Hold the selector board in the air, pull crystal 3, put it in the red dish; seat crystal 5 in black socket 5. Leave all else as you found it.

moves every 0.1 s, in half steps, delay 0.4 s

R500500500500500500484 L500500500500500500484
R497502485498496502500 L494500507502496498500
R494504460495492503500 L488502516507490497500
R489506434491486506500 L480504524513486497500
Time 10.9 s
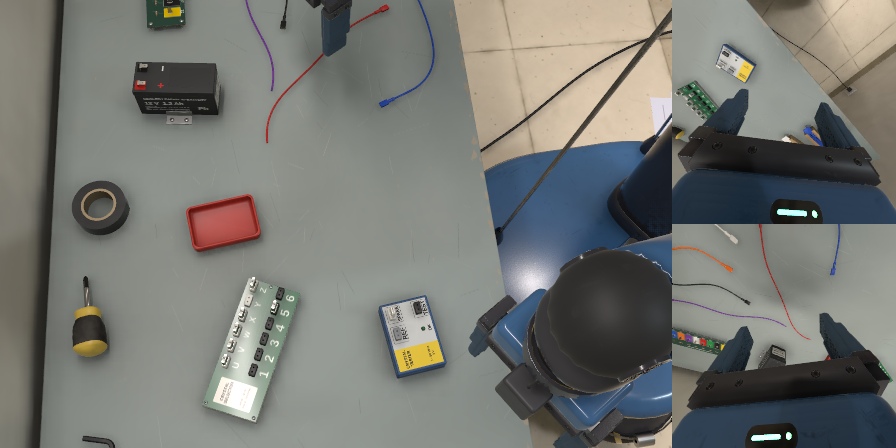C567 R491691393500600500562500422094e568649408 L539673282500600500563500422094e609639310

R485508415488480510500 L475508531517482496500
R486508405486478509500 L473508533517478496500
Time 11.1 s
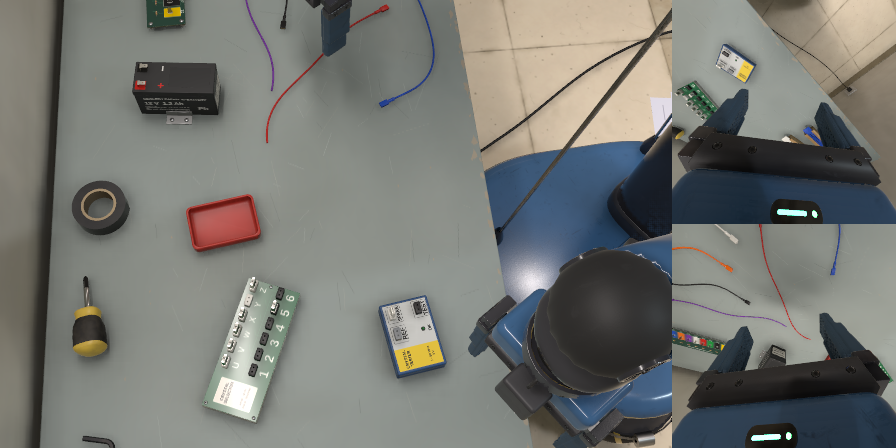C567 R491691393500600500563500422094e567649408 L539673282500600500563500422094e609639310

R484508401486480509500 L473506533519476496500
R484508401485480511500 L477504532520476494500
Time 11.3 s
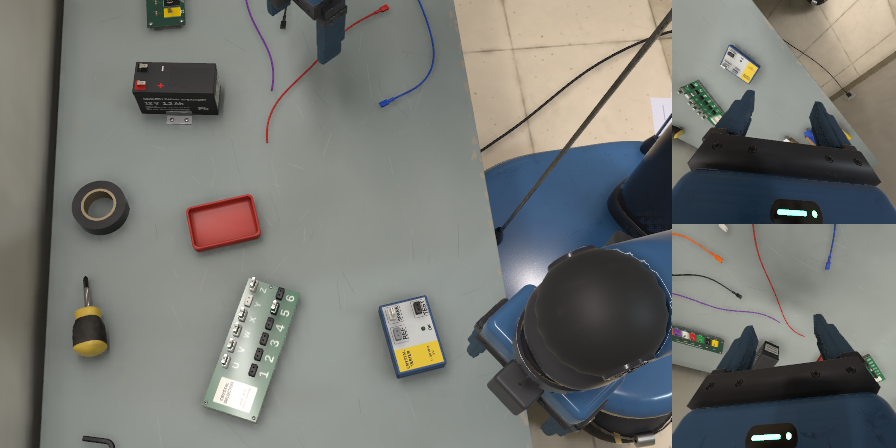C567 R490691387498600497566499425078e567649407 L537674285502600504567502425078e608639310

R484508401485478511500 L477504530520476494500
R484508403485478511500 L478504528519478496500
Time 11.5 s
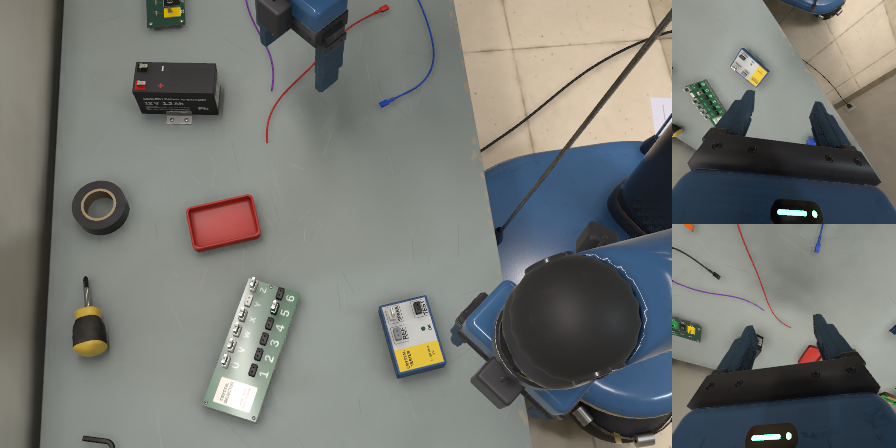C567 R488693377495600492572498431078e566649406 L534675288503599511572506431078e605637309

R484508403485478511500 L480504526519478496500
R486510401486478509500 L480502526520478494500
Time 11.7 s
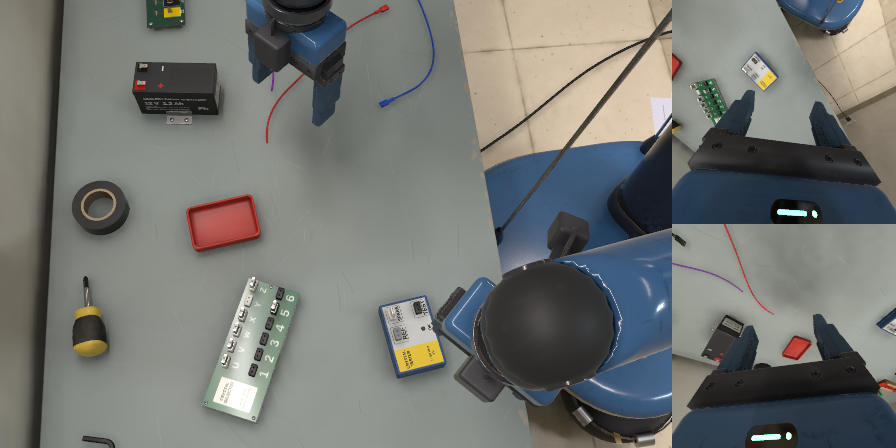C567 R487693366493599487577497436078e565648404 L531675292503598519578509439078e603635309

R486514401486478509500 L480502526520476494500
R485516407486480509500 L478504526519476496500
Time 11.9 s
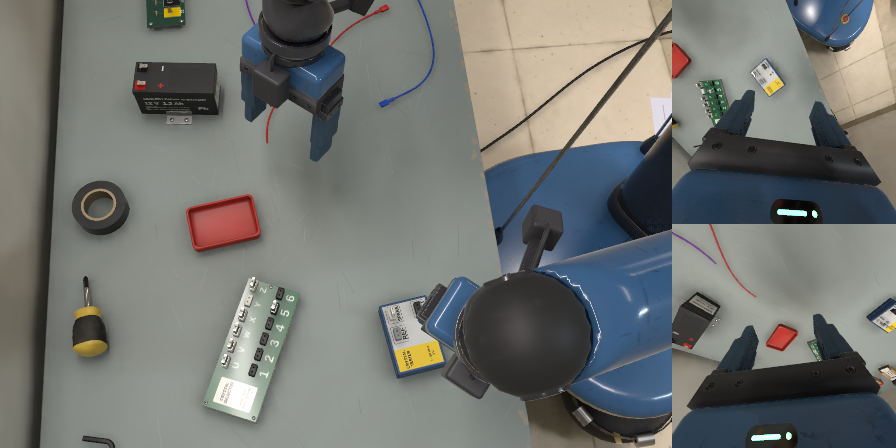C567 R485695355490598481582497443078e563648401 L528676295504596526584511447078e600634308

R486518411486480509500 L478502526519478496500
R489518426488484508500 L480502524517478496500
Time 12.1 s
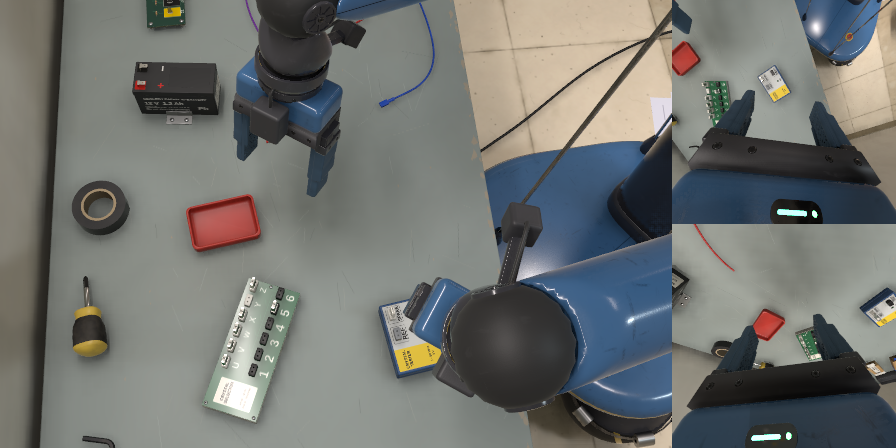C567 R484696344488596475587498451078e561647399 L526676298503594533588513455078e599632307

R492514449491488506500 L481502523515480495500
R496508471495492505500 L484502519513484497500
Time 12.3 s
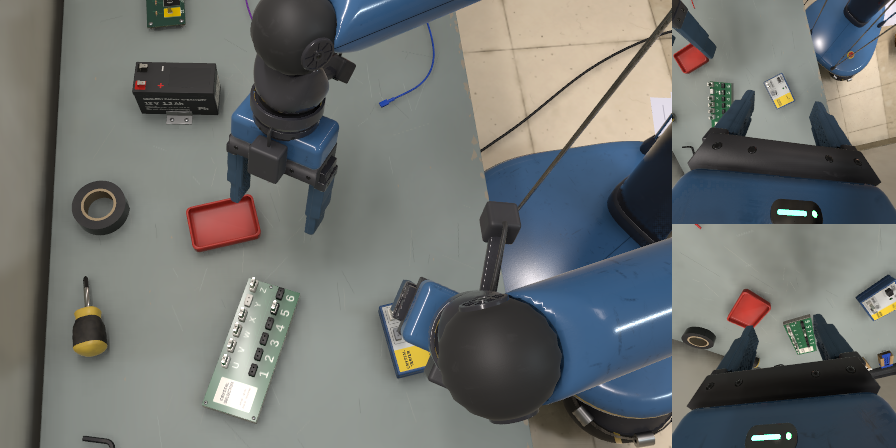C567 R482698333488594469591498458078e558646395 L524677301501591541592514465078e597631306

R497504485 L489500514511488498500
R499502494498500502500 L496500507
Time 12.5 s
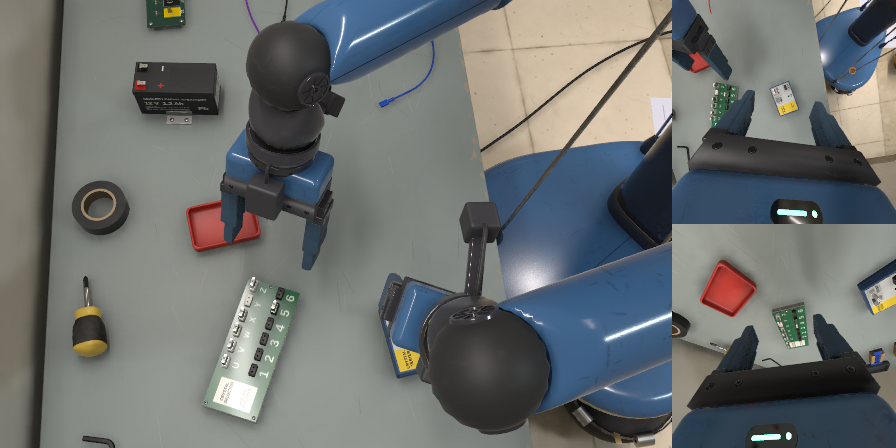C567 R481700324488592464594499465078e555644392 L521677304499588547595515474078e596630305

R500500498
hold
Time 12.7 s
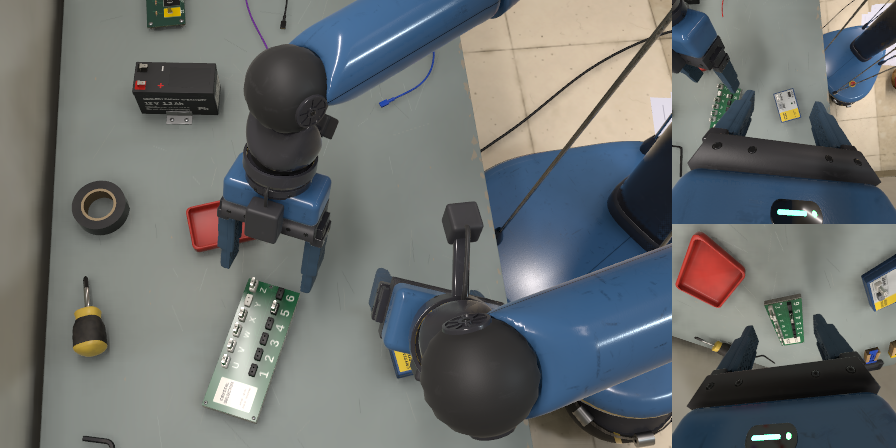C567 R481702319487591461595500469078e553643389 L519677306497585552597514482078e595629305

hold
R500502500
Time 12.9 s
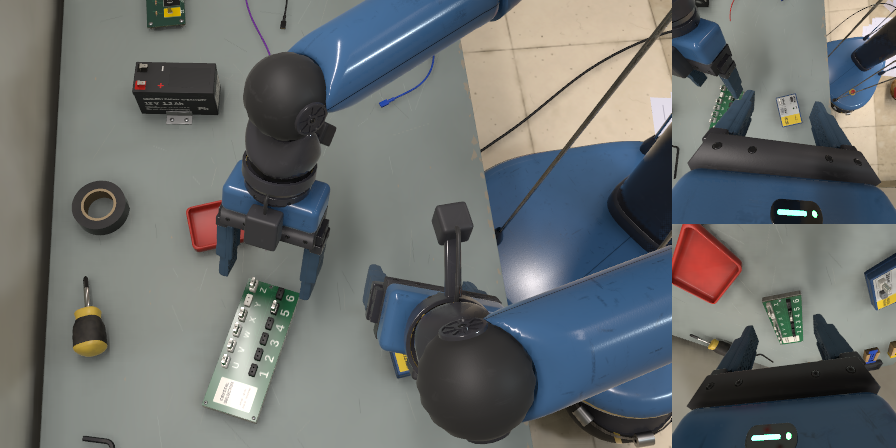C567 R480702318487591460595500469078e552642388 L518678307496584555598514486078e595629305

R500520500
R502536500
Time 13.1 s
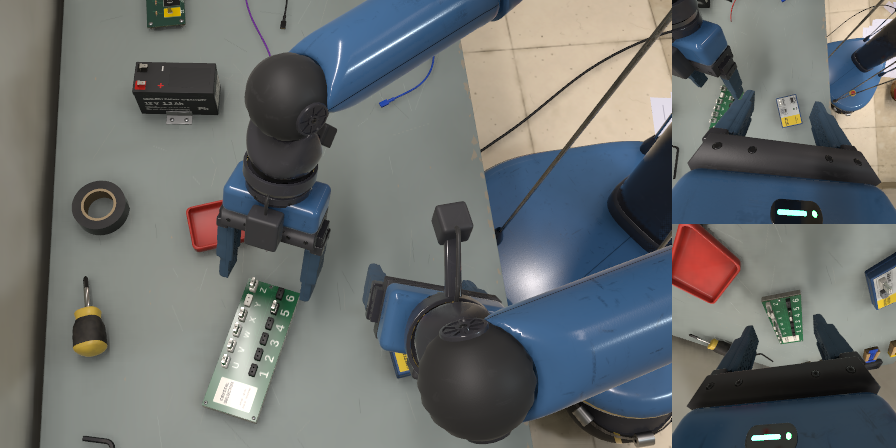C567 R480702318486591460595500469078e552642389 L518678307496584555598514486078e595629305

R502544500
R500546500
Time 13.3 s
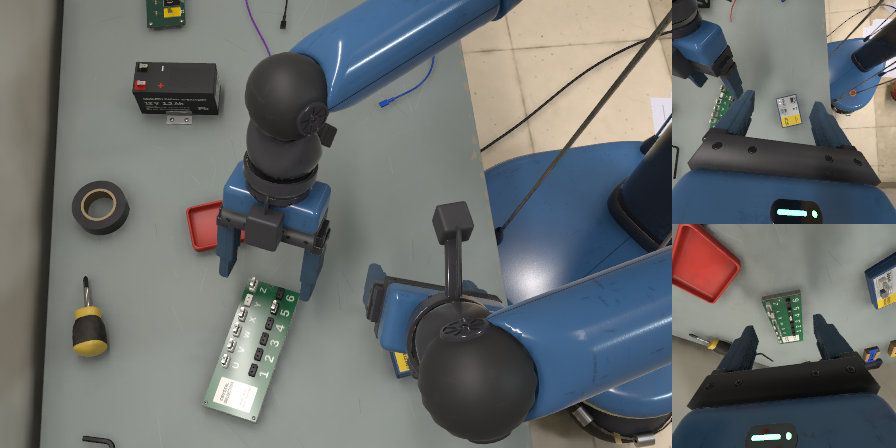C567 R480702318486591460595500469078e552642389 L518678307496584555598514486078e595629305

R500538500
R500526500
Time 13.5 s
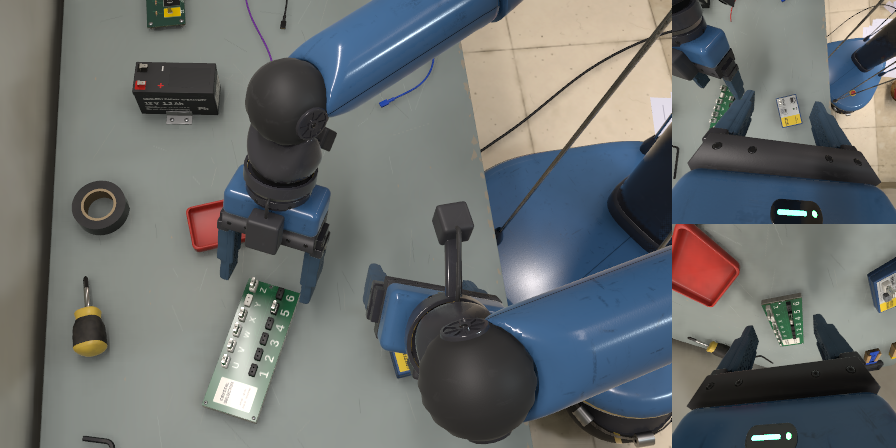C567 R480705318487591460595500469078e552642388 L518678307496584555598514486078e595629305

R500512500
hold
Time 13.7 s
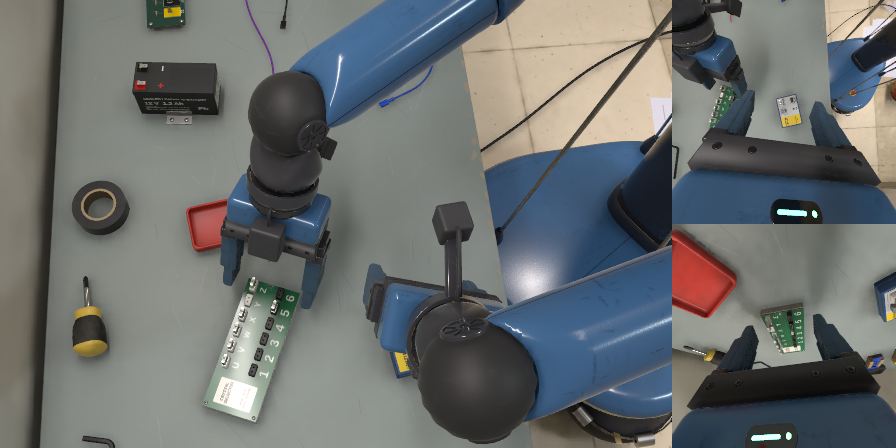C567 R480710318487591460595500469078e552642388 L518678307496584555598514486078e595629305

hold
R502500502500500500460
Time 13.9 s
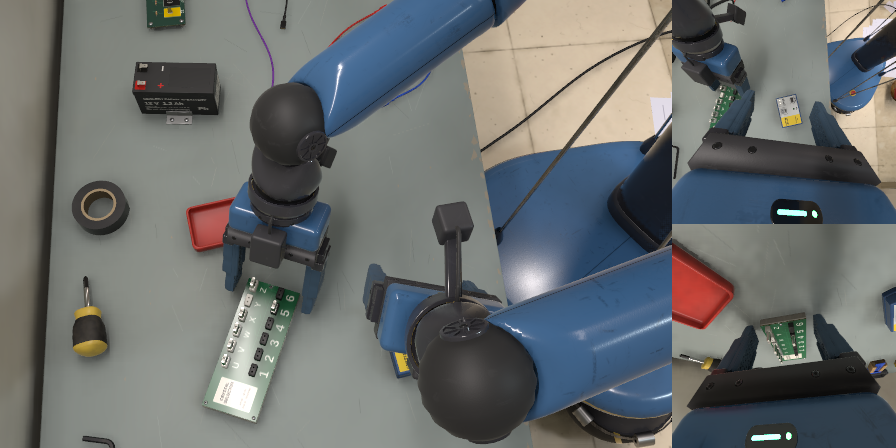C567 R480714318487591460595500469078e551642387 L518678307496584555598514486078e595629305

R502500502500500500460
R500500500500500500460
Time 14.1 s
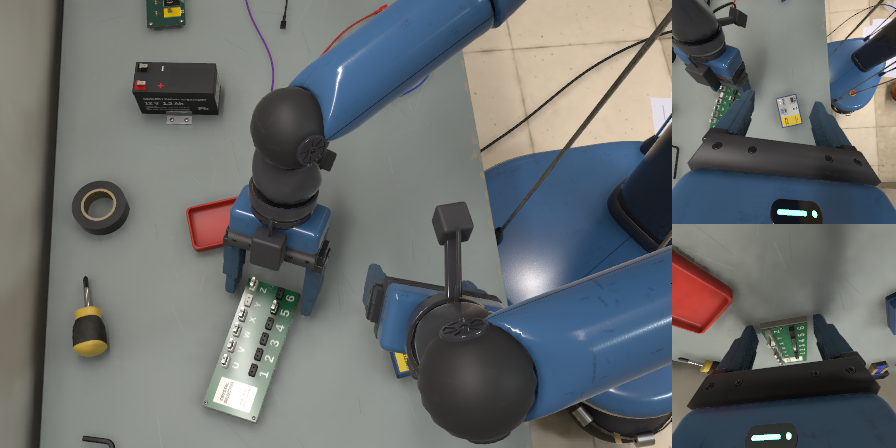C567 R480715318486591460595500469078e551641387 L518678307496584555598514486078e595629305

R500498500500500500460
R500498500500500500460
R500498500500500500490
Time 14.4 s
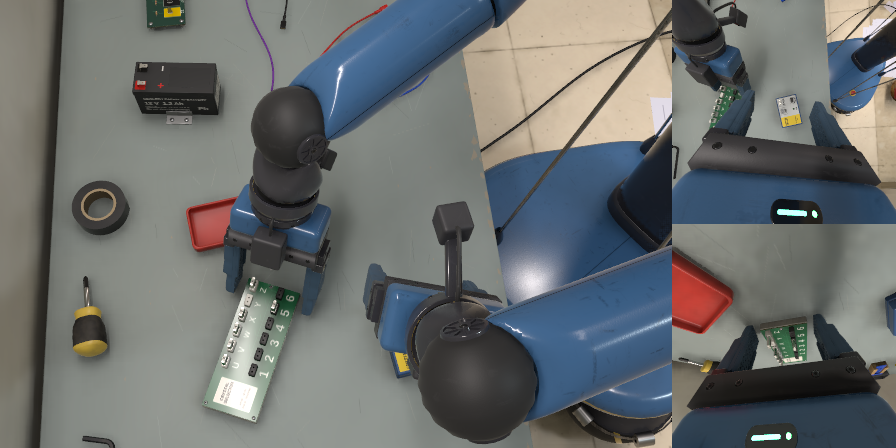C567 R481715318487591460595500469078e551641387 L518678307496584555598514486078e595629305

R500498500500500500490
R500500500500500500490
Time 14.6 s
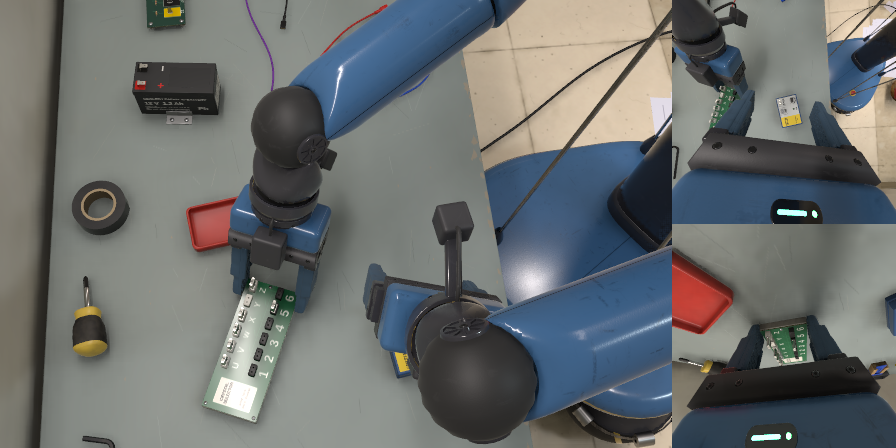C567 R480715318487591460595500469062e551641387 L518678307496584555598514486078e595629305

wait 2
R502498500
hold
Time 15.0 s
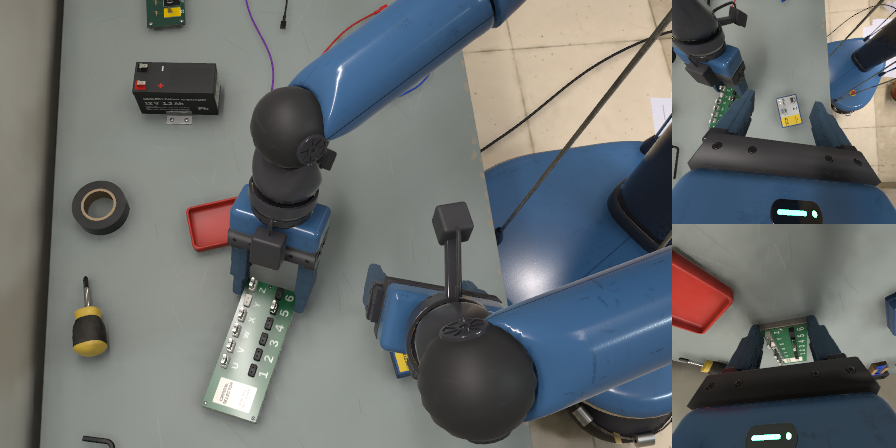C567 R480715318487591460595500469061e551641387 L518678307496584555598514486078e595629305

hold
R502474502500498500500 L494500507504494499500
R505446505498496500500 L489500512509490498500
R514428513498490502500 L486502517511486496500
R526424522498482502500 L481502523513482495500
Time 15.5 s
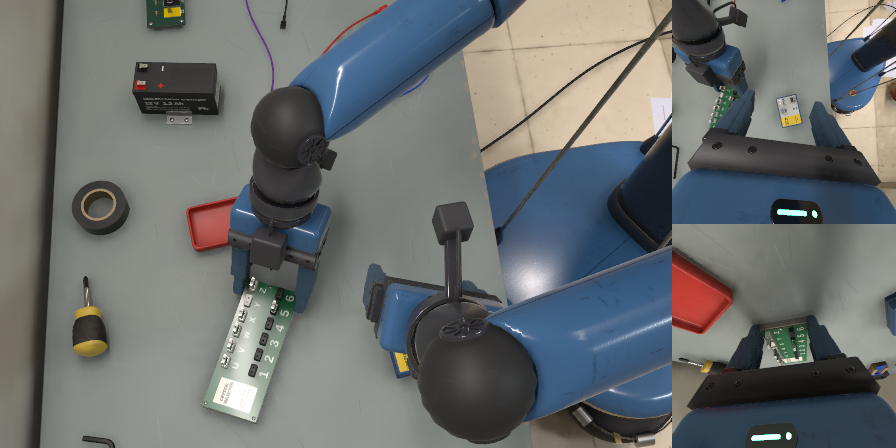C567 R481715318487591460595500469061e551641387 L518678307496584555598514486078e595629305

R534444532495474503500 L479502524515480495500
R541470539493468503500 L479500524515480495500
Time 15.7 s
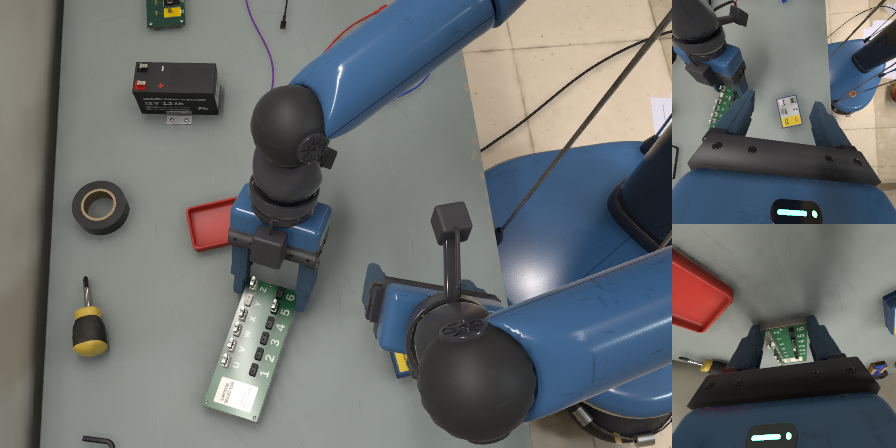C567 R481713318487591460595500470061e551642388 L517678308495583556598514488078e595629305

R544482542493466503500 L479502524515480495500
R544484542495466503500 L477502524517482497500
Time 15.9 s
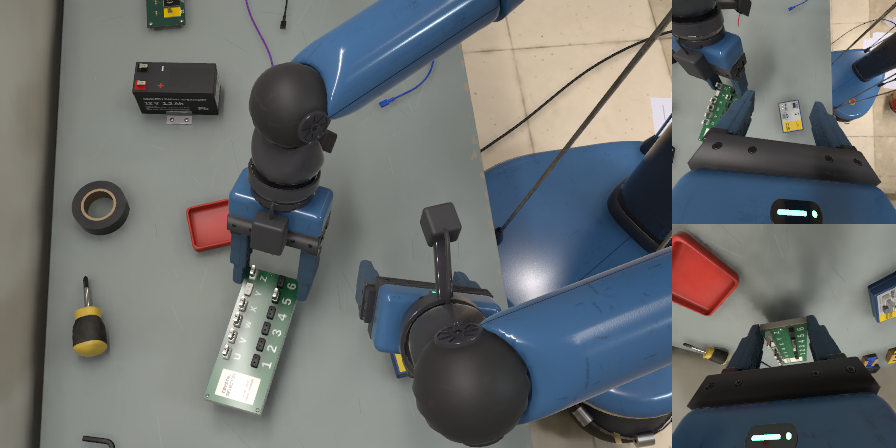C567 R482705319488590459596501473061e554643390 L516678310493580559599513493078e594628304

R544486542496466501500 L481502521515484497500
R543486540494468501500 L485502515511486496500
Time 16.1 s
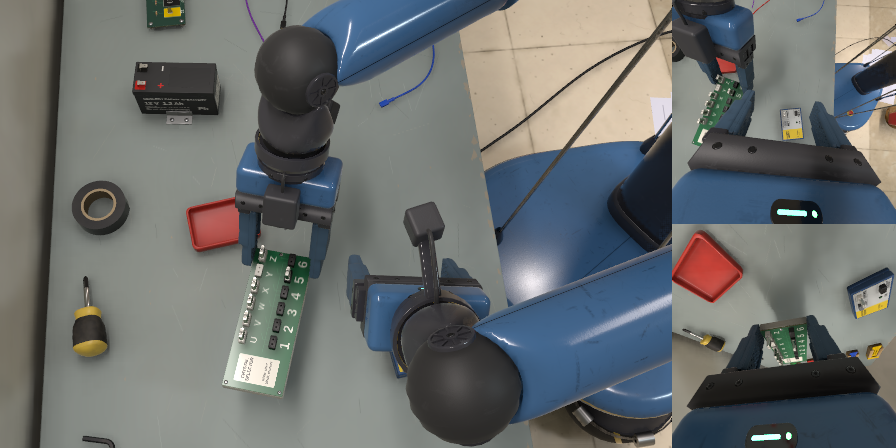C567 R486698323491590457598502482061e557645393 L513678312490577563599511502078e593627304

R532488531495476503500 L489500512509488498500
R522492521498482502500 L492500507
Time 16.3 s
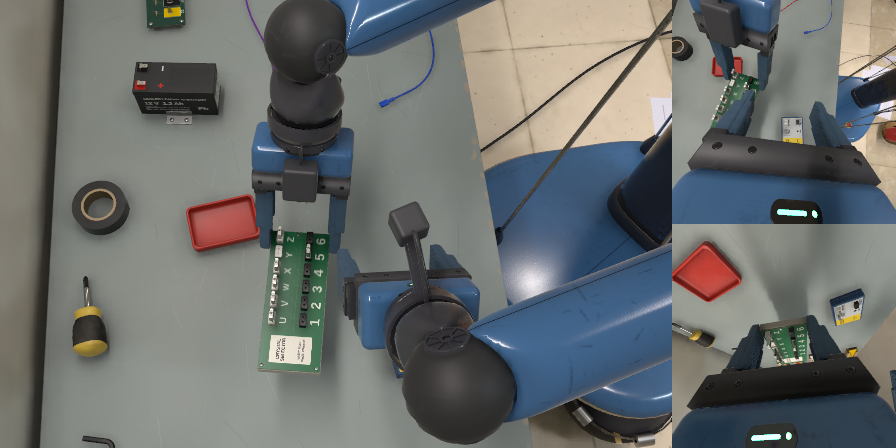C567 R490696327496588453600502495061e561647397 L511679315487573567599509510078e592627304

R514494513498488500500 L497500503502496500500
R507498508 L498500502
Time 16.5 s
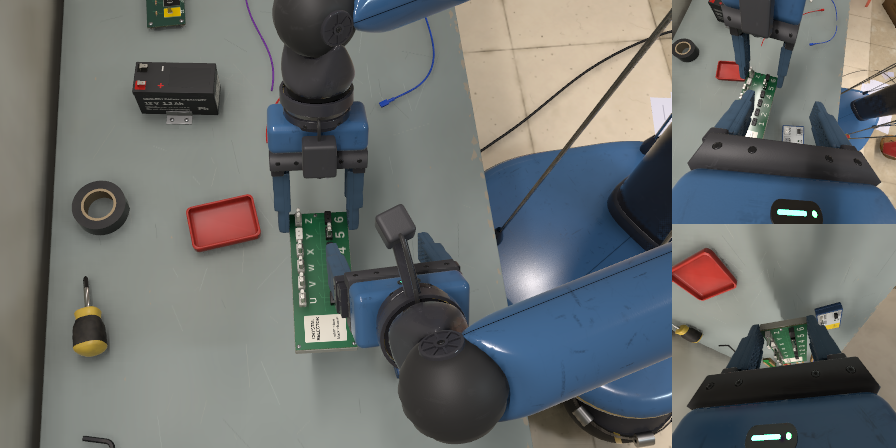C567 R495695332501588452600503508061e564648400 L508679317483569570598507517078e592626304

hold
R502498500
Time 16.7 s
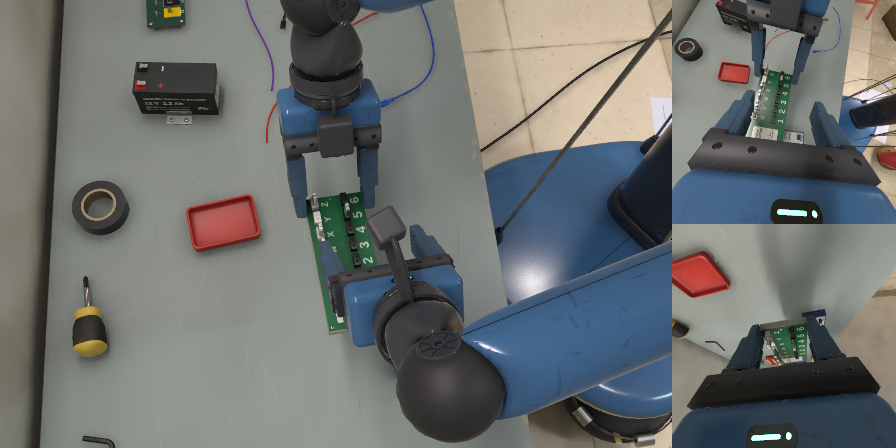C567 R499693336505587450598505518061e567648402 L507679319481567572598505521078e592626304

hold
hold
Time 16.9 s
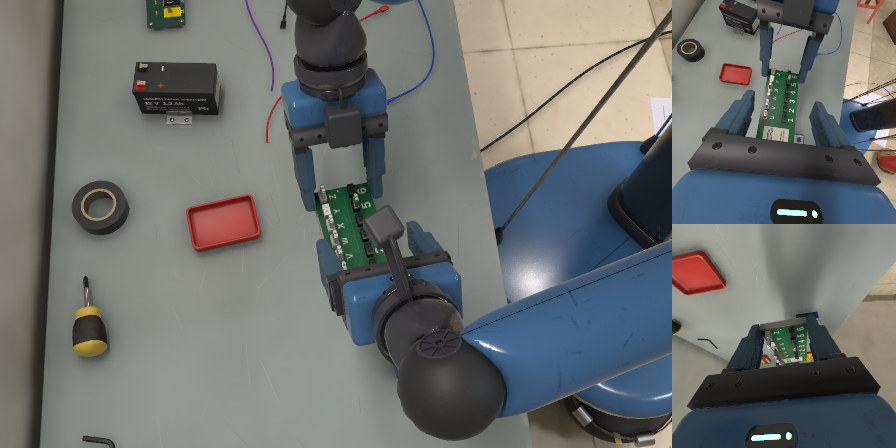C567 R501693338508586450597505523061e567649403 L506679319480567572597505523078e592626305

L496514520502500498500
L490532537
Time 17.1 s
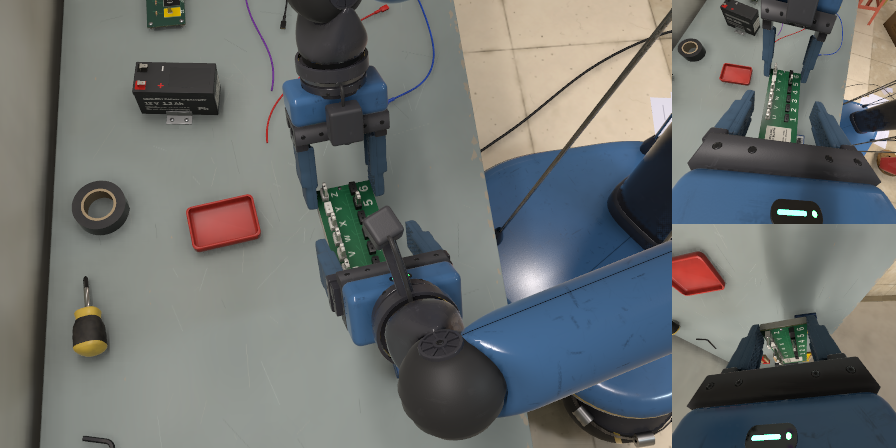C567 R501693338508586450597505523061e568649403 L506679319480566572597505523078e592626305

L486540544
L486538544500498500500
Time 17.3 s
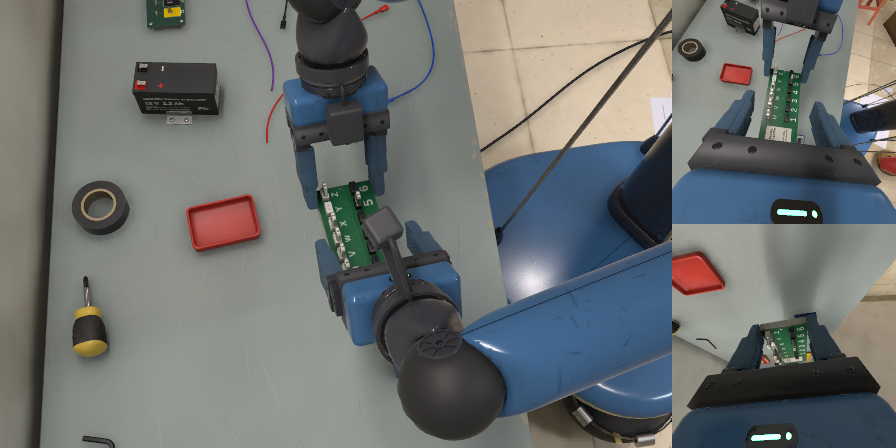C567 R501693338508586450597504523061e568649403 L506679319480566572597505523078e592626305

L490532537
L494524527
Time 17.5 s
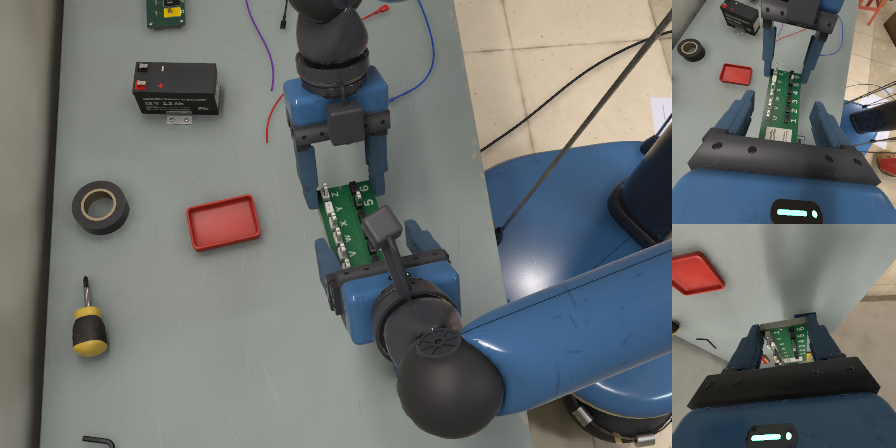C567 R501693338508586450597505523061e568649403 L506681321480566572597504523078e591626305

L497512514
hold
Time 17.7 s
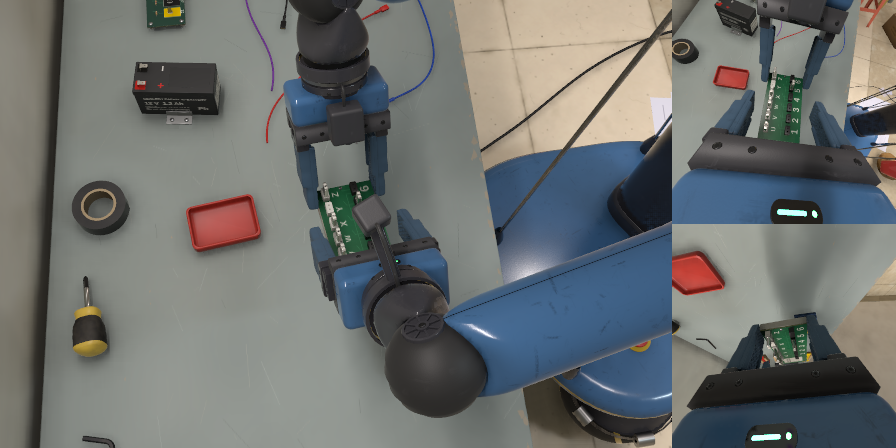C567 R501693338508586450597505523061e568649403 L504685326480566573597504523078e589624307

hold
L500500500500500500460
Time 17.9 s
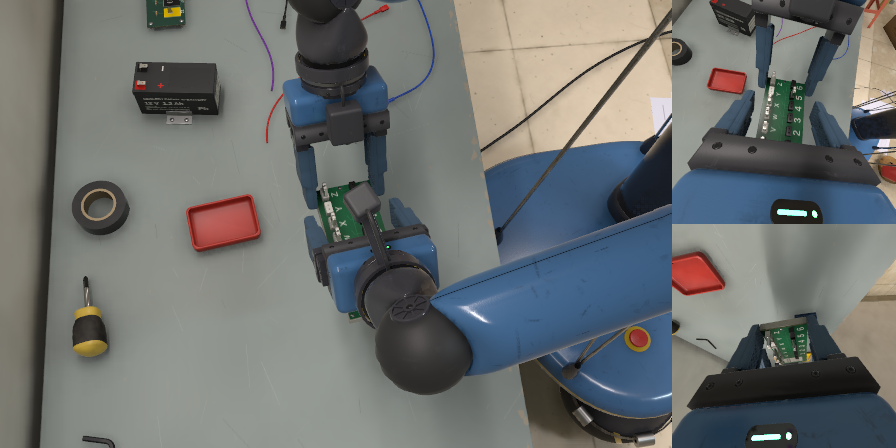C567 R501693338508586450597504523061e568649403 L503689330480566573597503524078e587623308

L500500500500500500460
L500498500500500500460
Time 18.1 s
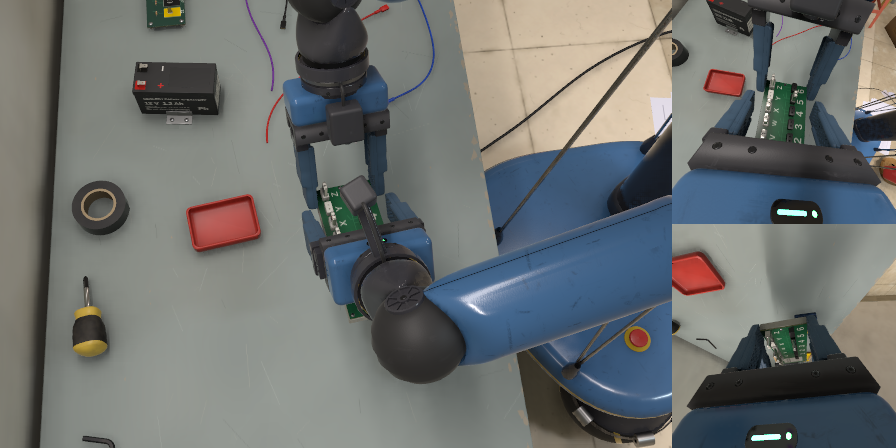C567 R501693338508586450597504523061e568649403 L502691332480566573597504524078e586622309

hold
L500498500500500500460
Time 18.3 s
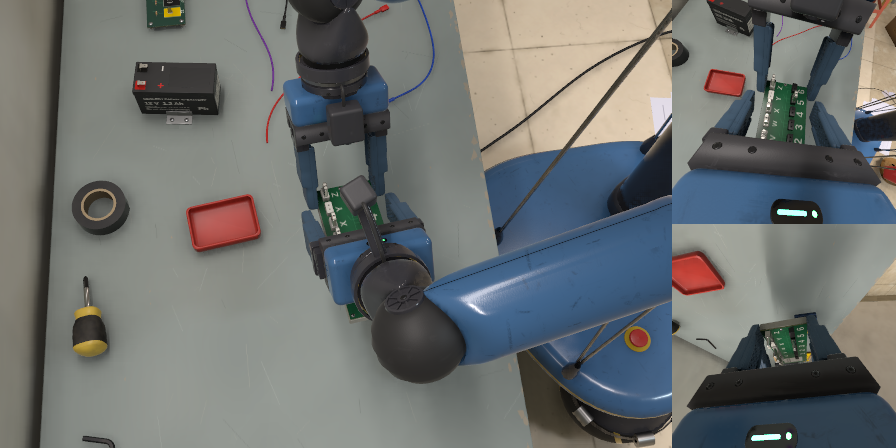C567 R501693338508586450597504523061e568649403 L502691332480566573597504524078e586622309

R502500500500498500500 L500498500500500502490
L500498500500500502490
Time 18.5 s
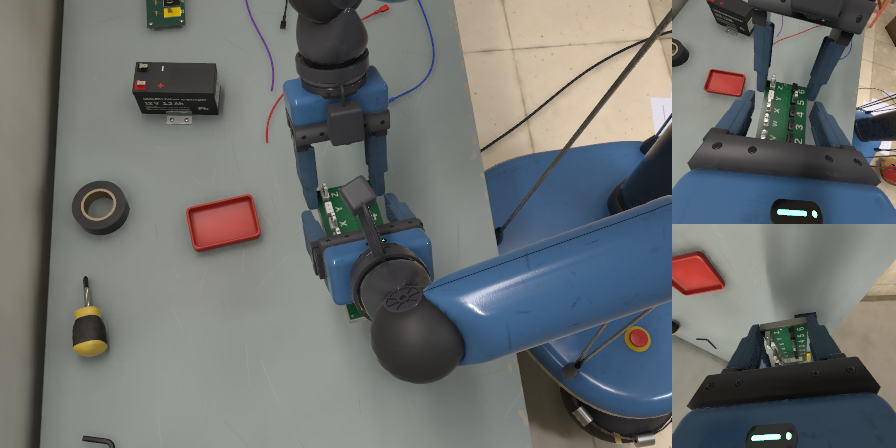C567 R501693338508586450597504523061e568649403 L502691332480566573597504524070e586622309

L500500500500500500490
hold
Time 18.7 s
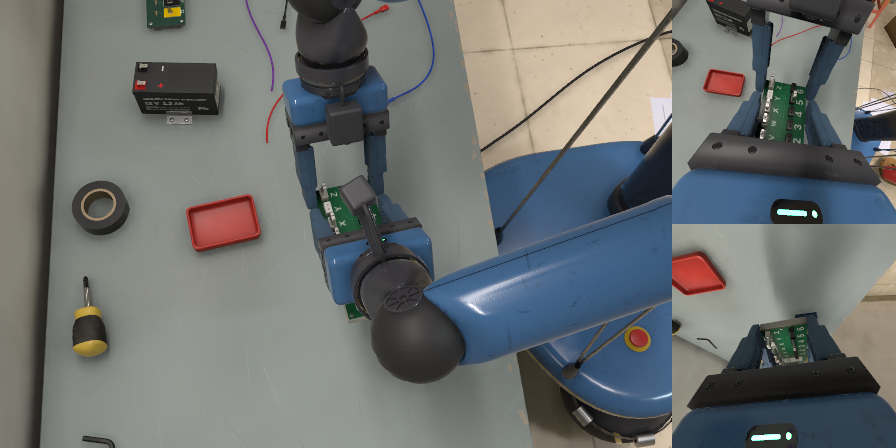C567 R501693338507586450597505523061e568649403 L502691332480566573597503524061e586622309

hold
hold
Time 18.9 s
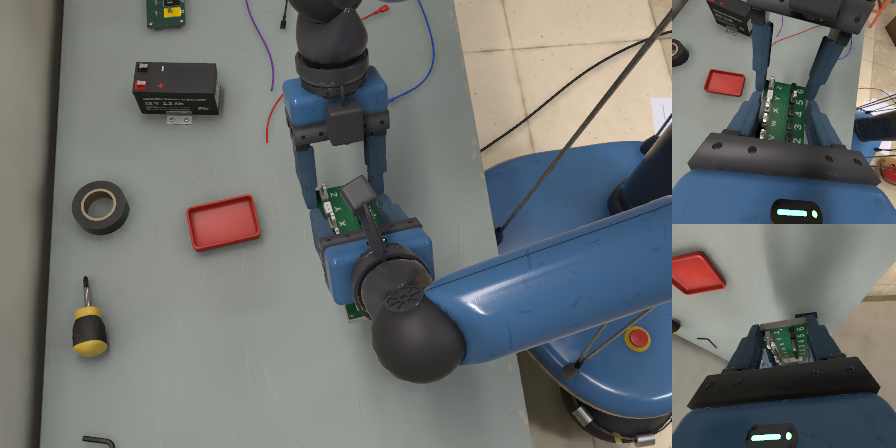C567 R501693338507586450597505523061e568649403 L502691332479566573597504524061e586622309

hold
hold
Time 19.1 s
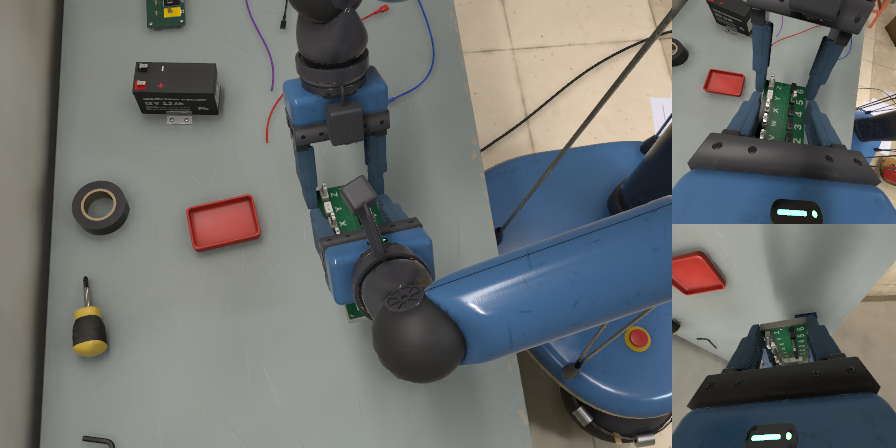C567 R501693338507586450597505523061e568649403 L502691332480566573597504524061e586622309

R502498500500498500513
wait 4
R500500500500500500500
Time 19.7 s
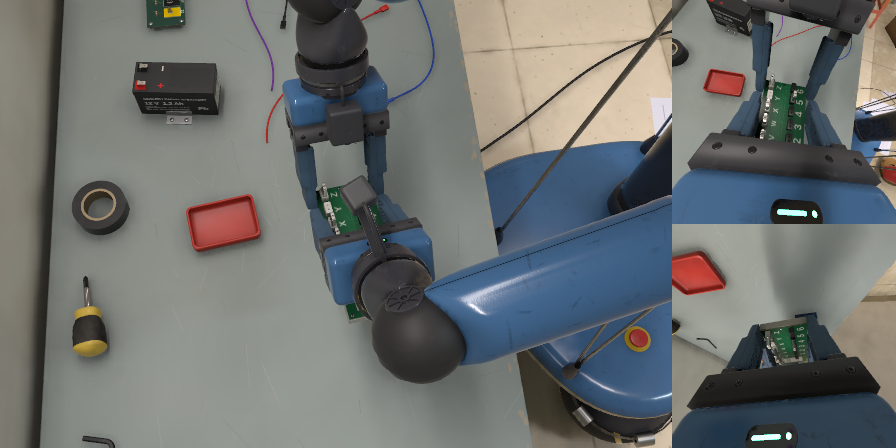C567 R501693338507586450597505523061e568649403 L502691332480566573597504524061e586622309

R498488508
R498468520
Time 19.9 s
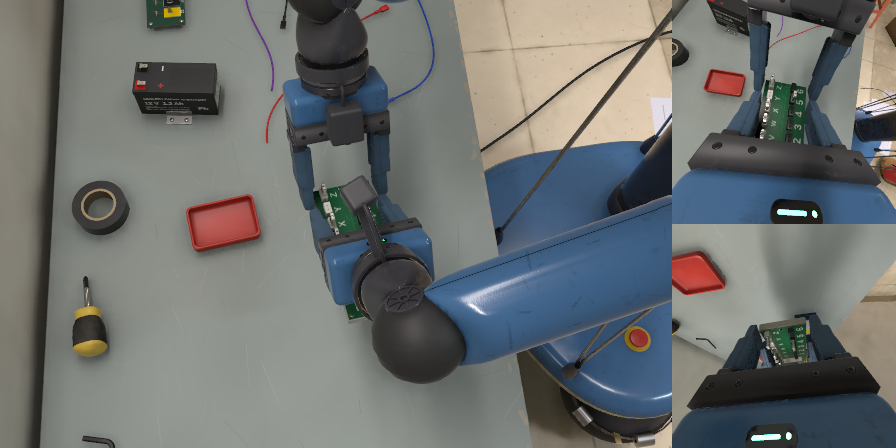C567 R501693338508586450597505523074e568649403 L502691332480566573597504524061e586622309

R501454516498500500460
R510450500496500499460
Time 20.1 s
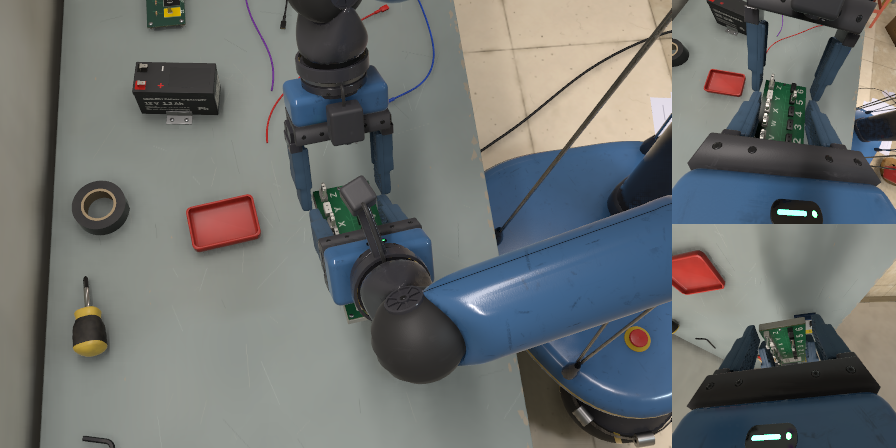C567 R501693338508586450597505524074e568649403 L502691332480566573597504524061e586622309

R516462483496500499460
R517484467495498497500
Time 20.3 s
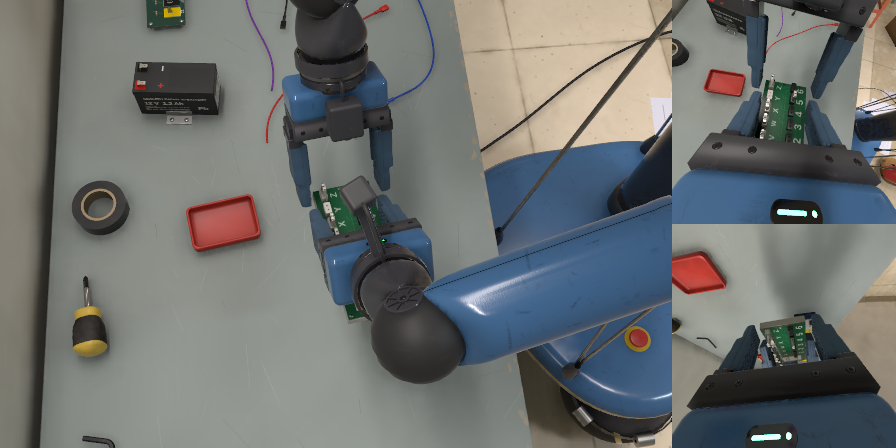C567 R501691339508586450597505523074e568649403 L502691332480566573597504524061e586622309

R515496466
R509498479498500500460
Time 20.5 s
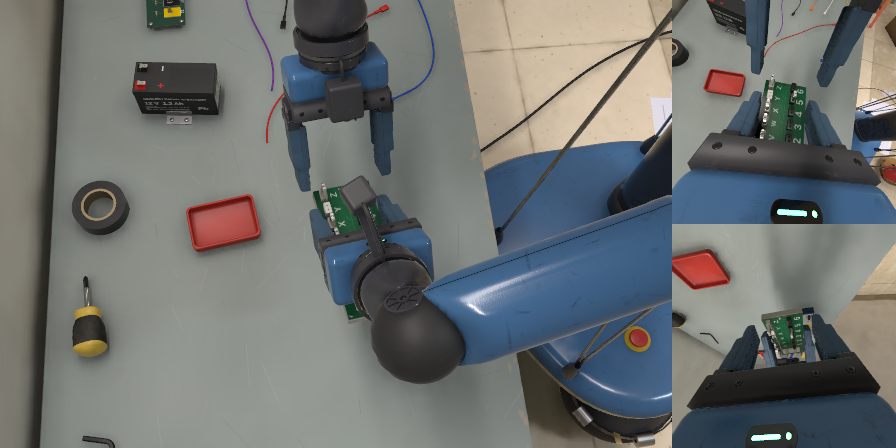C567 R501685341508586449597505523074e568649404 L502691332480566573597504524061e586622309

R504498491498500500466
hold
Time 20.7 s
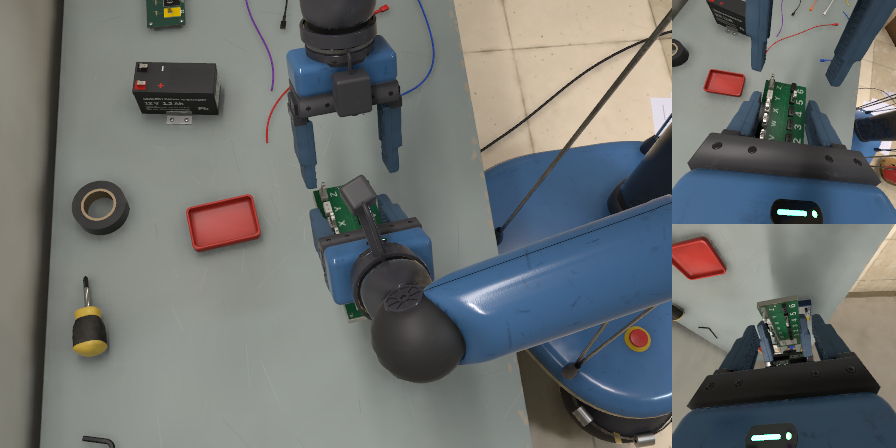C567 R503682338508585448597505523069e568649404 L502691332480566573597504524061e586622309

R500500500
hold
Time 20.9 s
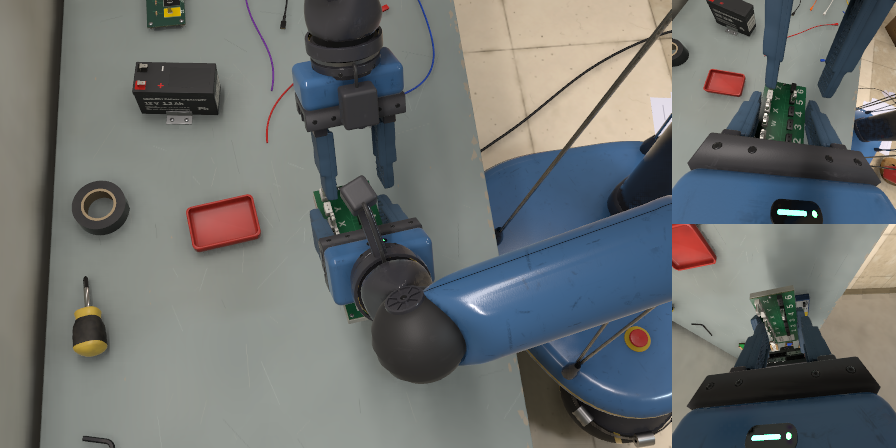C567 R504682335509584447597504524040e568649403 L502691332480566573597504524061e586622309

hold
hold
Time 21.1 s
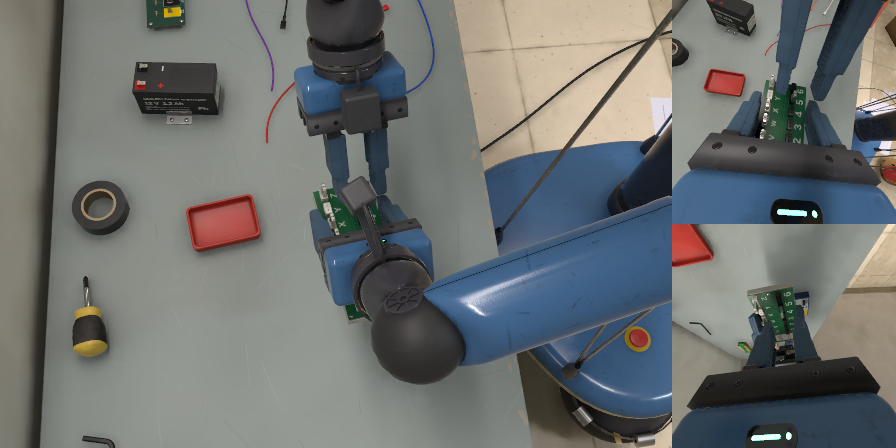C567 R505682334510584446597504524020e568649403 L502691332480566573597504524061e586622309

hold
R500512498
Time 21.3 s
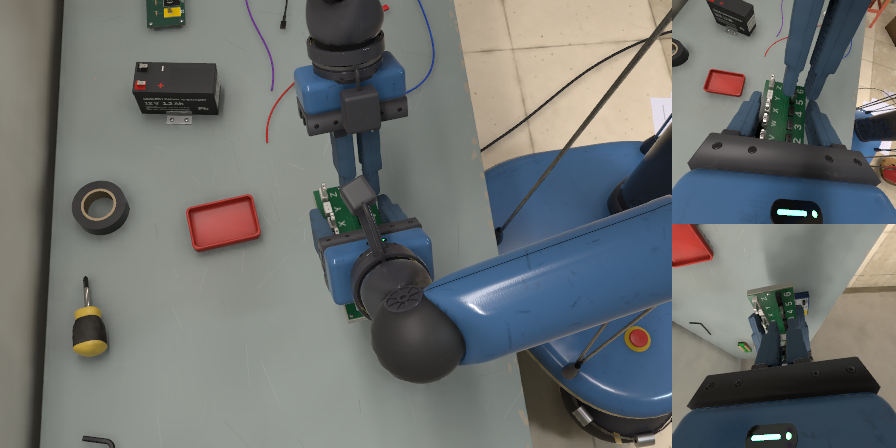C567 R505682334510584446597504524013e568649403 L502691332480566573597504524061e586622309

R501522496500502502500
R500522498
R500516498 L500498500
R502510500
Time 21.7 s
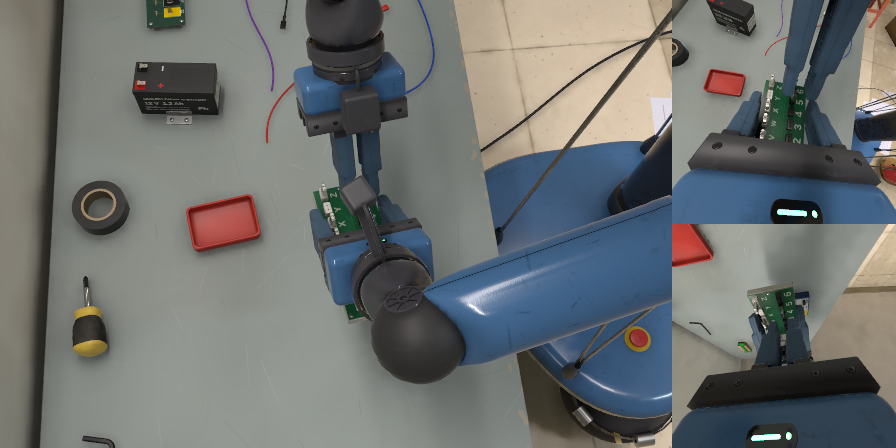C567 R505682334510584446597504524013e568649403 L502691332480566573597504524061e586622309

hold
hold
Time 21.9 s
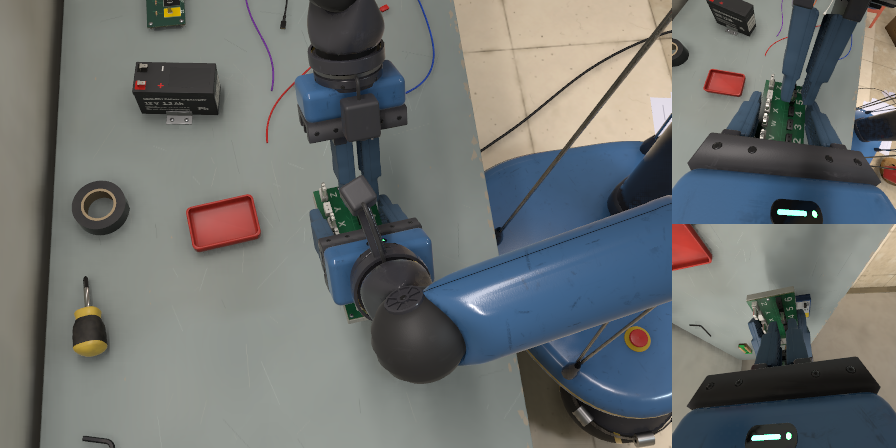C567 R505685333509584446597505523013e568649403 L502691332480566573597504524061e586622309

R500498500500500500487
hold
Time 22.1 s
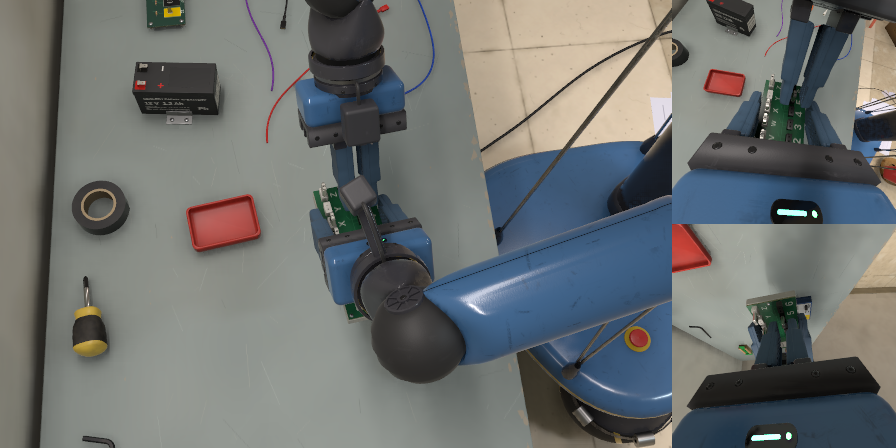C567 R505687333509584446597505523013e569649403 L502691332480566573597504524061e586622309

hold
hold
hold
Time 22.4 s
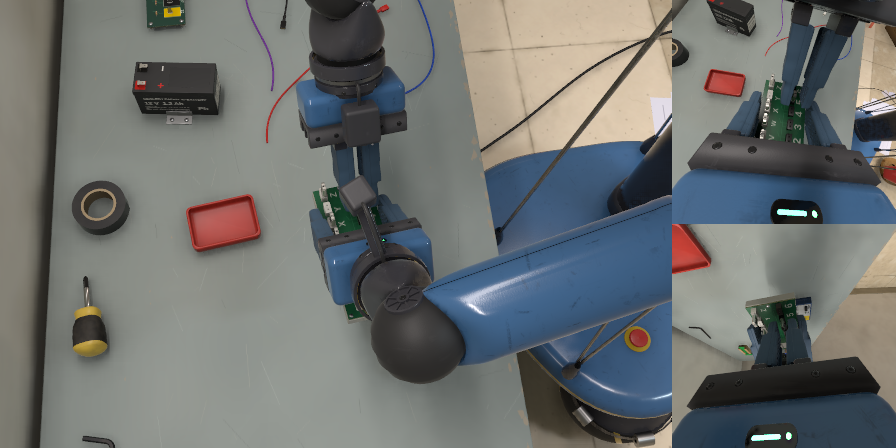C567 R505687333509584446597505523013e569649403 L502691332480566573597504524061e586622309

hold
R502492500
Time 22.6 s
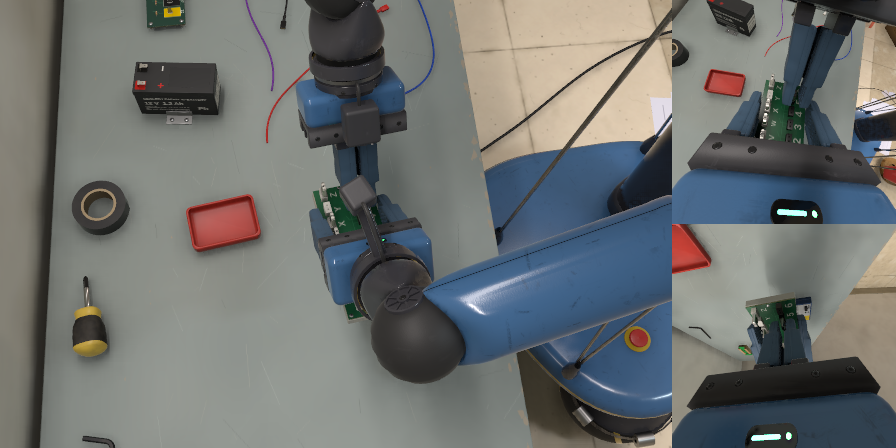C567 R505687333509584446597505523004e569649403 L502691332480566573597504524061e586622309

R502484502
R501480506
R497476516
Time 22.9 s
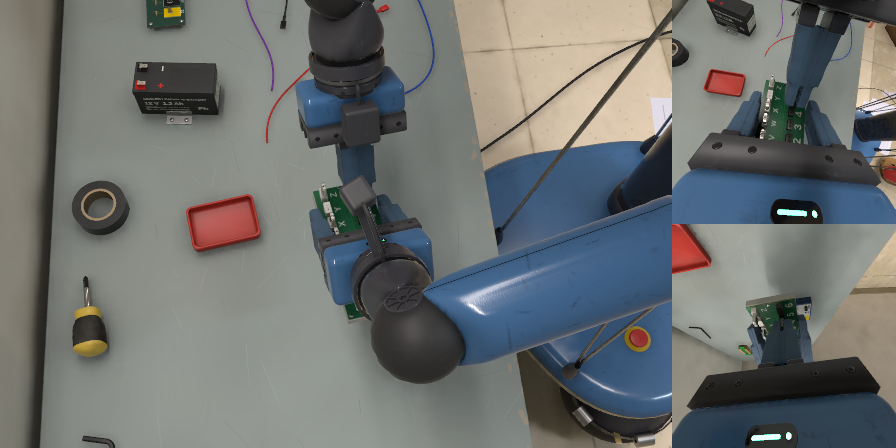C567 R505687333509584446597505523003e569649403 L502691332480566573597504524061e586622309

R482472529502498500500
R463474537506494501500
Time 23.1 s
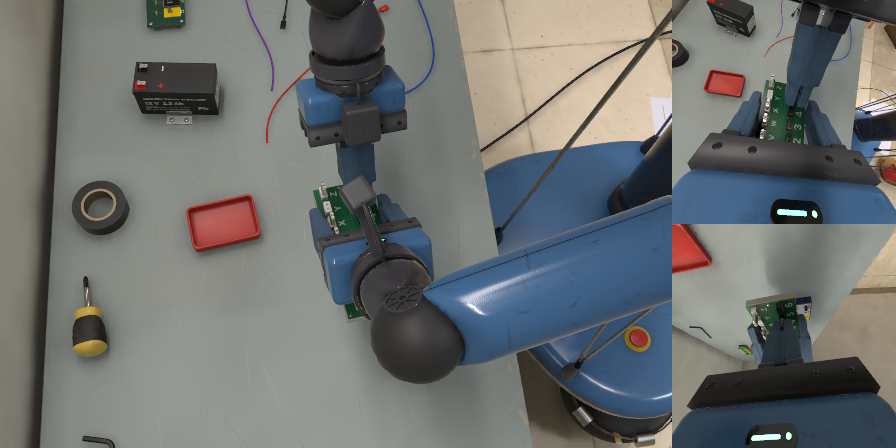C567 R505686333508584446597505523003e569649403 L502690332480565573597504524061e586622309

R433494525512490503500
R411520506516488503500
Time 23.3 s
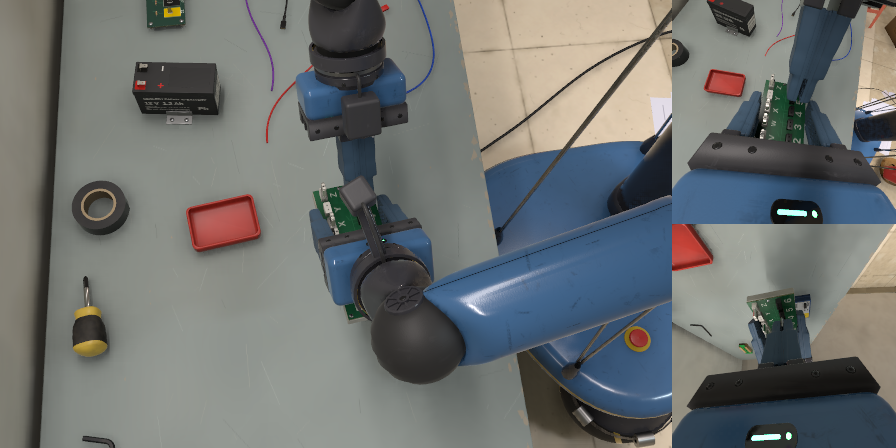C567 R505684334509584446597505523003e569649403 L502691332480566573597504524061e586622309

R405540496518486504500
R409552495518486504500
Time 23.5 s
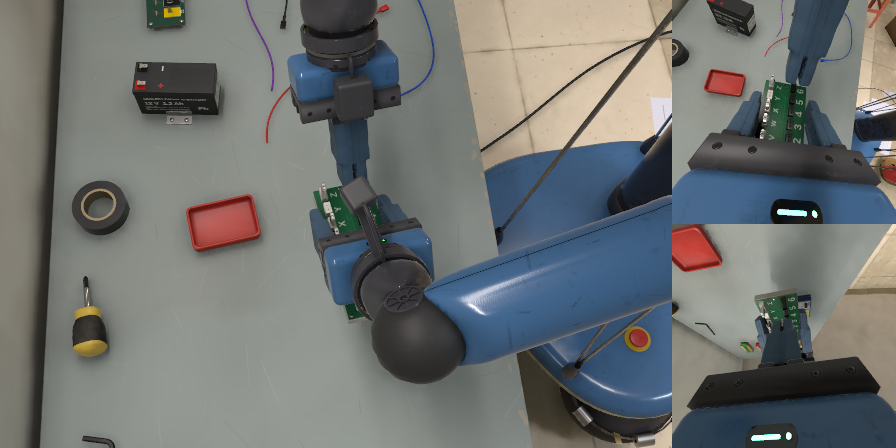C567 R502680338509584447597505524003e568649403 L502691332480566573597504524061e586622309

R419564495516488503500
R433570498513492505500
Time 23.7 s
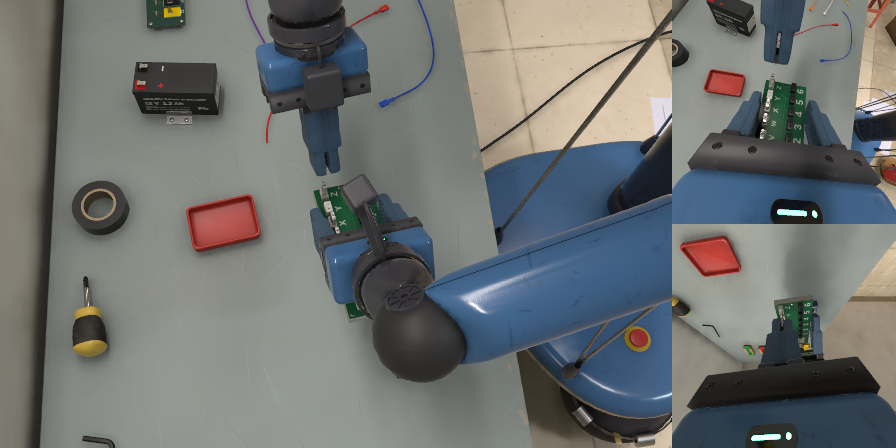C567 R493681340510587451596505529003e561647401 L502691332480566572597504524061e586622309

R451562500509494506500
R467546499507496504500
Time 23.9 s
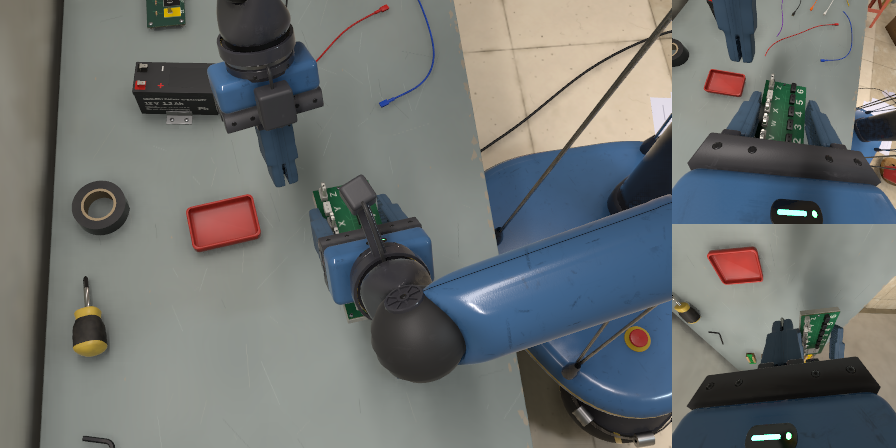C567 R483686339512590458594503535003e551644397 L502691332480566573597504524061e586622309

R482530500
R492516500502498502500
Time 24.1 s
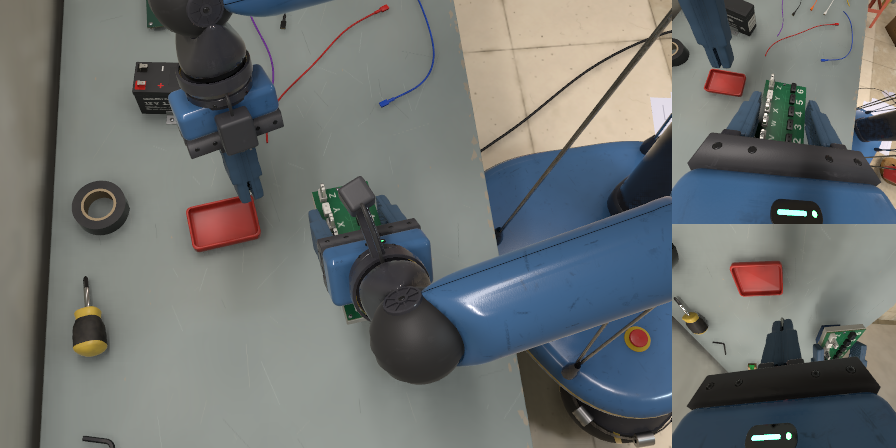C567 R474694338514592464592502539003e542639393 L502691332480566573597504524061e586622309

R498506500
hold
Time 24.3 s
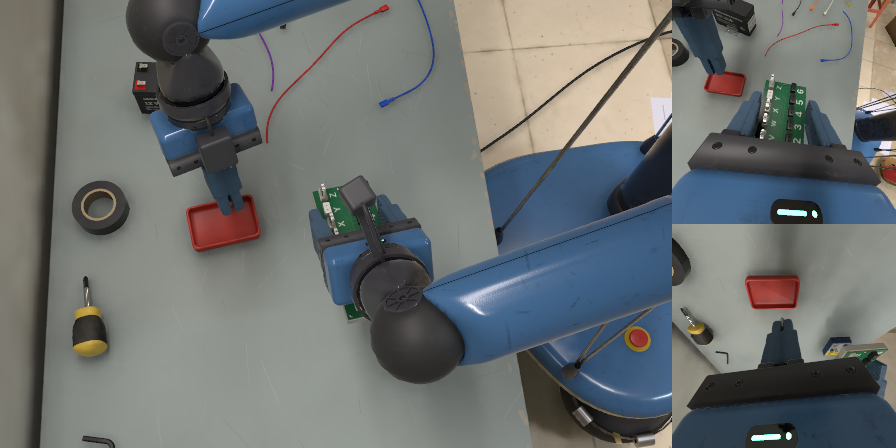C567 R469700338513593467591502541003e536635390 L502691332480566573597504524061e586622309

R500498500
hold
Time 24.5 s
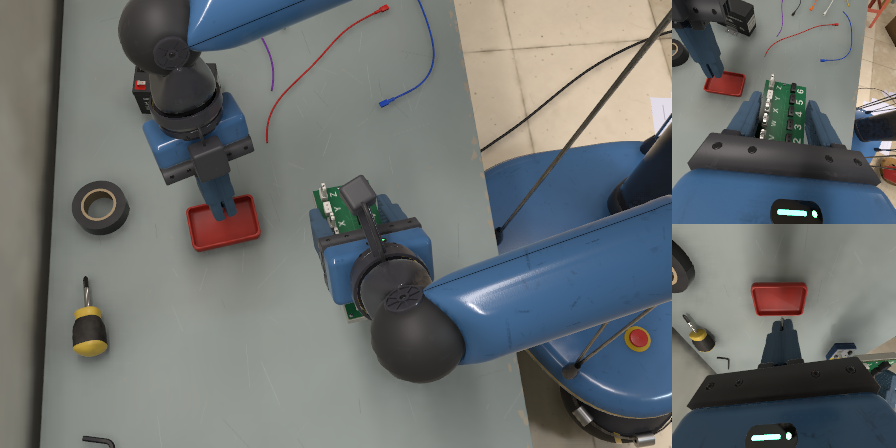C567 R468703338513594468591502541003e532632389 L502691332480566573597504524061e586622309

R500502500
R500522500
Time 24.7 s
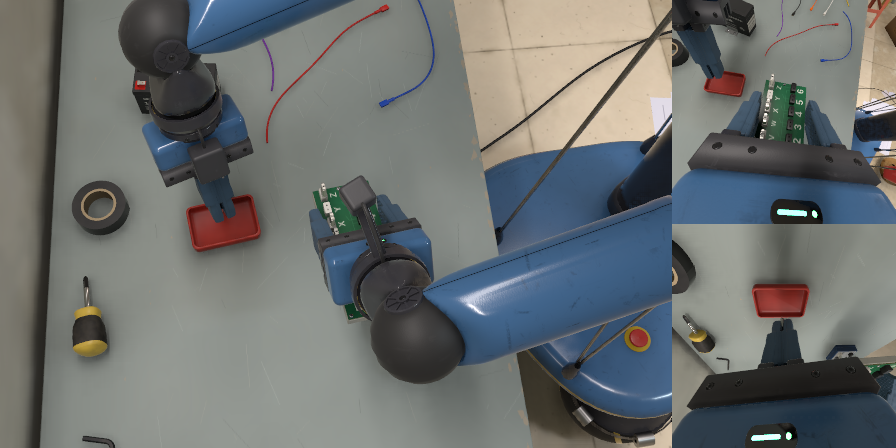C567 R467703338512594468591502542003e532632388 L502691332480566573597504524061e586622309

R500540500
R500540500
R500530500
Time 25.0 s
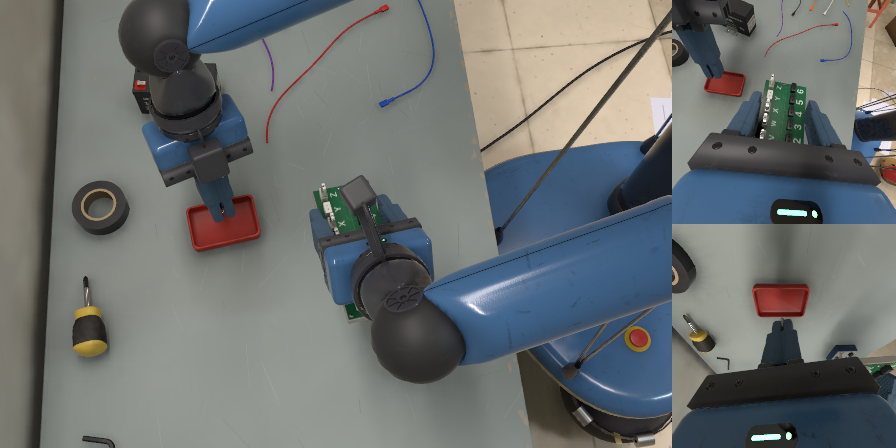C567 R467703338512594468591502542003e532632388 L502691332480566573597504524061e586622309

R502516500
hold
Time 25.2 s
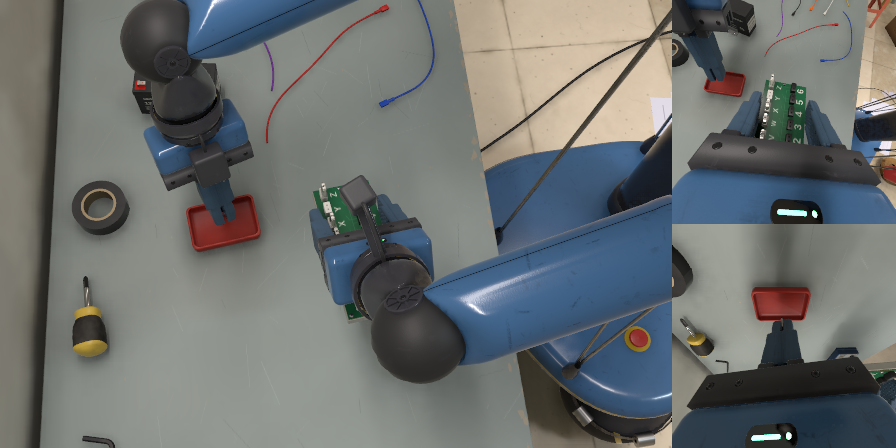C567 R467707338513594468591502542003e531631388 L502691332480566573597504524061e586622309

hold
hold
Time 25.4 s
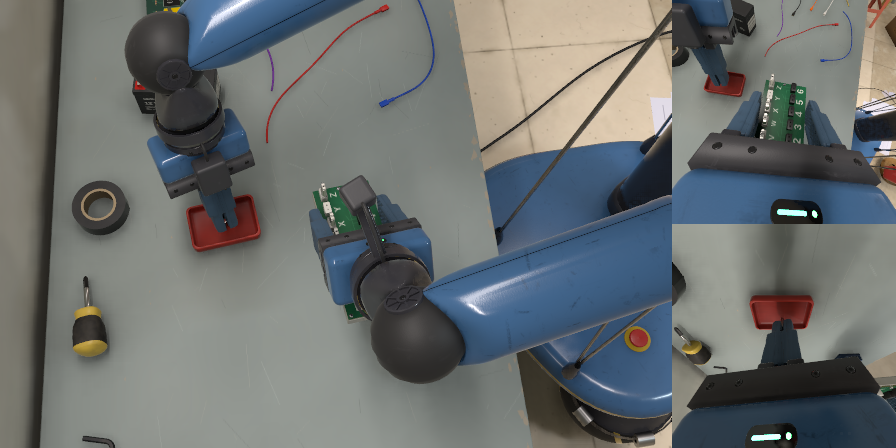C567 R467711338513594468591502542003e530630387 L502691332480566573597504524061e586622309

hold
R500500500500500500510
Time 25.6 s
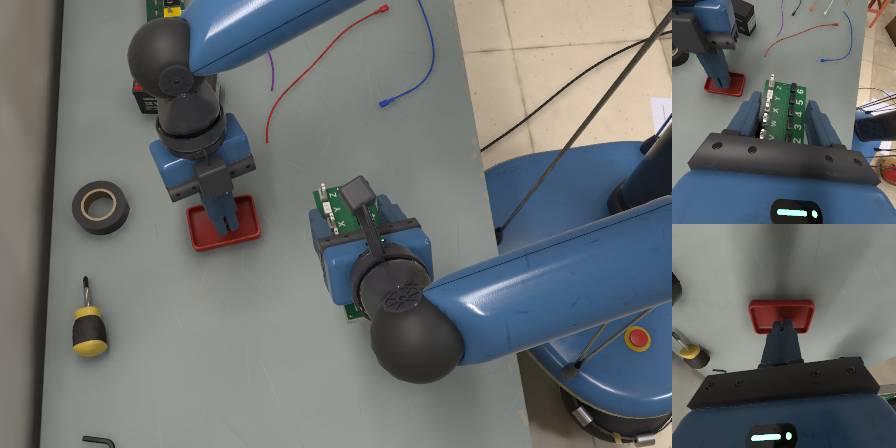C567 R467712338512594468591502542003e529629387 L502691332480566573597504524061e586622309

hold
hold
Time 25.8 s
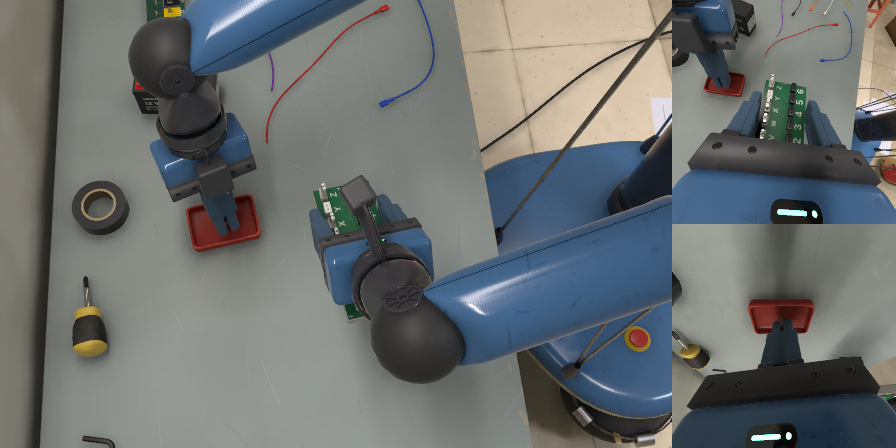C567 R467712338512594468591502542003e529630387 L502691332480566573597504524061e586622309

hold
R500494500
R500474500
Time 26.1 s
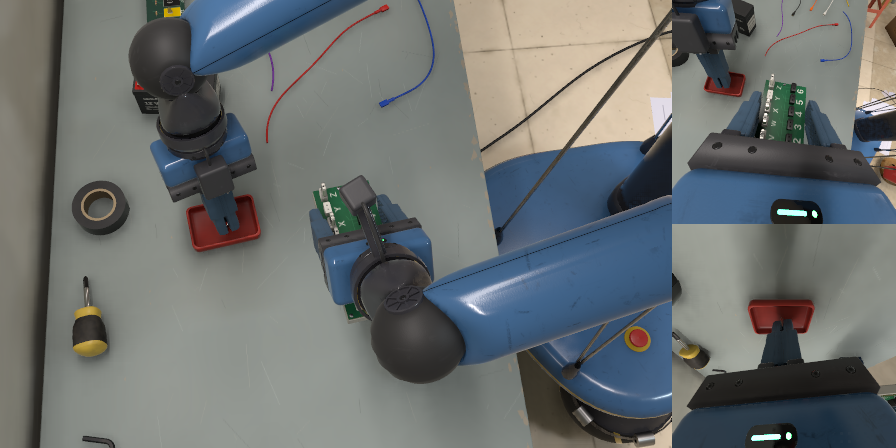C567 R467712338512594468591502542003e529630387 L502691332480566573597504524061e586622309

R502452500
R514434501498502500500
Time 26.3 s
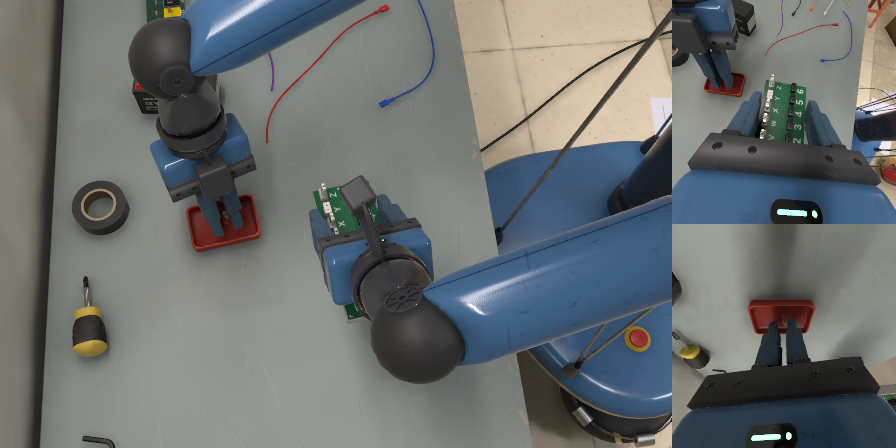C567 R467712338512594468591502542013e529630387 L502691332480566573597504524061e586622309

R528422502494506499500
R542420503491508496500
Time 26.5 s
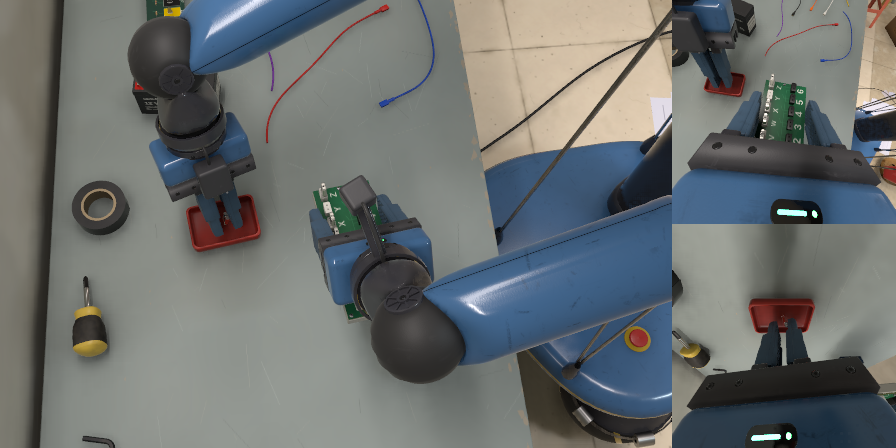C567 R467711338512594468591502542013e529630387 L502691332480566573597504524061e586622309

R553422503489510496500
R565432502484512497500
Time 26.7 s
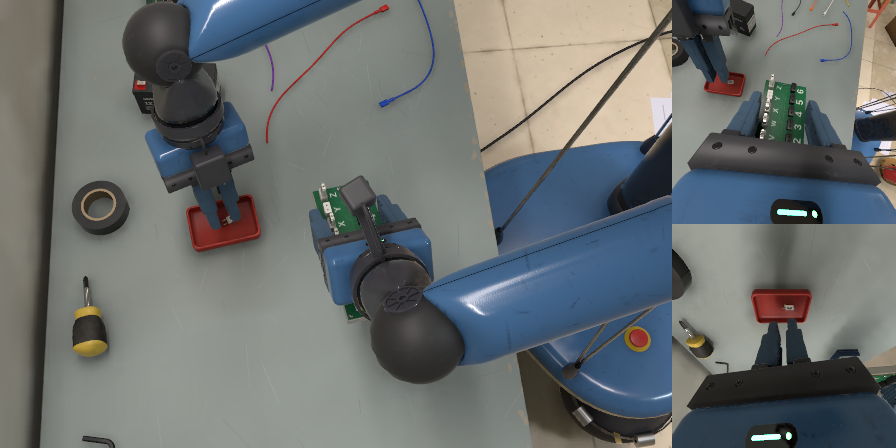C567 R468705338512594468591503542013e531631388 L502691332480566573597504524061e586622309

R575446502482512496500
R582460501481514494500
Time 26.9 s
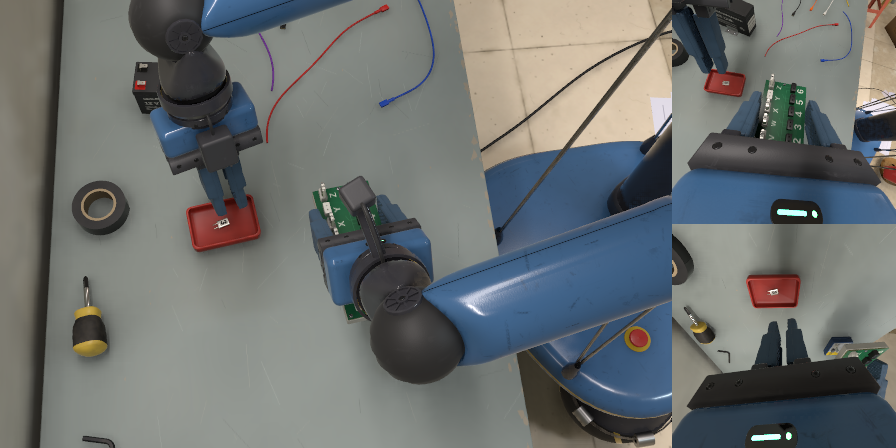C567 R471696338511593465592503539013e536635390 L502691332480566573597504524061e586622309

R578472498481514494500
R555494491487510495500
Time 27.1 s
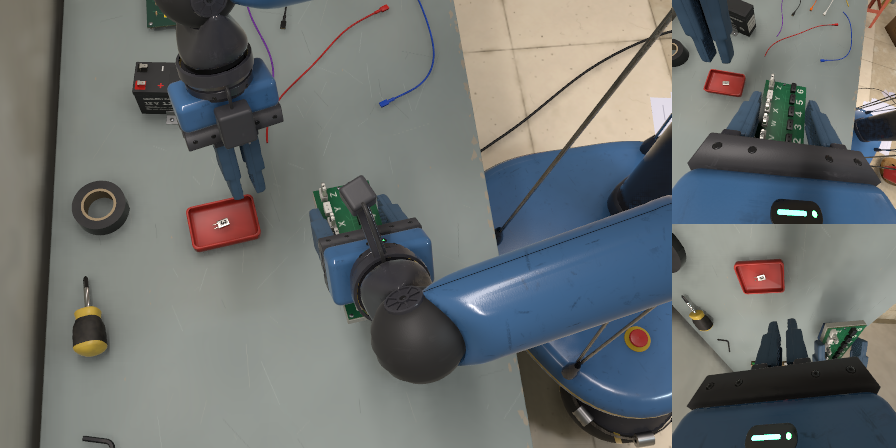C567 R477687339511591460594504535013e542639393 L502691332480566573597504524061e586622309

R528510483493504496500
R512512484
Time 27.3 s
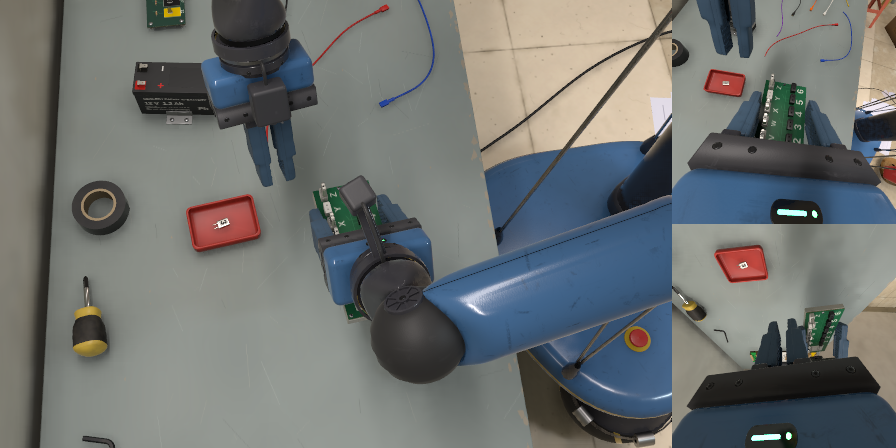C567 R486682339509588454595505530013e550643397 L502691332480566573597504524061e586622309

R502508490
R501504496
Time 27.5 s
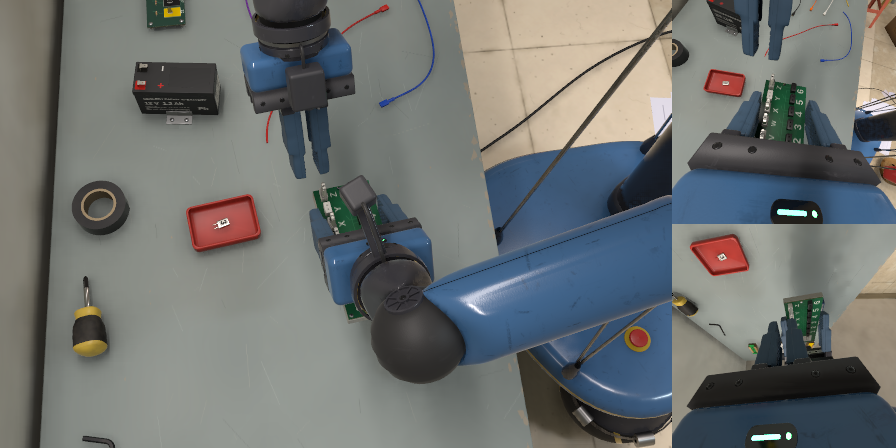C567 R494680339508585448597505524013e559647400 L502691332480566573597504524061e586622309

hold
hold
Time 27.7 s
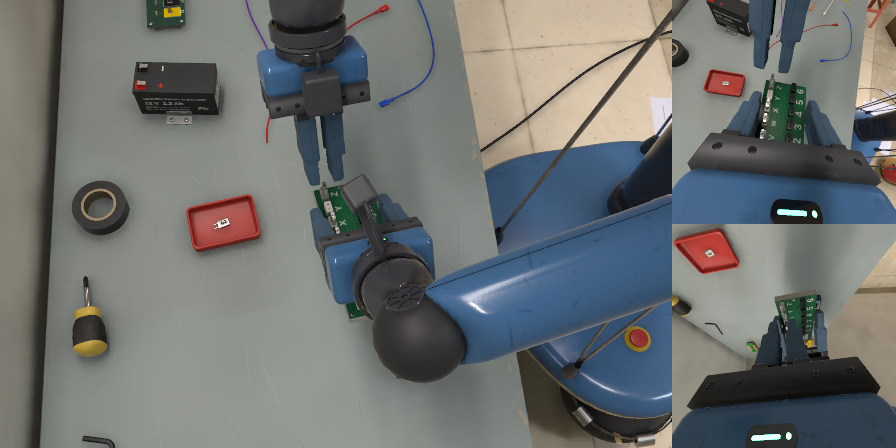C567 R496681337509584446597505523013e562647401 L502691332480566573597504524061e586622309

hold
hold
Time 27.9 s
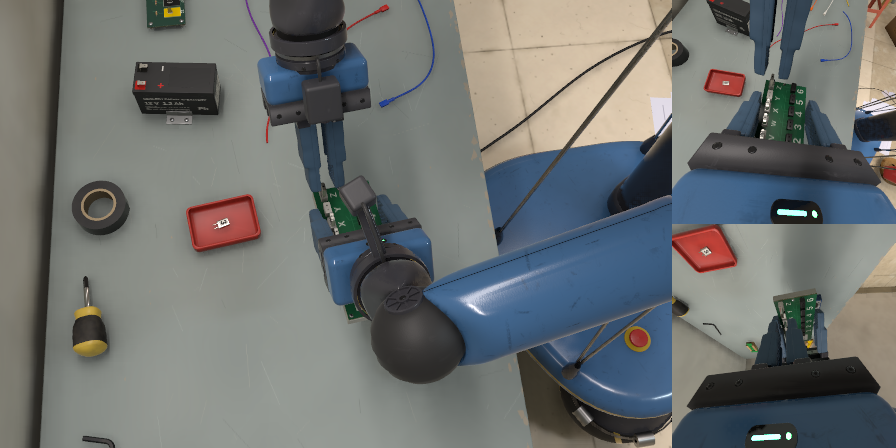C567 R496682336509584446597504523013e562647401 L502691332480566573597504524061e586622309

hold
hold
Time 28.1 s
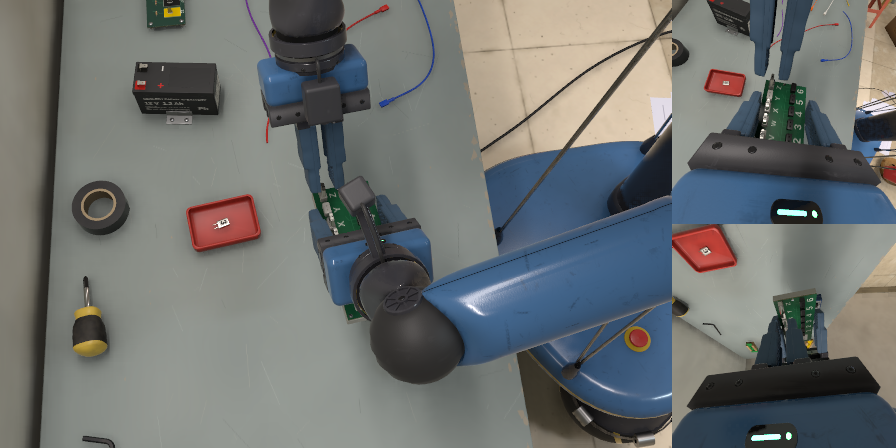C567 R496682336509584446597504523013e562647401 L502691332480566573597504524061e586622309

hold
hold
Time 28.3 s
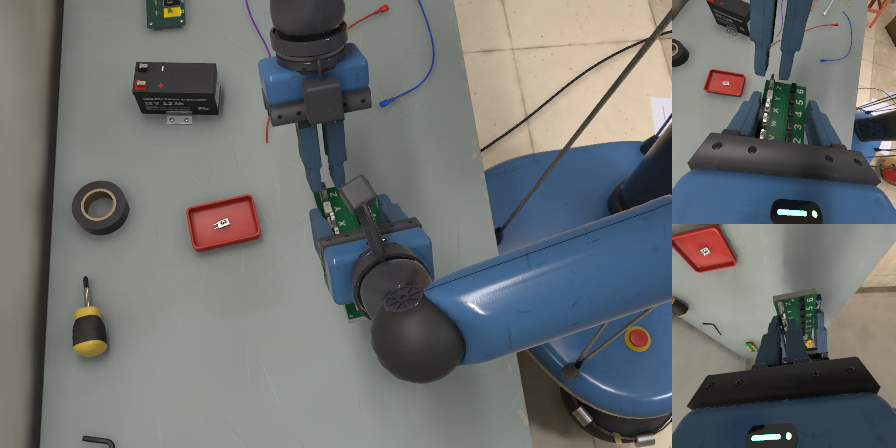C567 R496682336509584446597505523013e562647401 L502691332480566573597504524061e586622309

R502510498
R500522498
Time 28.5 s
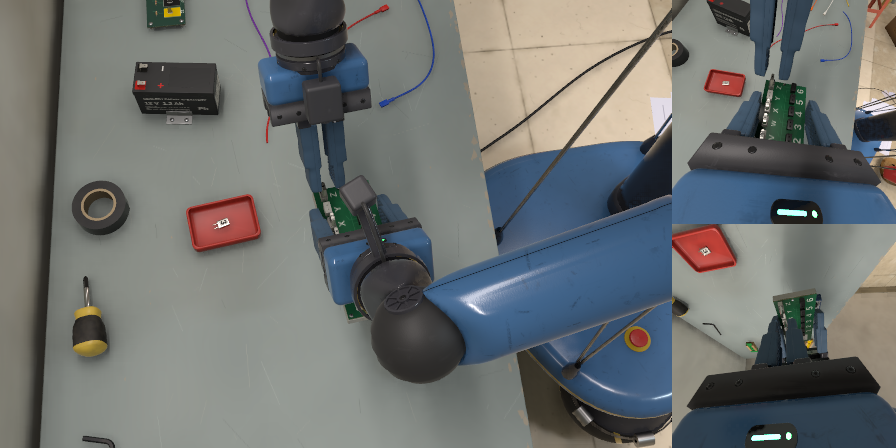C567 R496682336509584446597504523013e562647401 L502691332480566573597504524061e586622309

R500522498
R500516498
R500508500
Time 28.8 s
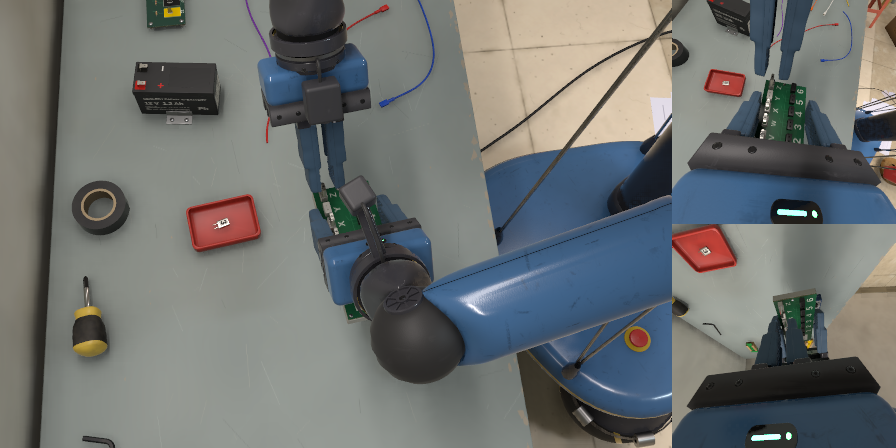C567 R496682336509584446597504523013e562647401 L502691332480566573597504524061e586622309

R500502500
hold
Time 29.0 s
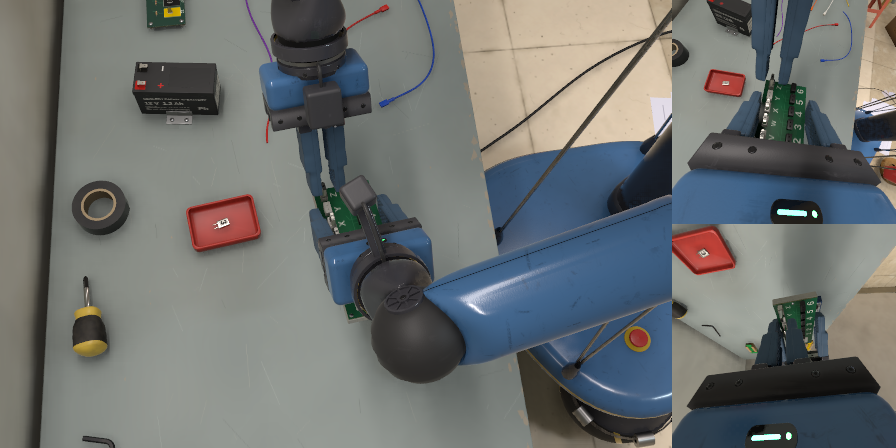C567 R496684336509584446597504523013e562647401 L502691332480566573597504524061e586622309

R502500500500500500487
hold
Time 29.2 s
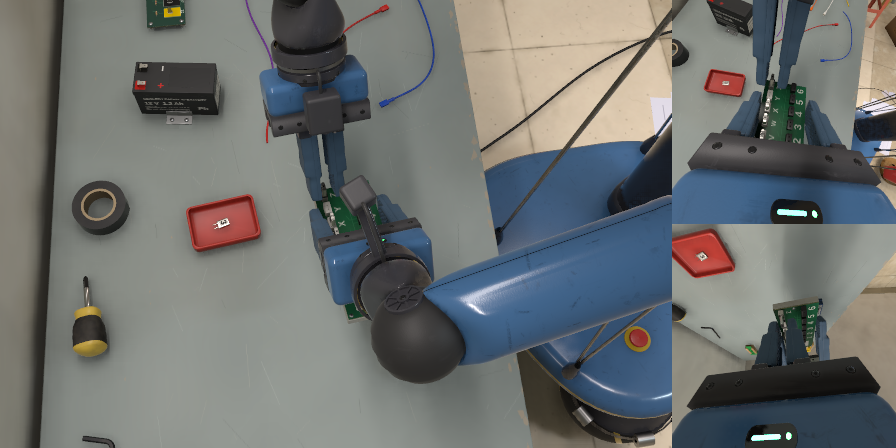C567 R496686336509584446597504523013e563648401 L502691332480566573597504524061e586622309

hold
hold
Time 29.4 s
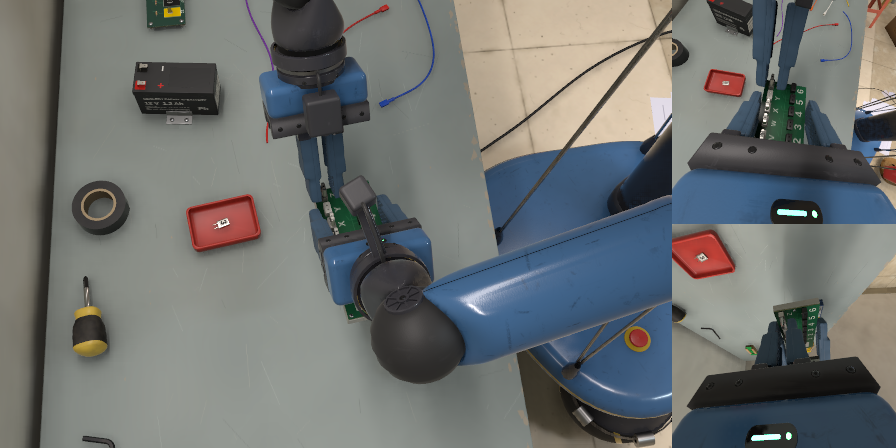C567 R496687336509584446597504523013e563648401 L502691332480566573597504524061e586622309

hold
hold
R500492500
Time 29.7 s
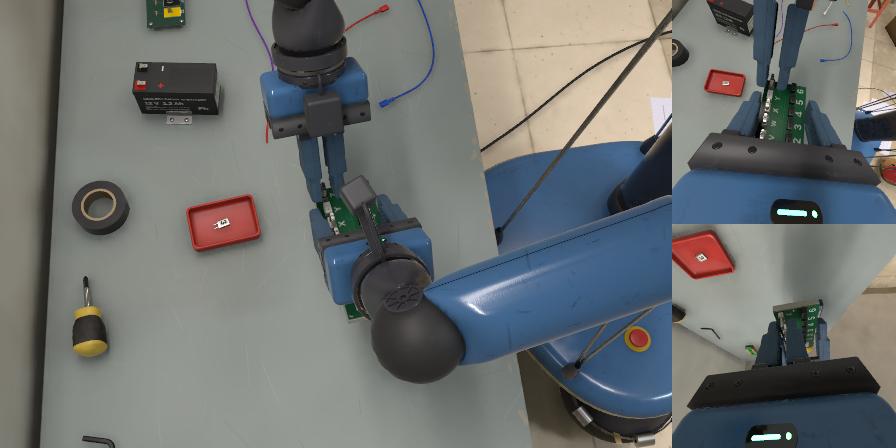C567 R496687336509584446597504523012e563648401 L502691332480566573597504524061e586622309

R502486502
R502480502
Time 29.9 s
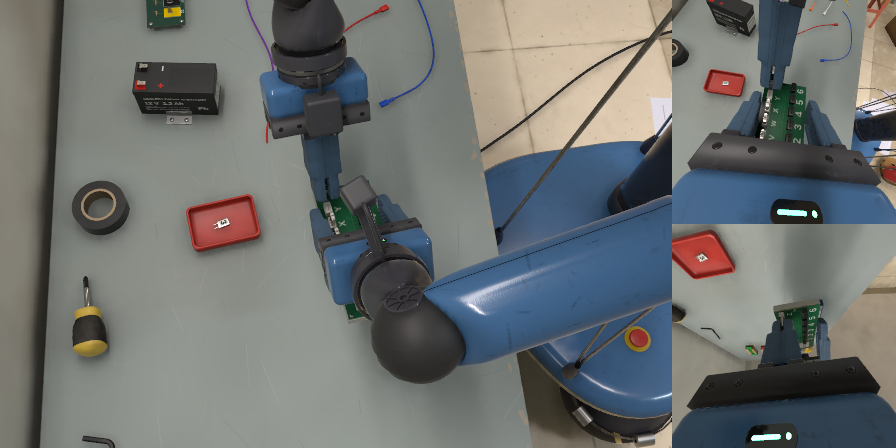C567 R496687336509584446597505523003e563648401 L502691332480566573597504524061e586622309

R506476501
R523482499
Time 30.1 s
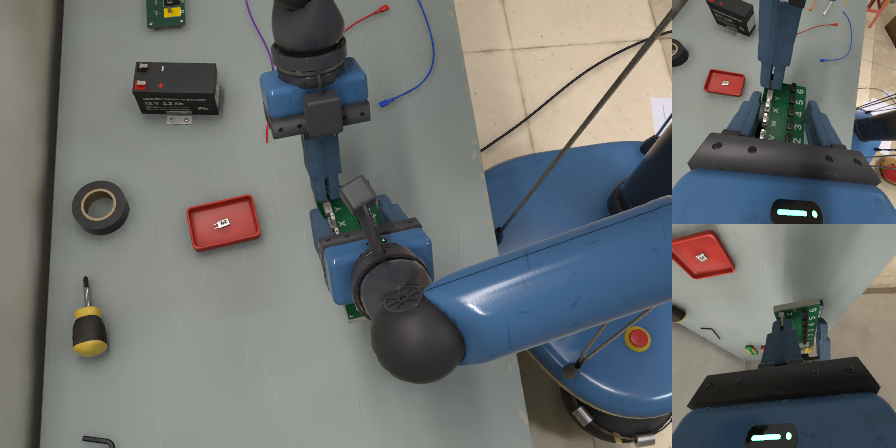C567 R496687336509584446597505523003e563648401 L502691332480566573597504524061e586622309

R542492493
R541502488
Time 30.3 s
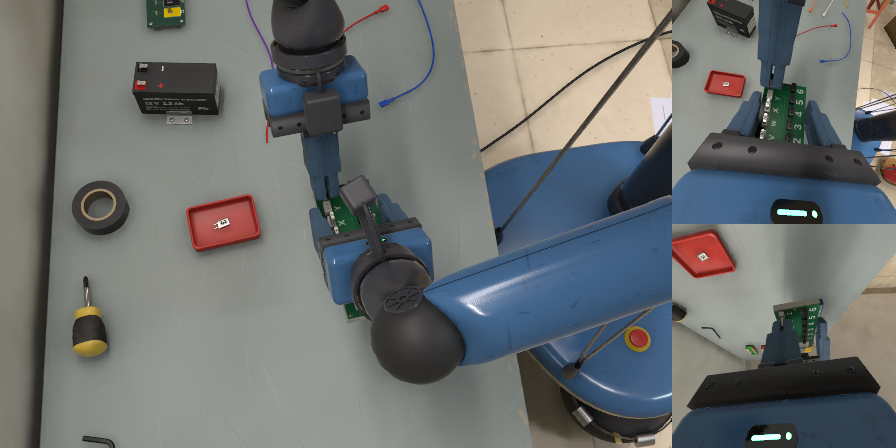C567 R496686336509584446597505523003e563648401 L502690332480565573597504523061e586622309

R529508488
R514510491
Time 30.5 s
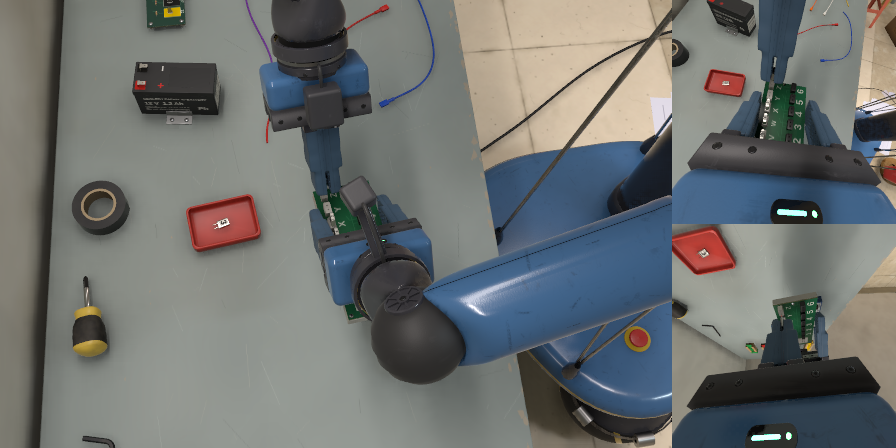C567 R497683336509584446597505523003e563648401 L502691332480566573597504524061e586622309

R503510497
hold
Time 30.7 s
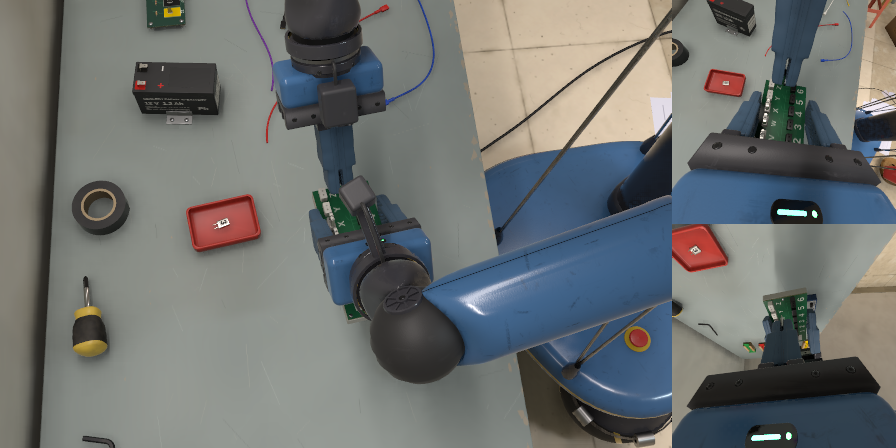C567 R501682335509584446597504523003e566648402 L502691332480566573597504524061e586622309

hold
hold
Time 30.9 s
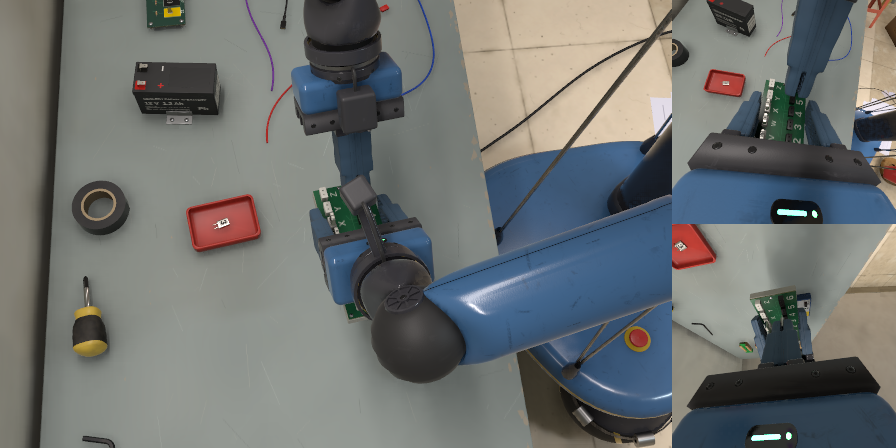C567 R504683334509584446597505523003e568649403 L502691332480566573597504524061e586622309

R502498500
hold
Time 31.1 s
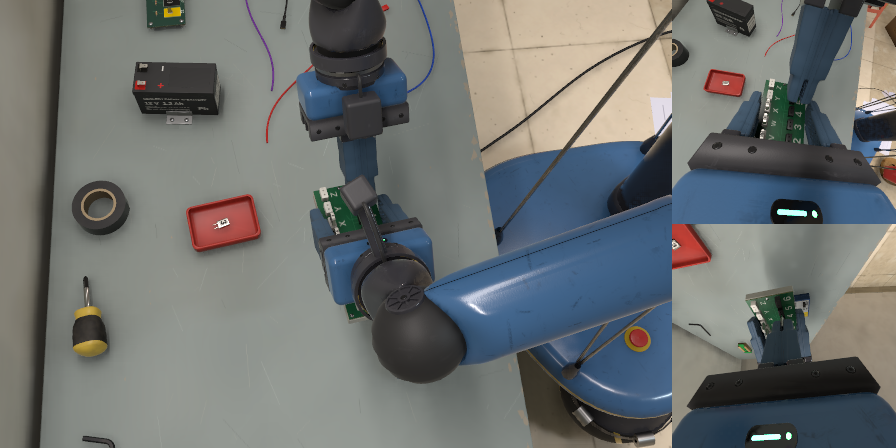C567 R505684334509584446597504523003e569649403 L502691332480566573597504524061e586622309

R500504498
R498510498
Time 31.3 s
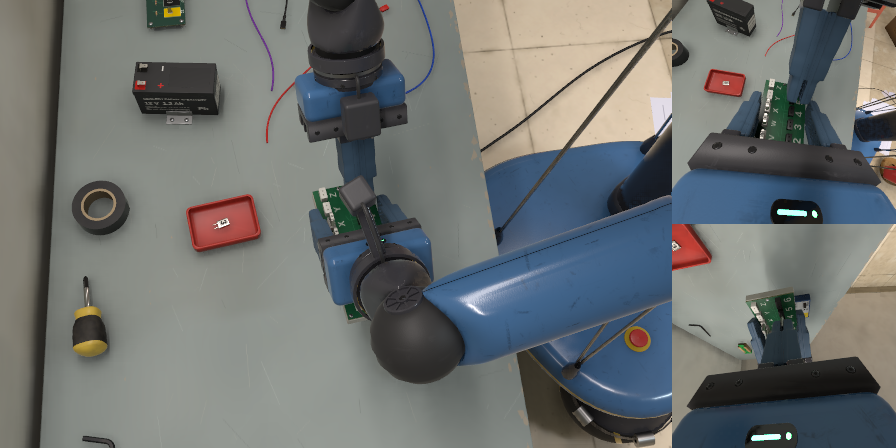C567 R505684334509584446597504523003e569649403 L502691332480566573597504524061e586622309

R498512498
R500514500
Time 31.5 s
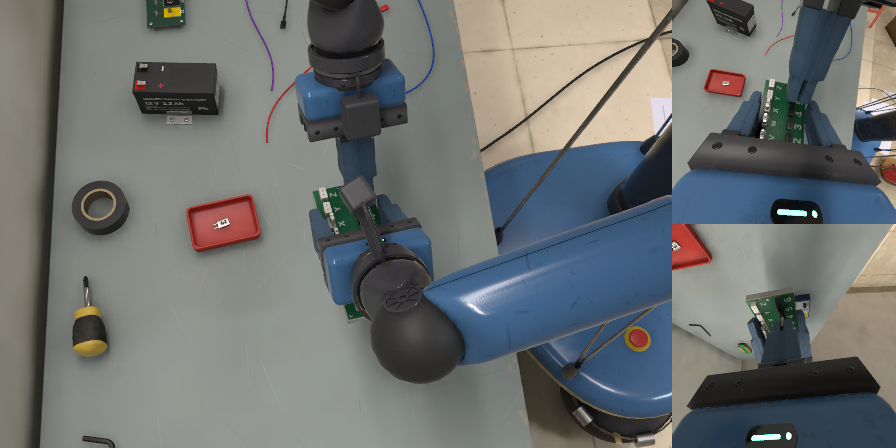C567 R505684334509584446597504523003e569649403 L502691332480566573597504524061e586622309

R500514500
R500514500
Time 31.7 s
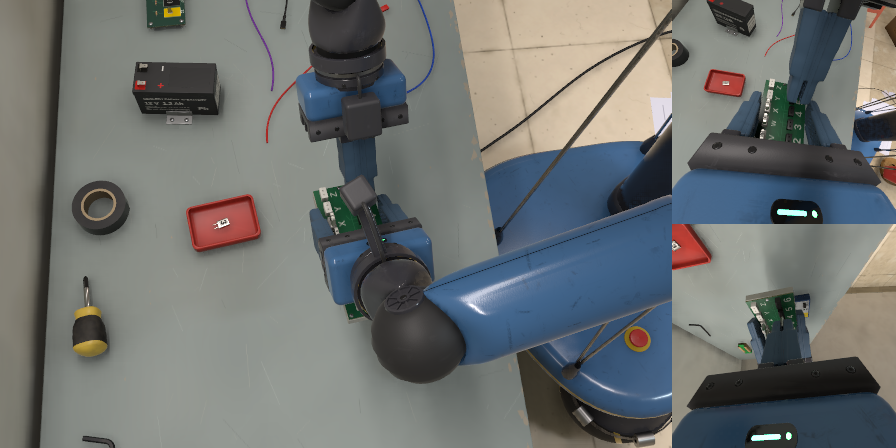C567 R505685333509584446597504523003e569649403 L502691332480566573597504524061e586622309

R502508500
R502500500
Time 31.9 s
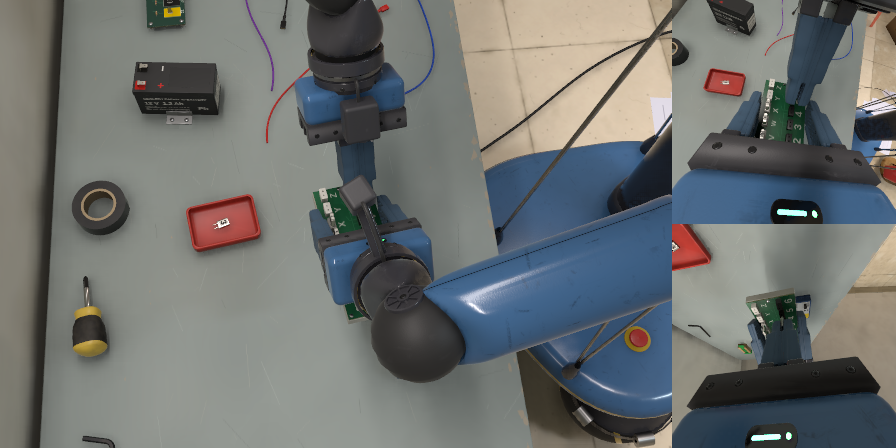C567 R505686333509583446597504524003e569649403 L502691332480566572597504524061e586622309

R500496500
R500494500
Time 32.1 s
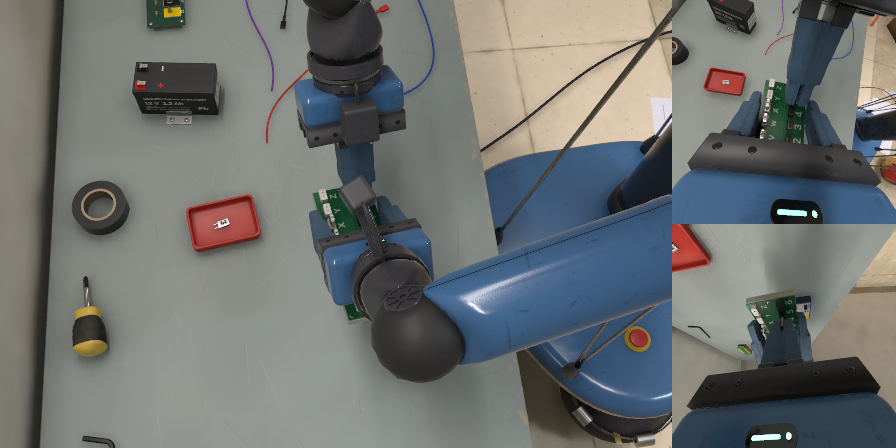C567 R505687333509583446597504524003e569649403 L502691332479566572597504524061e586622309

R502496500500502500500
hold
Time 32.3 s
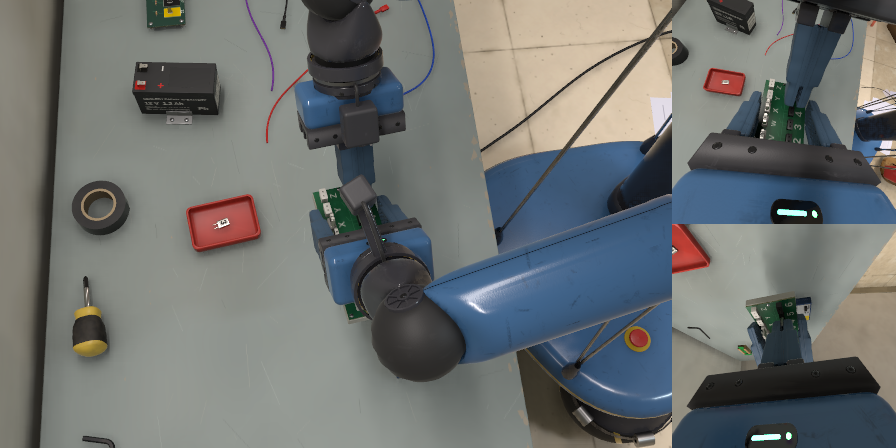C567 R505687333509583446597504524003e569649403 L502691332480566572597504524061e586622309

hold
hold
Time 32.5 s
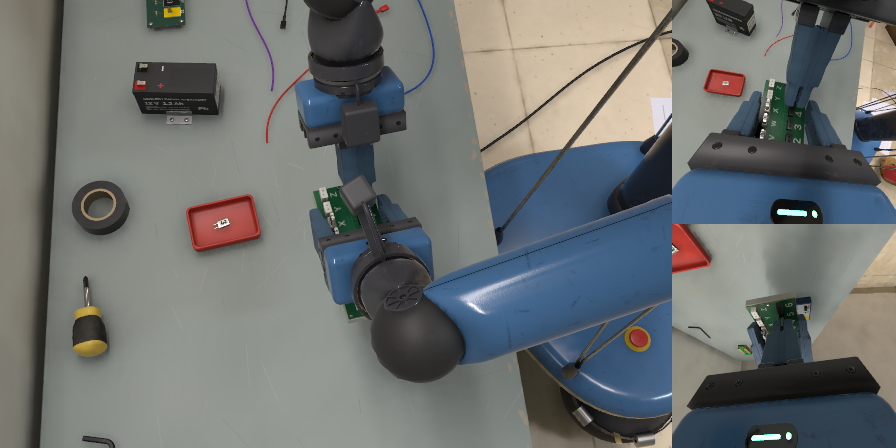C567 R505687333509584446597505523003e569649403 L502691332480566573597504524061e586622309

R500498500500500500510
hold
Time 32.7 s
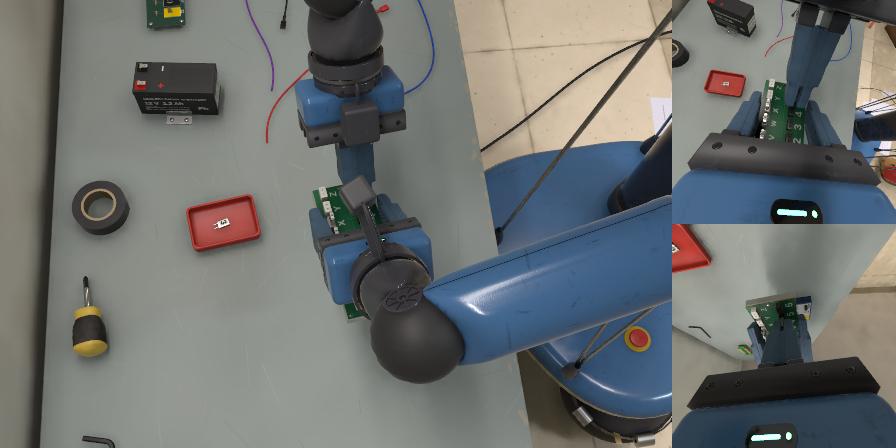C567 R505686333509584446597505523003e569649403 L502691332480565573597504524061e586622309

hold
hold
hold
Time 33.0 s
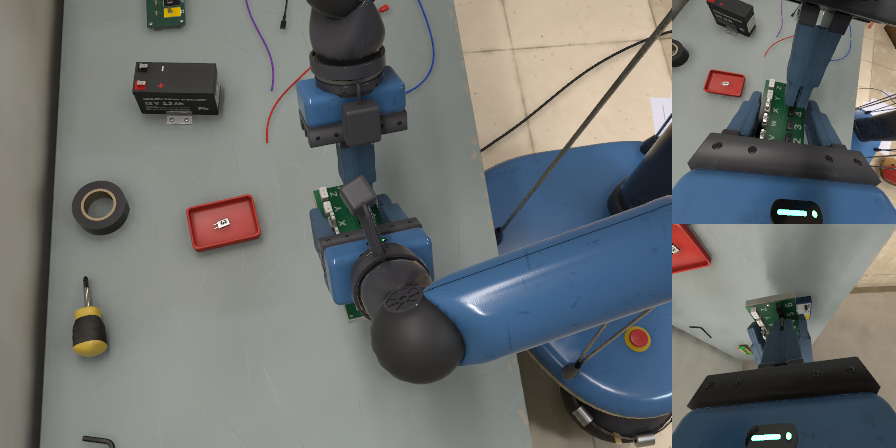C567 R505686333508584446597505522003e569649403 L502691332480565573597504524061e586622309

hold
R498490510
R495476525502500500500
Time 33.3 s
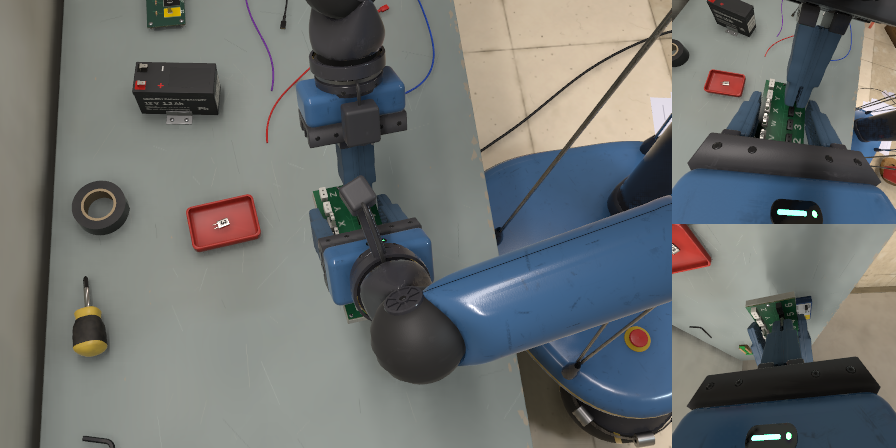C567 R505686333508584446597505523007e569649403 L502691332480566573597504524061e586622309

R488476536504500501540
R481490541506500501540
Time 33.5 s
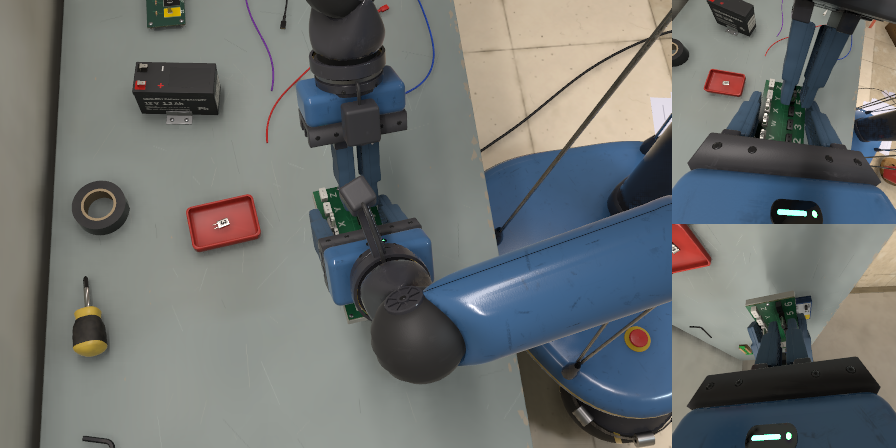C567 R505686333508584446597505523013e569649403 L502691332480566573597504524061e586622309

R482498537508500502540
R489502522506500501540
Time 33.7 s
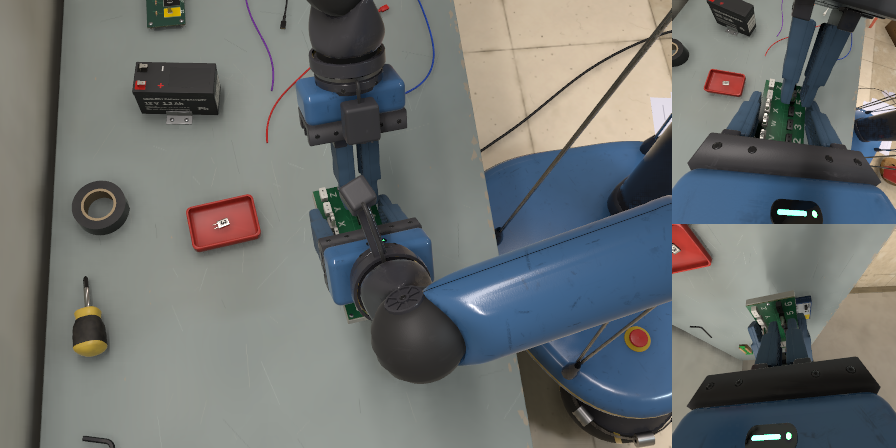C567 R504685334508584446597505522013e569649403 L502691332480566573597504524061e586622309

R494500509502500500540
R499500504500500500540
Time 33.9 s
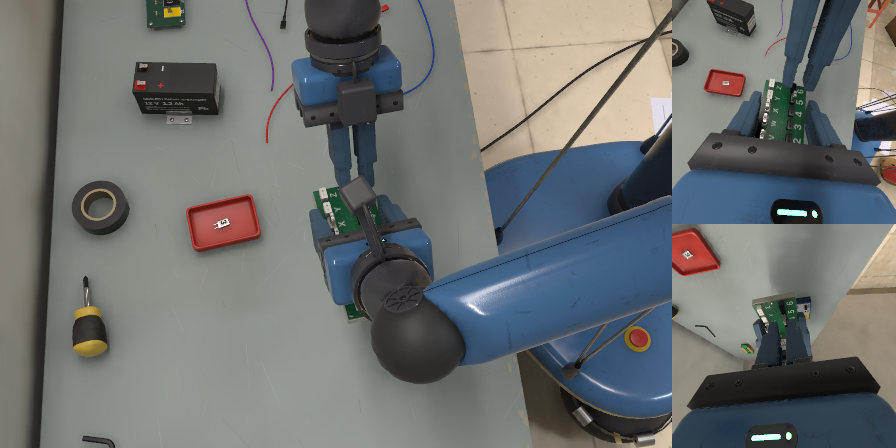C567 R503683338508584447597505523013e569649404 L502691332480566573597504524061e586622309

R500500502500500500533
hold
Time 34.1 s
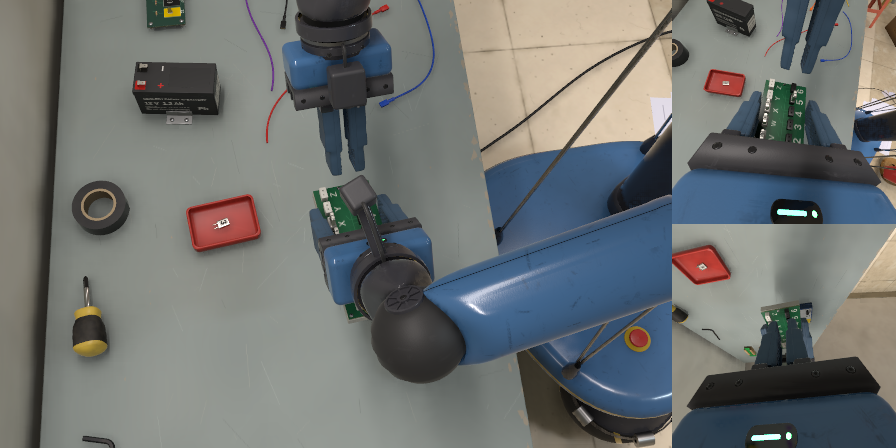C567 R501683342507586449597505523017e568649404 L502691332480566573597504524061e586622309

hold
hold
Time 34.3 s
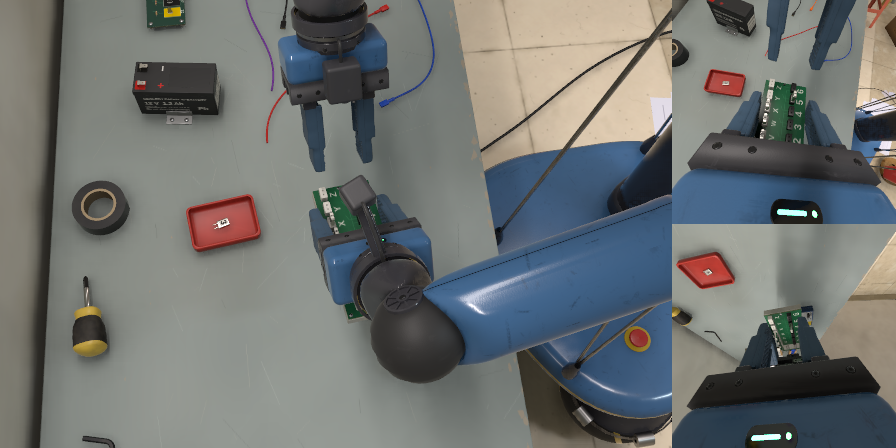C567 R500683343507586450597505523046e567649404 L502691332480566573597504524061e586622309

hold
R502512490
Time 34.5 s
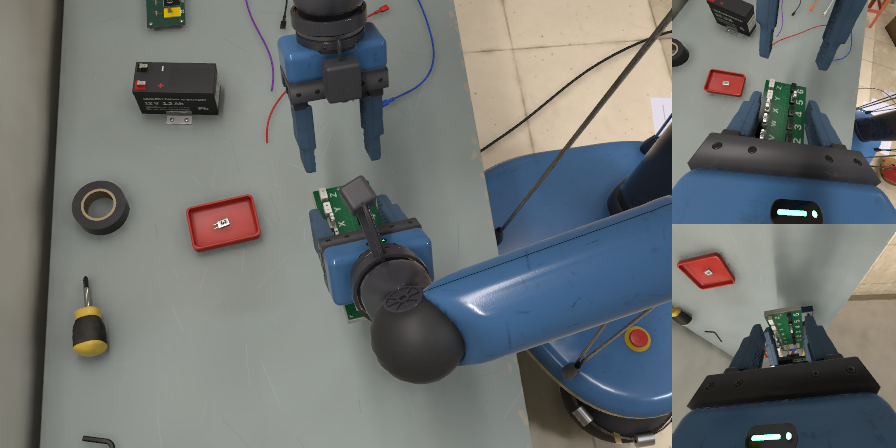C567 R500683343507586450597505523064e567649404 L502691332480566573597504524061e586622309

R502526482
R503534478
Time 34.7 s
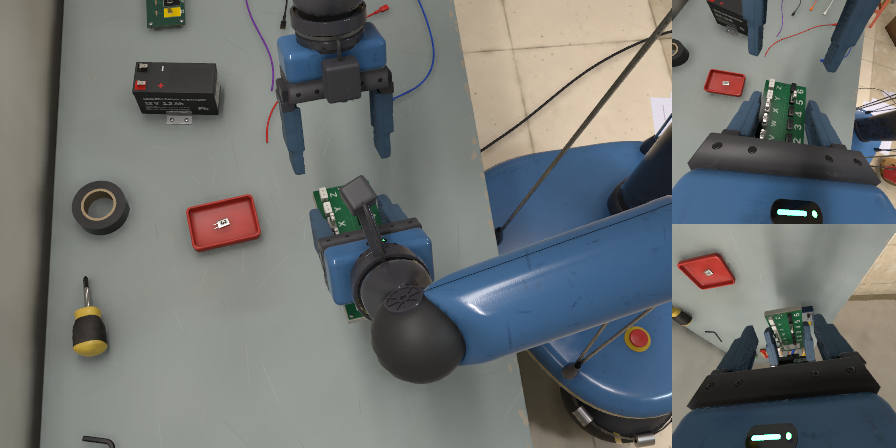C567 R500683344507586450597505523079e567649404 L502691332480566573597504524061e586622309

R504534480500498500500
R503528484
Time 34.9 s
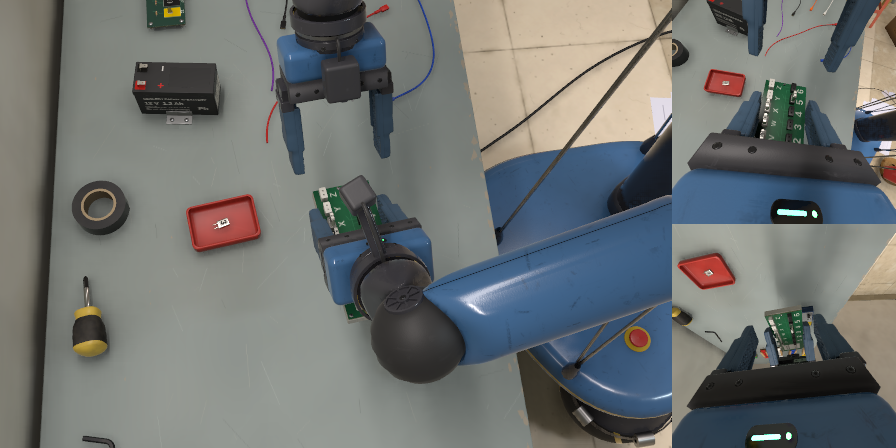C567 R500683343507586450597505523079e567649404 L502691332480566573597504524061e586622309

R503518488
R501508494
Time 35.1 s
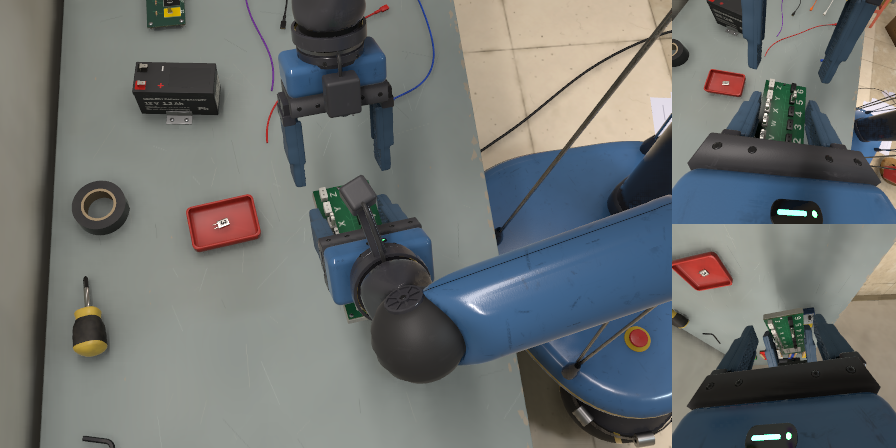C567 R500687341507586450597505523079e567649404 L502691332480566573597504524061e586622309

hold
hold
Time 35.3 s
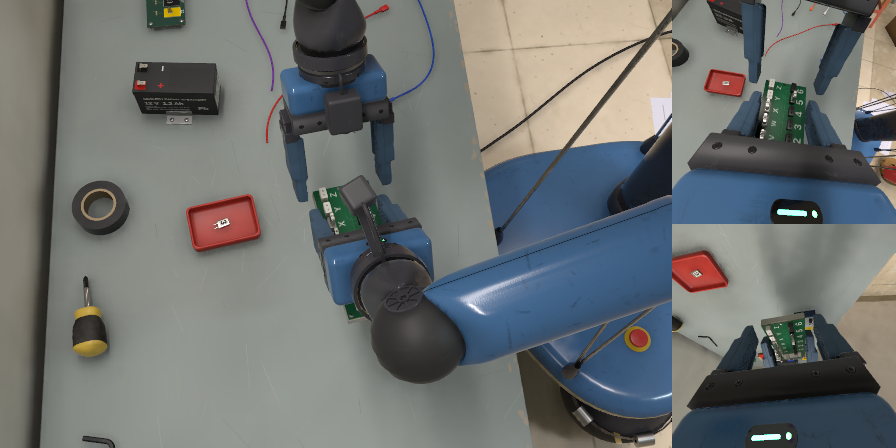C567 R501691339508586450597505524079e567649403 L502691332480566573597504524061e586622309

R500500500500500500460
R500500500500500500460
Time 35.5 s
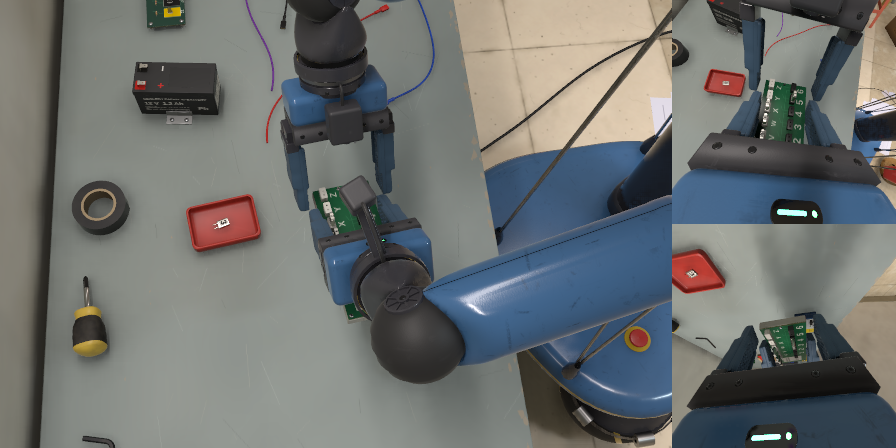C567 R501692338508586450597505524079e567649403 L502691332480566573597504524061e586622309

R500500500500500500460
hold
R502498500500500500460
R502498500500500500490
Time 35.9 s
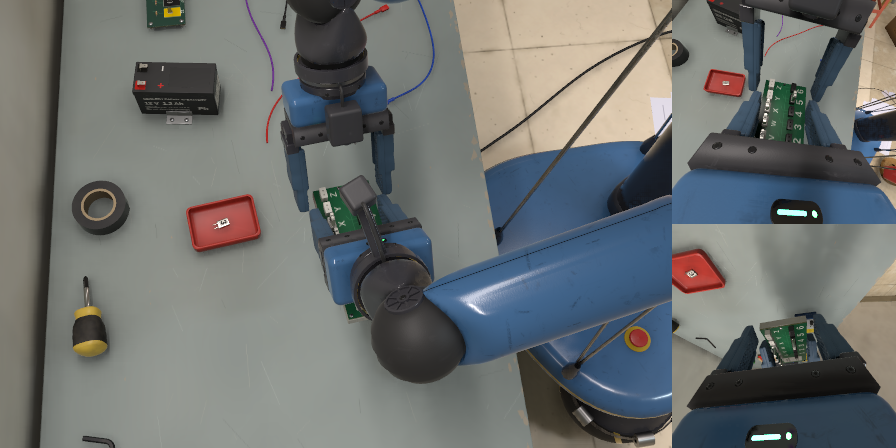C567 R501693338508586450597505524079e567649403 L502691332480566573597504524061e586622309

R502498500500500500490
R500498500500500500490
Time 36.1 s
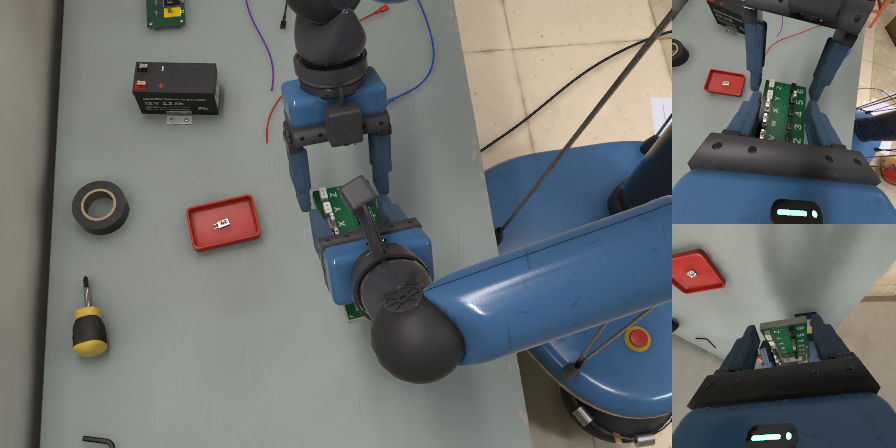C567 R501693338508586450597505524066e567649403 L502691332480566573597504524061e586622309

hold
hold
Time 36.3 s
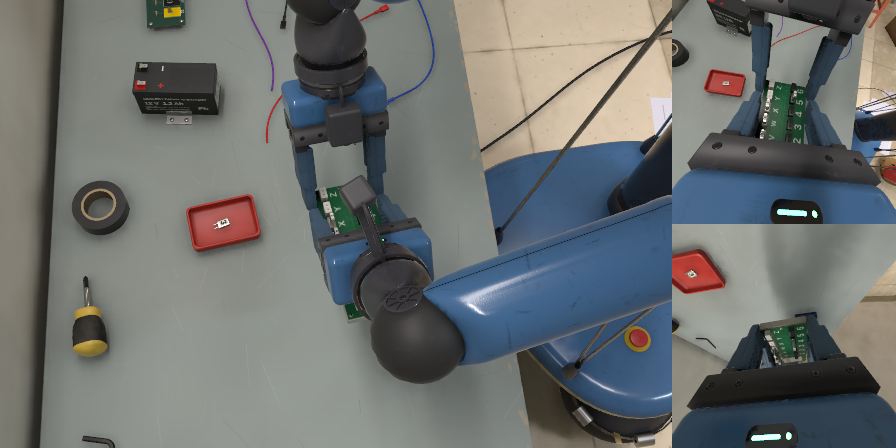C567 R501693338508586450597505523061e567649403 L502691332480566573597504524061e586622309

hold
hold
hold
L500500500500500500523
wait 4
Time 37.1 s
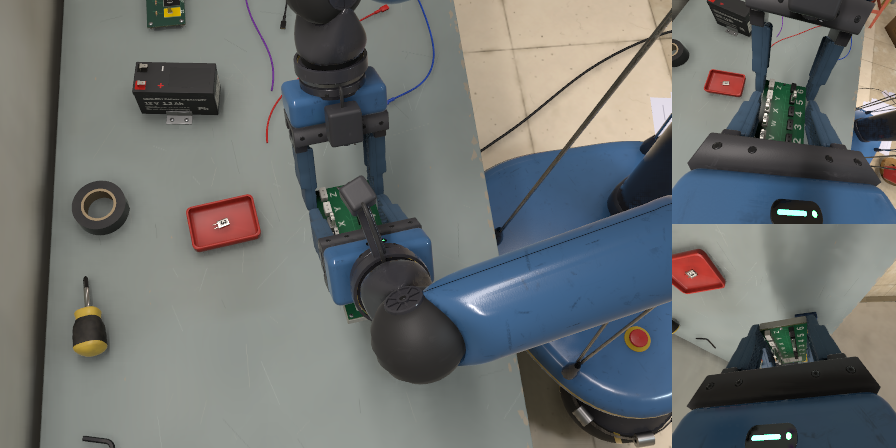C567 R501692338508586450597505524061e567649403 L502691332480566573597504524061e586622309

hold
L504490491
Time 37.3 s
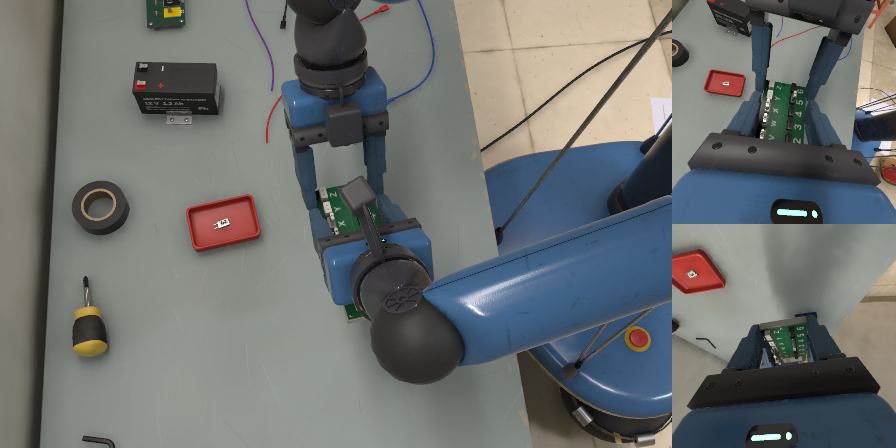C567 R501692338508586450597505523061e567649403 L502691332480565573597504524063e585622309

L508474473
R502500500 L514456452
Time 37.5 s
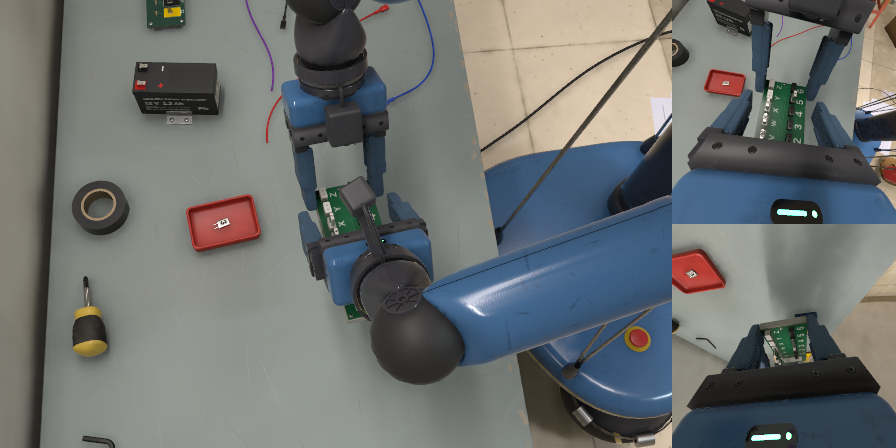C567 R501692338508586450597505523061e567649403 L502691332480565573597504524084e585622309

L520444437
R495500495500504500500 L519438430
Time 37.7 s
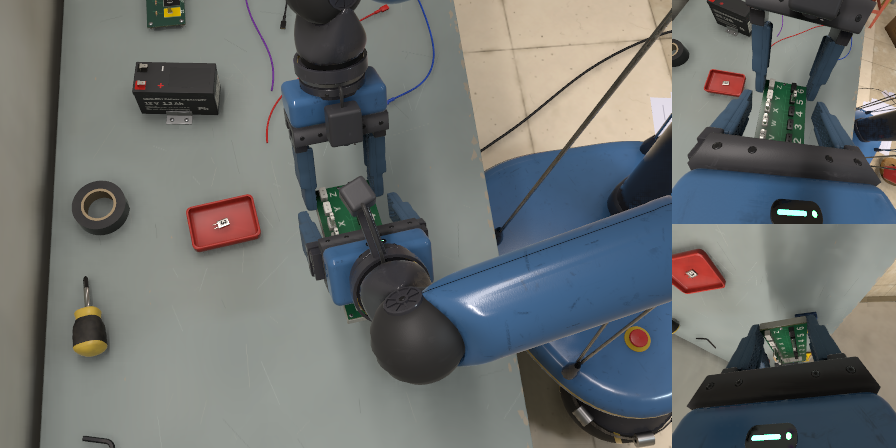C567 R501692338508586450597505523061e567649403 L502691332480566573597504524084e585622309

R485504485502512498500 L519436432
R473508474502520498500 L514446444
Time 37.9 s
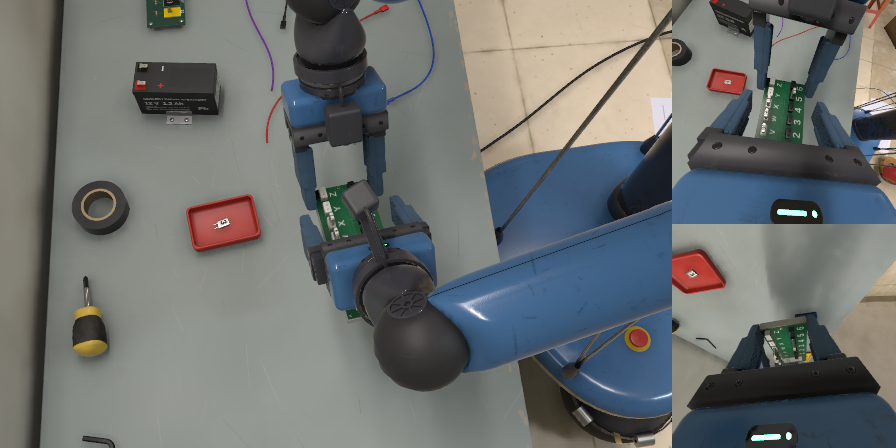C567 R501692338508586450597505523061e567649403 L503688329480566573597504524084e587623308

R464512466504528499500 L510464461
R461512463505532497500 L507480479
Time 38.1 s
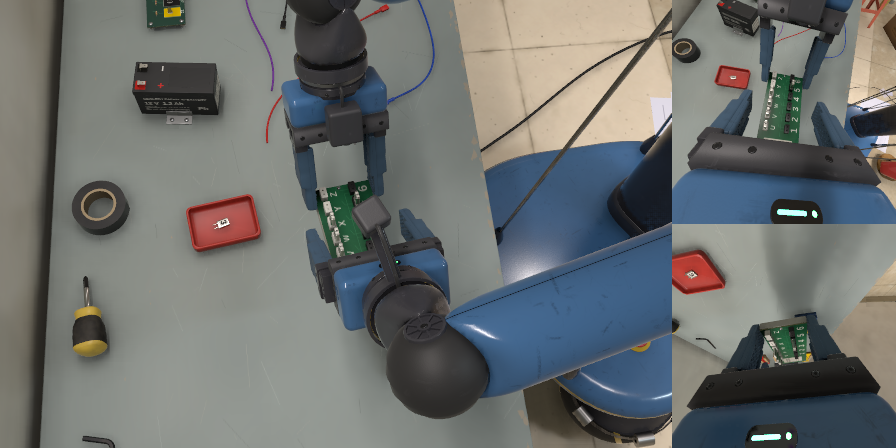C567 R501693338508586450597505523061e567649403 L505682322479566573597504524084e591626305

R459512463505532497500 L502492492
R459512463504530499500
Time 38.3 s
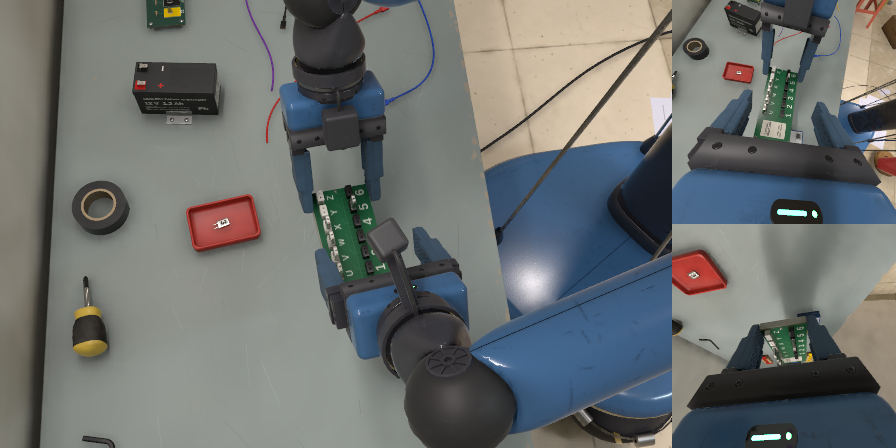C567 R499693336506587451598504519061e566648402 L507675314479566572597504524084e592626302

R461512461504530499500
R463522463504530499500
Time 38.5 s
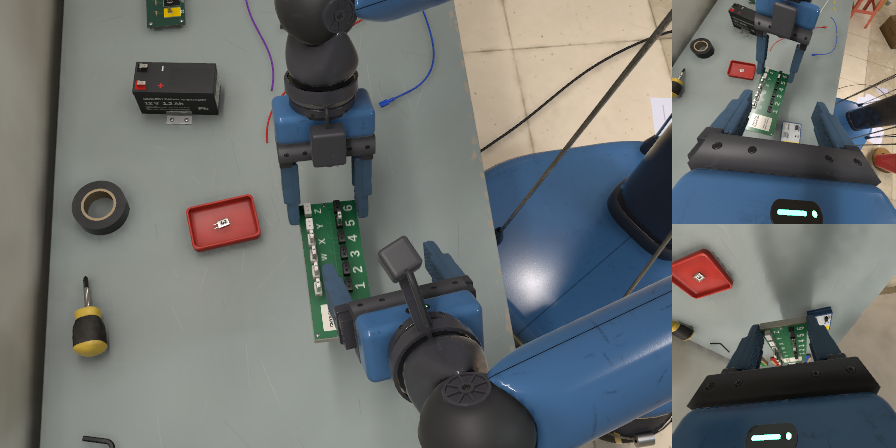C567 R495695332502588452600503509061e564648400 L509671310479566573597504524084e593626300

R466542468502528498500
R476548477502520498500
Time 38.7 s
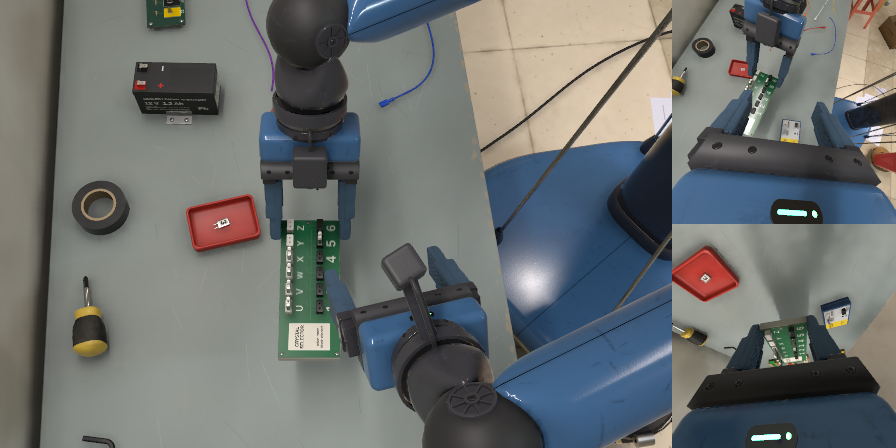C567 R491696328497589454600501497061e560647397 L509670308480566573597504524084e593626300

R488540489502510500500
R495528497500504500500
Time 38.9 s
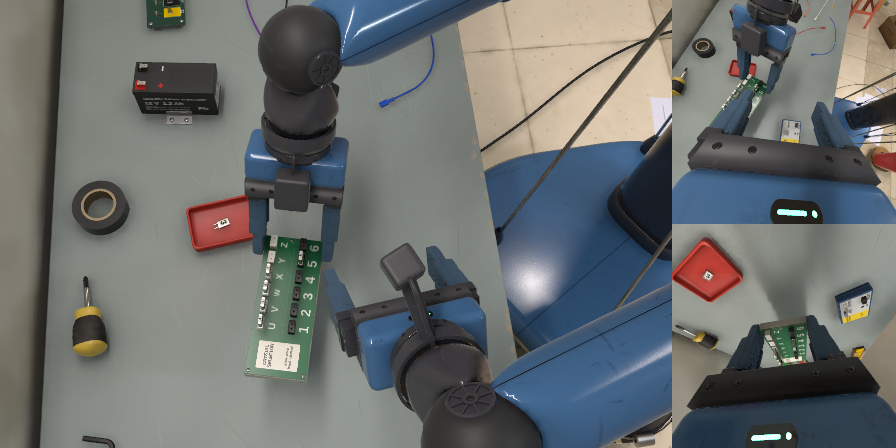C567 R486698323492590456599501485061e557645394 L509670309480566573597504524084e593626300

R500516500
R500506500
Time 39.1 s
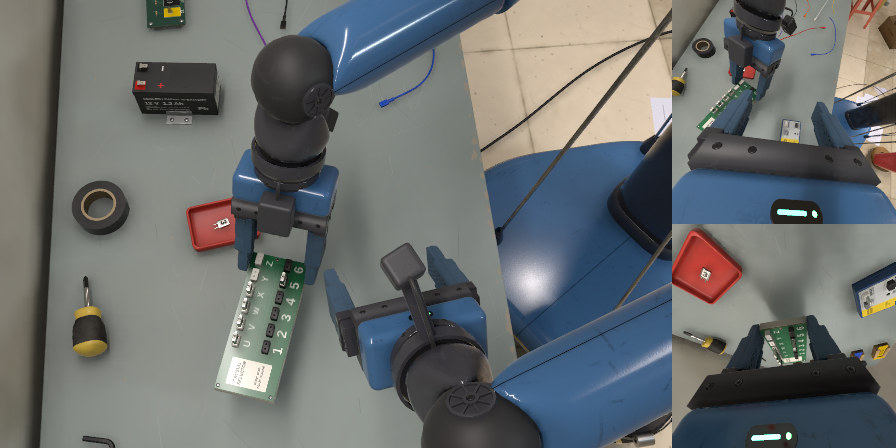C567 R482702319489590459597500474061e554643390 L509670309480566573597504524084e593626300

R500502500
hold
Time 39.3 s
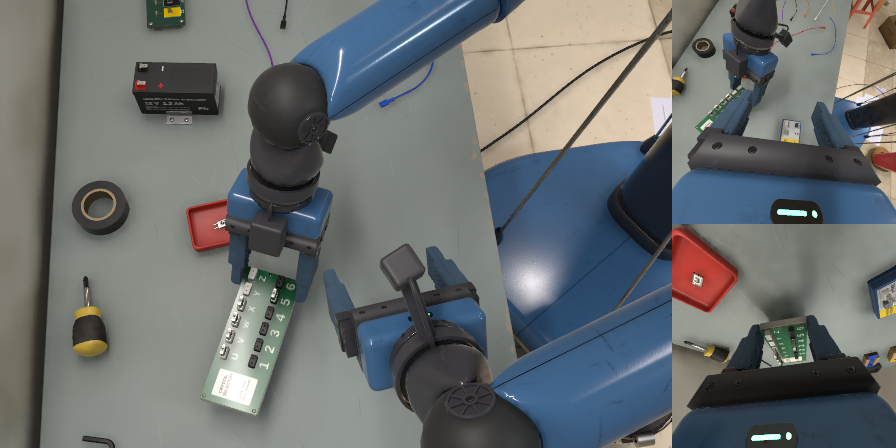C567 R481707318487591460595501470061e552642388 L509670308480566573597504524084e593626300

hold
R502512500
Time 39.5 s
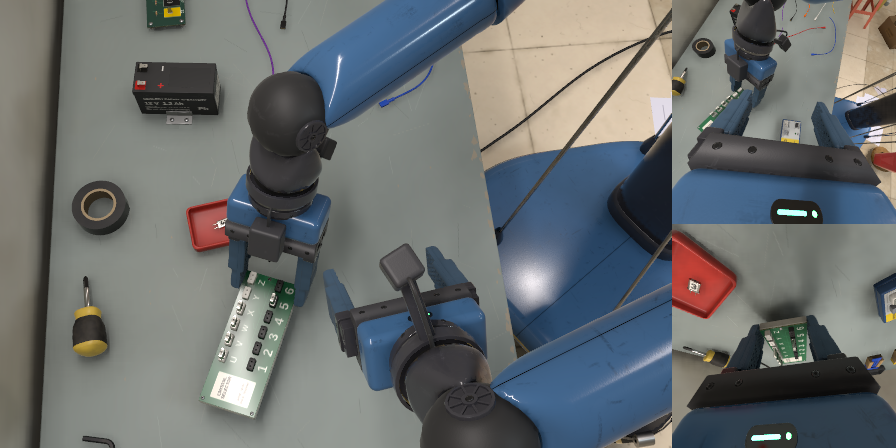C567 R481709318487591460595500469061e552642388 L509670309480566573597504524084e593626300

R502526500
R500524500
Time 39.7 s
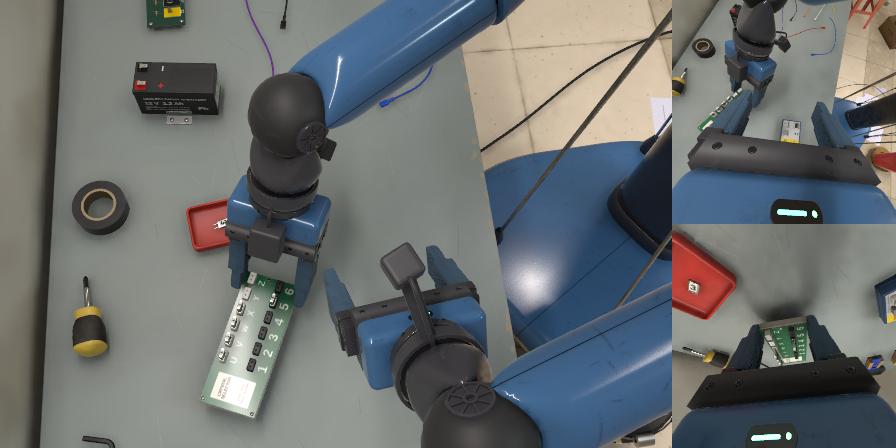C567 R481710318487591460595500469061e552642388 L509670309480566573597504524084e593626300

R500516500
R500510500
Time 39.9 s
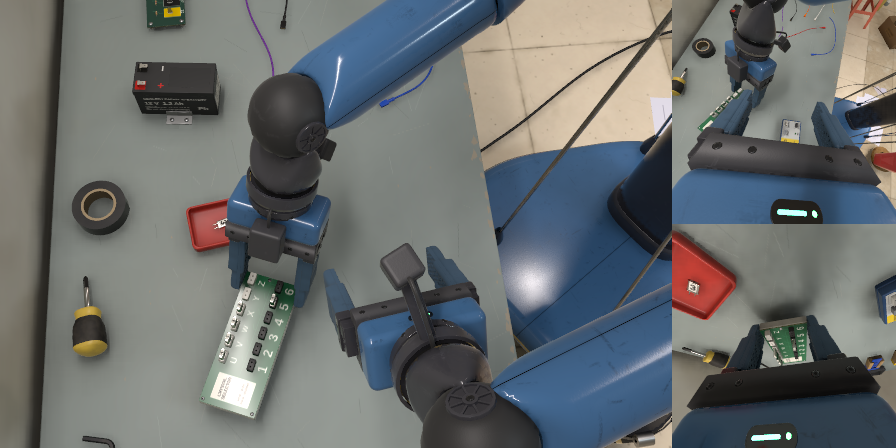C567 R480710318487591460595500470061e552642388 L509670309480566573597504524084e593626300

hold
hold
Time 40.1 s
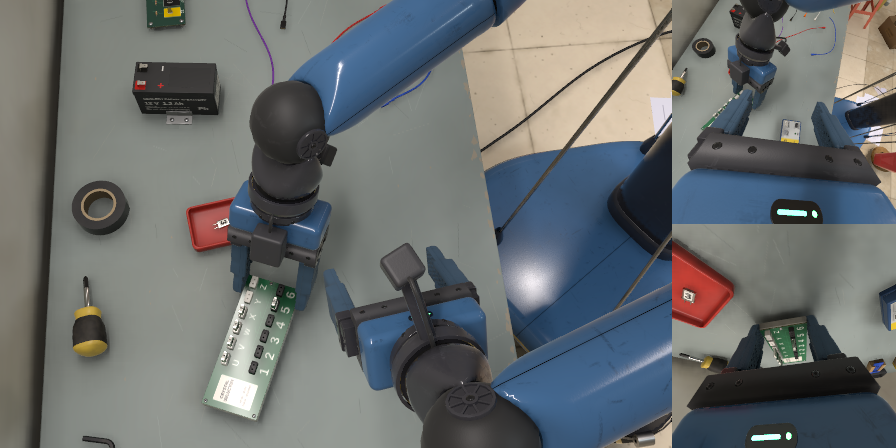C567 R481714318487591460595500470061e551642387 L509670309480566573597504524084e593626300

R502500500500500500517
hold
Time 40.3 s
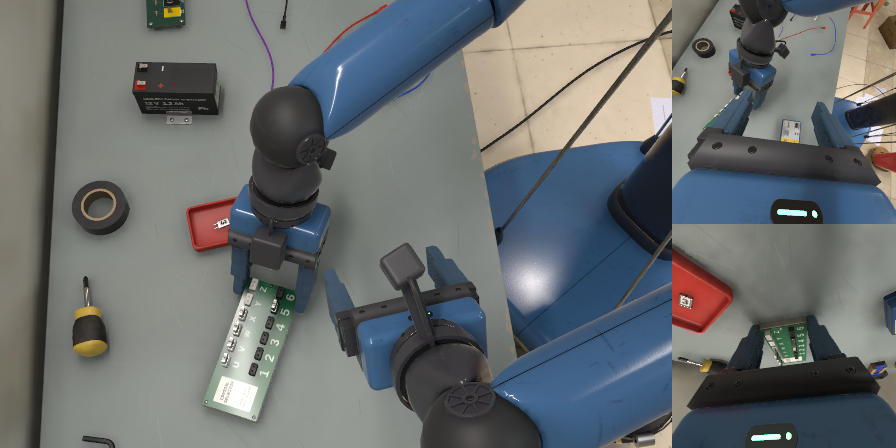C567 R481715318487591460595500470061e551641387 L509670309480566573597504524084e593626300

hold
hold
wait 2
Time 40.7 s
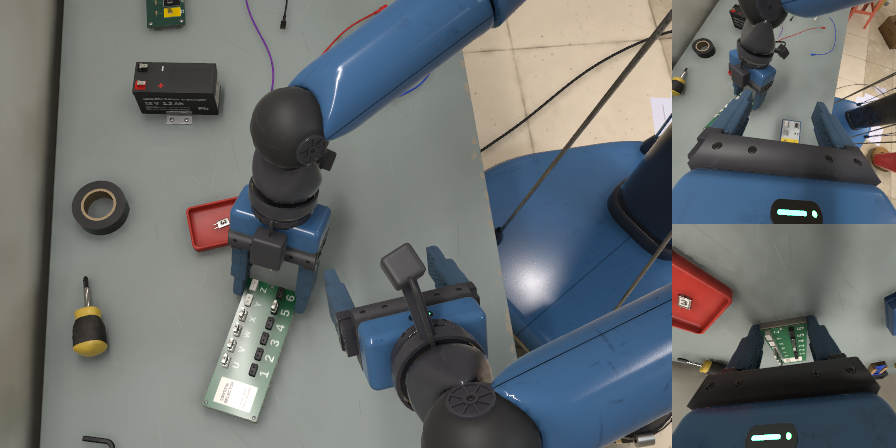C567 R481715318487591460595500469061e550641387 L509670309480566573597504524084e593626300

R500494500
R500474500
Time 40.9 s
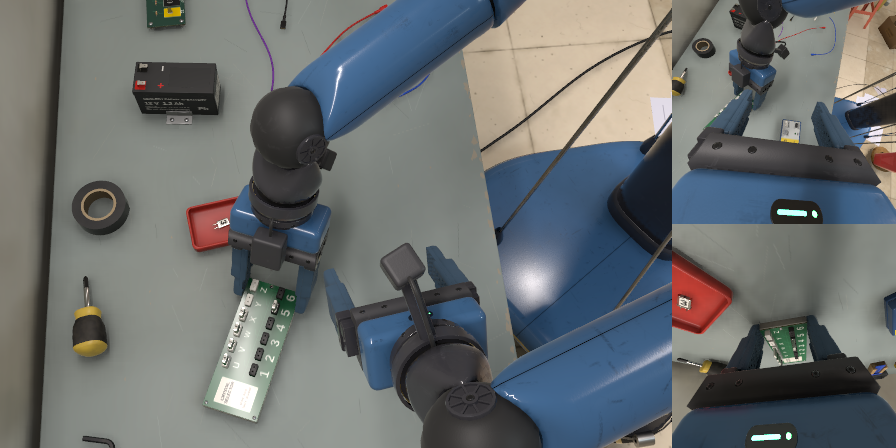C567 R481715318487591460595500469065e550641387 L509670309480566573597504524084e593626300

R500450500500500500516
R500428500
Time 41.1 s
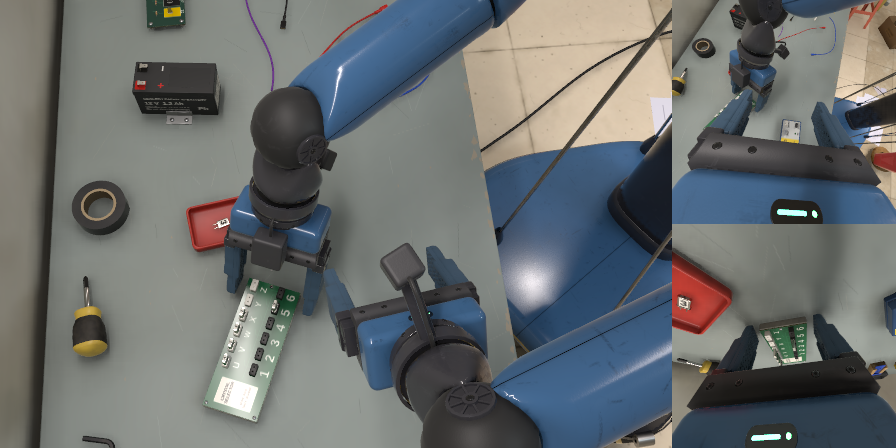C567 R481715318487591460595500470078e551641387 L509670309480566573597504524084e593626300

R502418500
R502430500
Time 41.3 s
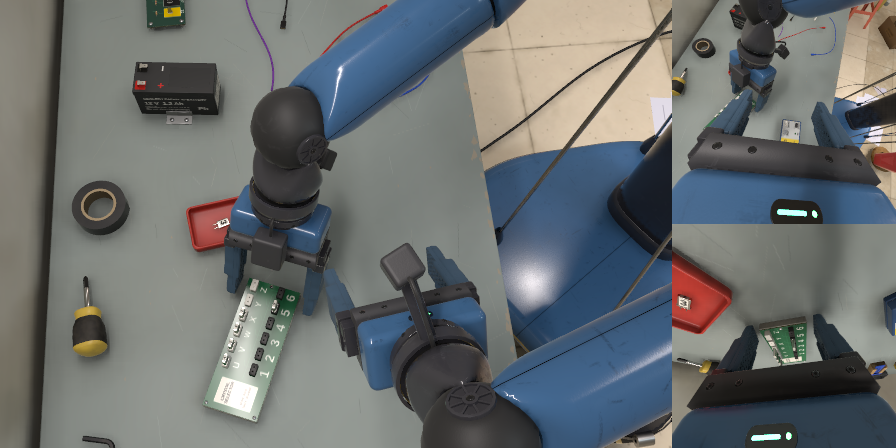C567 R481715318487591460595500470078e551641387 L509670309480566573597504524084e593626300

R500452500500500500500
R500472500
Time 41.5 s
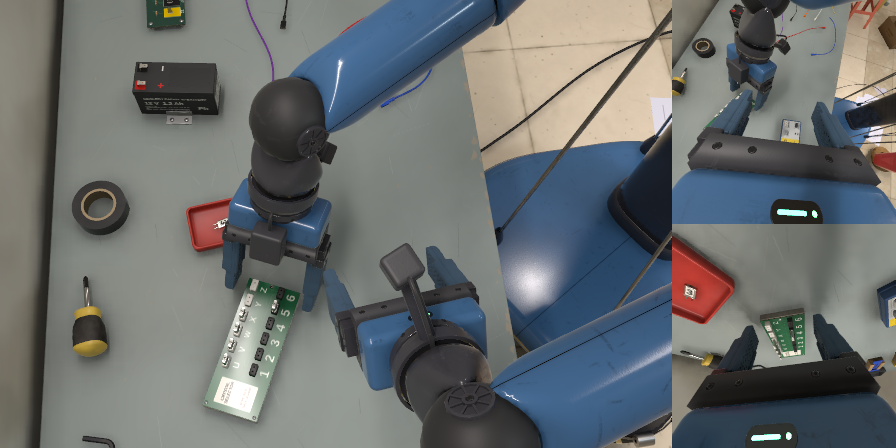C567 R481710318487591460595500469078e552642388 L509670309480566573597504524084e593626300

R500484500
hold
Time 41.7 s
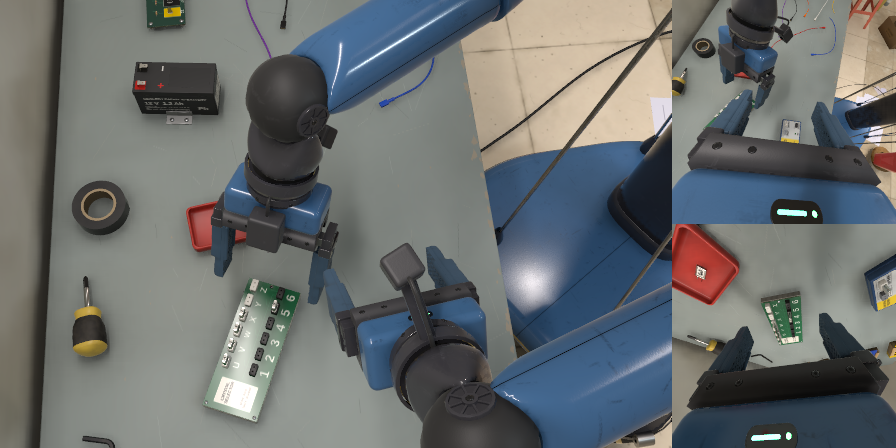C567 R481700318487591460595500469094e553643389 L509670309480565573597504524084e593626300

hold
hold
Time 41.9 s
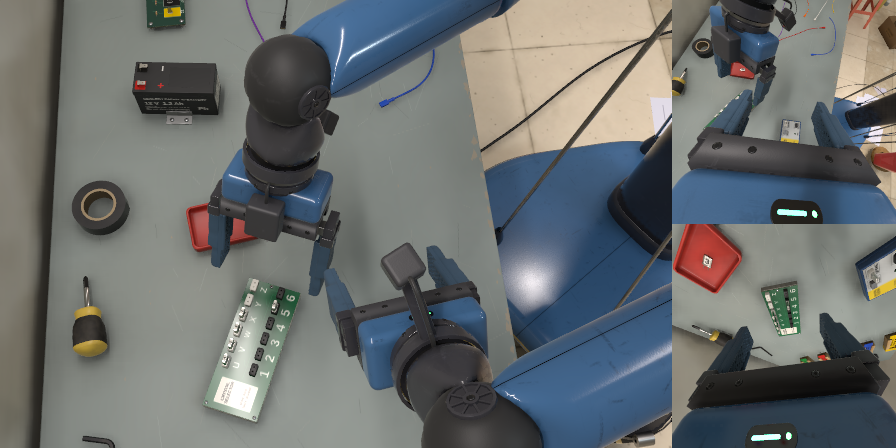C567 R481695318487591460595500469094e553643389 L509670309480565573597504524084e593626300

R500498500
hold
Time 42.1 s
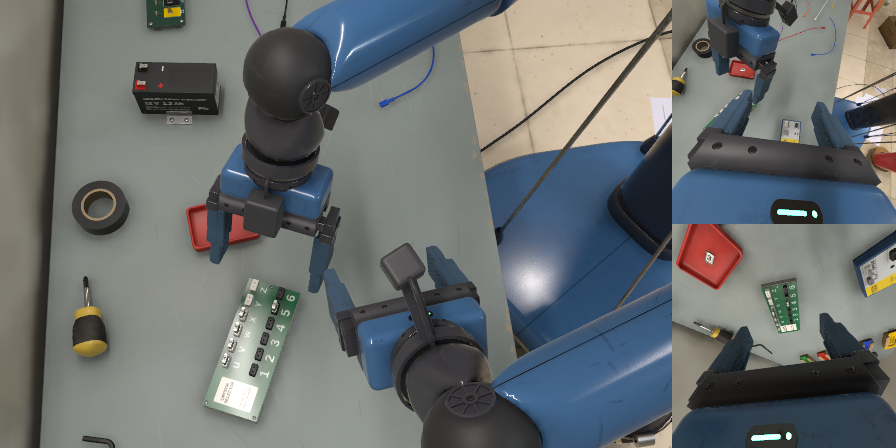C567 R481693318487591460595500469094e553643389 L509670309480566573597504524084e593626300

hold
hold
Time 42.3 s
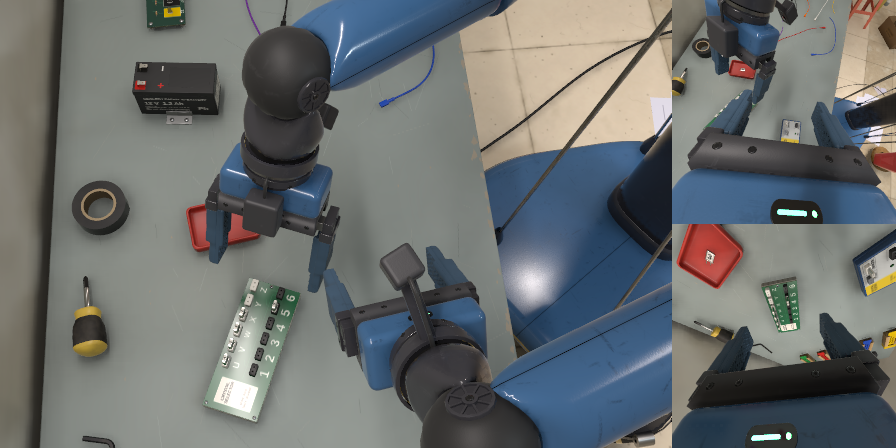C567 R481693318487591460595500469094e553643389 L509670309480566573597504524084e593626300

hold
hold
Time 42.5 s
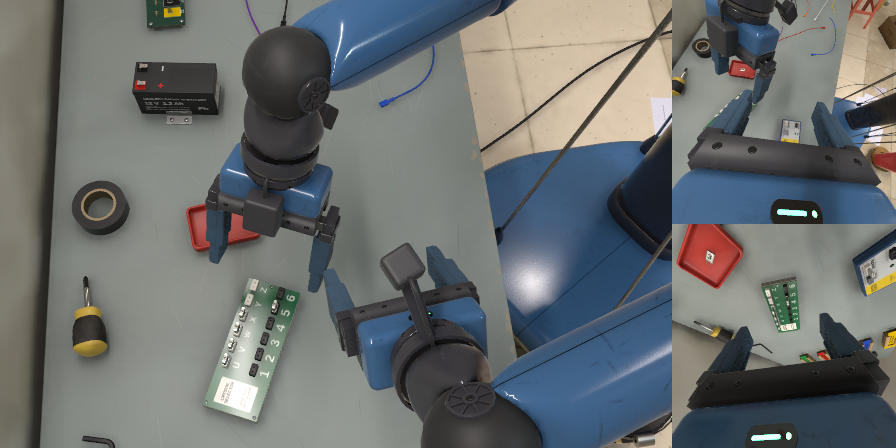C567 R481693318487591460595500469094e553643389 L509670309480566573597504524084e593626300

hold
hold
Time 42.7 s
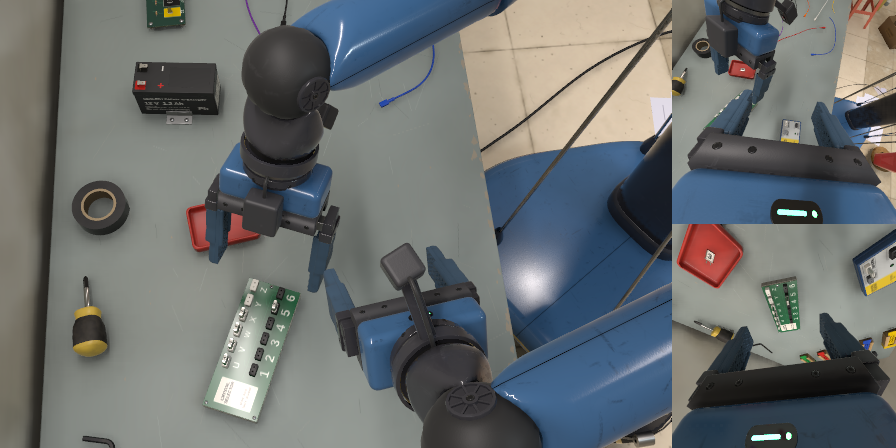C567 R481693318487591460595500469094e553643389 L509670309480566573597504524084e593626300

hold
hold
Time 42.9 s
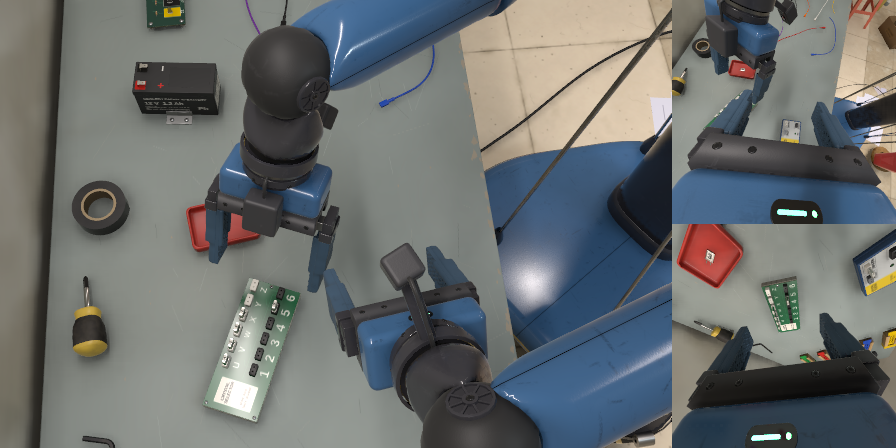C567 R481693318487591460595500469094e553643389 L509670309480566573597504524084e593626300

done
